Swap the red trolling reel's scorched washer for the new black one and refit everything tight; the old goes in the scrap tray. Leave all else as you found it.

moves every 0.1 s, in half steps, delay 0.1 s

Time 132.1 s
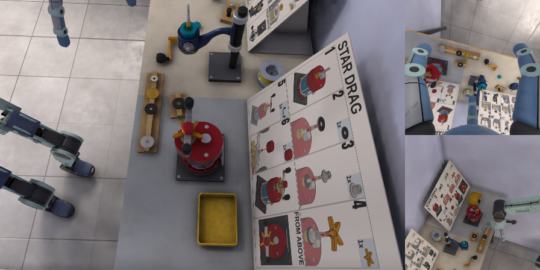C566 R451602360500600500528500596142t500418647i571541647m429541647e371510346

hold
B504502497
B514507489
B527514479
B539521470
B548525463
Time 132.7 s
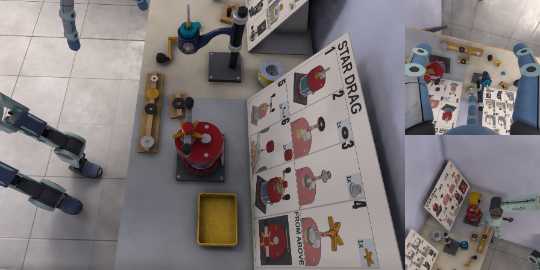C566 R459601357500600500532500595142t500418647i571541647m429541647e377510346

B552526460
B550525461
B545522465
B536518472
B524512481
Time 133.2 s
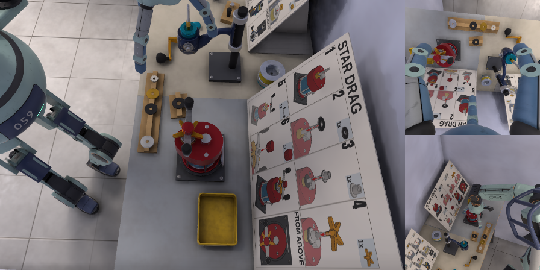C566 R490602346500600500545500589142t500418647i571541647m429541647e406510346

B510505492
hold
hold
hold
hold
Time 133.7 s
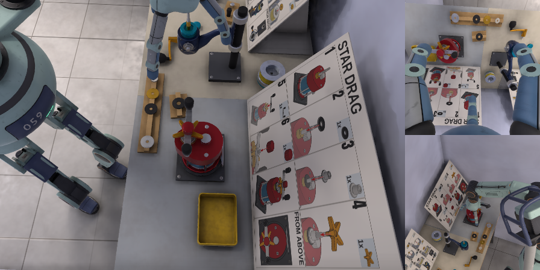C566 R494601343500600500547500588142t500418647i571541647m429541647e413510345

hold
hold
hold
R502502492500506500500t500511500i491495500m509495500
R506504484500514500500t500512500i490494500m510494500
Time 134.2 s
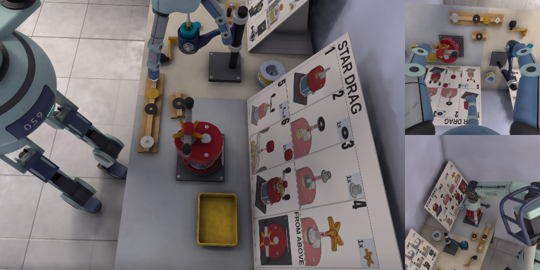C566 R494602343500600500547500588142t500418647i571541647m429541647e413510345

R508506474500526500500t500511500i490495500m510495500
R510508466500536500500t500507499i491495499m509495499
R513510458500548500500t500506500i491495500m509495500
R515510454500556500500t500505500i491494500m509494500
R515510454498558500500t500506500i490494500m510494500
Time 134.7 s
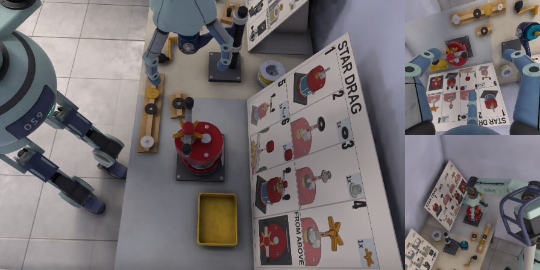C566 R498604333500600501577500564109t500435647i553531647m447531647e417512342

R513510456498558500500t500507500i490494500m510494500
R513512458500560500500t500508500i490494500m510495500
R513514458500558498500t500508500i490494500m510494500
R513516460498552498500t500508500i490494500m510494500
R510518466498542500500t500508500i490494500m510494500
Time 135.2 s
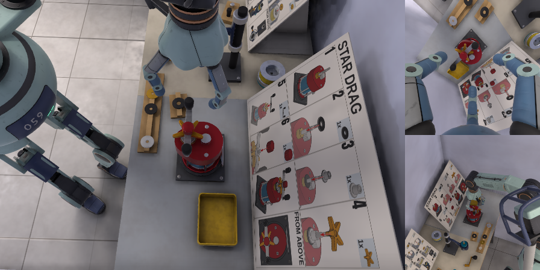C566 R501607322500600500599500516080t500446647i539522647m461522647e422514339

R508522476500532500500t500508500i489494500m511494500
R504524488500518500500t500511500i489494500m511494500
R500520496500508500500t500512500i489494500m511494500
R500514500t500512500i495497500m505497500
Rt500512500i496498500m504497500
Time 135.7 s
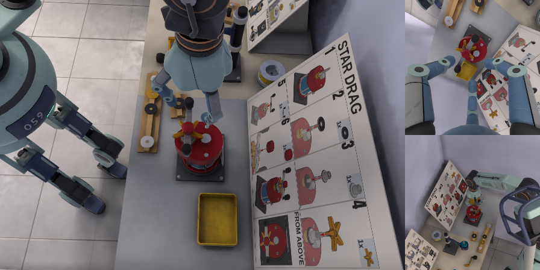C566 R502612318500600500600500499050t500460647i525515647m474515647e425516337

R500502500t500512500
Rt500509497i486492494m514492494
Rt500504500i499499500m501500500
R498502498t500510497i488493495m512494495
R488508494498502500500t500500501i506503502m494503502
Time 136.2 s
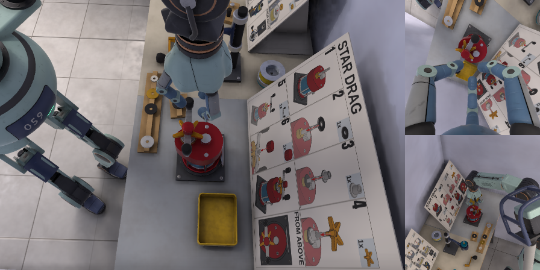C566 R502613318500600500600500499029t500474646i518510645m482510645e425516337

R478516490
R478534490500502498500m493504503
R484552494
R494560498500502500500
R500558498
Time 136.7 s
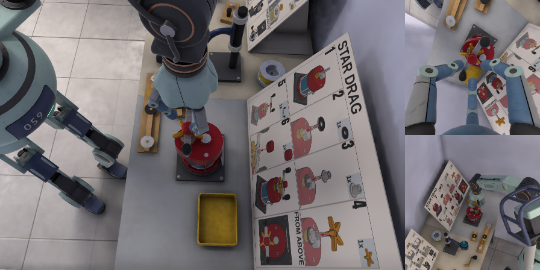C566 R498622316500600500600500498035t500474646i522512646m478513647e425516336

R500546498
R498534500
R498524500
R500520500
hold
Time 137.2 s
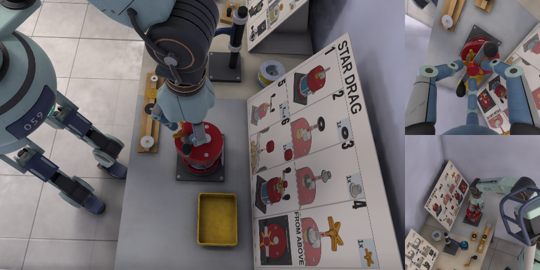C566 R498632316500600500600500497036t500474646i522513646m478513647e429519335

R500504500
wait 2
Rt500510501i491495501m505497500
hold
Rt500505500i496498500
Rt500501499i498498498m502498499
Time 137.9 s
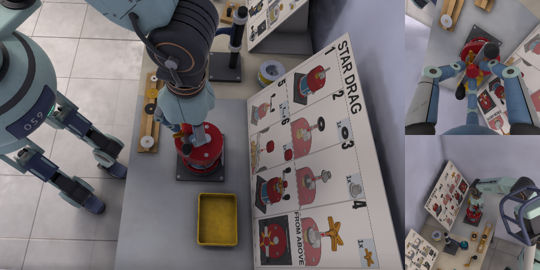C566 R498633316500600500600500497026t500480647i518511648m480512647e430520335

Rt500505497i493495495m507495496
Rt500511495i486491492m514491492
Rt500514493i483489490m517489490
hold
R500498500500488500500m513492493
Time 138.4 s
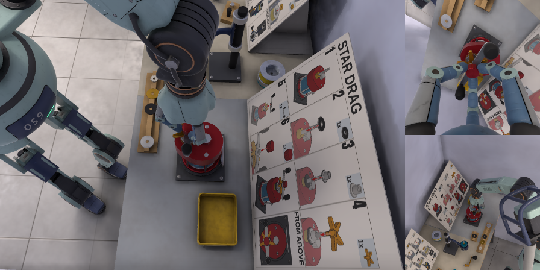C566 R498633316500600500600500497018t500483646i514510645m486510645e430520335

R500498500500464500500i486489492
R500498500500438500500
R500498500500412500500i488487492
R500498500498396500500
R500498500498390500500
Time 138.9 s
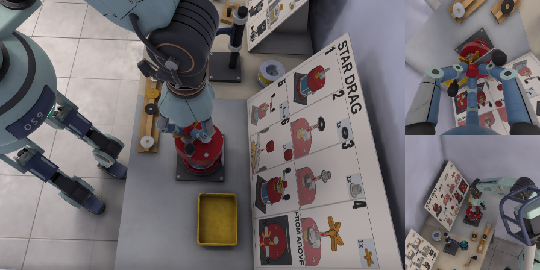C566 R498633316501600500582500557018t500483646i513511645m486508645e430520335

R498498500500390500500
R498498500500390500500
R500498500500390500500i489486492m514494493
R500498500500390500500
R500498498500392500500
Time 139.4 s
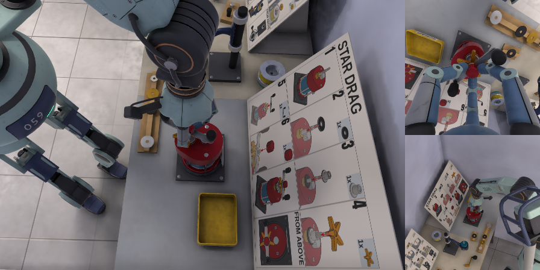C566 R498633316501600501503499600018t500483646i513511645m486509645e430520335

R498498498498392500500i489485491m513494493
R498498500498390500500
R500498500500392500500
R500498498500414500500
R500498498500458500500
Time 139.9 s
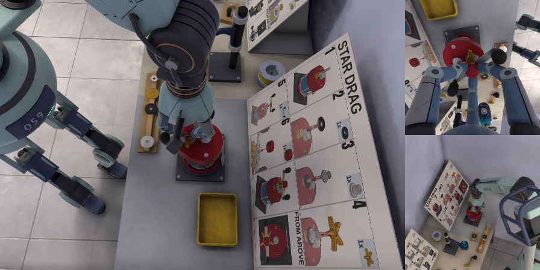C566 R498633316500600501418500558018t500482646i514510646m486509645e430520335

hold
hold
R500498498500502500500t500510496i490491494m509496496
R500498498500508500500t500503499i497496499m503498499
R500498498500532500500t500499500i501500500m499500500
R500498498500558500500t500497500i503501500m498501500
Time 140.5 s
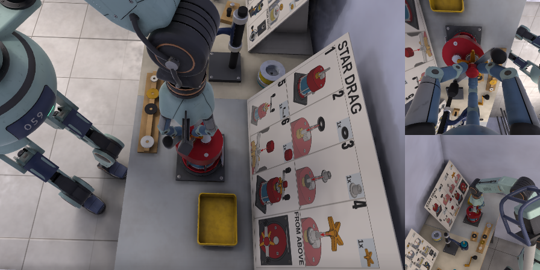C566 R498633316500600501415500553019t500482646i514510646m486510645e430520335

R500500498500580500500
R500500500500598500500
R500500500500606500500
R500500500500606500500
R500502500500606500500m500499499
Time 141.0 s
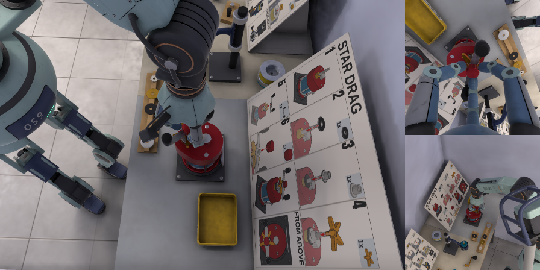C566 R498633316500600500472500596024t500479646i517511646m484511645e430520335

R500500502500606500500
R500500500500604500500
R500500500500606500500
R500500500500604500500
R500500500500608500500
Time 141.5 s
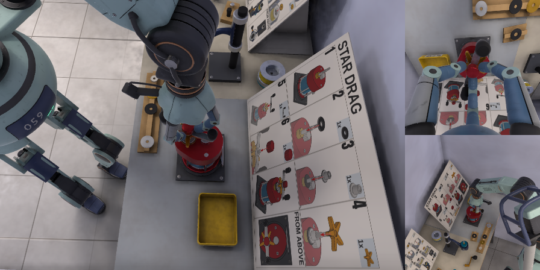C566 R498633316500600500564500577024t500479646i517511646m484510645e430520335

R500500500500606500500
R500500500500606500500
R500500500500604498500
R500500500500604498500
R500500500500608500500
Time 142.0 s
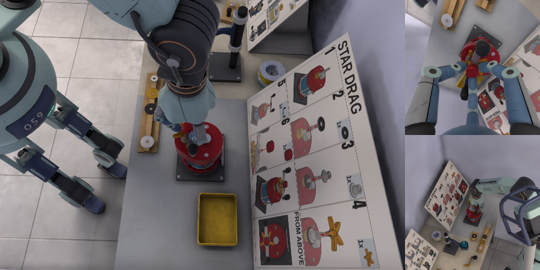C566 R498633316500600499598500479024t500479646i517511646m484510645e430520335

R500500500500604500500
R500500500500606500500
R500500500500606498500
R500500500500606498500
R500500500502604500500
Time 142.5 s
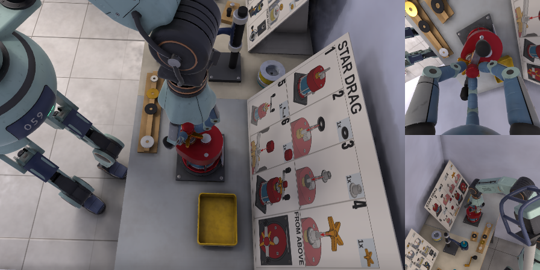C566 R498633316500600499545499410024t500479646i517511646m484510645e430520335

R500500500502604500500
R500500500500606500500
R500500500498604500500
R500500500500604500500m500500501
R500500500500606498500t500499500i501500500m499501501
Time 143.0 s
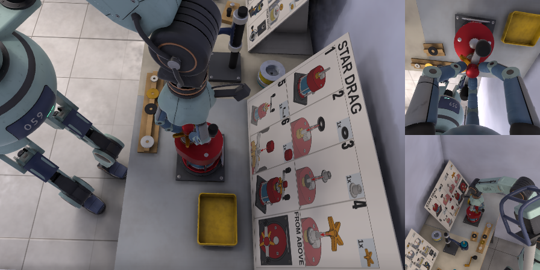C566 R498633316499600500442500419024t500479646i517511646m484510645e431520335

R500500500500606500500
R500500500500606500500i502500500m498501500
R500500500500596500500i502500501m498500501
R500500500500560500500m498500501
R500500500500522500500t500499501
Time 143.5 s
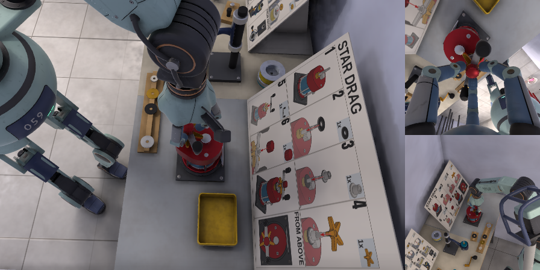C566 R498633316500600501400500492027t500478646i518511646m482511645e430520335

hold
Rt500499500
Rt500506500i496497500m504498500
R500500500500498500500
R500498500500494500500i495497500m504498500
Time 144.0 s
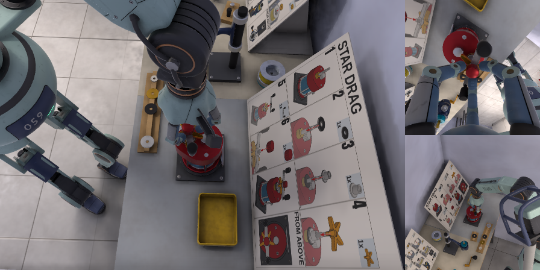C566 R498633316500600501400500502025t500480647i518510647m482511646e430520334

R500498502500482500500t500502499i497499499m502499499
R500500502500464500500t500506496i492495495m508495496
R500500500500434500500t500511494i486492491m513492492
R500500500500408500500i486491492
R500498500500394500500t500509496i489492494m511495495
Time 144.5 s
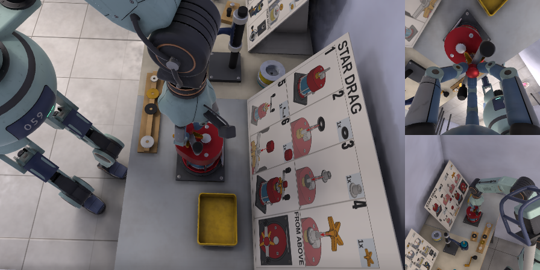C566 R498633316500600501406500465018t500483646i514510646m485508645e430520335

R500498500500392500500t500510496i488490493m512495494
R502498500500392500500t500511495i487489492m514494493
R500498500500392500500
R500498500500392500500
R500498500500390500500
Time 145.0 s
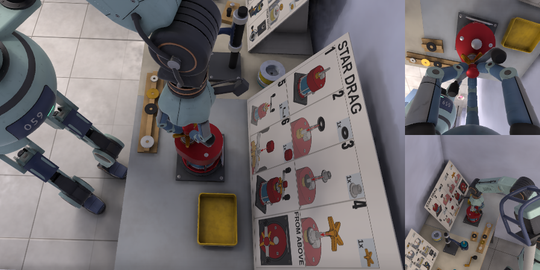C566 R498633316499600500479500402018t500483646i515509646m485508645e431520335

R500498500500390500500
R500498500500394500500
R500498500500394500500
R500498500500394500500
R500498500500392500500
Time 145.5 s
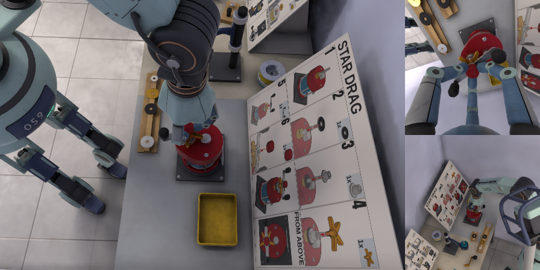C566 R498633316500600500579500438018t500483646i515509646m485508645e430520335

R500498500500392500500
R500498500500392500500
R500498502500392500500
R500498502500392500500i487488492
R500498500500392500500
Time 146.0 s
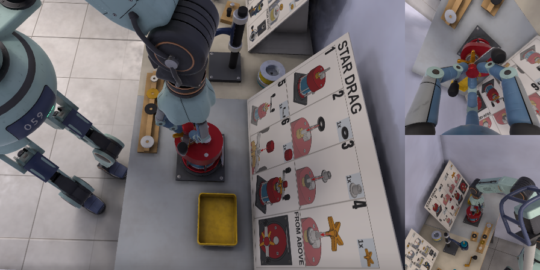C566 R498633316500600500597500523018t500483646i514509646m485508645e430520335

R500498500498392500500
R500498500498394500500
R500498500500390500500
R500498500500390500500
R500498500500392500500
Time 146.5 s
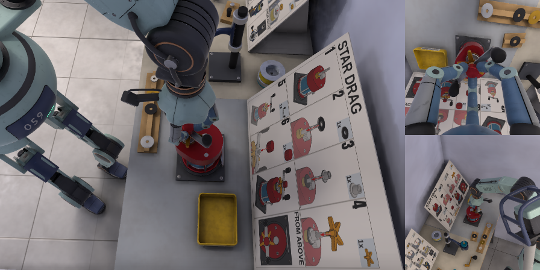C566 R498633316501600500522500598018t500483646i515508646m486508645e430520335

R500498500500392500500
R500498500500392500500
R500498500498392500500
R500498500498392500500
R500498500500400500500
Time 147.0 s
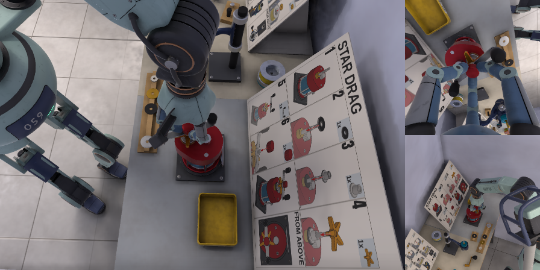C566 R498633316500600500429500571018t500483646i515508646m486508645e430520335

R500498500500438500500
R500498500500478500500
hold
hold
hold
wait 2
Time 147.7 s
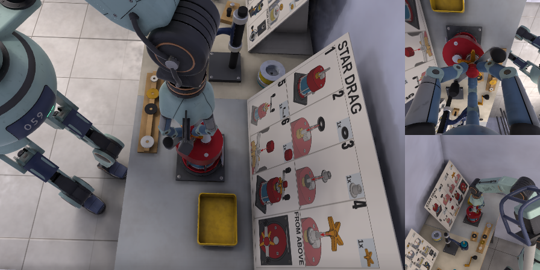C566 R498633316500600501413500549018t500483646i515508646m486509645e430520335

R500496500
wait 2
R500496500500502500500t500508496i489492494m510495495
R500496500500508500500t500503499i496497499m503498499
R500498500500530500500t500499500i501501500m499500500
R500498500500554500500t500497500i503502500m497501500
R500498500500578500500m497501499
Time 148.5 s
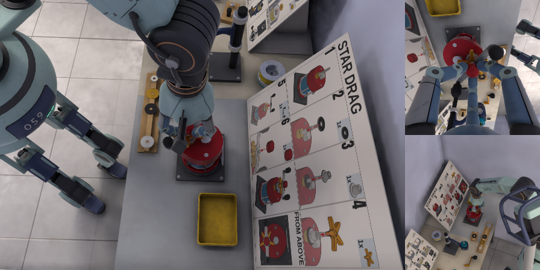C566 R498633316500600501421500562021t500481646i517508647m485510646e430520335

R500500500500598500500
R498500500500606500500t500498500i501501500m499501500
R498500500500604500500i501501500m499501501
R500500500500604500500t500498500i501501500m498501501
R500502500500606500500i501501500
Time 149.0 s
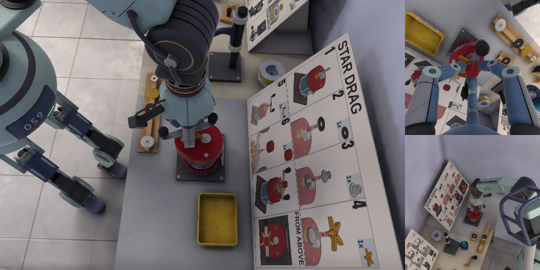C566 R498632316501600500510500600027t500478646i519510646m482511646e430519335

R500500500500608500500
R500500500500608500500
R500500500500604500500
R500500500500606500500
R500500500500606498500
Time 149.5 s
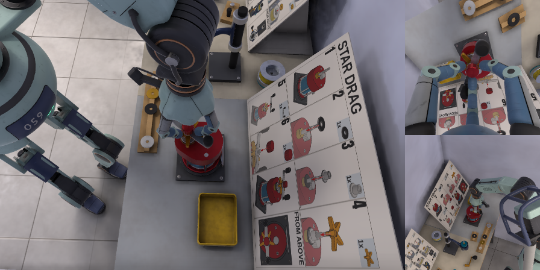C566 R498632316500600499584500554029t500478646i520511646m481511646e430519335

R500500500500604498500
R500500500500606500500
R500500500502606500500
R500500500502604500500
R500500500500604500500
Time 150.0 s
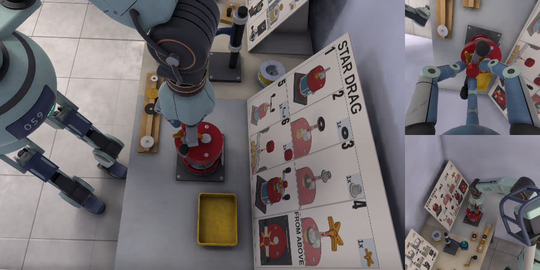C566 R498632316500600500591500459029t500478646i520511646m481511646e430519335

R500500500500606500500
R500500500500604498500
R500500500500604498500
R500500500500606500500
R500500500500606500500
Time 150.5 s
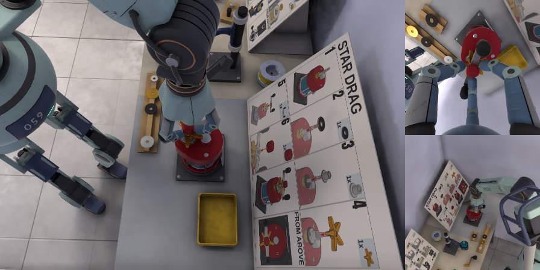C566 R498632316500600500517500401029t500478646i520511646m481511646e430520335

R500500500500606500500
R500500500500606500500
R500500500500606500500
R500500500500606500500
R500500500500604500500
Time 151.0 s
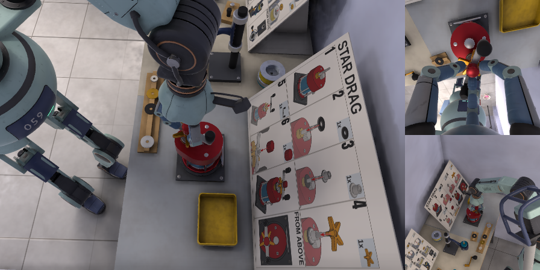C566 R498632316499600500427500432029t500478646i520511646m481511646e430520335

R500500500500606500500
R500500500500596500500
R500500500500560500500
R500500500500522500500
hold
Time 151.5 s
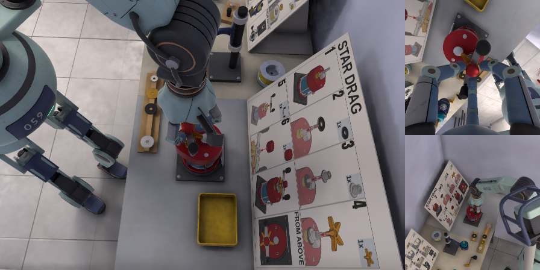C566 R498632316500600501400500501029t500478646i520511646m481511646e430520335

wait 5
R500502500
hold
hold
hold
R502500500500498500500t500504500i496498500m503498500
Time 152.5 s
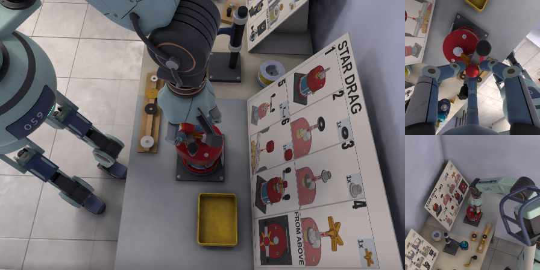C566 R498633316500600501400500501029t500478646i520511646m481511646e430520335

R502500500500494500500
R502500500500482500500i496498500
R500500500500466500500t500503501i496498500m503498501
R500500500500434500500t500502499i496498498m503498499
R500500500500406500500t500506497i491495495m508495496
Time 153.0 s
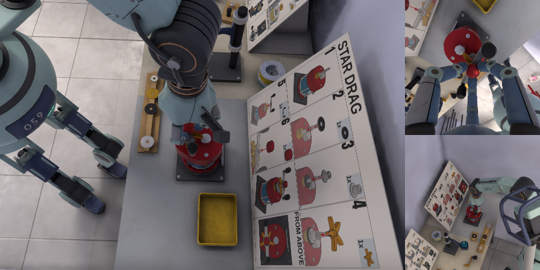C566 R498633316499600501404500473021t500482647i516510647m484509647e430520335

R500500500500396500500t500508495i488492493m511494493
R500498500500394500500t500509496i488491493m512494493
R500498500500392500500t500510495i487490492m514494492
R502498500500392500500
R502498500500392500500
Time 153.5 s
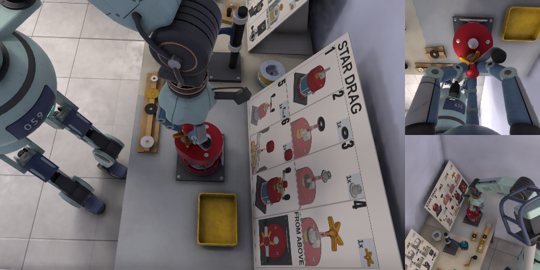C566 R498633316499600500461500408018t500483645i515509646m485508645e431520335

R500498500500394500500
R500498500500392500500
R502498500500392500500
R502498500500392500500
R502498500500392500500
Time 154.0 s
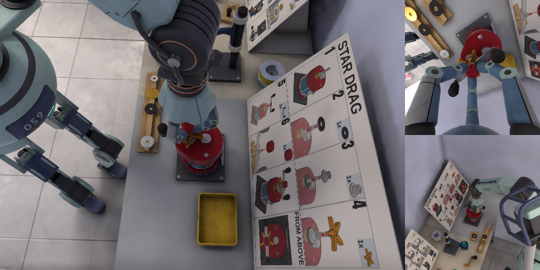C566 R498633316500600499557500418018t500483645i515509646m485508645e430520335

R500498500500392500500
R500498500500392500500
R500498500500394500500
R502498500500394500500
R502498500500392502500
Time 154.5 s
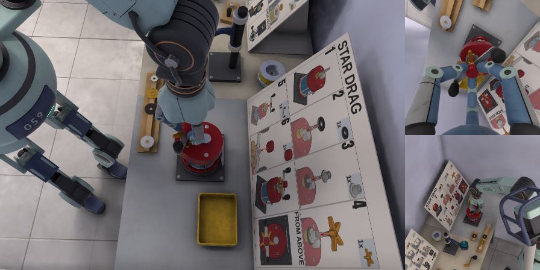C566 R498633316501600500600499503018t500483645i515508646m485508645e430520335

R500496500498392500500
R500496500500394500500
R500498500500392500500
R500498500500392500500
R500496500500392500500
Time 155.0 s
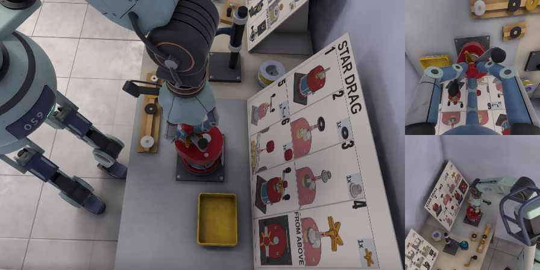C566 R498633316501600500551499586018t500482645i515508646m485508645e430520335

R500498500500390500500
R500498500498392500500
R500496500498392500500
R500496500500392500500
R500498500500392500500
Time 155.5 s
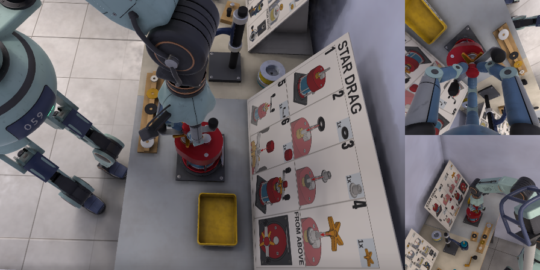C566 R498633316500600501445500583018t500483645i515508646m485508645e430520335

R502498500500400500500
R502496500500436500500
Rm512493493
hold
hold
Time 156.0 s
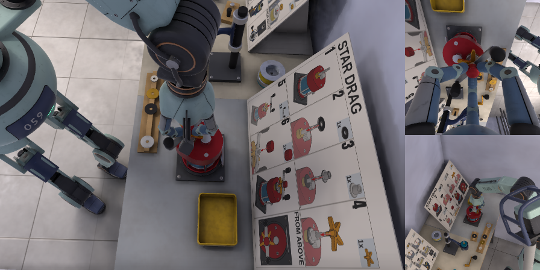C566 R498633316500600501412500548018t500483645i515508646m485508645e430520335

R500498500500502500500t500505498i493495497m506496497
R500498500500508500500t500501500i499500500m501500500
R500498500500530500500t500498500i502501500m498501500
R500498500500556500500t500498500m498501500
R500498500500582500500
R500500500500598500500
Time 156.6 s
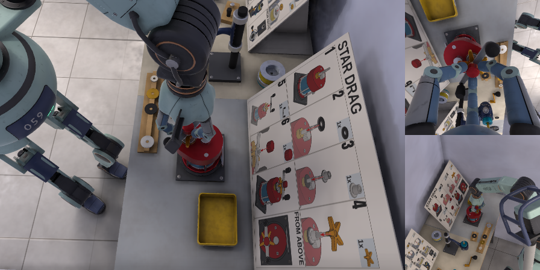C566 R498632316500600501430500572023t500481646i518509646m483510645e430520335

R500502500500606500500
R500502500500606500500
R500500500500606500500
R500500500500606500500
R500500500500606500500
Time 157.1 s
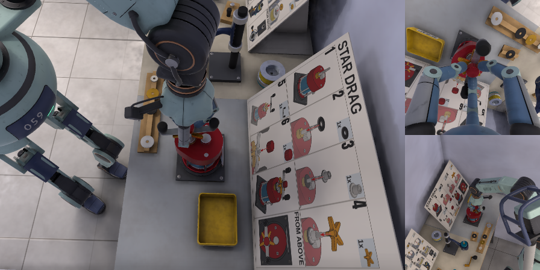C566 R498632316500600500521500598023t500480646i518509646m483510645e430520335

R500500500500604500500
R500500500500606500500
R500500500500606500500
R500500500500606498500
R500500500500606498500
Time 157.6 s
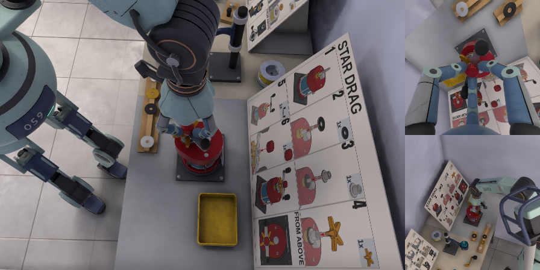C566 R498632316500600499593500536024t500480646i518510646m483510645e430520335

R500500500500604500500
R500500500502606500500
R500500500500604500500
R500500500500606500500
R500500500500606500500
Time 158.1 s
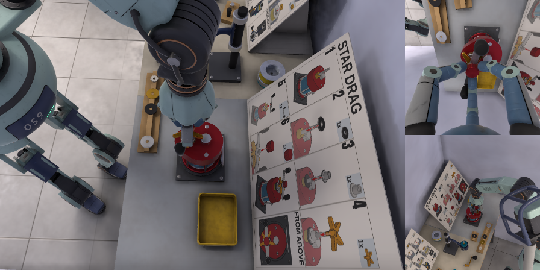C566 R498632316499600499582500443024t500480646i518510646m483510645e430520335

R500500500500604498500t500499500i501501500m499500500
R500500500500606498500
R500498500500606500500
R500500500500606500500
R500500500500606500500m499501500
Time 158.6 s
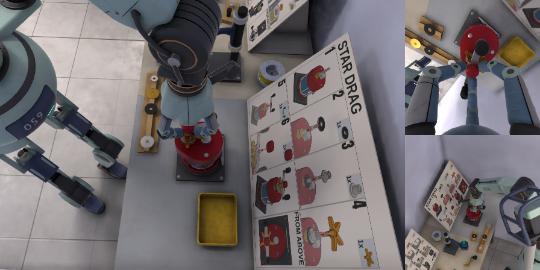C566 R498632316499600500497500400025t500479646i519510646m482510645e430520335

R500500500500606500500t500499501i501501501m499501501
R500500500500606500500t500498501m498501501
R500500500500606498500
R500500500500604498500
R500500500500606500500
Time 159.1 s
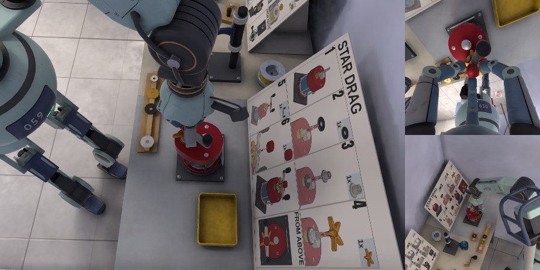C566 R498632316500600500415500447029t500478647i520511647m481511646e430520335

R500500500500598500500
R500500500500562500500
R500500500500522500500
hold
hold
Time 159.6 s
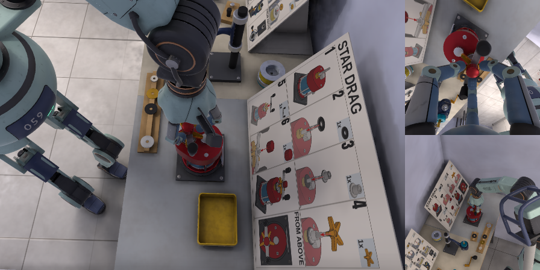C566 R498632316500600501400500502029t500477647i520511647m481511646e430520335

R500500500500496500500t500505500i495497500m504498500
R500500502500494500500
R500500502500482500500t500505500m504498500
R500500500500464500500t500501499i497498498m502499499
R500500500500434500500t500504498i492496496m506497497
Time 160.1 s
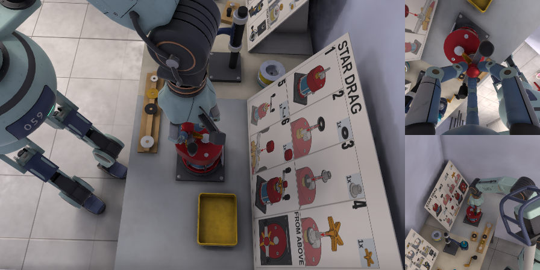C566 R498632316500600501400500491022t500482647i517510647m484509647e430520335

R500500500500408500500t500508496i489492494m510495495
R500500500500394500500t500509496i488492493m512494494
R500500500500394500500t500509496i488490493m512494494
R502500500500394500500t500510495i487490492m514494493
R502500500500394500500t500511495i486489492m515493492
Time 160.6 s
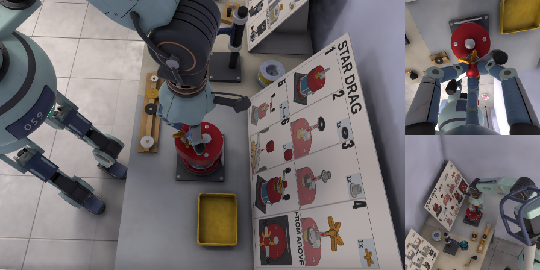C566 R498632316500600500443500418018t500483646i514510646m485508646e430520335

R500500500500392500500
R500500500500392500500i487489492
R500500500500390500500
R500498502500394500500
R500498500500394500500
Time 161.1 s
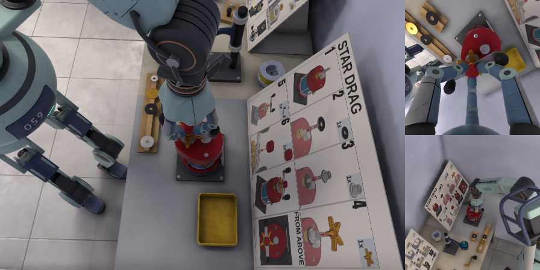C566 R498632316500600500548500413018t500483646i514509646m485508645e430520335

R502500500500394500500
R502500500498392500500
R500498502498392500500
R500498502500392502500i488489492m515495492
R500500500500394502500
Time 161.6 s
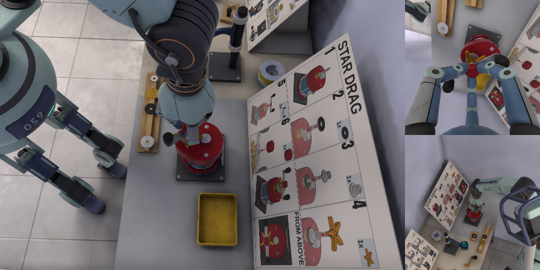C566 R498632316500600499600500494018t500483646i514509646m485507645e430519335

R500500500500392500500
R500498500500390500500
R500498500500392500500
R500500502500394500500
R500500502500392500500
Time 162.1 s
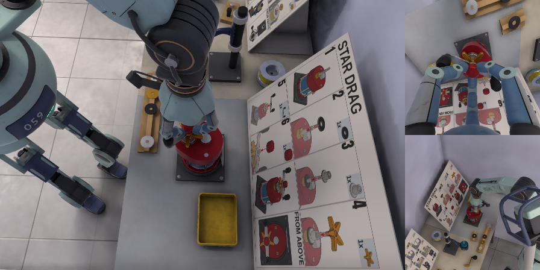C566 R498632316501600500566500575018t500483646i515508646m485508645e430519335

R500498500500394500500
R500498500500390500500
R500498500498392500500
R500498500498392500500
R500498500500392500500
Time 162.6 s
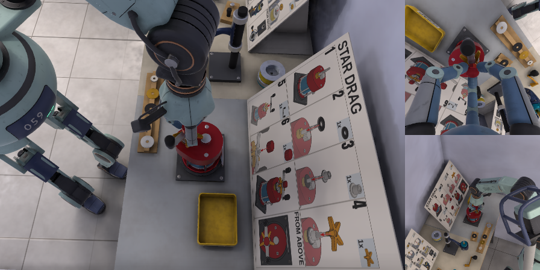C566 R498632316500600500472500596018t500483646i515508646m486508645e430519335

R500500500500392500500
R500498500500400500500
R500498500500438500500
R500500500500478500500m512493494
Rt500509495i488491493m509494495
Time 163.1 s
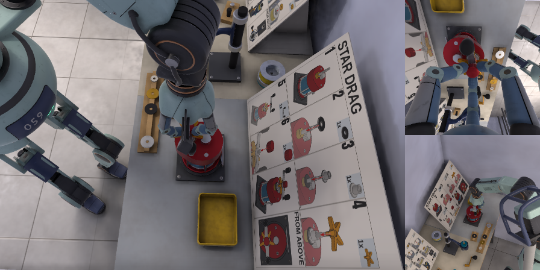C566 R498632316500600501413500549018t500483646i516508646m486509645e430519335

Rt500508497i490493495m507495497
hold
R500498500
R500490500t500508496
R500478500
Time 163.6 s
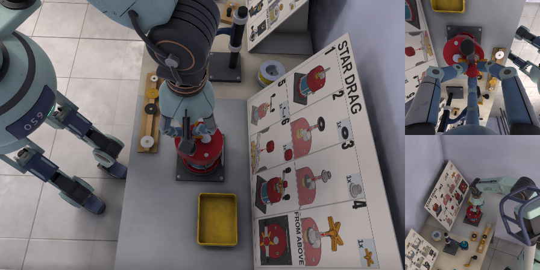C566 R498631316500600501413500548018t500482646i516508646m486508645e429519335

R500466500
R496460496500502500500
R482462482500508500500
R465472463500514502500
R447488443500518500500
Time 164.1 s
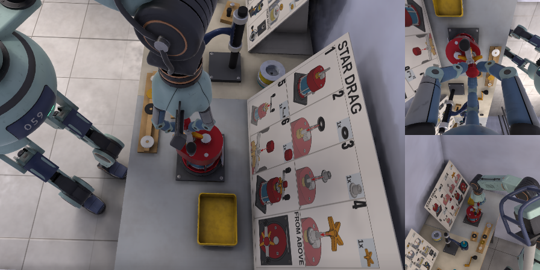C566 R496623314500600500415500552018t500482646i516508646m485508645e425517336

R435510431500524500500
R437536433500528502500
R445558441500528502500t500510496i489493494m509494495
R457578455498530502500t500511495i487492493m511493494
R468592468498532500500t500512494i485491492m512492493
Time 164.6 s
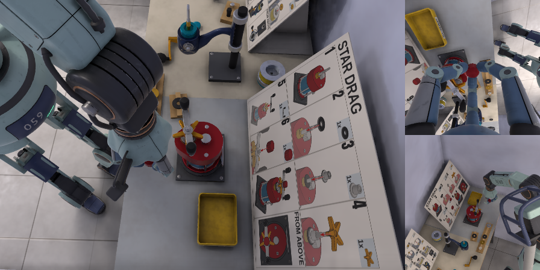C566 R479634296500600501432499573018t500483646i515508646m485508645e421516329

R480600478498530500500
R486602484498528500500i486490492
R490602492500526500500
R494596496500524500500
R498580496498516500500
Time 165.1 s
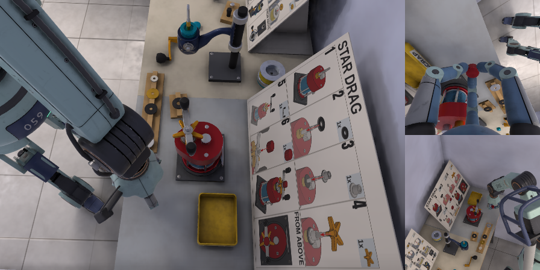C566 R476659292499600501451499587018t500483646i515509646m485508645e431525321

R500562498498510500500
R500540500
R498524500t500510496i489491494m510494495
R500510500t500508497i492492495m508496496
hold
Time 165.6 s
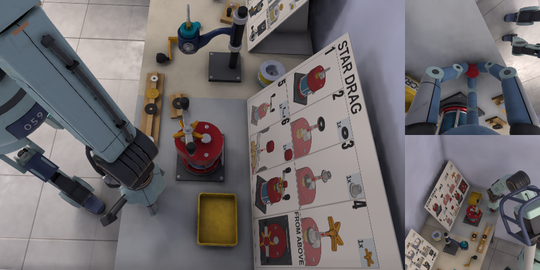C566 R475671292499600500457499590018t500483646i515508646m485508645e439534316

Rt500509496i490492495m509495496
Rt500509496i491493495m508495496
Rt500506497i493495496m506496497
Rt500502499i498498499m502499499
Rt500499500i501500500m499501500
Rt500497500i503502500m497502500
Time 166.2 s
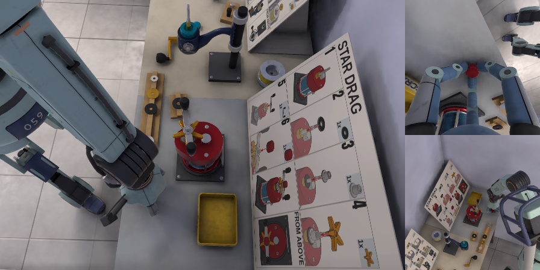C566 R476671292499600500457500590019t500482646i516508646m485508645e439534316

Rt500495500i505503500m496503500
Rt500493500i507504500m494504500
Ri505504500m495503501
Ri503502500
hold
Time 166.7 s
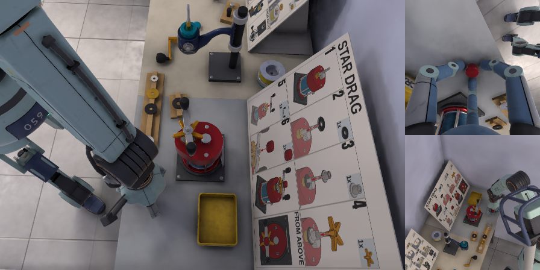C566 R476671292499600500457500590034t500474646i522512646m479512646e439534316

hold
R500498500m499501500
R500486500
R500470500500504500500
R500446500500526500500
R502424502500552500500
R504412504500576500500
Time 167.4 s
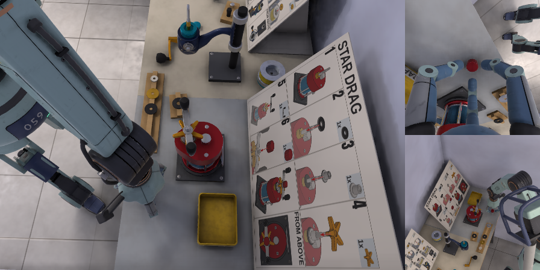C566 R476665292500600500464500593036t500474646i523513646m478513646e436530318

R508408504500592500500
R514414506502598500500
R518420508502602500500
R522426510500600500500
R530428512500600500500
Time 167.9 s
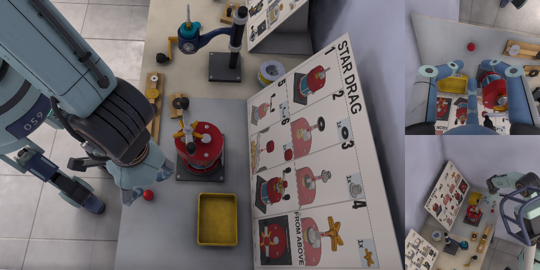C566 R478641293500600500545500589036t500474646i523513646m477513646e425519326

R538434519502602500500
R546438523502602500500
R556444527500602500500
R564450529500596500500
R562460529502580500500
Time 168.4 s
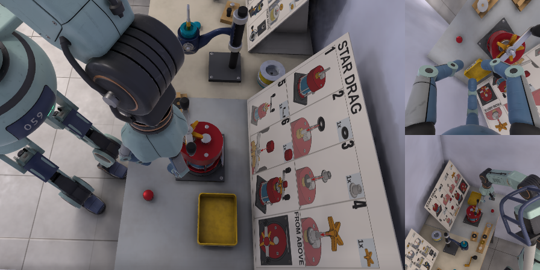C566 R489623299500600500599500516036t500474646i523513646m477513646e422516331

R552476525502558498500
R534498514500538498500
R514516506500520500500
R504514502
hold
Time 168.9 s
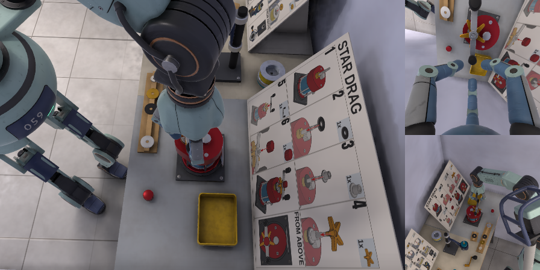C566 R500619304500600500594500467036t500474646i523513646m477513646e428519332

hold
hold
R498516500500502498500
R498530500500504498500
R498538500500504500500
R500538500
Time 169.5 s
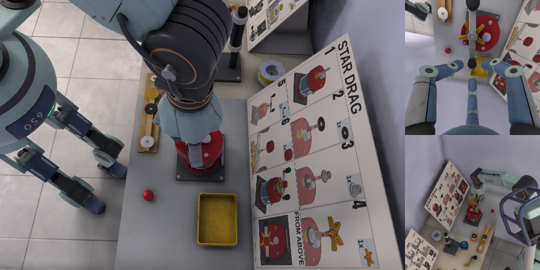C566 R500623304501600500594499465036t500474646i523513646m477513646e428519332

R500532500
R498522500
R498512500
hold
hold
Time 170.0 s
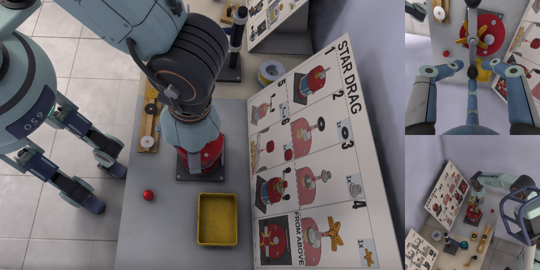C566 R500630304500600500594500465036t500474646i523513646m477513646e431521330

Rt500505500i495498500m504498500
Rt500511500i490495500m509495500
Rt500511500m509495500
Rt500512500i490494500m510494500
Rt500503499i496498498m504498498
Rt500511494i485491491m515492491
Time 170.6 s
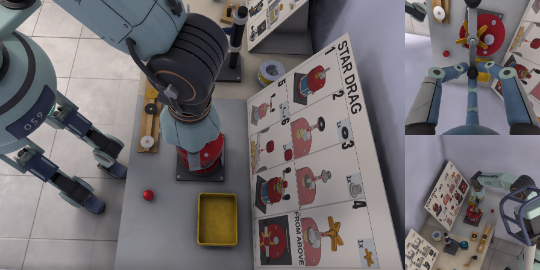C566 R500630304500600500594499465017t500484647i514508647m486508647e431521331

Rt500519488i475485481m524486482
Rt500522486i472484479m527484480
R500498500i472484479
R500490500t500521487i472484479m527485480
R500480500t500521487i472484478
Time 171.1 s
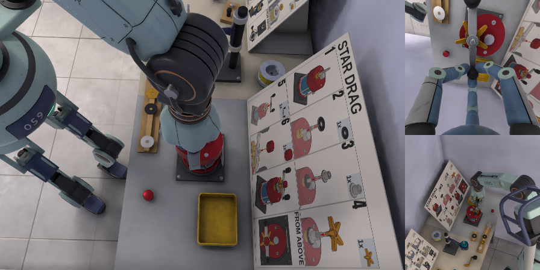C566 R500630304500600500594499465012t500486645i513507645m487507645e431521331

R500476500t500522486i471484477m528484479
R500476496500498500500m528484478
R494482486500482500500t500523486i470483476m529484478
R484494472500462500500
R477520458500436502500
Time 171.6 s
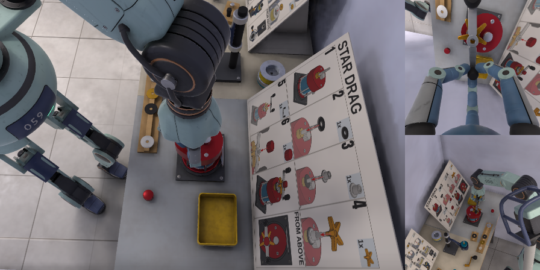C566 R500625303501600500595499470012t500487645i513507645m487507645e429520331

R473542450500412502500
R475552454500402500500
R477554458500398500500
R482558468498398500500
R486560476498398500500
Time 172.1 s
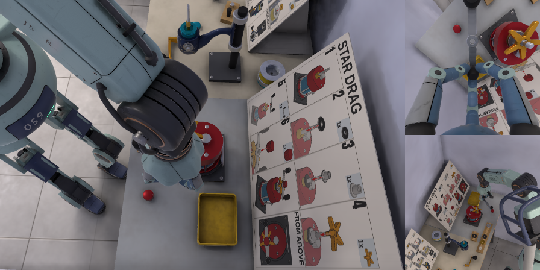C566 R493635291500600501589499545012t500487645i513507645m487507645e431523325

R490564480498398500500
R492570484498396500500
R494574490498398502500
R494578492500404502500
R496570496500426500500
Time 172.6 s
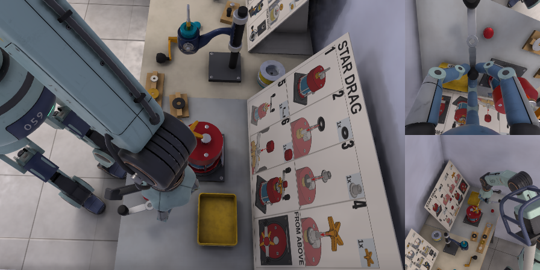C566 R491655286500600500506500600012t500487645i513507645m488507645e439533317

R498558498500452498500
R500540500498474500500
R500524500
R500510502
hold
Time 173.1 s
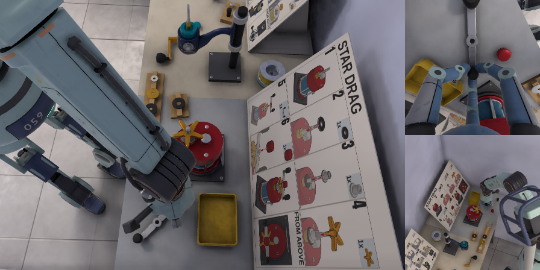C566 R490667285499600500474500597012t500487645i513507645m488507645e443538315

R500500500i469484476
hold
Rt500517490i476487483m523487485
Rt500506497i491495495m508495496
Rt500499500i501500500m499500500
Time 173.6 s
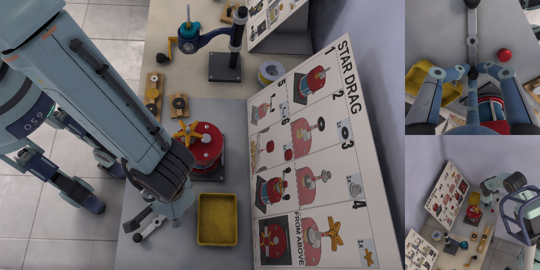C566 R490667286500600500475500597012t500487645i513507645m487507645e443538315

Rt500497500i503501500m498502500
Rt500496500i504502500m496503500
Rt500482500i515509500m485509500
Rt500470500i526515500m474515500
Rt500474501i522513501m478513501
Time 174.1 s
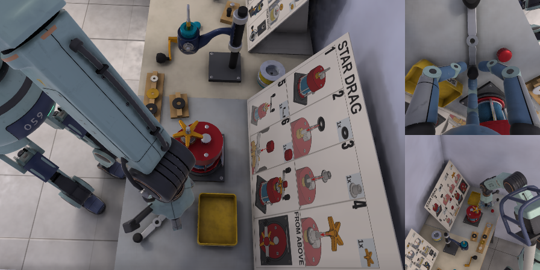C566 R490667286500600500475500597033t500475646i522512646m479513646e443538315

Rm486508501
hold
hold
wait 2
R500498500
R500496500
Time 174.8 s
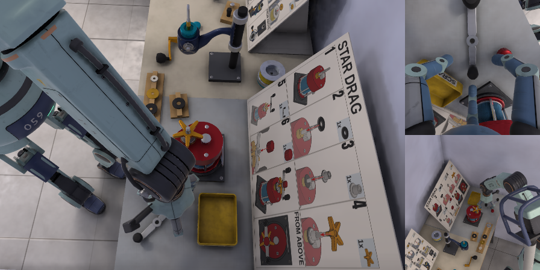C566 R490667286500600500475500597075t500454647i540523647m461523647e443538315

R500484500
R500468500
R500442502500504498500
R500418506500510500500
R502400518502518500500
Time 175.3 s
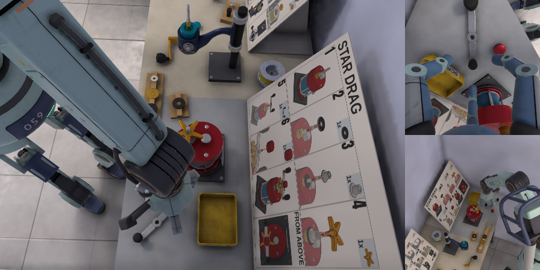C566 R490658286500600500477501597075t500454647i540523647m461523647e440534317

R506400532502522500500
R507404550500526500500
R509418568500528502500
R511434584502528502500
R513448594502528500500
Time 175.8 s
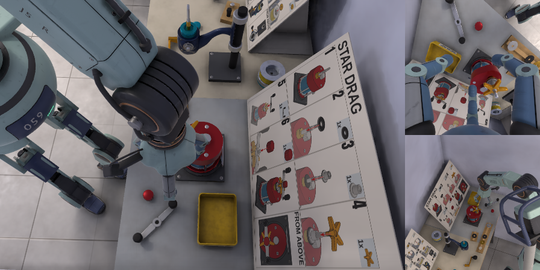C566 R492633299500600499500501600075t500454647i540523647m461523647e429521328

R515464600502528500500
R514480604502526500500
R513502596502522500500
R509524576502518500500
R507544546502512500500
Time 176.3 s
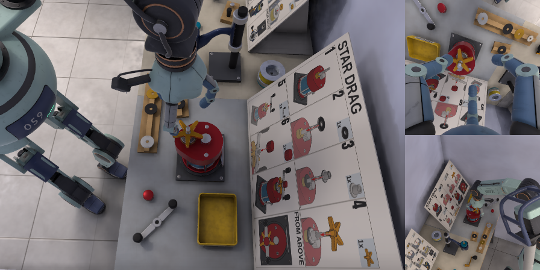C566 R495628326500600499525500597076t500454647i540523647m461523647e425516339

R504554522502508500500
R502548506
R500530502
R498516500500500500500
hold
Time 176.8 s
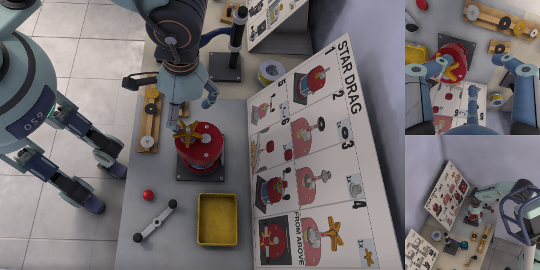C566 R495638329500600500528500596076t500454647i540523647m461523647e430519339

hold
hold
R500500494
R498500488
R498500484
R500500482
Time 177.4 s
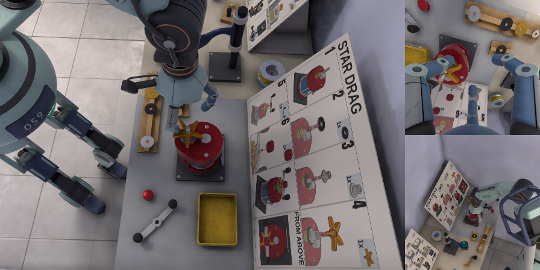C566 R495638328500600500528500596072t500459646i540523647m461523647e430519338

R504500480t500494501
R508500478t500491501
R514500474t500487502
R522500472t500484502
R534500475t500482502
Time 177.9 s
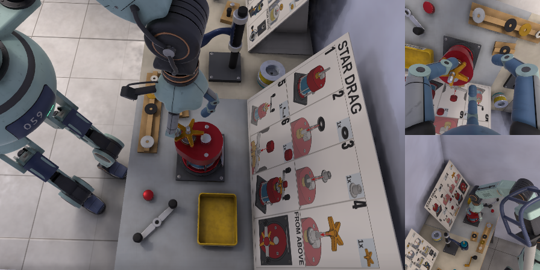C566 R496638324500600500529500596071t500460646i540523647m461523647e431520337

R540502485t500490500
R542500503
R540500517t500500499
R530500528t500503500
R519500538t500506500
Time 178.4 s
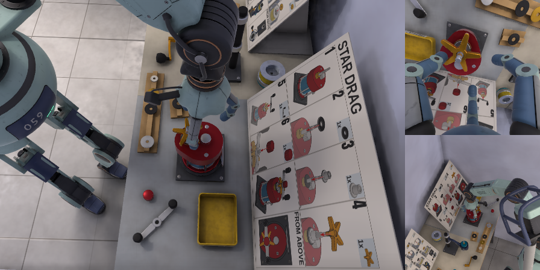C566 R506638323500600500528500596082t500445647i540523647m461523647e437524336

R501500544t500507500
R483500542t500508500
R470498532t500508500
R462498517t500507499
R458500499t500505499
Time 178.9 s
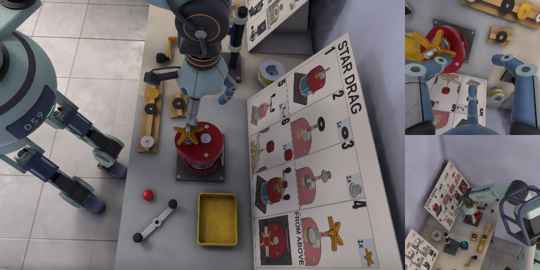C566 R503638333500600500528500596076t500453647i540523647m461523647e436523340

R458500485
R468500472
R483500462t500498501
R499500456t500496501
R513500458t500495501
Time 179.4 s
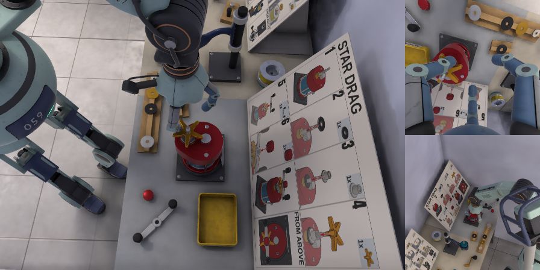C566 R495638327500600500528500596072t500459646i540523647m461523647e430519338

R528500468t500495501
R538500481t500495501
R542500499
R542500515t500498500
R534500528
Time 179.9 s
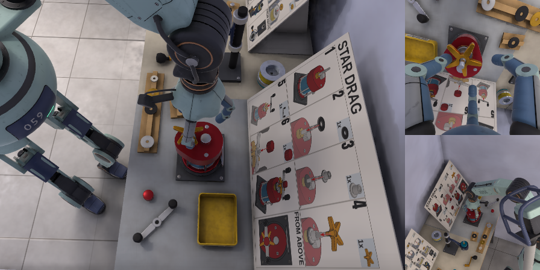C566 R504638322500600500528500596077t500451647i540523647m461523647e435523336

R521500538t500502499
R503500544t500504499
R485500540t500505499
R472500532t500505500
R464500521t500505500
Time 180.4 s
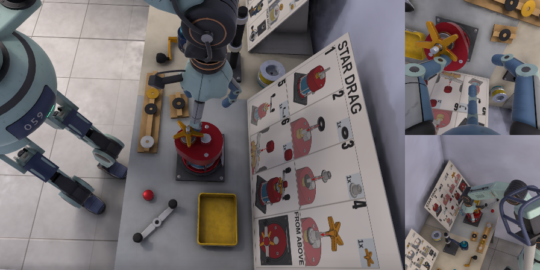C566 R505638332500600500528500596076t500453646i540523647m461523647e436523340

R458500505
R458500487
R466500472t500499500
R479498462
R497500458t500496500
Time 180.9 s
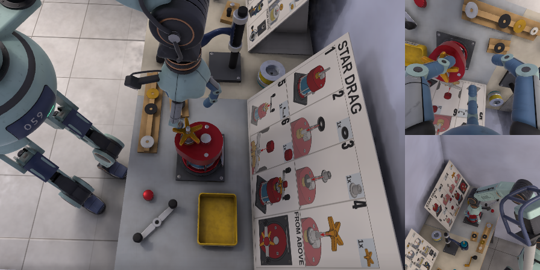C566 R496638329500600500528500596073t500458646i540523647m461523647e431519339

R513500458t500495500
R526500466
R536500479t500496501
R542500495t500497501
R542500511
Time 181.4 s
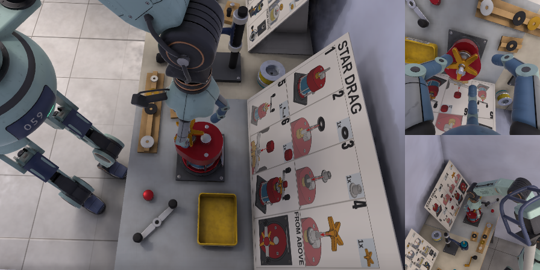C566 R501638321500600500528500596077t500452647i540523647m461523647e434522336

R534500526
R521500536t500502500
R505500542t500503500
R489500542t500504500
R475500536t500505499
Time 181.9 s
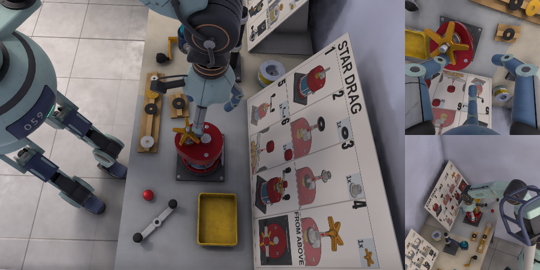C566 R506638330500600500528500596078t500451647i540523647m461523647e437524339

R466500523t500505499
R458500505t500504499
R458500489
R464500475
R477500464t500498501
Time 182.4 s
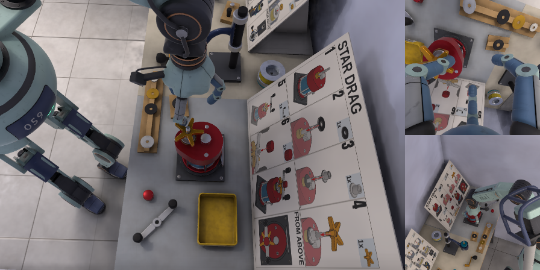C566 R498638332500600500528500596073t500458646i540523647m461523647e432520340

R493500458t500496501
R509500458t500495501
R524500466
R532500474t500499500
R522500488
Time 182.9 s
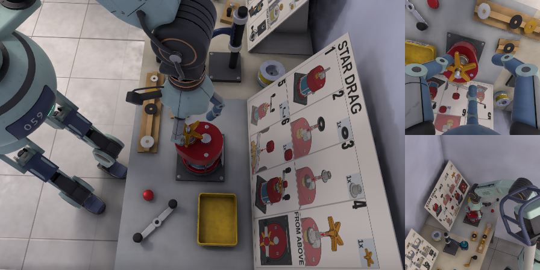C566 R499638322500600500528500596076t500454647i540523647m461523647e432521336

R508500496
hold
R500500500
Rt500506500i495497500m505497500
R496500494500498500500t500512500i489494500m510494500
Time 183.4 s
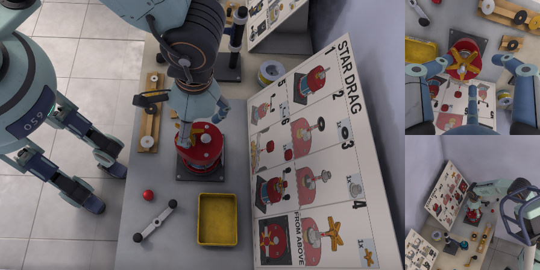C566 R501638321500600500528500596075t500454647i540523647m461523647e434522336

R490498488500494500500t500512500m510494500
R488498486500494500500t500513500i489494500m511494500
R490498486500494500500t500513500i489494500m511493500
R494500492t500513500i489494500m511493500
R498500498t500511500i489494500m511493500
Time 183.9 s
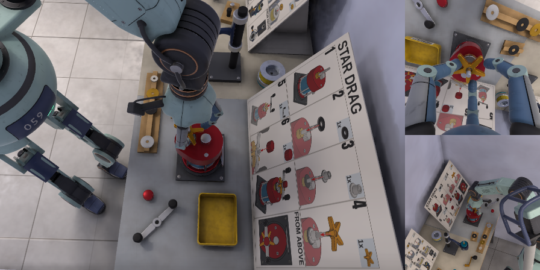C566 R499637318500600500524500597041t500473647i525514647m475515647e433521335

R500500500t500502498i497498498m503498498
Rt500505496i496497496m505497496
Rt500507495i495496495m506495495
hold
Rt500509497i494496498m506495497
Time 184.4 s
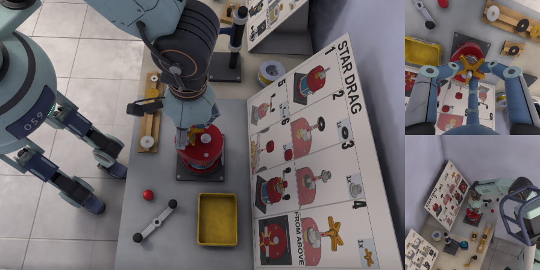C566 R499637318500600500524500597026t500476646i517511644m484511644e433521335

hold
R500498500
R500488500m502496499
R500478502
R500474502
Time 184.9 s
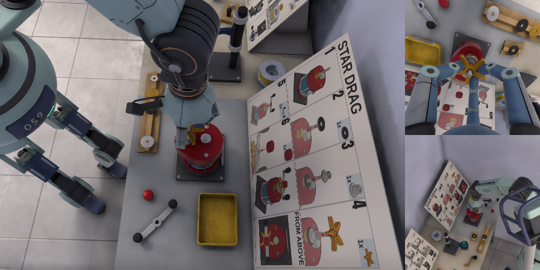C566 R499636318500600500524500597022t500476646i513510643m487510643e432521335

R500472500
R502466502500502500500
R506462506500506500500
R518474522500516500500
R531494542500526500500
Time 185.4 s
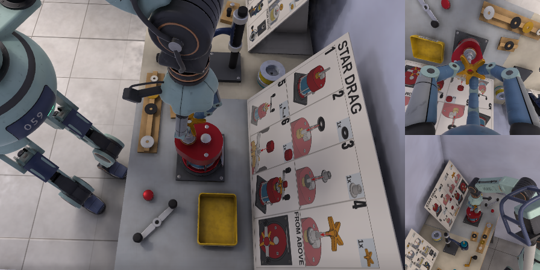C566 R500627320500600500529500596022t500477646i513510643m487511643e429518337

R545524559500538500500
R553546569500550500500
R555564573500560500500
R549572567500564500500
R539584553502564498500
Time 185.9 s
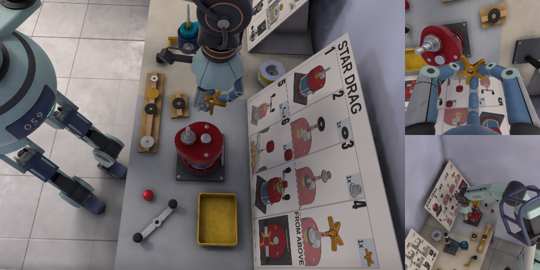C566 R513639338499600499570501572022t500477646i513511643m487511643e442527342

R531594542502562498500
R524600530500558498500
R514598518500550498500
R506586510500536498500
R502566502500522498500
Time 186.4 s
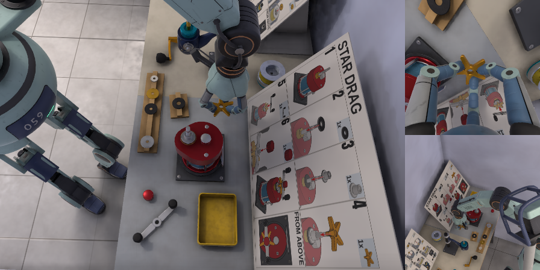C566 R518663345499600500594501533022t500477646i513511643m487511643e455540344

R500546500502512498500
R500528498
hold
R498502500
hold
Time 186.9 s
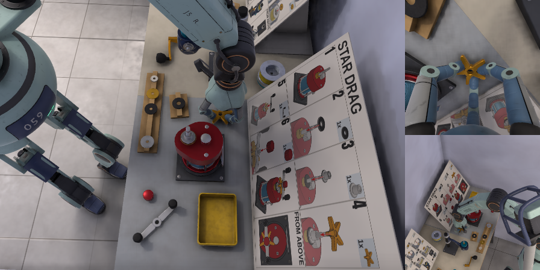C566 R519671345500600500597500526021t500477646i513511643m487511643e459546344

hold
R500502500
Rt500504498i502498500m498498500
Rt500497500i509502502m491502502
Rt500493501i514504503m487504503
R500500500t500492501i514504503m486504503
Rt500492501i512504502m489504502
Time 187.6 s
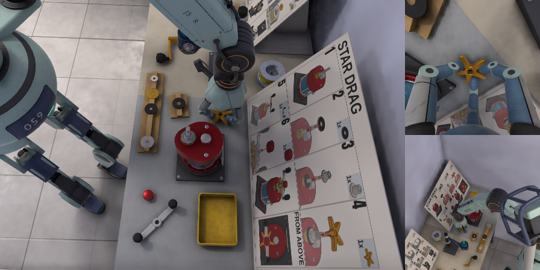C566 R519671345500600500597500526030t500475645i518513645m481513645e459546344

Rt500494501i505502501m491503501
Rt500496501
Rt500499501i501501501m495502501
Rt500502500i497499500m503499500
R500500500t500506498i493496498m509496498
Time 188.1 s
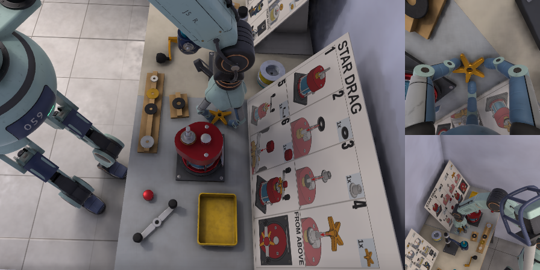C566 R519671345500600500597500526049t500468647i528515647m470516647e459546344

R500490500t500510497i488494496m514493496
R500474500t500499500i501501500m501500500
R498448498
R496426494t500494502
R488414484t500498501
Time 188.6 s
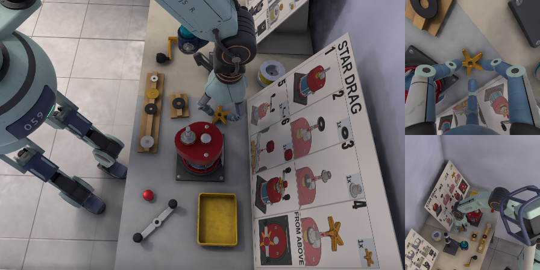C566 R518663345500600500597500526042t500470646i525514646m476514646e456542344

R480410474
R473412462500502502500
R467416450
R459426443
R457436439498502500500
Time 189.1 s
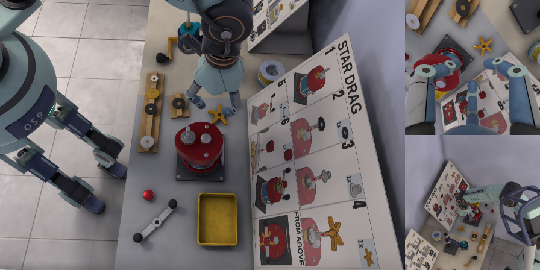C566 R512640335500600500597500525045t500469647i526515646m474515646e443528341

R453442435
R455450437
R461466445
R469490456500500502500
R480522472
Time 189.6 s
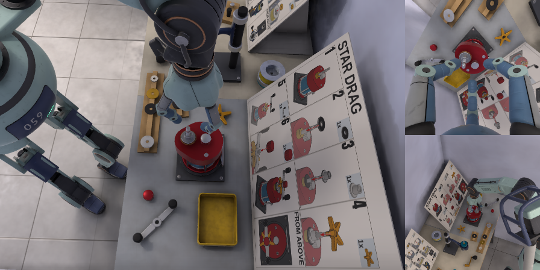C566 R500628319501600500597499524045t500469647i526515646m474515646e429519337

R492546488
R498554496
R500550500
R500538500
R500526500
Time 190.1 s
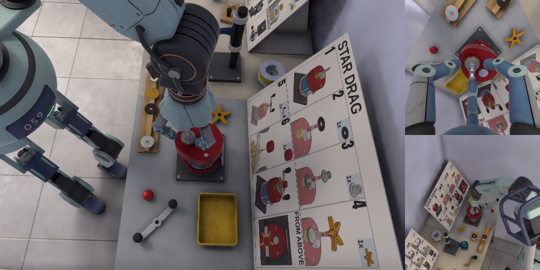C566 R498639316500600500597500524045t500469647i526515646m474515646e433521334

R500512500
hold
hold
R500500500t500506500i496497501m504497501
Rt500512500i490494501m510494501
Rt500513500i490494500m510494500
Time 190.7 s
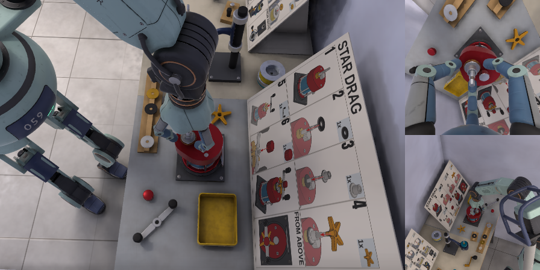C566 R498641316500600500597500524041t500472647i525514647m475514647e434523334

Rt500513500i488493500m512494500
Rt500503499i496498498m504498498
Rt500506497i492495496m508495496
Rt500507496i490495495m510494495
Ri491495496
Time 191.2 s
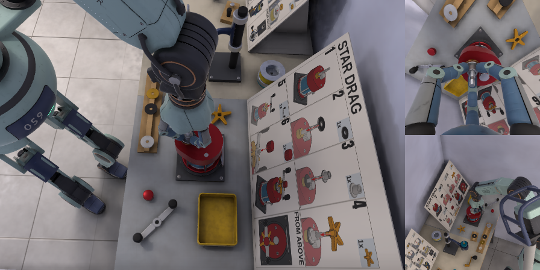C566 R498641316500600500597500524015t500484646i513507645m487507645e434523334

R500498500
R500490500t500506498
R500478500
R500472500
R500470500
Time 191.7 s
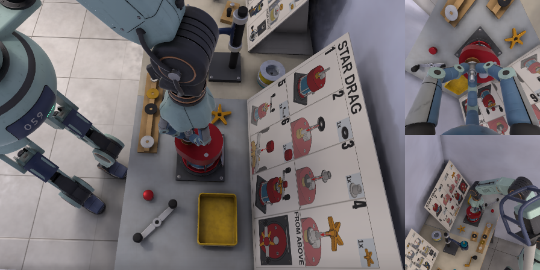C566 R498638316500600500597500524013t500485646i513507645m488507646e433522334

R500470500
R500470500
R500464500
R496462498
R480476488
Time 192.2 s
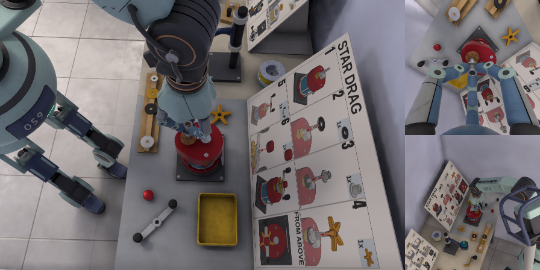C566 R498628316500600500597500524013t500485646i513507645m488507646e428518335

R460494473
R443518463500498500500
R437538461500496500500
R443562465500496502500
R454582471500496502500
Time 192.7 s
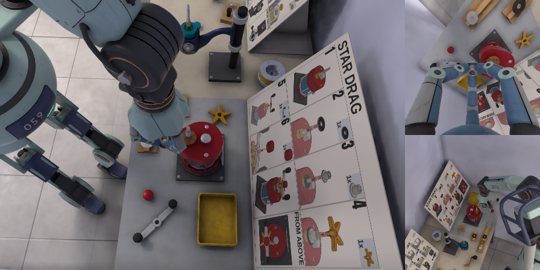C566 R485633308500600500597500526013t500485646i513507645m488507646e423516334

R470594480500496500500
R480598488500496500500
R488596494498496500500
R494590496498496500500
R496574498
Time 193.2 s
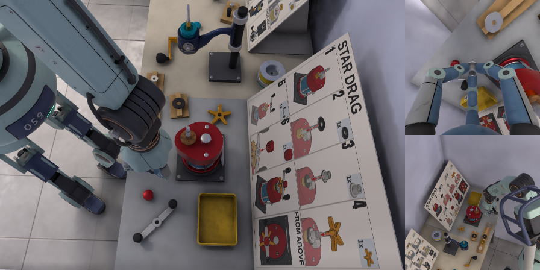C566 R479661304500600500595500530013t500485646i513507645m488507646e436526325

R498560500
R498540500
R500522500
R500510500
hold
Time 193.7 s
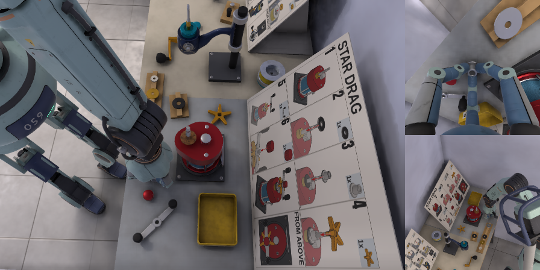C566 R479671304500600500595500530013t500485646i513507645m488507646e441532322

hold
Rt500503499i496498499m504498498
Rt500499500i499500500m501500500
Rt500498500i502501500m498501500
Rt500496500i504502500m496502500
Rt500489500i510506500m490506500
Rt500487500i515509500m485509500
Ri510506501m488507501
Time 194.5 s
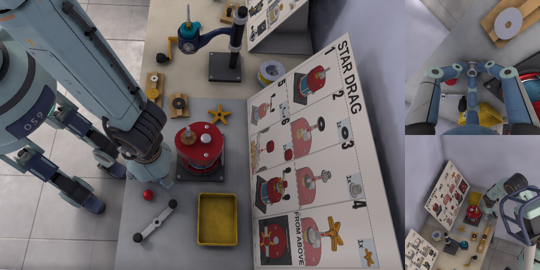C566 R479671304500600500595500530022t500480646i516509646m484509646e441532322

Rm494504501
hold
hold
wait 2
R500490500
R500476500
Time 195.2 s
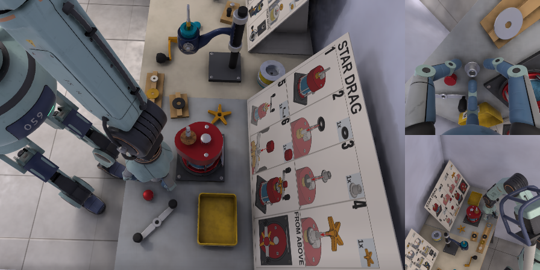C566 R479670304500600500595500530045t500470646i526515647m474516647e441532322

R500452500500502500500
R502426502500506500500
R504404504500512500500
R508394506500518500500
R516392510500520500500
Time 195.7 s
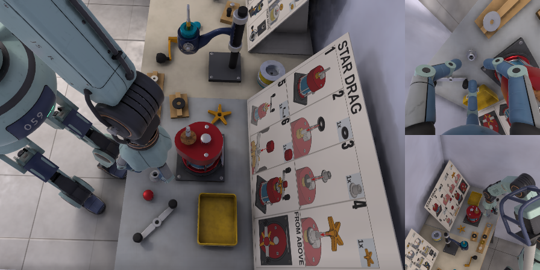C566 R480649304500600499598500522045t500470646i526515647m474516647e429520328

R526392514500522500500
R542406525502522500500
R557426535502520500500
R565452539500518502500
R563482539500514502500
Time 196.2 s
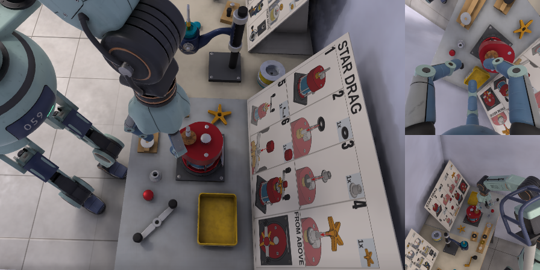C566 R490627311500600499600500505045t500470646i526515647m474516647e422515334

R548518529502510500500
R524554514502506498500
R508570506
R502568502
R500554500
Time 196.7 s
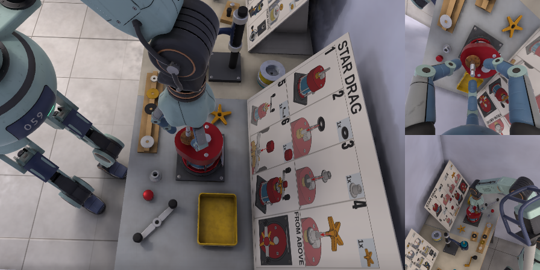C566 R498639316500600500600500498045t500470646i526515647m474516647e433522334

R500538498
R500522500
R500508500
R500502500
hold
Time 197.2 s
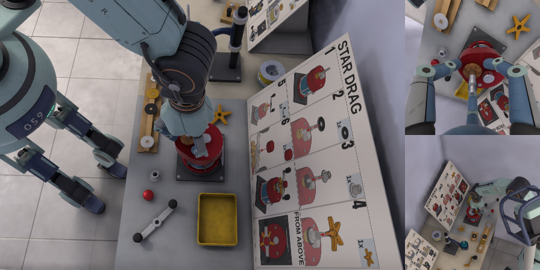C566 R498645316500600500600500498045t500470646i526515647m474516647e436524333

hold
Rt500511500i490494500m510494500
Rt500502500i496498499m504497499
Rt500503500i497498500m504498500
Rt500505500i495497500m505497500
Rt500505500i496498500m504498500
Rt500505500m504497500
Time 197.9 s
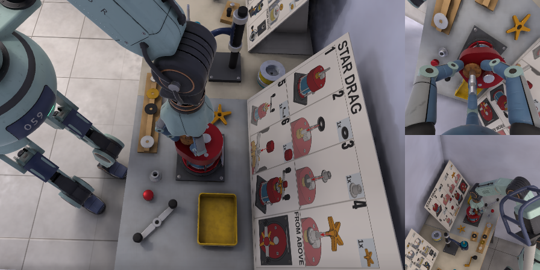C566 R498645316500600500600500498033t500475646i521512647m479512647e436524333

Rt500502499i496498498m504497498
Rt500505497i492495496m508495496
R500494500i493495496
R500482500
R500474500i494496497m507497497
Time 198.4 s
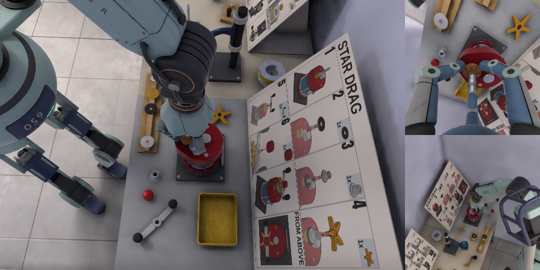C566 R498644316500600500600500498029t500477646i519511646m481511647e435523333

R500472500
R500472500i494497498
R500470500
R500466500
R500460500
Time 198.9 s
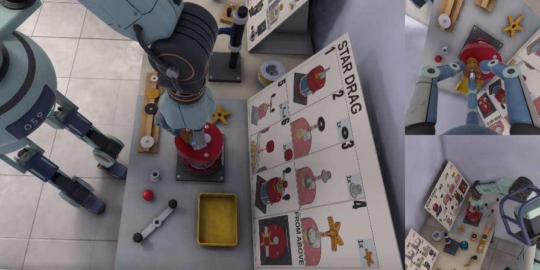C566 R498637316500600500600500498029t500477646i520511646m481511647e432521334

R504464488
R514480466
R527502440
R537522421
R541536409
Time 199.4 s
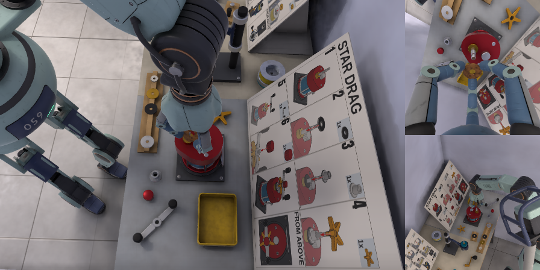C566 R502631307500600500600500498029t500477646i520511646m481511647e434524330

R541542407498498500500
R541548409
R539556415
R533566426
R523572448
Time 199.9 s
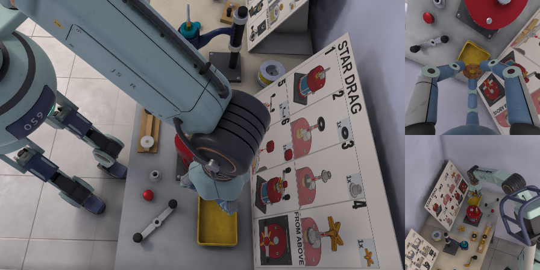C566 R513642285499600500600501499029t500477646i520511646m481511647e445537319

R512564470
R506548488
R502528498
Ri494495497
R500502500
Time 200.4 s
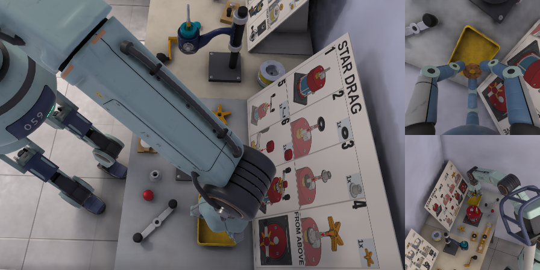C566 R516656278500600500600500499029t500477646i520511646m481511647e451549313

hold
hold
R500518502
R500536502500502500500
R500548502
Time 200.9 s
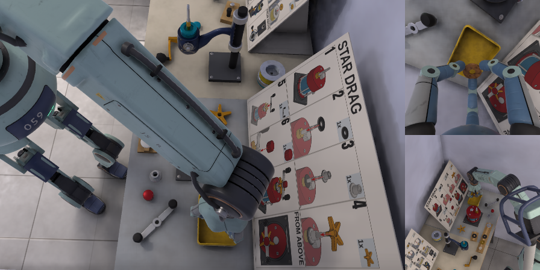C566 R516659278500600500600500499029t500477646i520510646m481511646e452550313

R502550500
R500540500
R500524500
R500512502
R500504500
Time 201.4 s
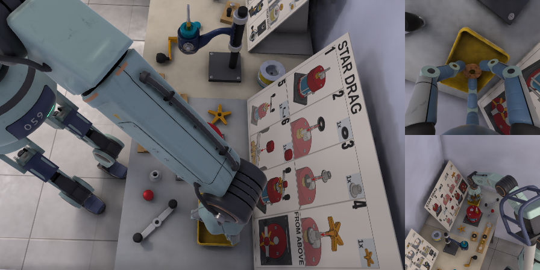C566 R516669278500600500600500498029t500477646i520510646m481511646e454555312

Ri493497497m506496497
hold
Rt500504499i495498498m505497498
Rt500501500i499499500m502499500
Rt500499500i502500500m500501500
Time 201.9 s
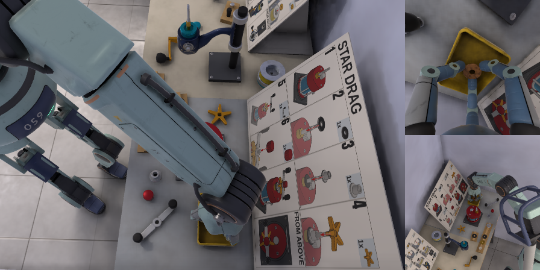C566 R516669278500600500600500498029t500477646i520511646m481511646e454555311

Rt500497500i503501500m498502500
Ri503501500
Rm498501500
Rm497501500
Ri501501500
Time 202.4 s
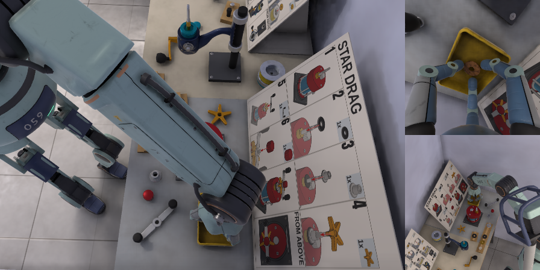C566 R516669278500600500600500498035t500474646i523512646m479513647e454555311

Rt500499500m498501500
R500498500
R500496500i500501500
R500484500
R500468502
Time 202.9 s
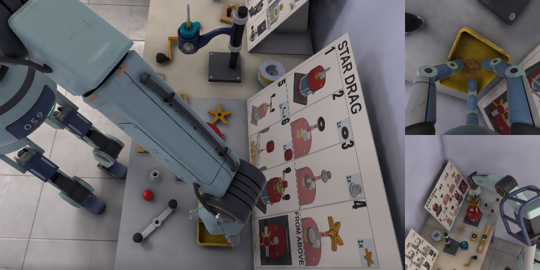C566 R516669278500600500600500498039t500473646i524513647m476514647e454555312

R498440504
R496416510
R492402524500498502500
R487400540500496502500
R483408556
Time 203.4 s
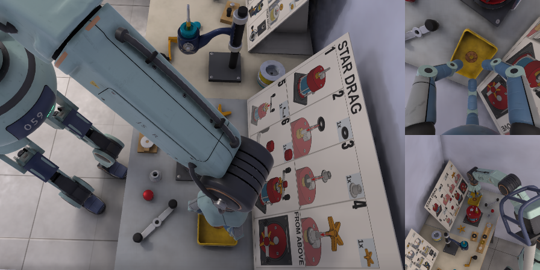C566 R515651281500600499600500498039t500473646i523514647m476514647e449544316

R477418570500498500500
R473436584502496500500
R471448594502496502500
R469462598
R469472602500496502500
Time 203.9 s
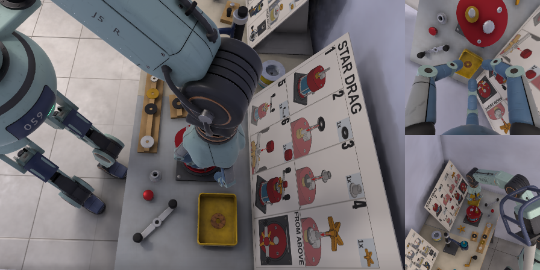C566 R509631300500600499600500502039t500473646i523514647m476514647e437527328

R466480606
R464490607502496500500
R466502606502496500500
R468514604
R469532600502498502500
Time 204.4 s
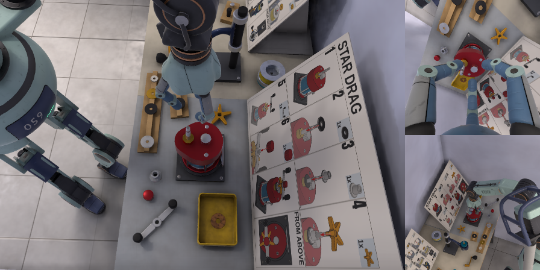C566 R499627328500600499600500505039t500473646i523514647m476514647e427517340

R471552590502496502500
R477576572
R483592554502498500500
R492592532502498500500
R496582516
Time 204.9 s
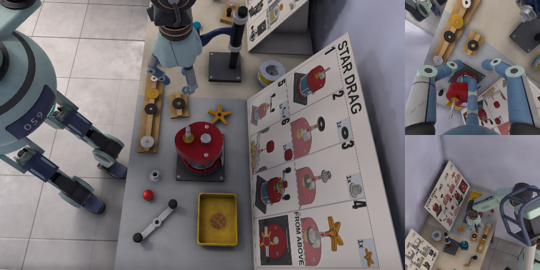C566 R492643350499600499600501507039t500473646i523514647m476514647e431519346

R498562506
R500540502
R500518500
hold
R500500500
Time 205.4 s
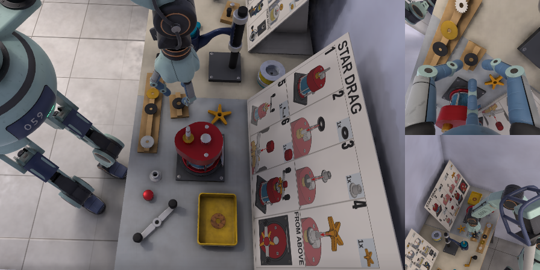C566 R491657352499600499600501508039t500473646i523514647m476514647e440525347

hold
R500504498t500497500i503502500m498501500
R500520496500498498500
R500538494502496498500
R500546496
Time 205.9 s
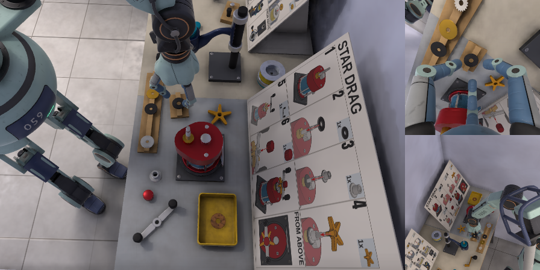C566 R491661351500600500600500509044t500470646i526515647m474515647e442527346

R500544498500498500500
R500534500
R500524500
R500512500
hold
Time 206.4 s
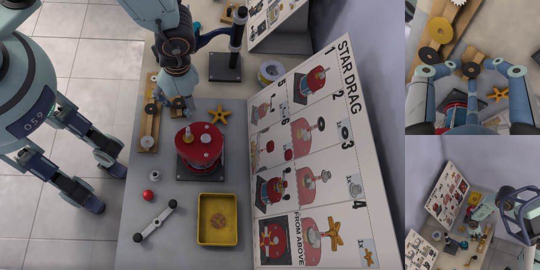C566 R491669351500600500599500510044t500470646i526515647m474515647e447531346

hold
R500498502m499501500
hold
R500498502
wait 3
Rt500511500i490494500m510494500
Rt500503500i496498499m504497499
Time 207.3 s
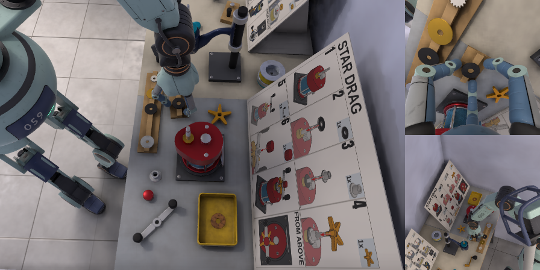C566 R491669351500600500599500510045t500470646i526515647m473516647e447531346

Rt500503500i497498500m504498500
Rt500505500i496497500m505497500
Rt500505500i497498500m504498500
Rt500505500i496498500m505497500
Rt500502499i497498498m504498498
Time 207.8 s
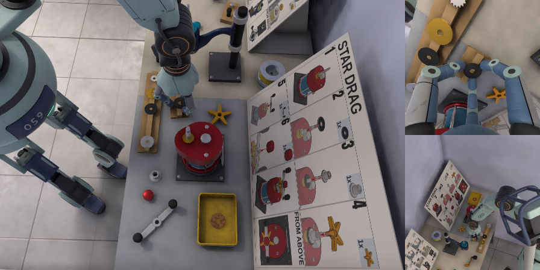C566 R491669351500600500599500510031t500477647i521512647m480512647e447531346

Rt500505497i492496496m508495496
Rt500506497i491495496m509494495
Rt500507497m508495496
R500494500
R500482500
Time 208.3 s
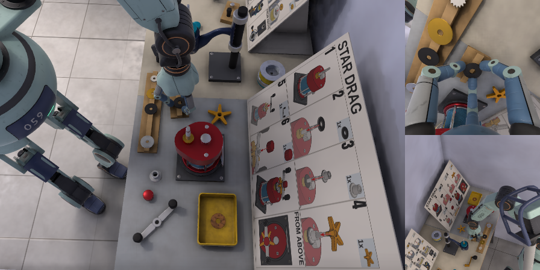C566 R491669351500600500599500510029t500477646i520511646m481511646e447531346

R500462498
R500438496500502500500
R500420490500504500500
R502406482500506500500
R506404468500506502500
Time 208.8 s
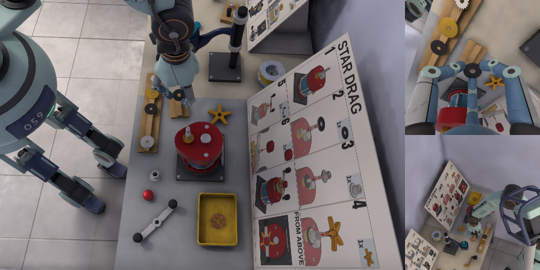C566 R491656350501600500600499509029t500477646i520511646m481511646e439524346

R509410452500506502500
R511420436500506500500
R513432424500508500500
R515442416500508502500
R517454412498506502500
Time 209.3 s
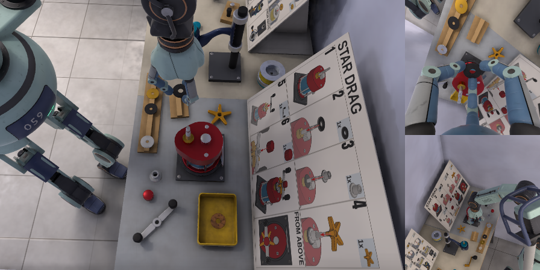C566 R494631334501600501600499502029t500477646i520511646m481511646e425516340

R515472418498504500500
R511492432498504500500
R509510452
R504522478
R502522492
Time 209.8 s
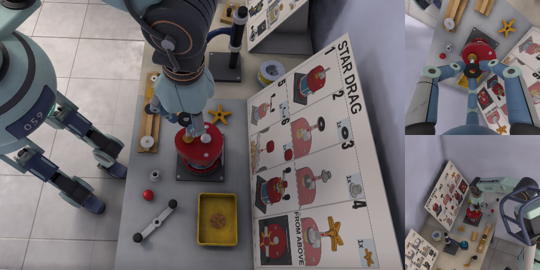C566 R498628316500600500600500498029t500477646i520511646m481511646e428518335

R500510498500502500500
hold
hold
hold
R500502502
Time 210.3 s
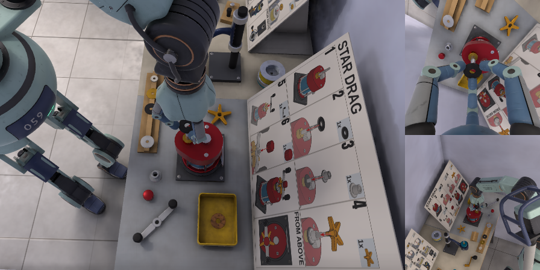C566 R498630316500600500600500498029t500477646i520511646m481511646e429519335

R502506500
R502510500
R502510500
R500508500
R500506500
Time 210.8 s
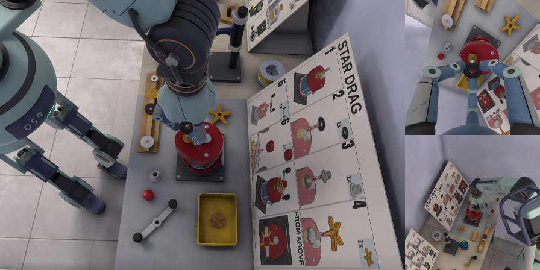C566 R498632316500600500600500498029t500477646i520511646m481511646e430519335

R500506500
R500506500
R500508500
R500510500
R500512500
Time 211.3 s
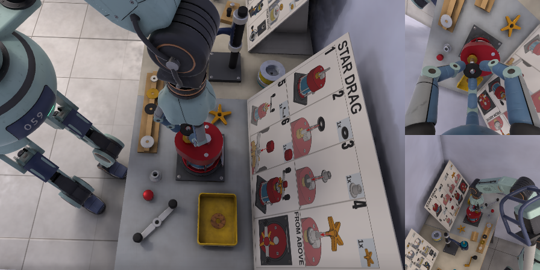C566 R498634316500600500600500498029t500477646i520511646m481511646e430520335

R500510500
R500510500m507494497
R498508500
R498508500
R500506500
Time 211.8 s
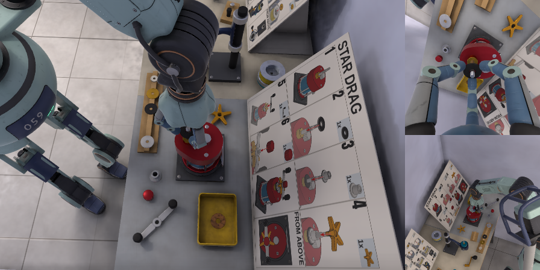C566 R498637316500600500600500498029t500477646i520511646m481510647e432521334

R500506500
R500506500
R500508500
R500510500
R500510500
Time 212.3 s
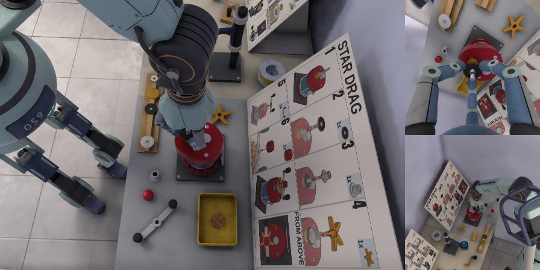C566 R498639316500600500600500498029t500477646i519511646m480510647e433522334

R500510500
R500510500
R500512500i493495497m508496496
R500512500
R500512500
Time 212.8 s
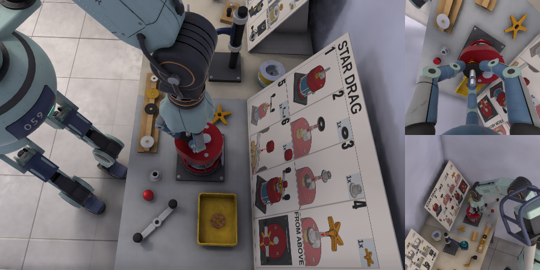C566 R498641316500600500600500498029t500477646i520511646m481511646e434523334

R500512500
R500512500
R500510500
R500508500
hold
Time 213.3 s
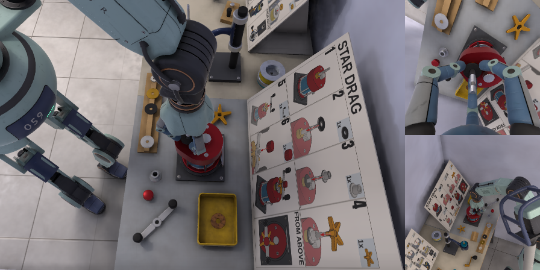C566 R498644316500600500600500498029t500477646i520511646m481511646e436524333

R500502500
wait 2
Rt500505498i494497498m505496498
Rt500502499i498499499m502499499
Rt500499500i501501500m499501500
Rt500497500i503502500m497502500
Rt500495500i504502500m496502500
Rt500494500i505503500m495503500
Rt500496500i503502500m496502500
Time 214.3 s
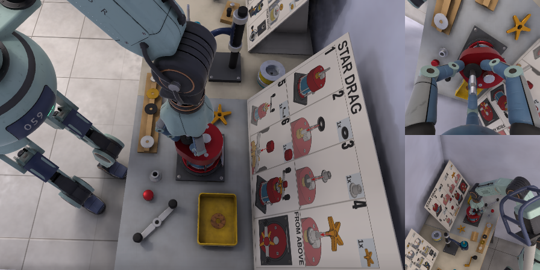C566 R498645316500600500600500498035t500474646i523512646m479513646e436524333

hold
hold
R500498500i500501500
R500496500
R500486500
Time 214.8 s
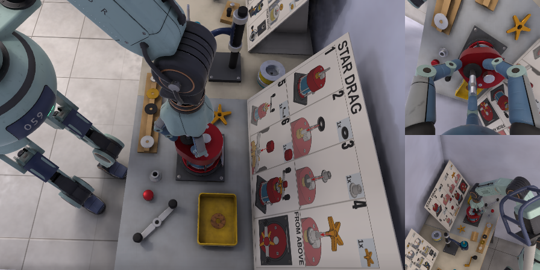C566 R498645316500600500600500498042t500471646i525514646m475515646e436524333

R500470500500498500500
R500444498500494500500
R496426496500492500500
R486426492500490500500
R478440488500488500500
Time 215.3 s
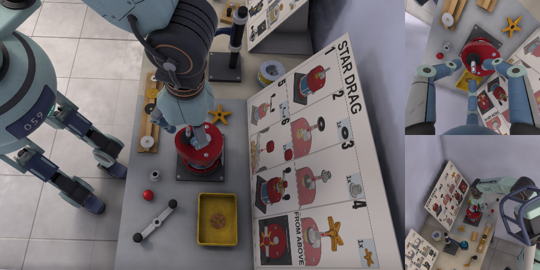C566 R497630315501600500600499503043t500471646i525515646m475515646e428518335

R468476480500488502500
R458514473500486502500
R452550467500484500500
R450574467500482500500
R452588471500480502500
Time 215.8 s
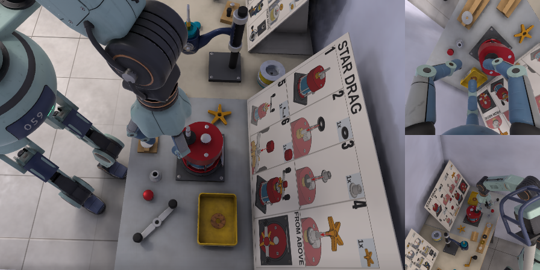C566 R487633309501600500599499516043t500471646i525515646m475515646e423516334

R460594475498480502500
R472586482498484500500
R482576490500488500500
R492554496
R496536498498498500500
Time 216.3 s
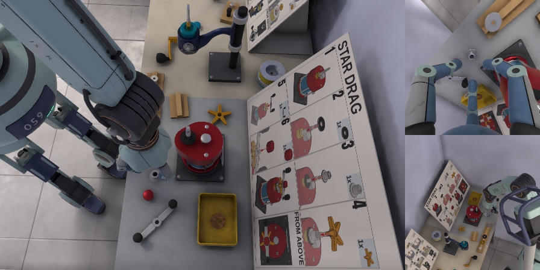C566 R479656304499600500595500530043t500471646i525515646m475515646e432523327

R500516500
hold
hold
R500500500
R500504500
R498518500t500503499i496497499m504497499
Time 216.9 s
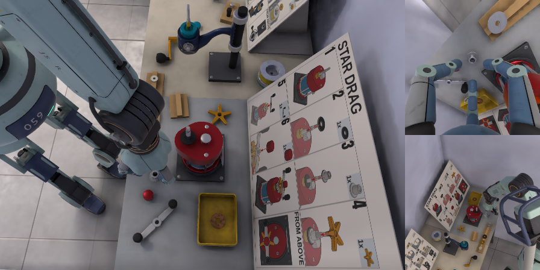C566 R479659304500600499595500530043t500471646i525515646m475515646e434525325

R498532500502498498500t500502500i498499500m502499500
R500542500t500503499i496498499m503498499
R500544498500500500500t500499501i501500501m499501501
R500538500t500502499i496498499m504498499
R500524500t500499501i501500501m499501501
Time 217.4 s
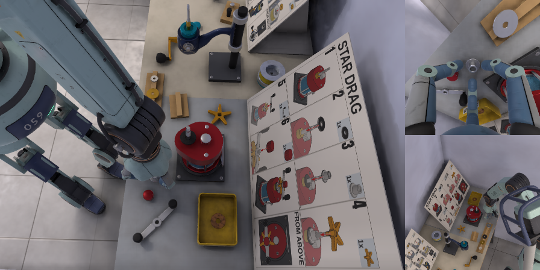C566 R479669303500600500595500531038t500472646i523513646m477513646e440531322

R500510500t500503499i496498499m504498499
R500502500t500500501i502501501m498501501
hold
hold
Rt500505500i495497500m505497500
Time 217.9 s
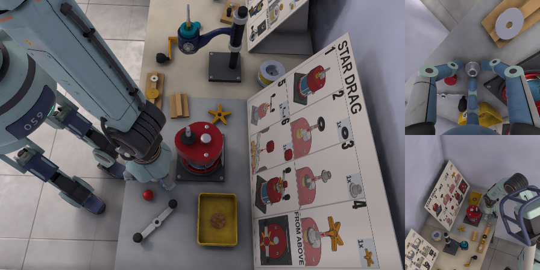C566 R479671304500600500595500531037t500473647i523513647m477513647e441532322

Rt500512500i489494500m510494500
Rt500512500i489494500m511494500
Rt500504499i497498499m503498499
Rt500505498i493496497m506496497
Rt500507497i491495496m508495496
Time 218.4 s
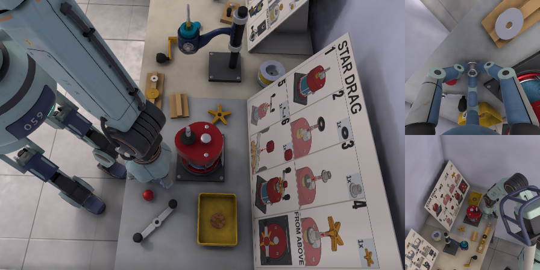C566 R479671304500600500595500531016t500484646i514508646m486508646e441532322

R500498500
R500490500i491495496
R500478500500502500500m509495496
R500454500500504500500
R502432502500508500500t500506497
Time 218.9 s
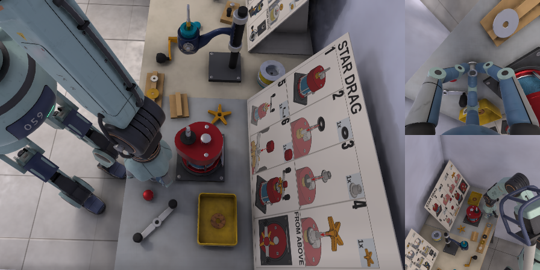C566 R479667304500600500595500530013t500486646i513507646m487507646e439530322

R506414504500512500500
R508406506500516500500
R514402508500518502500
R520402512502520502500
R532406518502520500500
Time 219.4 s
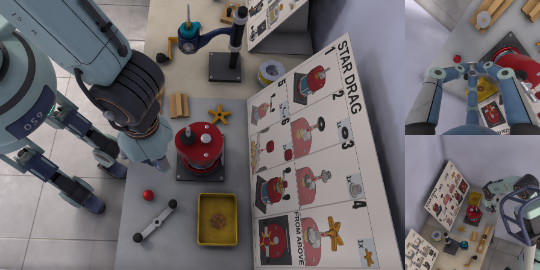C566 R481643305500600500599500517013t500486646i513507646m487507646e427519330

R542414527500518500500
R552432533500516502500
R557450537500514500500
R553476535502512500500
R542498527502508500500
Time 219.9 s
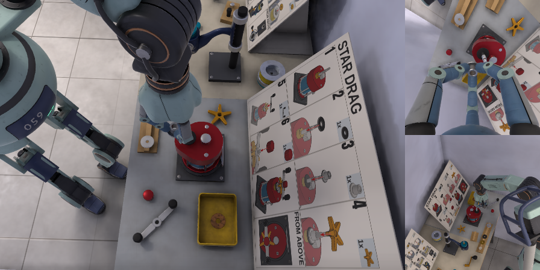C566 R495624314500600500600500500013t500486646i513507646m487507646e424516336

R524516514500506500500
R510522506
R502516500
Ri492495496m507494496
hold
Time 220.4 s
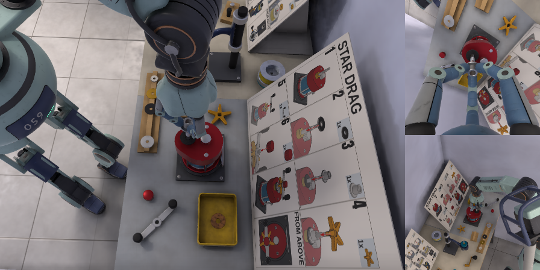C566 R498627316500600500600500498013t500486646i513507646m487507646e428518336

hold
R498502500
R498506500
R500508500
R500508500
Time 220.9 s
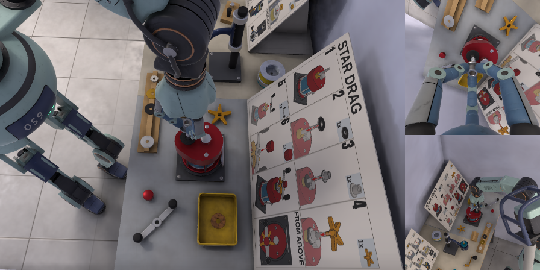C566 R498628316500600500600500498013t500485646i512507646m487507646e428518335

R500506500
R500506500
R500506500
R500506500
R500506500t500507497i493494496
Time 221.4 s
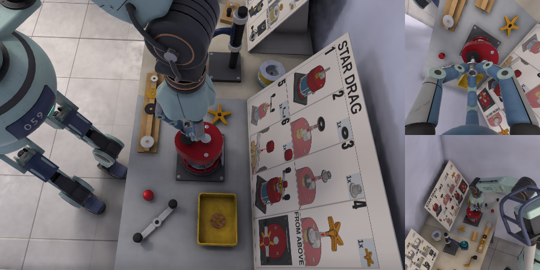C566 R498630316500600500600500498013t500485646i512507646m487507646e429519335

R500508500
R500510500
R500512500
R500512500
R498508500
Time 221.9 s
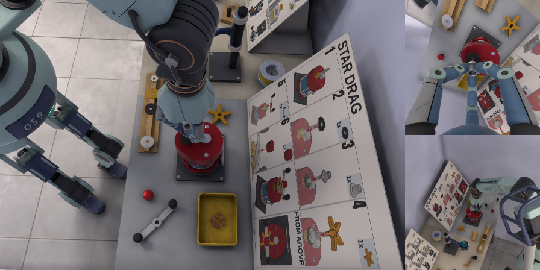C566 R498633316500600500600500498013t500485646i513507646m487507646e430519335

R498506500
R500506500
R500506500
R500506500
R498510500
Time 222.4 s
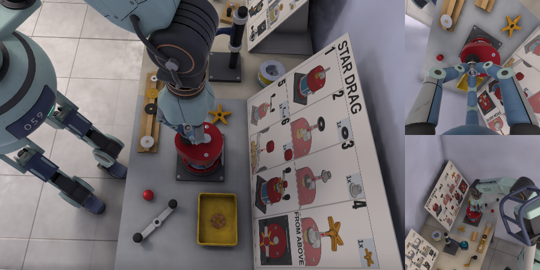C566 R498634316500600500600500498013t500485646i513507646m487507646e431520335

R498496500
hold
hold
hold
hold
hold
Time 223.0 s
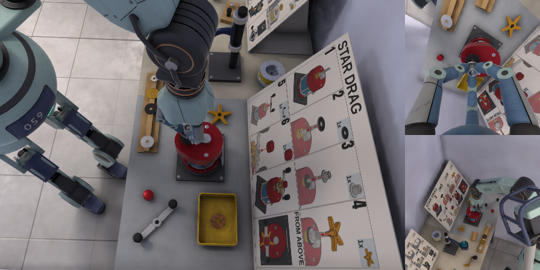C566 R498634316500600500600500498013t500486646i513507646m487507646e430520335

R498502500
R498504500
R498508500
R498512500
R500498500
hold
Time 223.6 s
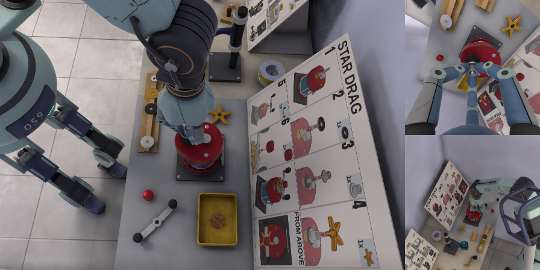C566 R498635316500600500600500498013t500486646i513507646m487507646e431520335

R498494500
hold
hold
hold
Rt500507496i494495496
R500498500
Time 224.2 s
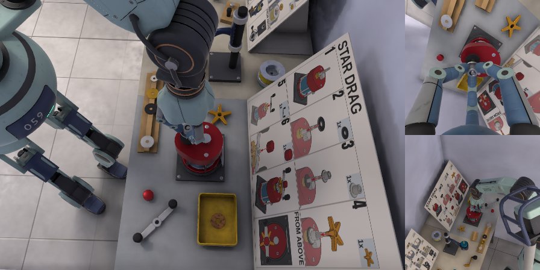C566 R498634316500600500600500498013t500486646i513507646m487507646e430520335

hold
hold
hold
R500502500
R500506500
R500506500
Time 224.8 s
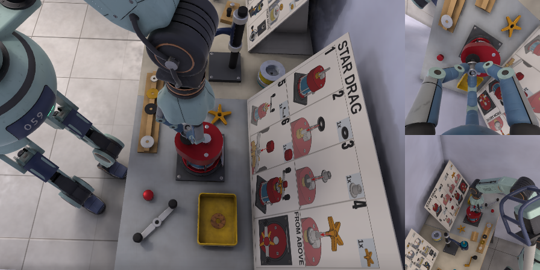C566 R498634316500600500600500498013t500485646i513506646m487507646e430520335

R500508500
R498512500
R498512500
R500512500
R500512500i493496497m506494496
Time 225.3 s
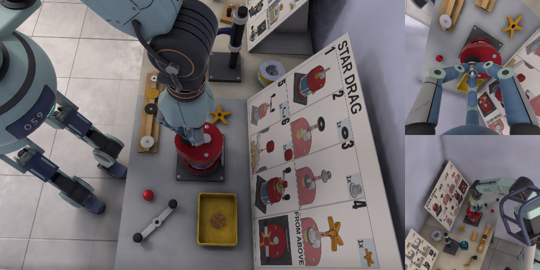C566 R498637316500600500600500498013t500486646i513506646m487507646e432521334

R498510500
R498510500
R500512500
R500512500
R500510500
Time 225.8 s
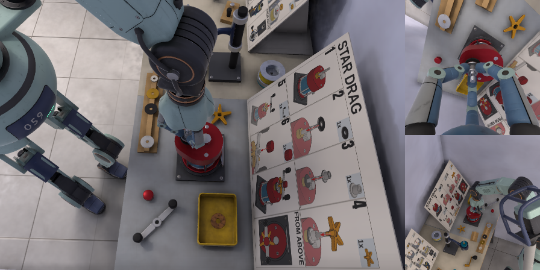C566 R498639316500600500600500498013t500486646i513507646m487507646e433522334

R500508500
R500506500
R500504500
hold
hold
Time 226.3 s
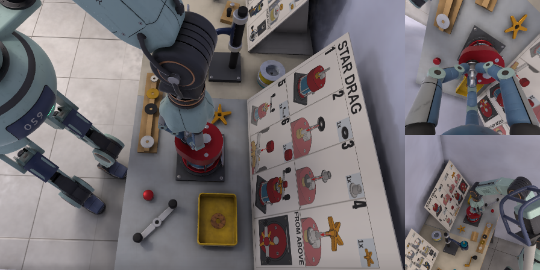C566 R498641316500600500600500498013t500486646i513507646m487506646e434523334

Rt500504498i498497499m504497498
Rt500489504i513506505m489506505
Rt500465508i532518507m469518507
Rt500441503i553531502m448531502
Rt500445497i543526499m458526499
Rt500468495i531519494m469519494
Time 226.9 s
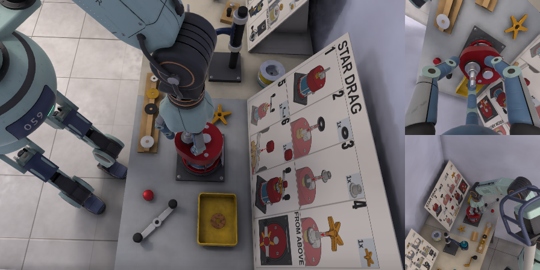C566 R498642316500600500600500498095t500443653i548527653m452527653e434523334

Rt500485495i516510495m484510495
Rt500495499
Rt500496498
Rt500498499
hold
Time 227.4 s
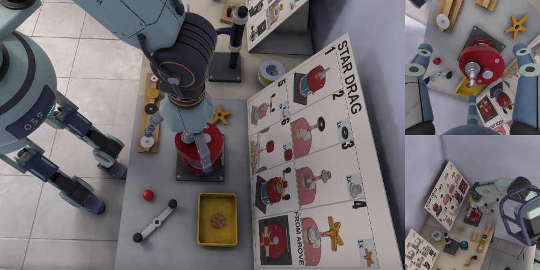C566 R498641316500600500600500498142t500419647i571541647m430541647e434523334

R500494500t500512500i490494500m510494500
R498480500t500513501
R502468504t500512500i491495499m509495499
R510464514500496500500t500507499i492495499m508495499
R524480530500492500500t500505499i491495499m509495499
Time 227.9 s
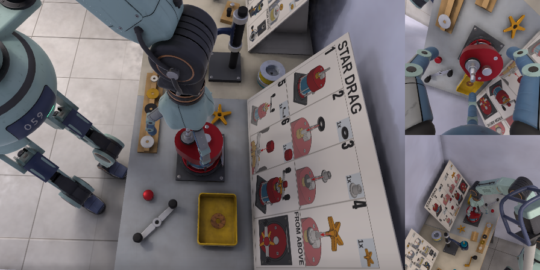C566 R498638317500600500600500498124t500430647i561535647m439535647e432521334

R539510551500488500500t500505500i490494500m510494500
R551536565500484500500t500506500i490494500m511494500
R555550573502482500500t500507500i489494500m511494500
R553556571502480500500t500508500i489494500m511494500
R551562569500480500500t500508500i489494498m511494497
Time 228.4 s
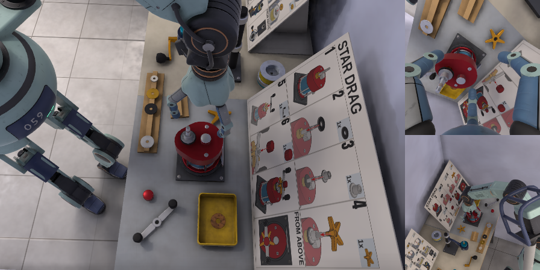C566 R509641331500600500600500510097t500439647i547527647m453527646e440526339

R545566561500482498500t500508500i490494494m511494494
R533566544500486498500t500508500i490494490m510494490
R520558526500490498500t500508500i490494488m506496493
R508542512t500512495i496498494m504498494
R502526504t500512492i497498495m503498495
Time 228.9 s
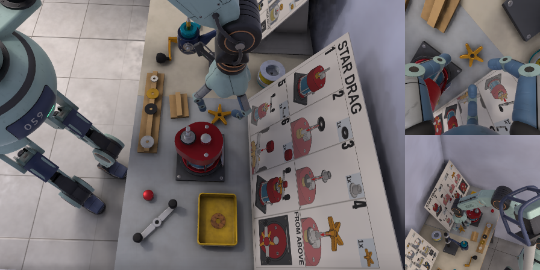C566 R519658344500600499597501524064t500451647i531518637m469518638e453538344

Rt500512489
Rt500508493i498499498m501499499
Rt500504500i495497498m504497498
Rt500500499i501500500m500500499
R500508500t500501497i501500500m500500499
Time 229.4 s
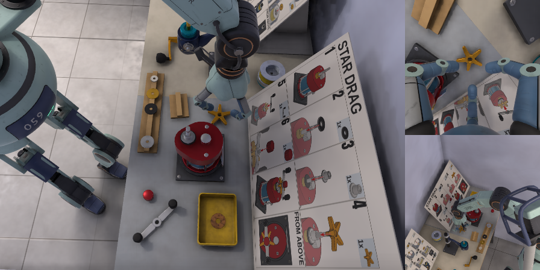C566 R519661345500600500597500525048t500467636i527516632m472516633e455540344

R500520500502498500500t500500497
R500534500t500501497
R500546500
R500546500
R500538500
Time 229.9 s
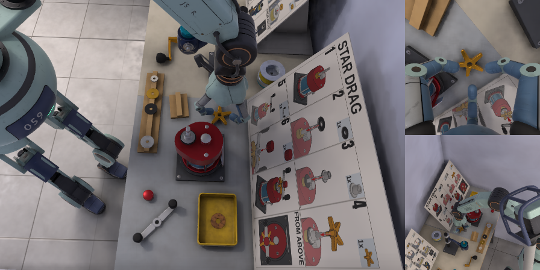C566 R519668345500600500597500526047t500468633i528515632m473516632e458544344

R500524500
R498518500
R500512500
hold
hold
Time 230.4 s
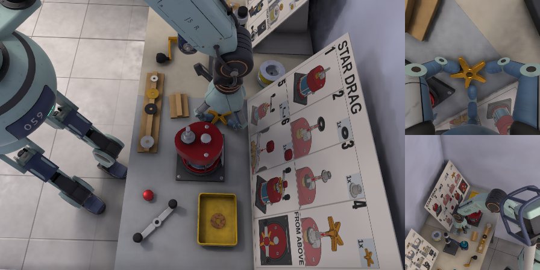C566 R519675345500600500597500526047t500468632i528515632m473516632e460548344

Rt500505500i495498500m504498500
Rt500510500i491496500
R500502500i496498500
Ri496498500m504498500
R500504500t500498500i497498500m504497500
R500504500
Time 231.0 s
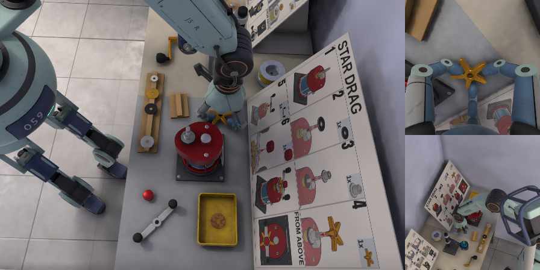C566 R519675345500600500597500526035t500476633i522514633m477514632e461548344

Rt500498500i500499500m500499500
R498502500t500502499i498498499m502499499
Rt500504499i497498498m503498498
hold
R500502500t500504499i497497498m503497498
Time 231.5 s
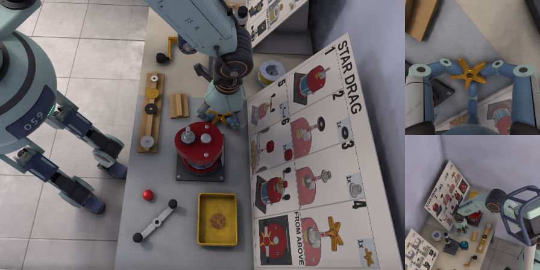C566 R519675345500600500597500526031t500475632i519512632m480513632e460548344

Rm502498499
hold
hold
R500494500
R502484500
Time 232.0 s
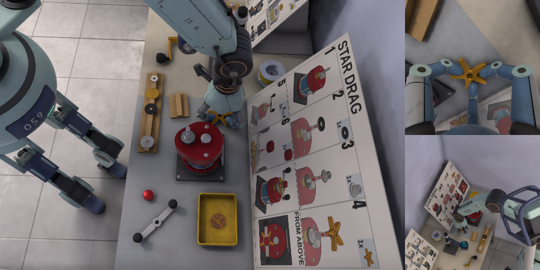C566 R519675345500600500597500526028t500476632i517511631m482512631e460548344

R502466500500498500500
R500450500500496500500
R496428496500494500500
R494412492500492502500
R490404486500490502500
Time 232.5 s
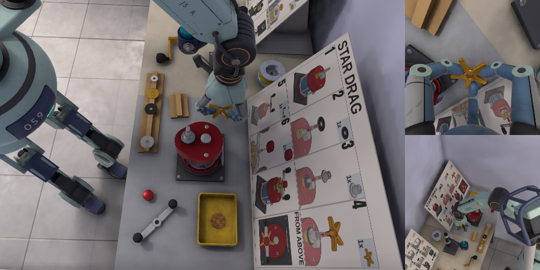C566 R518662344500600500596500529028t500476632i517511631m482512631e453538344

R486402480500490500500
R478406470500488500500
R473416460500488502500
R465428447500488502500
R457440435498488502500
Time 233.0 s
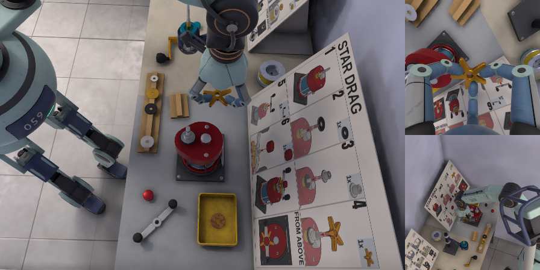C566 R514639338500600500592500538028t500476632i517511631m482512631e442527341

R451454431498488502500
R451468431500490500500
R459488441500494500500
R469506454500496502500
R482520474498496502500
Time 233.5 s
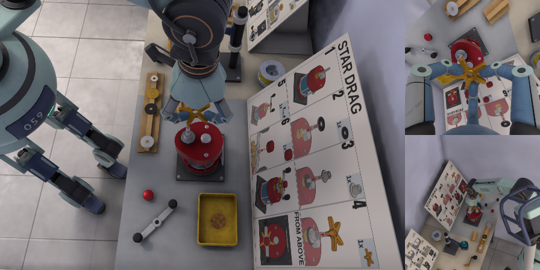C566 R502628320501600500588499547028t500476632i517511631m482512631e430519336

R494524490
R498514498
R500504500
R500500500500500500500
hold
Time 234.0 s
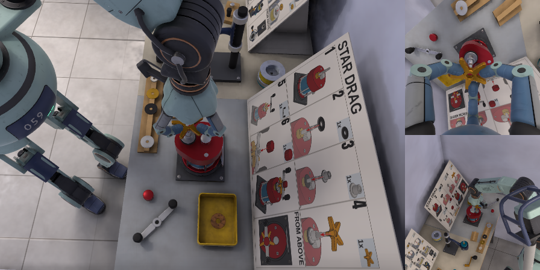C566 R499632317500600500588500548028t500476632i517511631m482512631e431520335

hold
R500504502
R498508502
R498508500
R500508500
R500508500
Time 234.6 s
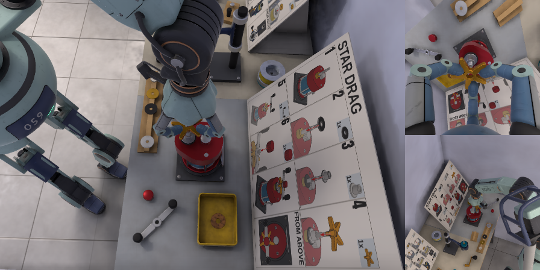C566 R499634317500600500588500548028t500476632i517511631m482512631e431520335

R500506500
R500506500
R500506500
R500508500
R500510500
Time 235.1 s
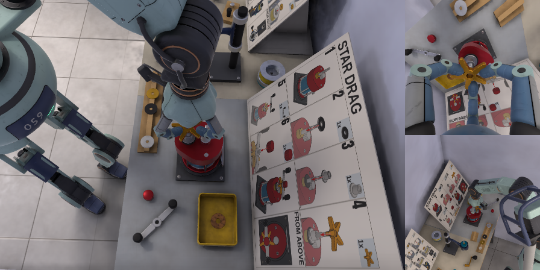C566 R499635317500600500588500548028t500476632i517511631m482512631e432521335

R500512500
R500512500
R500508500
R500506500
R500506500
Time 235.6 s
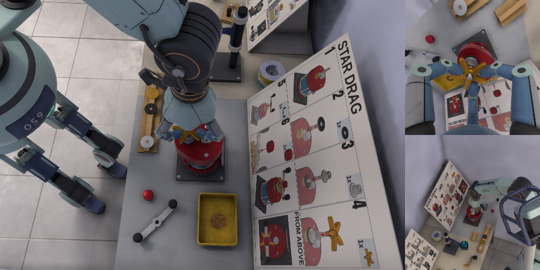C566 R499638317500600500588500548028t500476632i517511631m482512631e434522334

R500506500
R500506500
R500506500
R500506500
R500506500
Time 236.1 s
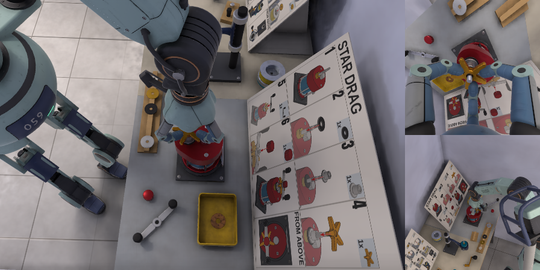C566 R499640317500600500588500548028t500476632i517511631m482512631e434523334

R500506500
R500504500
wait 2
R500502500t500501501i501499502m499499502
Rt500489510i512505512m488505512
Rt500470516i533517518m468517518
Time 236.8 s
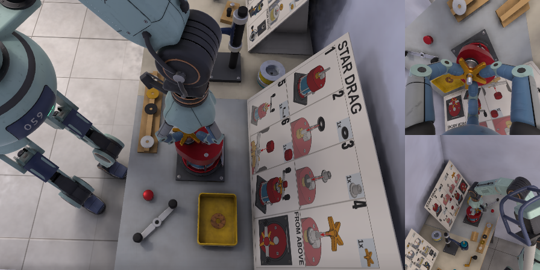C566 R499641317500600500588500548032t500474635i518512634m480513634e435523334

Rt500449514i546525515m455524515
Rt500458506i542524505m459524505
hold
Rt500487497i513507497m488507497
hold
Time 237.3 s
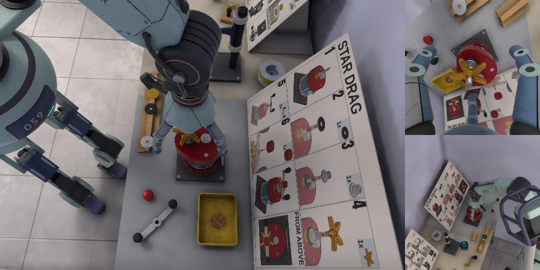C566 R499641317500600500588500548138t500424648i567539648m432539648e435523334

hold
Rt500497500
R500498500t500513500i490494500m510494500
R502496502t500513500
R504496502i490495499m509495499
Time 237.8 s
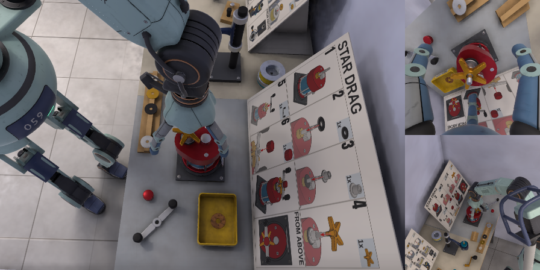C566 R499641317500600500588500548129t500428648i563536647m437536647e435523334

R504496502t500507499i491495499m508495499
R504496502t500506500i490495500m509495500
R506496502t500506500i490494500m510494500
R506496502t500506500i489494500m510494500
R504496502t500507500i490494500m510494500
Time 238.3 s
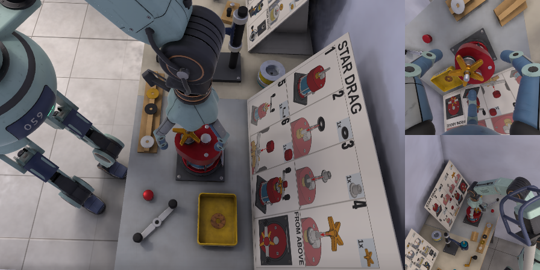C566 R501640317500600500588500548105t500436647i551530647m449530647e435523334

R504496504t500507500i490494500m510494500
R504496504t500508500i496497500m504498500
R504496502t500508500i496498500m504498500
R504496502t500509500
R504496502t500498500
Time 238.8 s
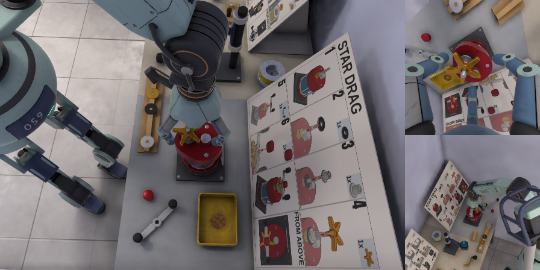C566 R502639318500600500588500548083t500448647i541524647m458524647e435523334

R504496502t500502500i492496499m508495499
R502498510t500502500i498499500m502499500
R500500528t500508499i495497499m505497499
R503500538t500504499i503502500m497502500
R515500540t500503500
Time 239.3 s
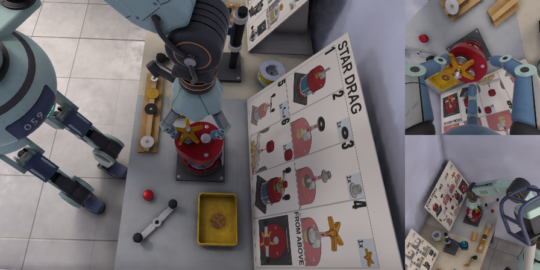C566 R502638322500600500588500548072t500452647i536521646m463521646e435523336

R530500530
R540500519t500503500
R542500503
R538500487t500504500
R530500470t500504500
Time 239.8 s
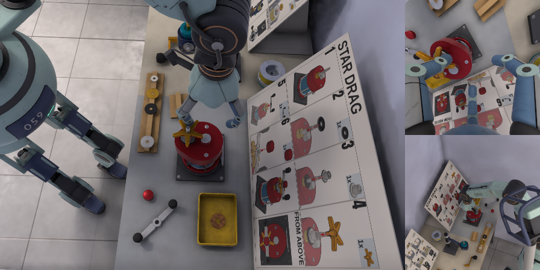C566 R512638327499600500588501548076t500453647i539523646m460523646e441527337

R517502460
R503502458
R487500460t500499500
R472500468t500498500
R460500481t500496500
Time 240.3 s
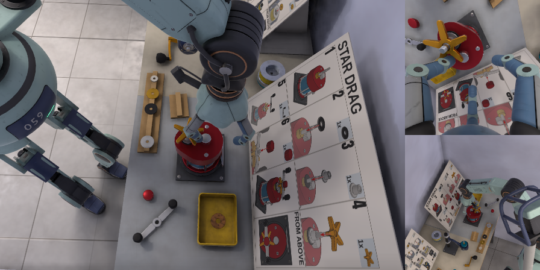C566 R512638317500600500588500548073t500458646i539523646m460523646e442529334

R458500497
R460500511t500495500
R468500526t500496500
R479500538t500496500
R495500542
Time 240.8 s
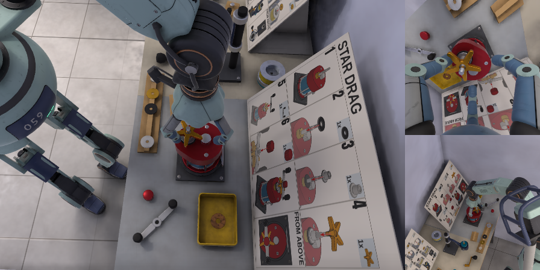C566 R502638320500600500587500548077t500452646i539523646m460523646e435523335

R511500542
R525500534t500501500
R538502523t500503500
R542500507
R542500491t500505500
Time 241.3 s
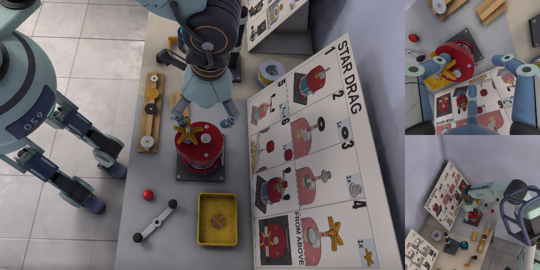C566 R508638328499600500588501548078t500450646i539523646m460523646e438524338

R534500475t500505500
R523502462t500505500
R509500458
R491500458t500501501
R475500466t500499501
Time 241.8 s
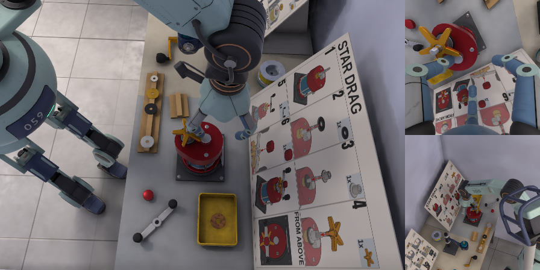C566 R514638320499600500588501548073t500457646i539523646m460523646e443529335

R464500475
R460500491t500496500
R458500507t500495500
R466502523t500495500
R475500536t500496500
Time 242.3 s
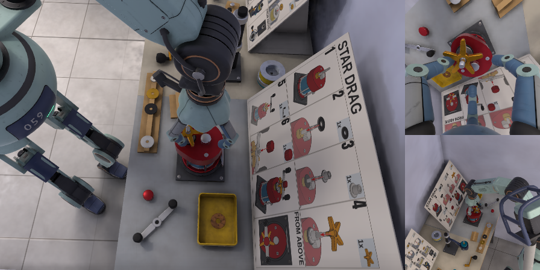C566 R504638317500600500588500548074t500456647i539523646m460523646e437525334

R491500540t500497500
R505500542
R521500536
R534500524t500502500
R540500511t500503500
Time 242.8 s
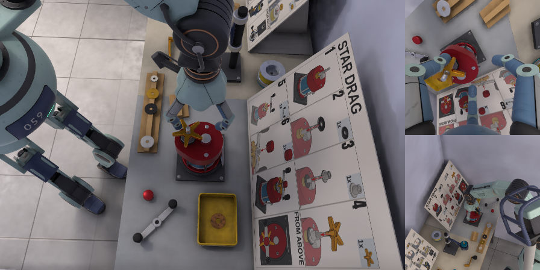C566 R505638327499600499588501548078t500450647i539523646m460523646e436523337

R542500495t500504499
R538500481t500505499
R528502466t500505499
R513502458t500504500
R495500456
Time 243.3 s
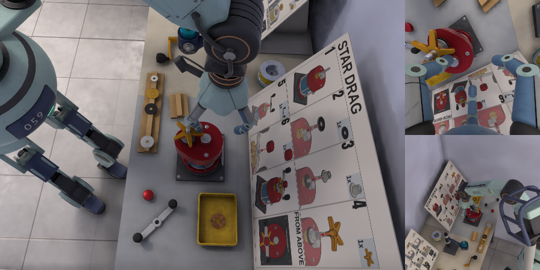C566 R514638323499600500588501548074t500456646i539523646m460523646e442528336

R479500464t500499501
R466500472t500497501
R460500485t500496501
R458500501t500495500
R464500515t500495500
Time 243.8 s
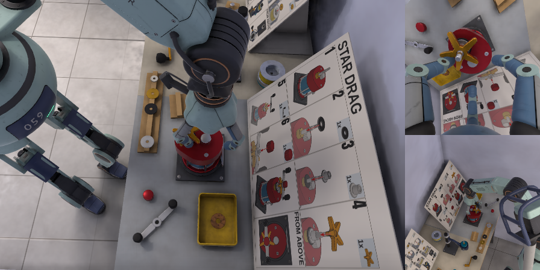C566 R507638316500600500588500548073t500457647i539523646m460523646e439526333

R474500522
R484500522t500497500
R492500520
R496500520
R496500520t500501500
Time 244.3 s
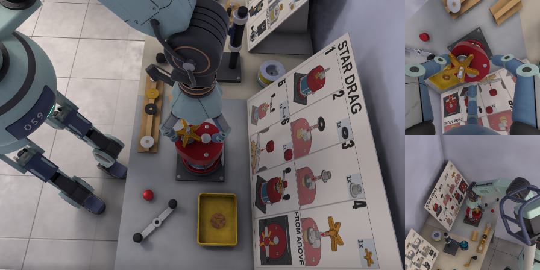C566 R502638320500600499587500549078t500451647i539523646m460523646e435523335

R498500518t500503500
R500500516t500505500
Rt500507500
Rt500508500
Rt500509500
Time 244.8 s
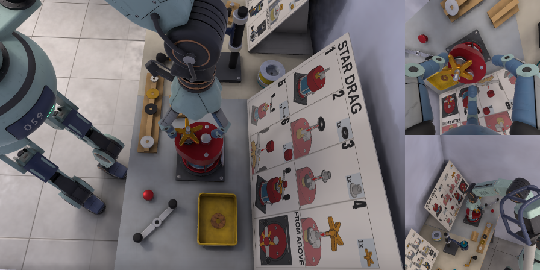C566 R502638322500600499587501550079t500449647i539523646m460523646e435522336

Rt500510499
Rt500511499
Rt500512499
Rt500512499
R500498504t500502500i490494501m510494501
R496494494t500500499m510494500
R494486486i490494500m510494500
R496474480t500499500i489493500m511494500
R498468482500500500500t500504500i497498499m503498499
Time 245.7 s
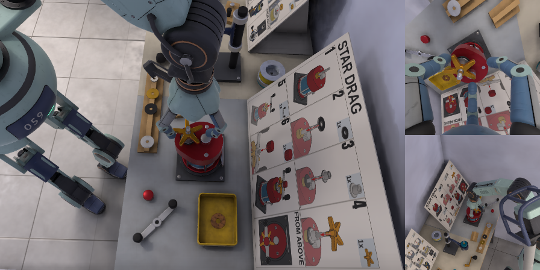C566 R501637320500600500587500549065t500450646i531518647m469518647e434522336

R498468492500496500500t500509500i494497498m505497498
R496466490500488500500t500511500i497498500m504498500
R494458478500476500500t500512500m503498500
R487474456500458500500t500512500m502499501
R477506434500440502500t500512500
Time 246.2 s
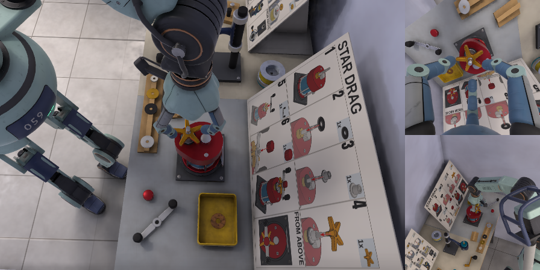C566 R500627316500600500582500557047t500460646i524514646m476514646e429519335

R473536418500424502500t500501500i497499499m501499500
R473554416500416500500t500502499i493496498m507496498
R473568422500410500500t500501500i498499500m501500500
R475578428498408500500t500506499i496497499m504498499
R481582442498420500500t500507499i496498498m503498499
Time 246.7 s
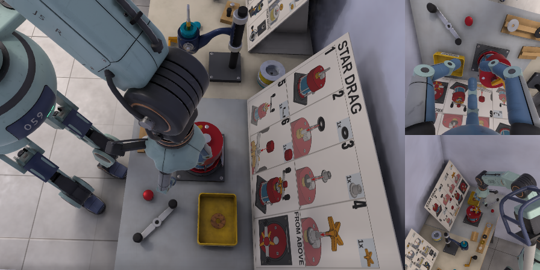C566 R493637295500600501525499597034t500469646i519511646m481511645e431523326

R487580460498436500500t500499500i502501500m499500500
R492568478498456500500t500501501i505503501m496502501
R496548492498476500500
R498528498500490498500
R500510500
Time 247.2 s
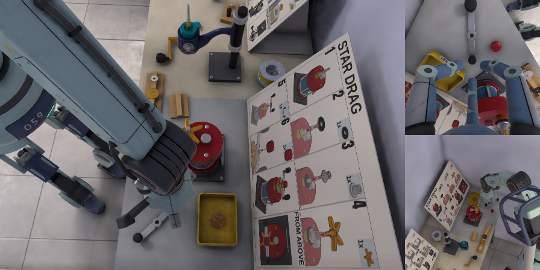C566 R490656286499600500473500596035t500474647i522513646m478513646e439532317

hold
hold
hold
R502514500
R502530500498502502500
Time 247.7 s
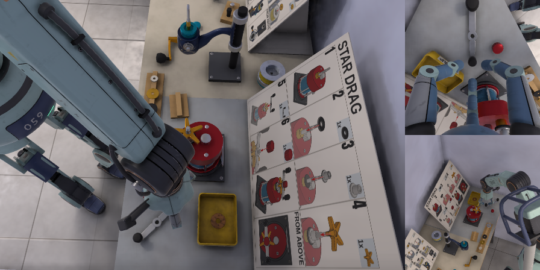C566 R490657286500600500473500596036t500474647i522513646m477513646e439532317

R502538500
R500536500
R498528500
R498522500
R500512500
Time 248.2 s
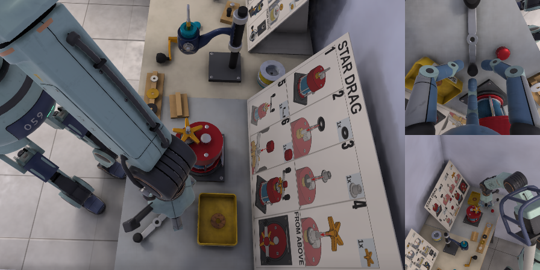C566 R490666286499600500474500597036t500474647i523513646m477513646e442537315

hold
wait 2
Rt500512500i490494500m510495500
hold
Rt500513500i490494500m510494500
Rt500506500i495497500m504497500
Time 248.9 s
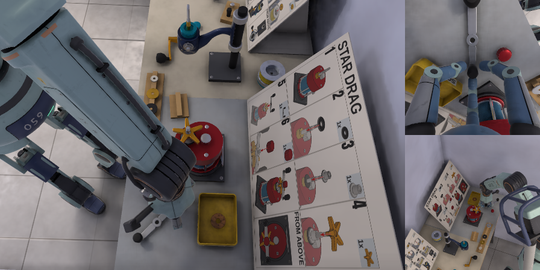C566 R490667286499600500474500597022t500482647i517510647m483510647e443538315

Rt500501499i498499499m501499499
Rt500511494i486492492m514492492
Rt500520487i474485481m525485481
Rt500527482i468481473m532482474
R500494500t500525483i469482474m531482475
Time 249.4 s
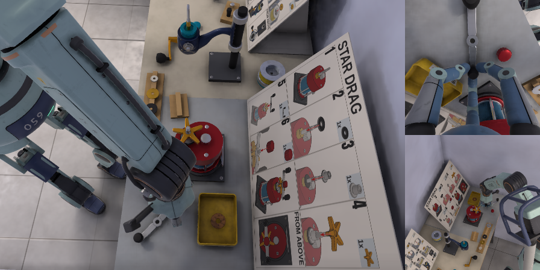C566 R490667286499600500474500597013t500487646i513508646m487508646e443538315

R500484500t500524484m530483476
R500464502t500524485i469483475
R502440502
R504420506500498500500
R506404514
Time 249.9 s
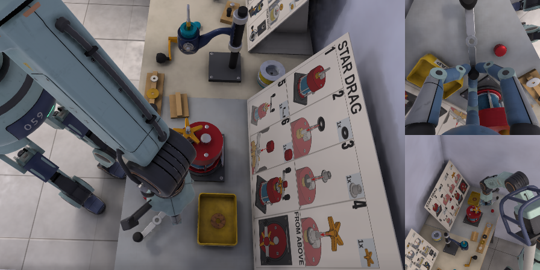C566 R491659286500600500474500597012t500488645i513507646m487508645e440534317

R510402524500496500500
R513404534
R519414546502498500500
R525422558502496500500
R529434570
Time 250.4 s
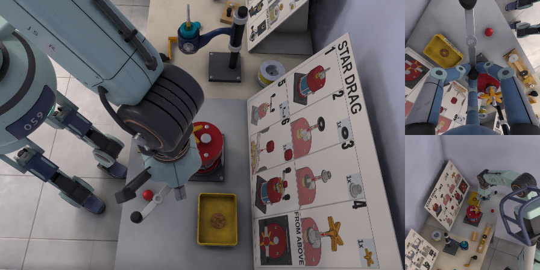C566 R494634294500600499471501596012t500488645i513507646m487508645e430522326

R533448578
R537458587502498500500
R537466589502496500500t500523485i468484475m530482476
R533480580
R527500566
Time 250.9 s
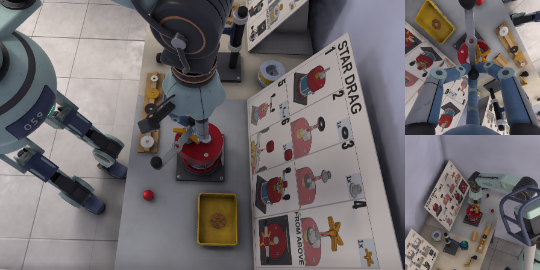C566 R503619318501600500468500595012t500488645i513507646m487508645e428518337

R519516542
R510524520
R504520506500498500500
R500510500
hold
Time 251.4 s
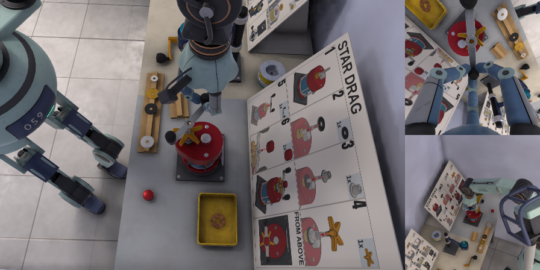C566 R506623326500600500468500595012t500488645i513507646m487508645e431520338

hold
R500502500
R498504502
R496508502
R498508502
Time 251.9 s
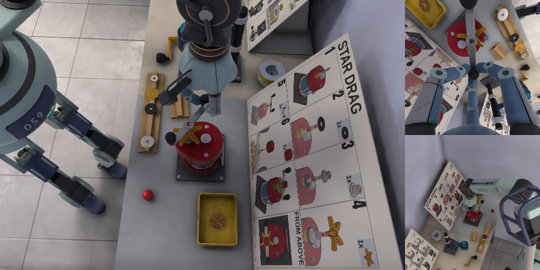C566 R506624326500600500468500595012t500488645i513507646m487508645e431520338

R500506500
R500504500
R500506500t500523486i467485475m531483476
R500506500
R500506500
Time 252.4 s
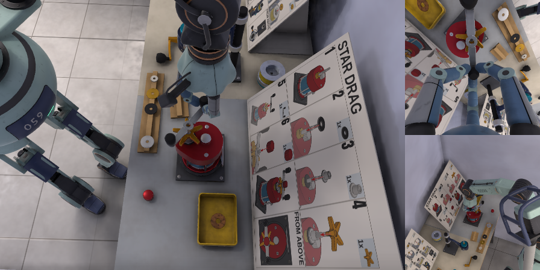C566 R506626326500600500467500595012t500488645i513507646m487508645e432520338

R500506500
R500506500
R500506500
R500506500
R500508500
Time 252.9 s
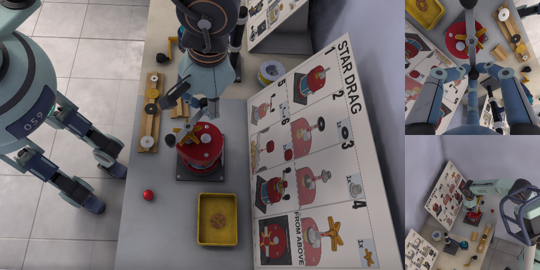C566 R506627326500600500467500595012t500488645i513507646m487508645e432520338

R500510500
R500510500
R500510500
R500508500
R500506500
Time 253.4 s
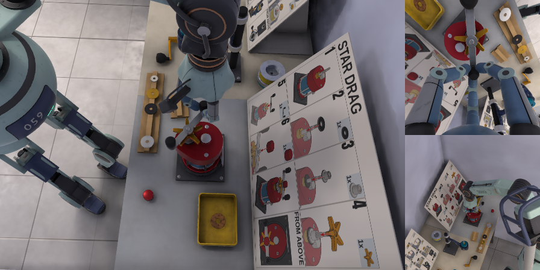C566 R506630326500600500467500595012t500488645i513507646m487508645e433521338

R500506500
hold
R500502500
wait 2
Rt500512494i481492489m518490490
Rt500499500i499500500m501500500
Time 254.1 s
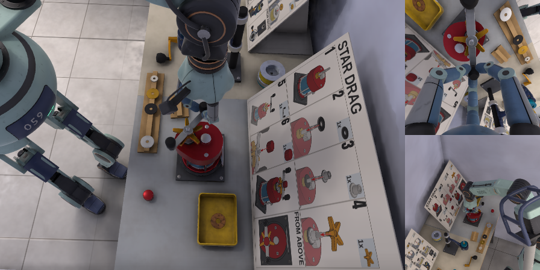C566 R506631326500600500468500595012t500488645i513508646m487508645e434521338

Rt500498500i502501500m498501500
Rt500496500i503502500m497502500
Rt500490500i508504500m492504499
Rt500488501i509505500m491505500
Rt500491501i507503500m494503500
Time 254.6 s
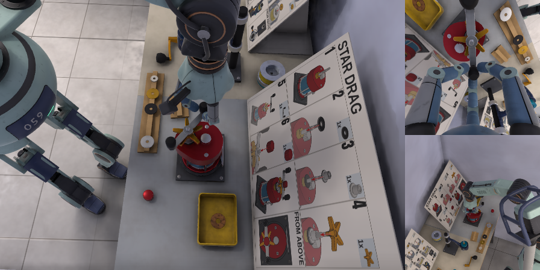C566 R506631326500600500468500595025t500481646i518511646m482511646e434521338

hold
Ri501500500
R500498500
R500490500
R500480500
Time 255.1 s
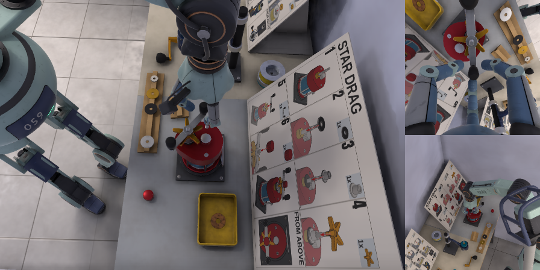C566 R506631326500600500468500595036t500474647i523513646m477514646e434521338

R498462498
R494442494
R480440480500502500500
R461454459500504500500
R447476441502506500500
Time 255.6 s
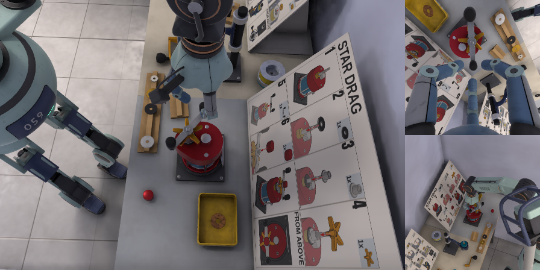C566 R501618321501600500469500595036t500474647i523513646m477514646e425516338

R435496429
R431512423500506502500
R429522423498508502500
R433534427498506502500
R437548431500506500500
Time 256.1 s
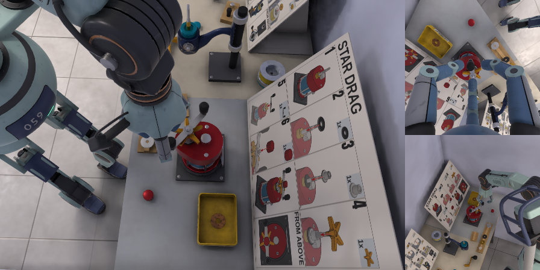C566 R484621301500600501474500597036t500474647i523513646m477514646e417513333

R447564439500506500500
R457580451498508502500
R472592470498506502500
R488600486498506500500
R498598498
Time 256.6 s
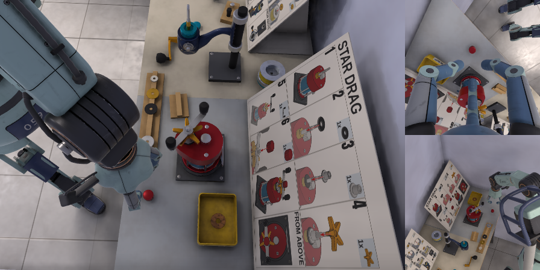C566 R474640290500600501480499598036t500474647i523513646m477514646e421517326

R504586506500504500500
R508568508
R508544508
R504524506
R502510502498502498500
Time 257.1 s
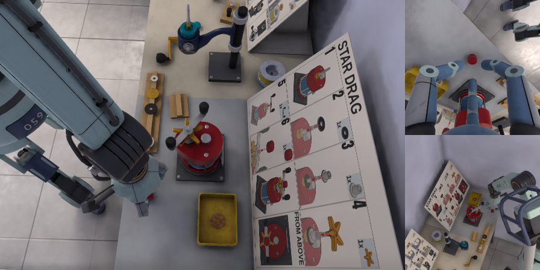C566 R475659292500600501482499598036t500474647i523513646m477514646e432526320

R500502500
R500500500500500500500
hold
hold
R500514500500534500500
R502530502500566500500
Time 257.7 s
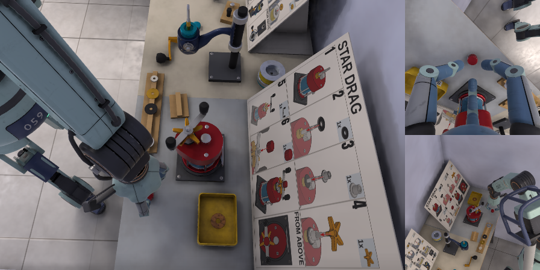C566 R475660292500600500482500598036t500474647i523513646m477514646e433527319

R502542502500562500500
R500546500500540500500
R500540498500520500500
R500528500
R500514500
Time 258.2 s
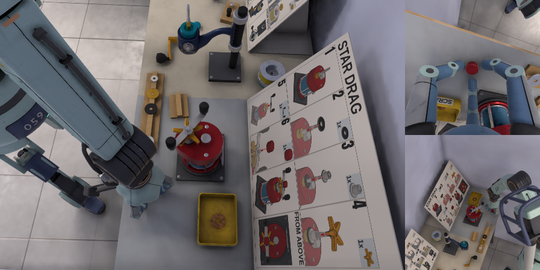C566 R476670292500600500525500597036t500474647i523513646m477514646e438533316

hold
R500500500500500500500
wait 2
Rt500505500i496498500m504497500
Rt500504500i497499500m503498500
Rt500506498i493497498m507496498
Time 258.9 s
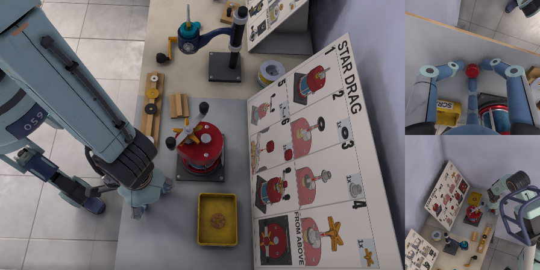C566 R476671292500600500525500597035t500475646i522513646m478513646e439534315

Rt500510496i487493494m513493494
Rt500513494i484491492m516491492
Rt500510496i488493494m512493494
R500498500i489493495
R500488498
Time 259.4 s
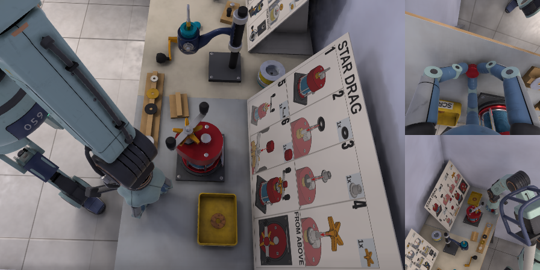C566 R476671292500600500525500597019t500483644i515509644m485509644e439534315

R498474498500498500500
R494450496500488500500
R492426492500478500500
R492408492500468500500
R494398494500460502500
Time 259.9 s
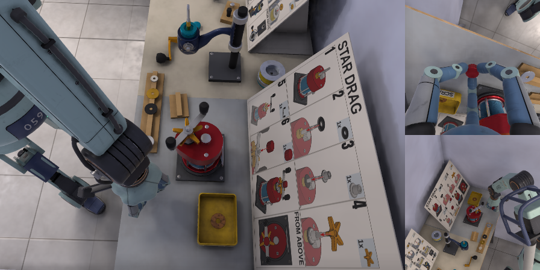C566 R475658290500600500514500599018t500482645i514509644m485508644e430524320

R496396498500456502500
R502394502500452500500
R510396510500448500500
R518400518500446502500
R532418532500450502500
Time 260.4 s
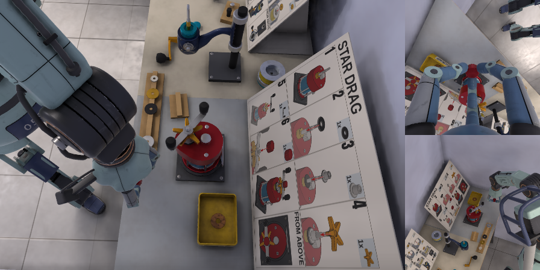C566 R475630291501600500469500595018t500482645i514509644m485508644e417514330

R545440547500454500500
R559468563502456500500
R567492571502456500500
R571506573500458500500
R565512567500466500500
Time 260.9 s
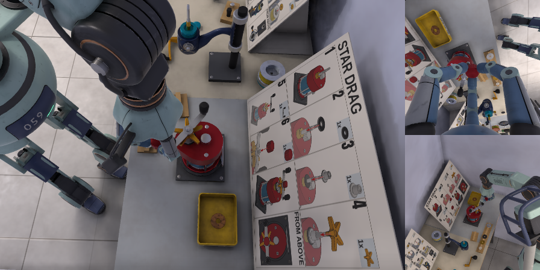C566 R487619305500600500435500576018t500482645i514509644m485508644e418513335

R545522549502476500500
R526532528502486500500
R512532512500494498500
R504524502500498498500
R500514500t500509496i490492494m511496495
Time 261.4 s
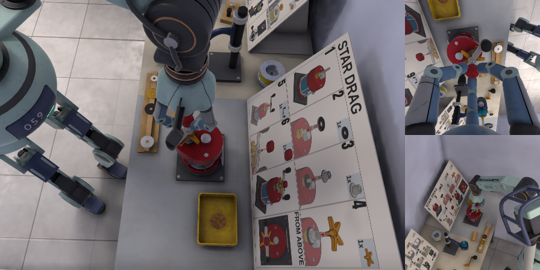C566 R498625316500600500421500561018t500482645i514509644m485508644e427517336

hold
hold
hold
R500502500
R500506500
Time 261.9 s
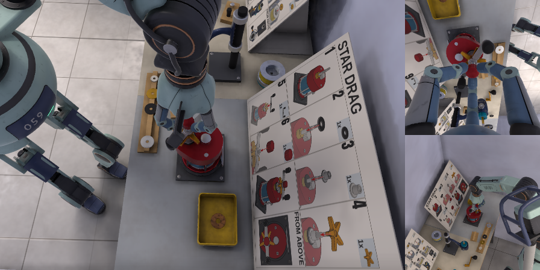C566 R498627316500600500421500561018t500483645i515508644m485509644e427518336

R500510500
R500512500
R500510500
R500510500
R500510500
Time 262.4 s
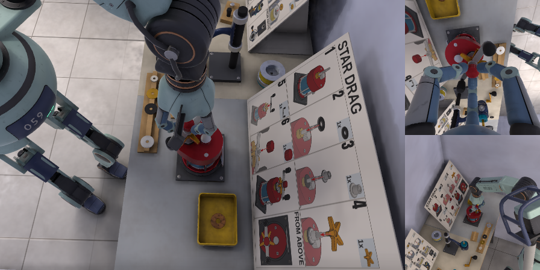C566 R498630316500600500421500561018t500483645i515508644m485509644e429519335

R500508500
R500506500
R500506500
R500506500
R500506500i489493494m510494495
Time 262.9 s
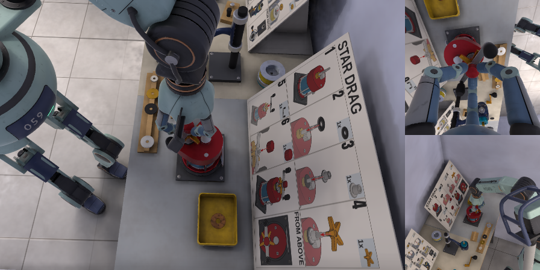C566 R498632316500600500421500561018t500483645i515508644m485509644e429519335

R500504500
R500504500
hold
hold
R500502500500508500500
R500502500500544500500
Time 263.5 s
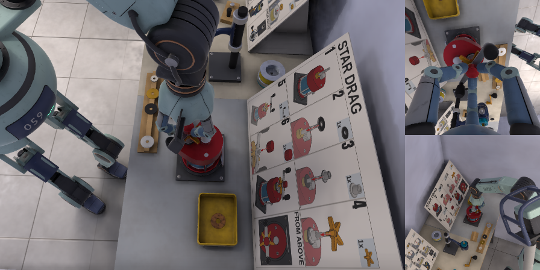C566 R498632316500600500421500561018t500483645i515509644m485509644e430519335

R500500500500584500500
R500502500500606500500
R500502500500606500500
R500502500500606500500
R500502500500610500500
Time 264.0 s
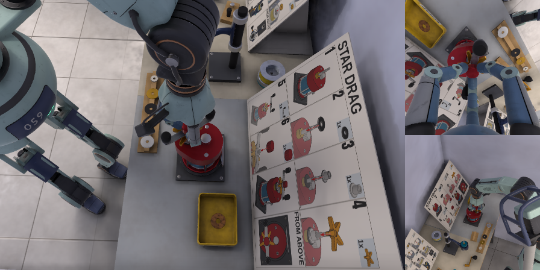C566 R498632316500600499481501598018t500483645i515509644m485509644e430520335

R500500500502608500500
R500502500502608498500
R500502498500608500500
R500500500500608500500
R500502500500608500500
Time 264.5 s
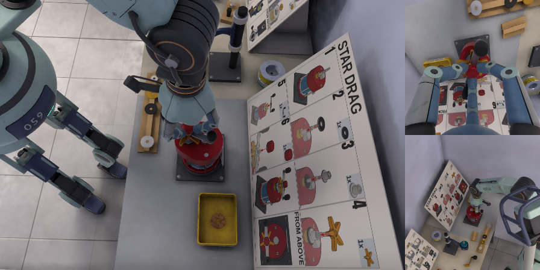C566 R498633316500600500579500561018t500483645i515509644m485509644e430520335

R500502498500610500500
R500500500500606500500
R500500500500608500500
R500502498500608498500
R500502498500608498500
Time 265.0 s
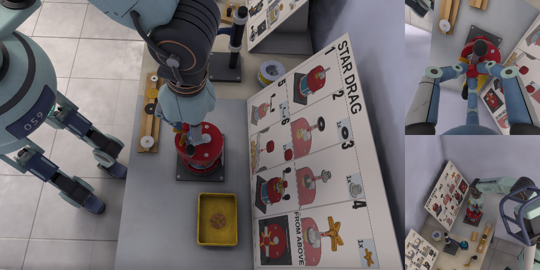C566 R498633316499600500597500474018t500483645i515509644m485509644e430520335

R500502500500608500500
R500502500500606500500
R500502500500608500500
R500502500500608500500
R500502500500606500500
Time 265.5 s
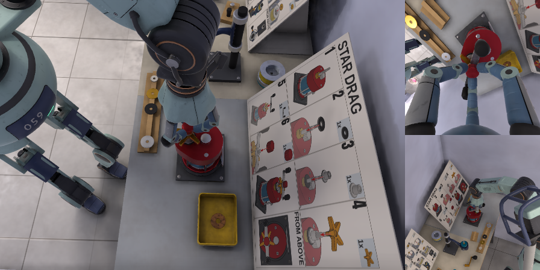C566 R498633316500600500530500404018t500483645i515508644m485509644e430520335

R500500500500606498500
R500500500500608498500
R500502500500608500500i488494494m509494496
R500502500500610500500
R500502500500606500500
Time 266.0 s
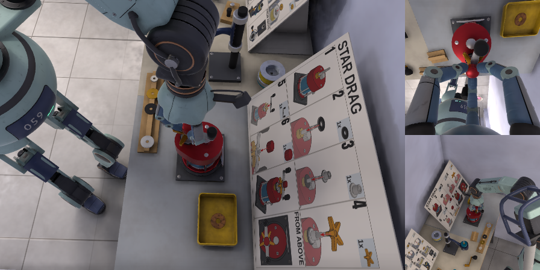C566 R498633316500600500435500424018t500483645i515508644m485509644e430520335

R498502500500608500500
R500500500500602500500
R500500500500562500500
hold
R500502500500504500500
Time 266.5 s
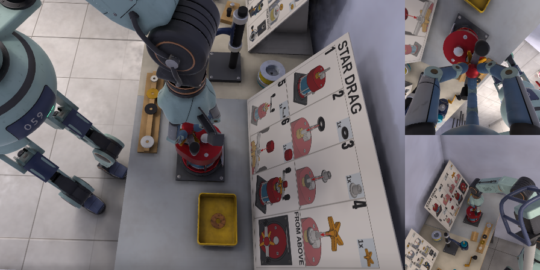C566 R498633316500600500400500501018t500483645i514509644m484508645e430520335

hold
Ri489493494m511495495
Rt500507497i492495496m508496496
R500500500500496500500t500502499i497498499m503499499
R500500500500492500500t500499500i501501500m499500500
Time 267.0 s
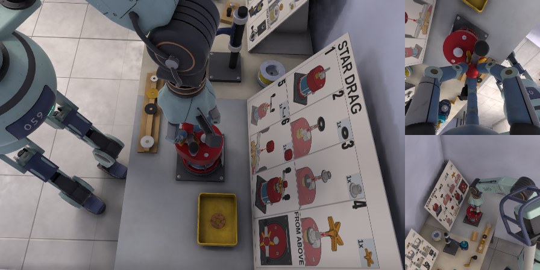C566 R498633316500600500400500502019t500483645i514509644m484508645e430520335

R500502500500470500500
R500502500500444500500
R500500500500420500500
R500500500500402500500
R500500500500394500500i499499500
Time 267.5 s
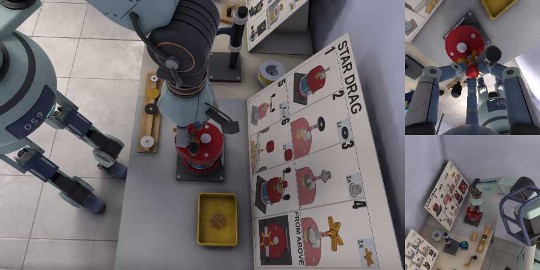C566 R498633316500600500416500446022t500481645i516511645m483509645e430520335

R500500500500394500500
R500500500500392500500i499498500
R500500500500394500500
R500500500500392500500i499498499
R500500500500394500500t500501499
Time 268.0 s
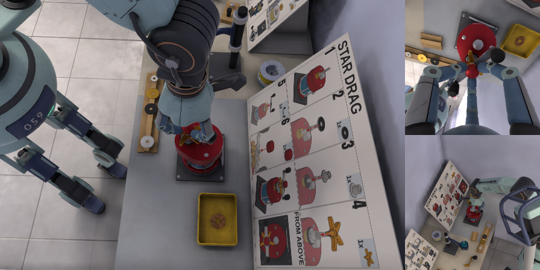C566 R498633316500600500489500401022t500481645i516510645m483509645e430520335

R500500500500392500500
R498500500500394500500
R498500500500392500500t500502500
R500500500500392502500m501500500
R500500500500392502500i498498499
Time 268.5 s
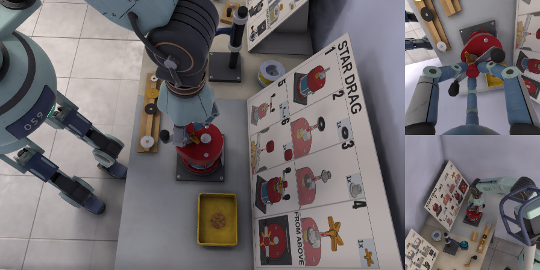C566 R498633316500600500584500446022t500481645i516510645m483509645e430520335

R500500500500392500500
R500500500500394500500
R500500500500394500500t500501499
R500500500500392500500
R500500498500394500500
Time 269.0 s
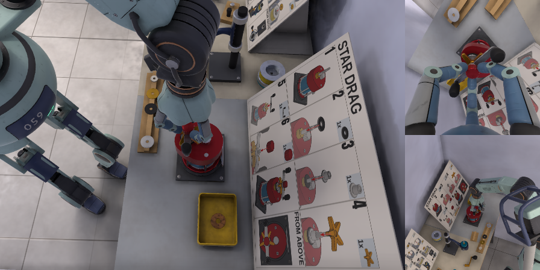C566 R498633316500600500594500533021t500482645i516510645m483509645e430520335

R500500498498394500500
R500500500498392500500i498498498m502500499
R500500500500392500500m501500499
R500500500500394500500
R500500500500394500500
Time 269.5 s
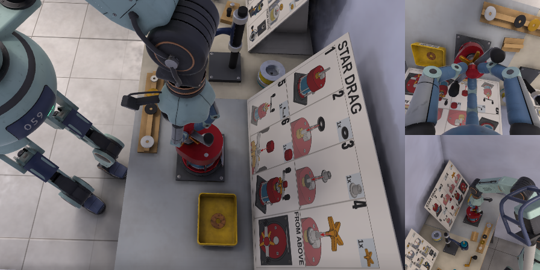C566 R498633316500600500523500597021t500482644i515510644m483509645e430520335

R500500500500400500500i498497499m502500499
R500500500500438500500
R500500500500478500500i498498500
Rm502500500
hold
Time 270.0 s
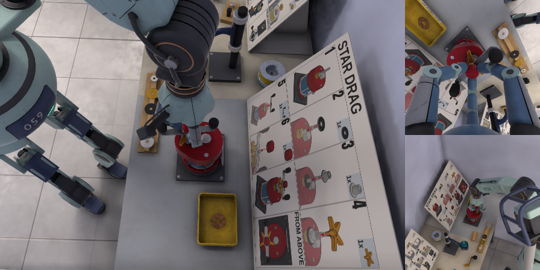C566 R498633316500600500467500594021t500481645i515509644m483509645e430520335

Rt500498501i501500501m500501501
R502500500t500501500i497498499m504498499
R502500500500506500500t500505498i493495497m508496496
R502500500500518500500t500504499i495497498m506497498
R502498500500536500500
R500498500500566500500t500504499i493497497m505497498
R500500500500594500500t500506498i491496496m507495497
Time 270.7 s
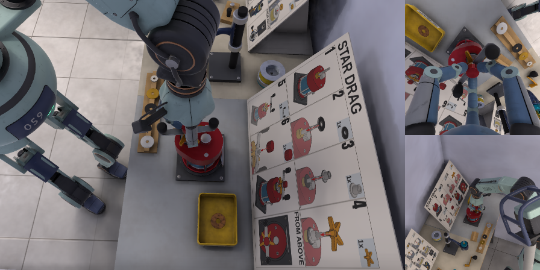C566 R498633316500600500487500599020t500482645i516508645m485509645e430520335

R500500500500606500500i490496496m507494496
R500500500500610500500t500507497i489495495m509493495
R500500500500610500500t500508496i487495494m510492494
R500500498500612500500t500509496i487495493m511492494
R500500498500608500500
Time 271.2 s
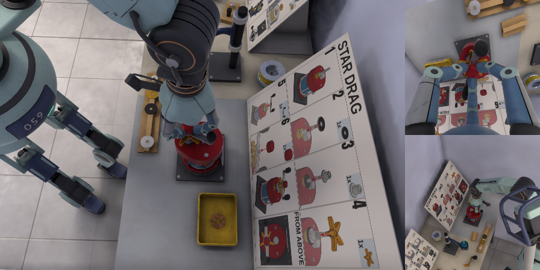C566 R498633316500600500576500566018t500483645i515508645m485509645e430520335

R500500500500610500500
R500500500500608500500
R500500498500610500500
R500500498500608498500
R500500500500612498500
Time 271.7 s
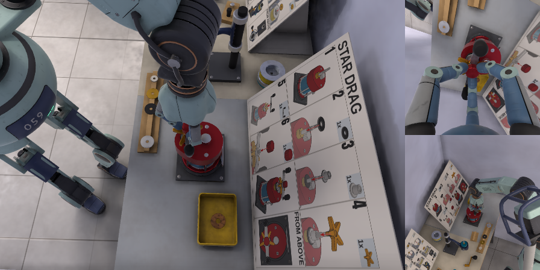C566 R498633316499600500595501470018t500483645i515508644m485508645e430520335

R500500500500610500500
R500500500502608500500
R500500500500610498500
R500500500500610498500
R500500500500608500500
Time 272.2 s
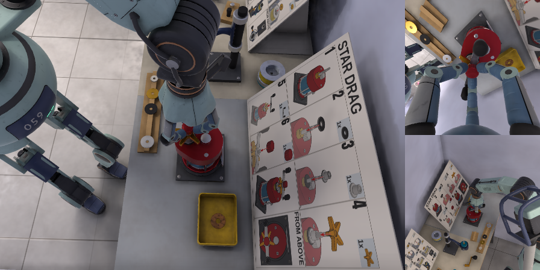C566 R498633316500600500523500403018t500483645i514508644m485508645e430520335

R500500500500608500500
R500500500500610500500
R500500500500610500500
R500500500500608500500
R500500500500610498500
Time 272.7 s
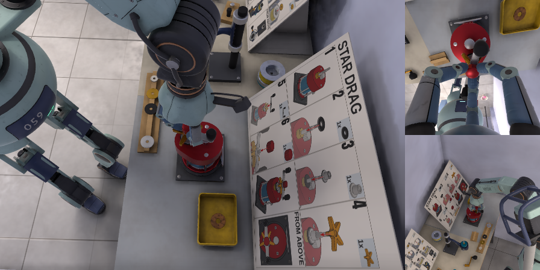C566 R498633316500600500422500437018t500483645i514508644m485508645e430520335

R500500500500610498500i487496494
R502500500500602500500
R502500500500564500500
hold
R500500500500504500500
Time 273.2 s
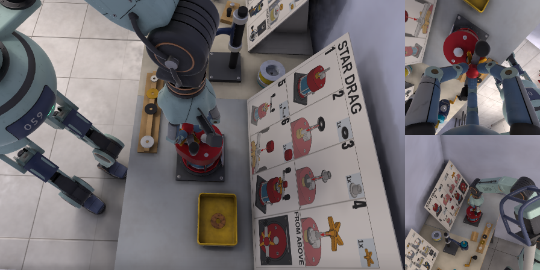C566 R498633316501600500400501502018t500483645i514509645m485508645e430520335

hold
hold
R500500500500496500500t500506497i490495495m509494495
R500500500500490500500t500502499i497498499m503498499
R500500500500470500500t500499500i501501500m499501500
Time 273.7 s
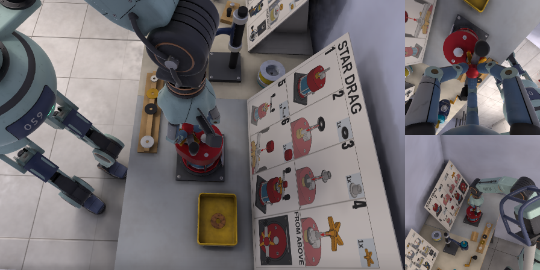C566 R498633316500600500400500499019t500483645i514509645m484508645e430520335

R500500500500446500500t500498500i502501500m499501500
R500500500500420500500t500499500
R500500500500402500500
R500500500498396500500
R500500500498392500500
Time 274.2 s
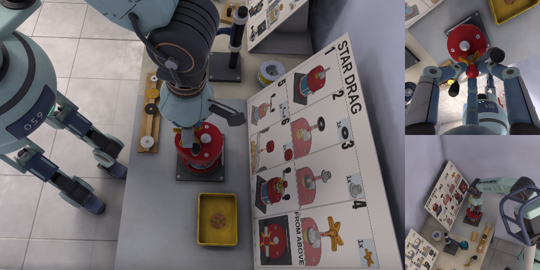C566 R498633316500600500421500439023t500481645i516511645m483509645e430520335

R500500500500392500500
R500500500500392502500
R500502500500392502500
R500500500500390500500
R500500500500392500500
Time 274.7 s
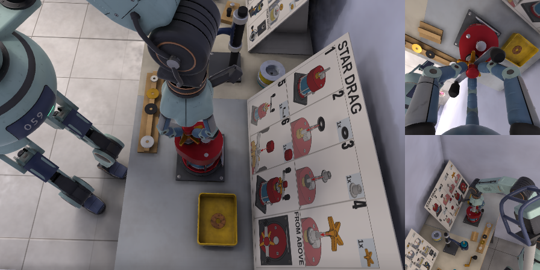C566 R498633316500600500520500402023t500481645i516511645m483509645e430520335

R500500500500394500500
R500500500500394500500
R500500498500394500500
R500500500500394502500i499500500
R500500500500394502500
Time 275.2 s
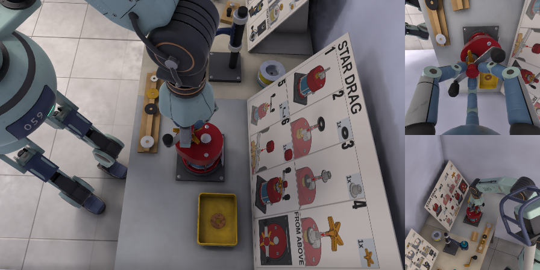C566 R498633316500600500589500455023t500481645i516511645m483509645e430520335

R502500500500394500500
R500500500500392500500
R500500500500394500500
R500500500500392500500t500501499i500499500
R500500500500392500500
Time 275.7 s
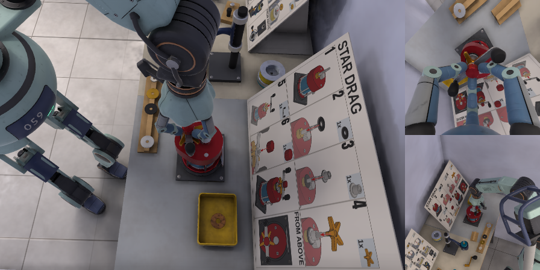C566 R498633316500600500586500550023t500481645i516511645m483509645e430520335

R500500500500394500500
R500500500498392500500
R500500500498392500500
R500500500500392500500
R500500500500398500500
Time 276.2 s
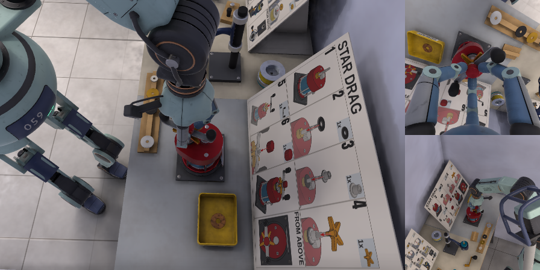C566 R498633316500600500503500600023t500481645i516511645m483509645e430520335

R500500500500438500500
Rt500501500i499499499
hold
hold
R500500500500502500500t500495502i504501502m502499501
R500500500500506500500
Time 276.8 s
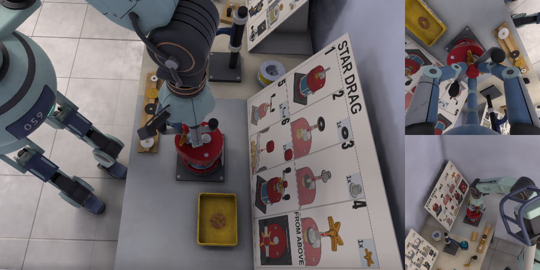C566 R498633316500600500467500594022t500481645i516511645m483509645e430520335

R500500500500518500500
R500500500500536500500t500502499i498498499m502499499
R500500500500566500500t500508497i491494496m508496496
R500500500500594500500t500513495i485491492m513492492
R500500498500606500500t500511496i486492493m514492492
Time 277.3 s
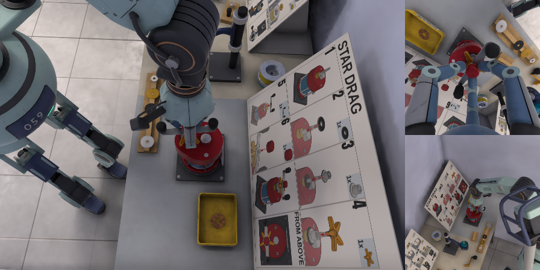C566 R498633316500600500495500600022t500480645i517510645m485509646e430520335

R500500498500610500500t500510496i487494493m513491492
R500500500500610500500
R500500500500610500500
R500500500500610500500i487494494
R500500500500608500500
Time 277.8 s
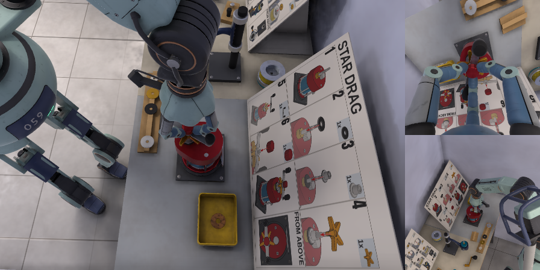C566 R498633316500600500583500556018t500483645i515508645m486509645e430520335

R500500500502610498500
R500500500502610498500
R500500500500610500500
R500500500500610500500
R500500500500610500500
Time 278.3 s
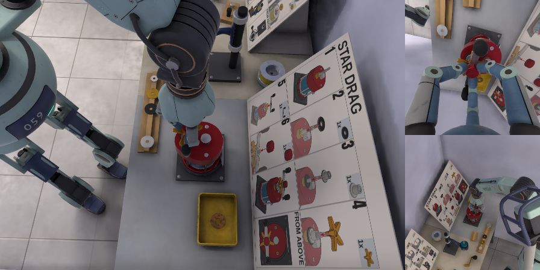C566 R498633316500600500592500460018t500482645i515508645m486509645e430520335

R500500500500610500500
R500500500500610500500i486495493
R500500500500610498500
R500500500500608498500
R502500500500608500500
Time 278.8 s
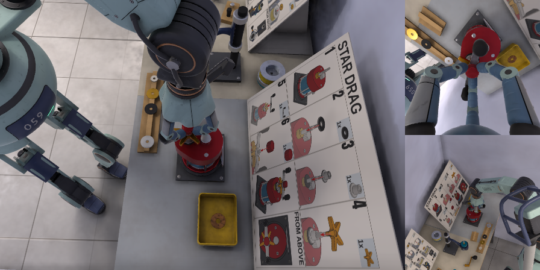C566 R498633316500600500502500400018t500482645i515508645m486509645e430520335

R502500500500608500500
R502500500500608500500
R500500500500608500500
R500500500500608500500
R502500500500610500500
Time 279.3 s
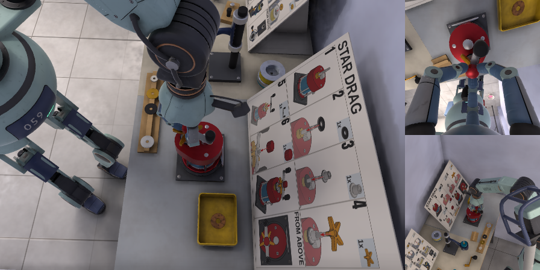C566 R498633316500600500422500437018t500483645i514509645m485509645e430520335

R502500500500604500500
R500500500500564500500
hold
R502500500500504500500t500507497i490495495m511492494
Rt500505498i492496497m509494496
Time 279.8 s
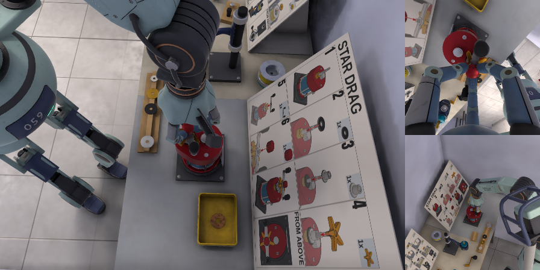C566 R498633316500600500400500502018t500483645i514509645m485509645e430520335

Ri491496496m510493495
Ri493496496m508494496
R500500500498498500500t500502500i497499499m503498499
R500500500498492500500t500499500i501500500m499500500
R500500500500470500500t500498500i501501500m499501500
R500502500500444500500
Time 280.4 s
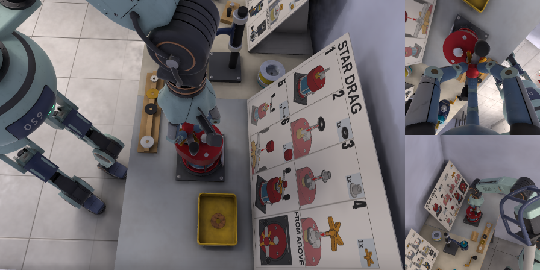C566 R498633316500600500400500500020t500482645i515510645m485509646e430520335

R500502500500420500500
R500500500500402500500
R500500498500396500500t500501499m500500499
R500500500500398500500t500501500
R500500500500394500500
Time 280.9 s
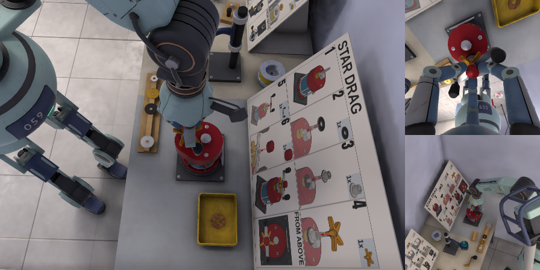C566 R498633316500600500427500432023t500481645i516511645m483510646e430520335

R500500500500396500500
R500500500500396502500
R500500500500394502500
R500500500500396500500
R500500500500394500500t500501499
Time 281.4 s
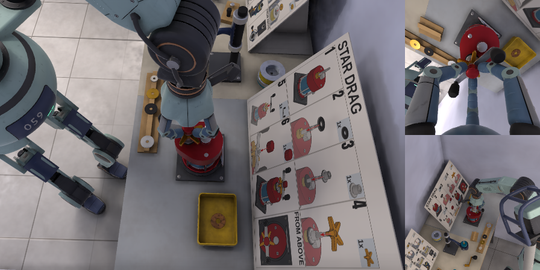C566 R498633316500600500516500401023t500481645i516511645m483510645e430520335

R500500500500396500500
R500500500500396500500
R500500498500394500500
R500500498500394500500
R500500500500396500500
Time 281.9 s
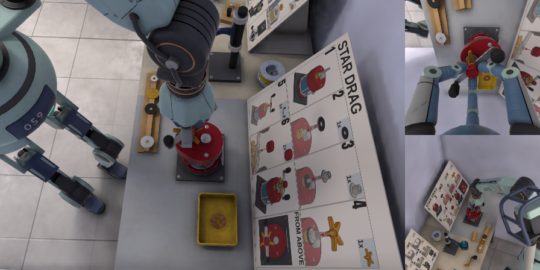C566 R498633316500600500591500459022t500481645i516511645m483510645e430520335

R502500500500396500500
R502500500498396502500
R500500500498396500500
R500500500500396500500
R500500500500394500500
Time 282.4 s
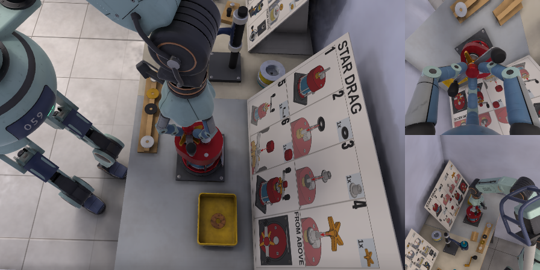C566 R498633316500600500585500552023t500481645i516511645m483510645e430520335

R500500500500396500500
R500500500500396500500
R500500500498394500500
R500500500498394500500
R500500500500396502500i500499499
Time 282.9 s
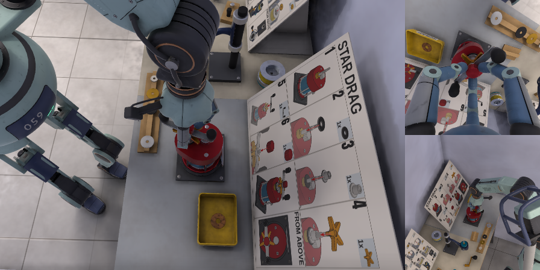C566 R498633316500600500493500600023t500481644i516511645m483510645e430520335

R500500500500396502500
R500500500500396500500i500498499
R500500500500402500500i500499500
R500500500500438500500
R500500500500478500500
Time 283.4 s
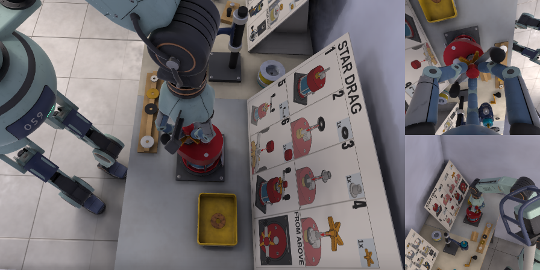C566 R498633316500600500420500560022t500481644i517510645m483510645e430520335

R500500500
Ri499500500
Rt500500502i499499502m501499502
R500500500500502500500
R500500500500506500500t500501502i498499501m502498501
R500500500500518500500t500504501i496498500m504497500
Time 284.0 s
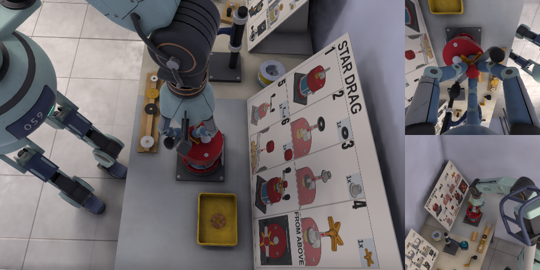C566 R498633316500600500415500552022t500481646i517510646m483510647e430520335

R500500500500536500500t500504498i494497497m506496497
R500500500500568500500t500511494i484491491m516491491
R500502500500596500500t500518489i476486483m524485483
R500500500500608498500t500519489i475486483m524485482
R500498500500612498500m524485483
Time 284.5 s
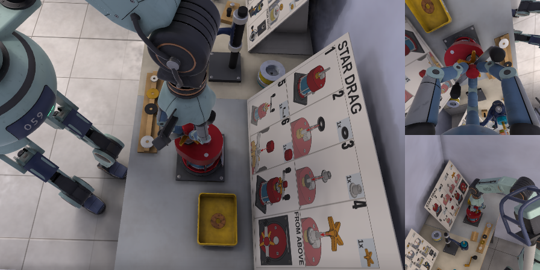C566 R498633316500600500449500586018t500483646i515508646m486509646e430520335

R500498500500610500500i475487484
R502498500500614500500
R500498500500612500500i475488484
R500500500500614500500
R500500500500614500500
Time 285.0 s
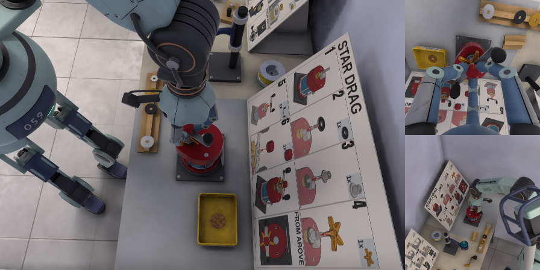C566 R498633316500600500548500587017t500484645i515507646m486509646e430520335

R500498500500612500500
R500500500500610500500
R502500500500612498500
R500500500500612498500m522484484
R500500500500610500500
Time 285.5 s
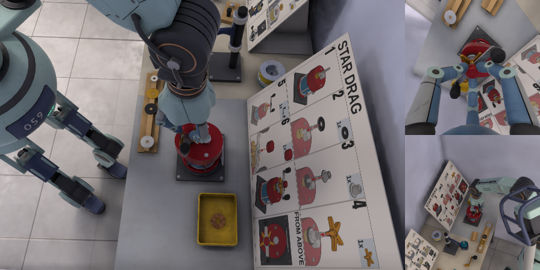C566 R498633316500600500600500502017t500483646i515507645m486509646e431520335

R500500500500590500500
R500500500500566500500
R500500500500556500500
R500500500500556500500
R500500500500554500500
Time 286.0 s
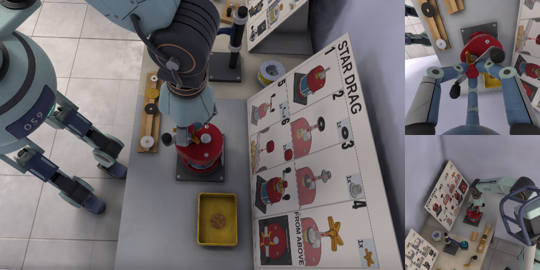C566 R498634316500600500573500431017t500483646i515507645m486509646e431520335

R500500500500554500500i475490485m522483484
R500500500500554500500
R500500500500554500500
R500500500500554500500
R500500500500554500500
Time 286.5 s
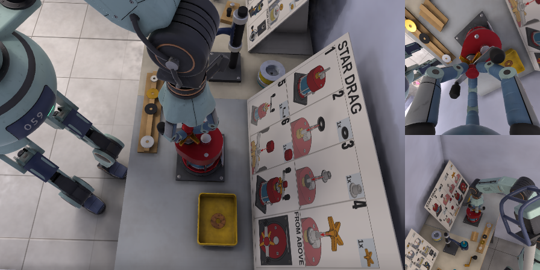C566 R498633316500600500529500404017t500483645i514507645m486509646e430520335

R500500500500554500500
R500500500500556500500
R500500500500556500500
R500500500500554500500
R500500500500556500500
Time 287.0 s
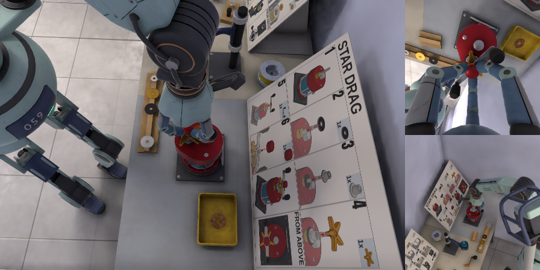C566 R498633316500600500474500403017t500483646i514507645m486509646e430520335

R500500500502554500500
R500500500502540500500i475491485m522482483
R500500500500526500500
R500500500500520500500
R500500500500496500500
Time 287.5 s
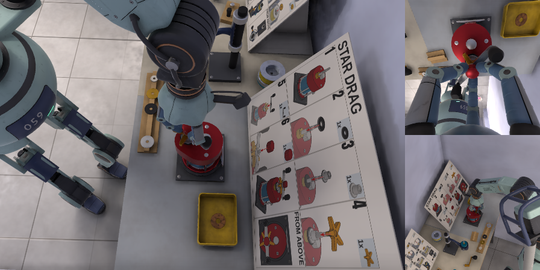C566 R498633316500600500442500418017t500483646i515507645m486510646e430520335

Ri474492485m521480483
hold
hold
hold
R500500500500494500500t500514492i481492489m518486488
R500500500500486500500t500505498i493498497m506495497
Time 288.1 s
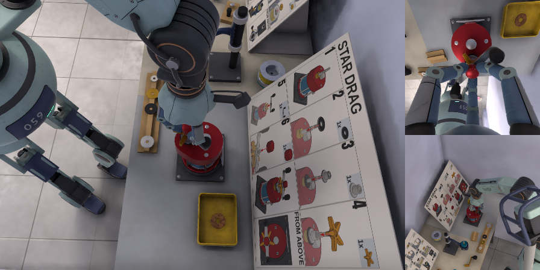C566 R498633316500600500444500417017t500483646i514508645m486509646e430520335

R500498500502484500500t500499500i501500500m499501500
R500496500502488500500t500497500i503501500m498502500
R500494500500492500500t500495500i504502500m496503500
R500488500t500490500i509504500m491505500
R500482500t500492500i511505500m492504500
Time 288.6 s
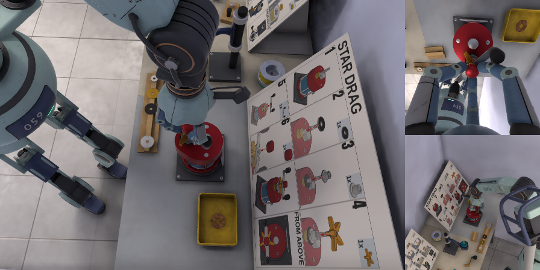C566 R498633316500600500454500411023t500480646i516510646m483510646e430520335

R502474500i512505501m495503500
R502464500t500499500i509504501
R500452500t500500501i502501501
R498444500i498499500
R500440500i496498500
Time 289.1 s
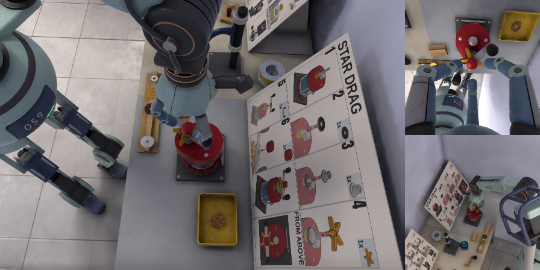C566 R498624316500600500454500411042t500472646i528516646m476514646e426517336

R500444500
R500452500
R500468500
R500482500
hold
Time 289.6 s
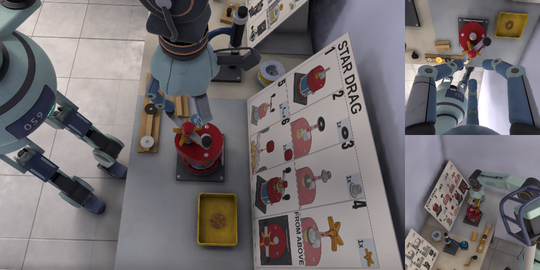C566 R498611316500600500454500411040t500472647i524514646m476514646e421514337

hold
hold
hold
hold
hold
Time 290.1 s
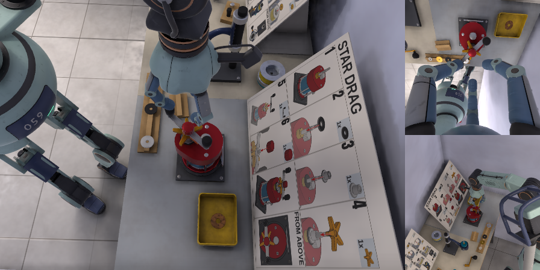C566 R498610316500600500454500411040t500472647i524514646m476514646e421514338

hold
hold
hold
hold
hold
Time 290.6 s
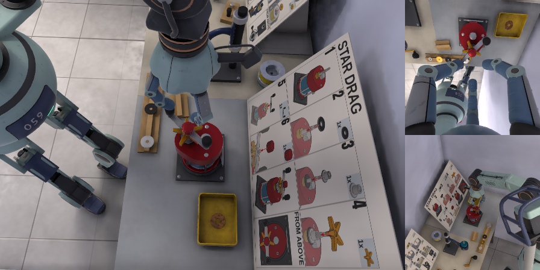C566 R498610316500600500454500411040t500472647i524514646m476514646e421514338

done
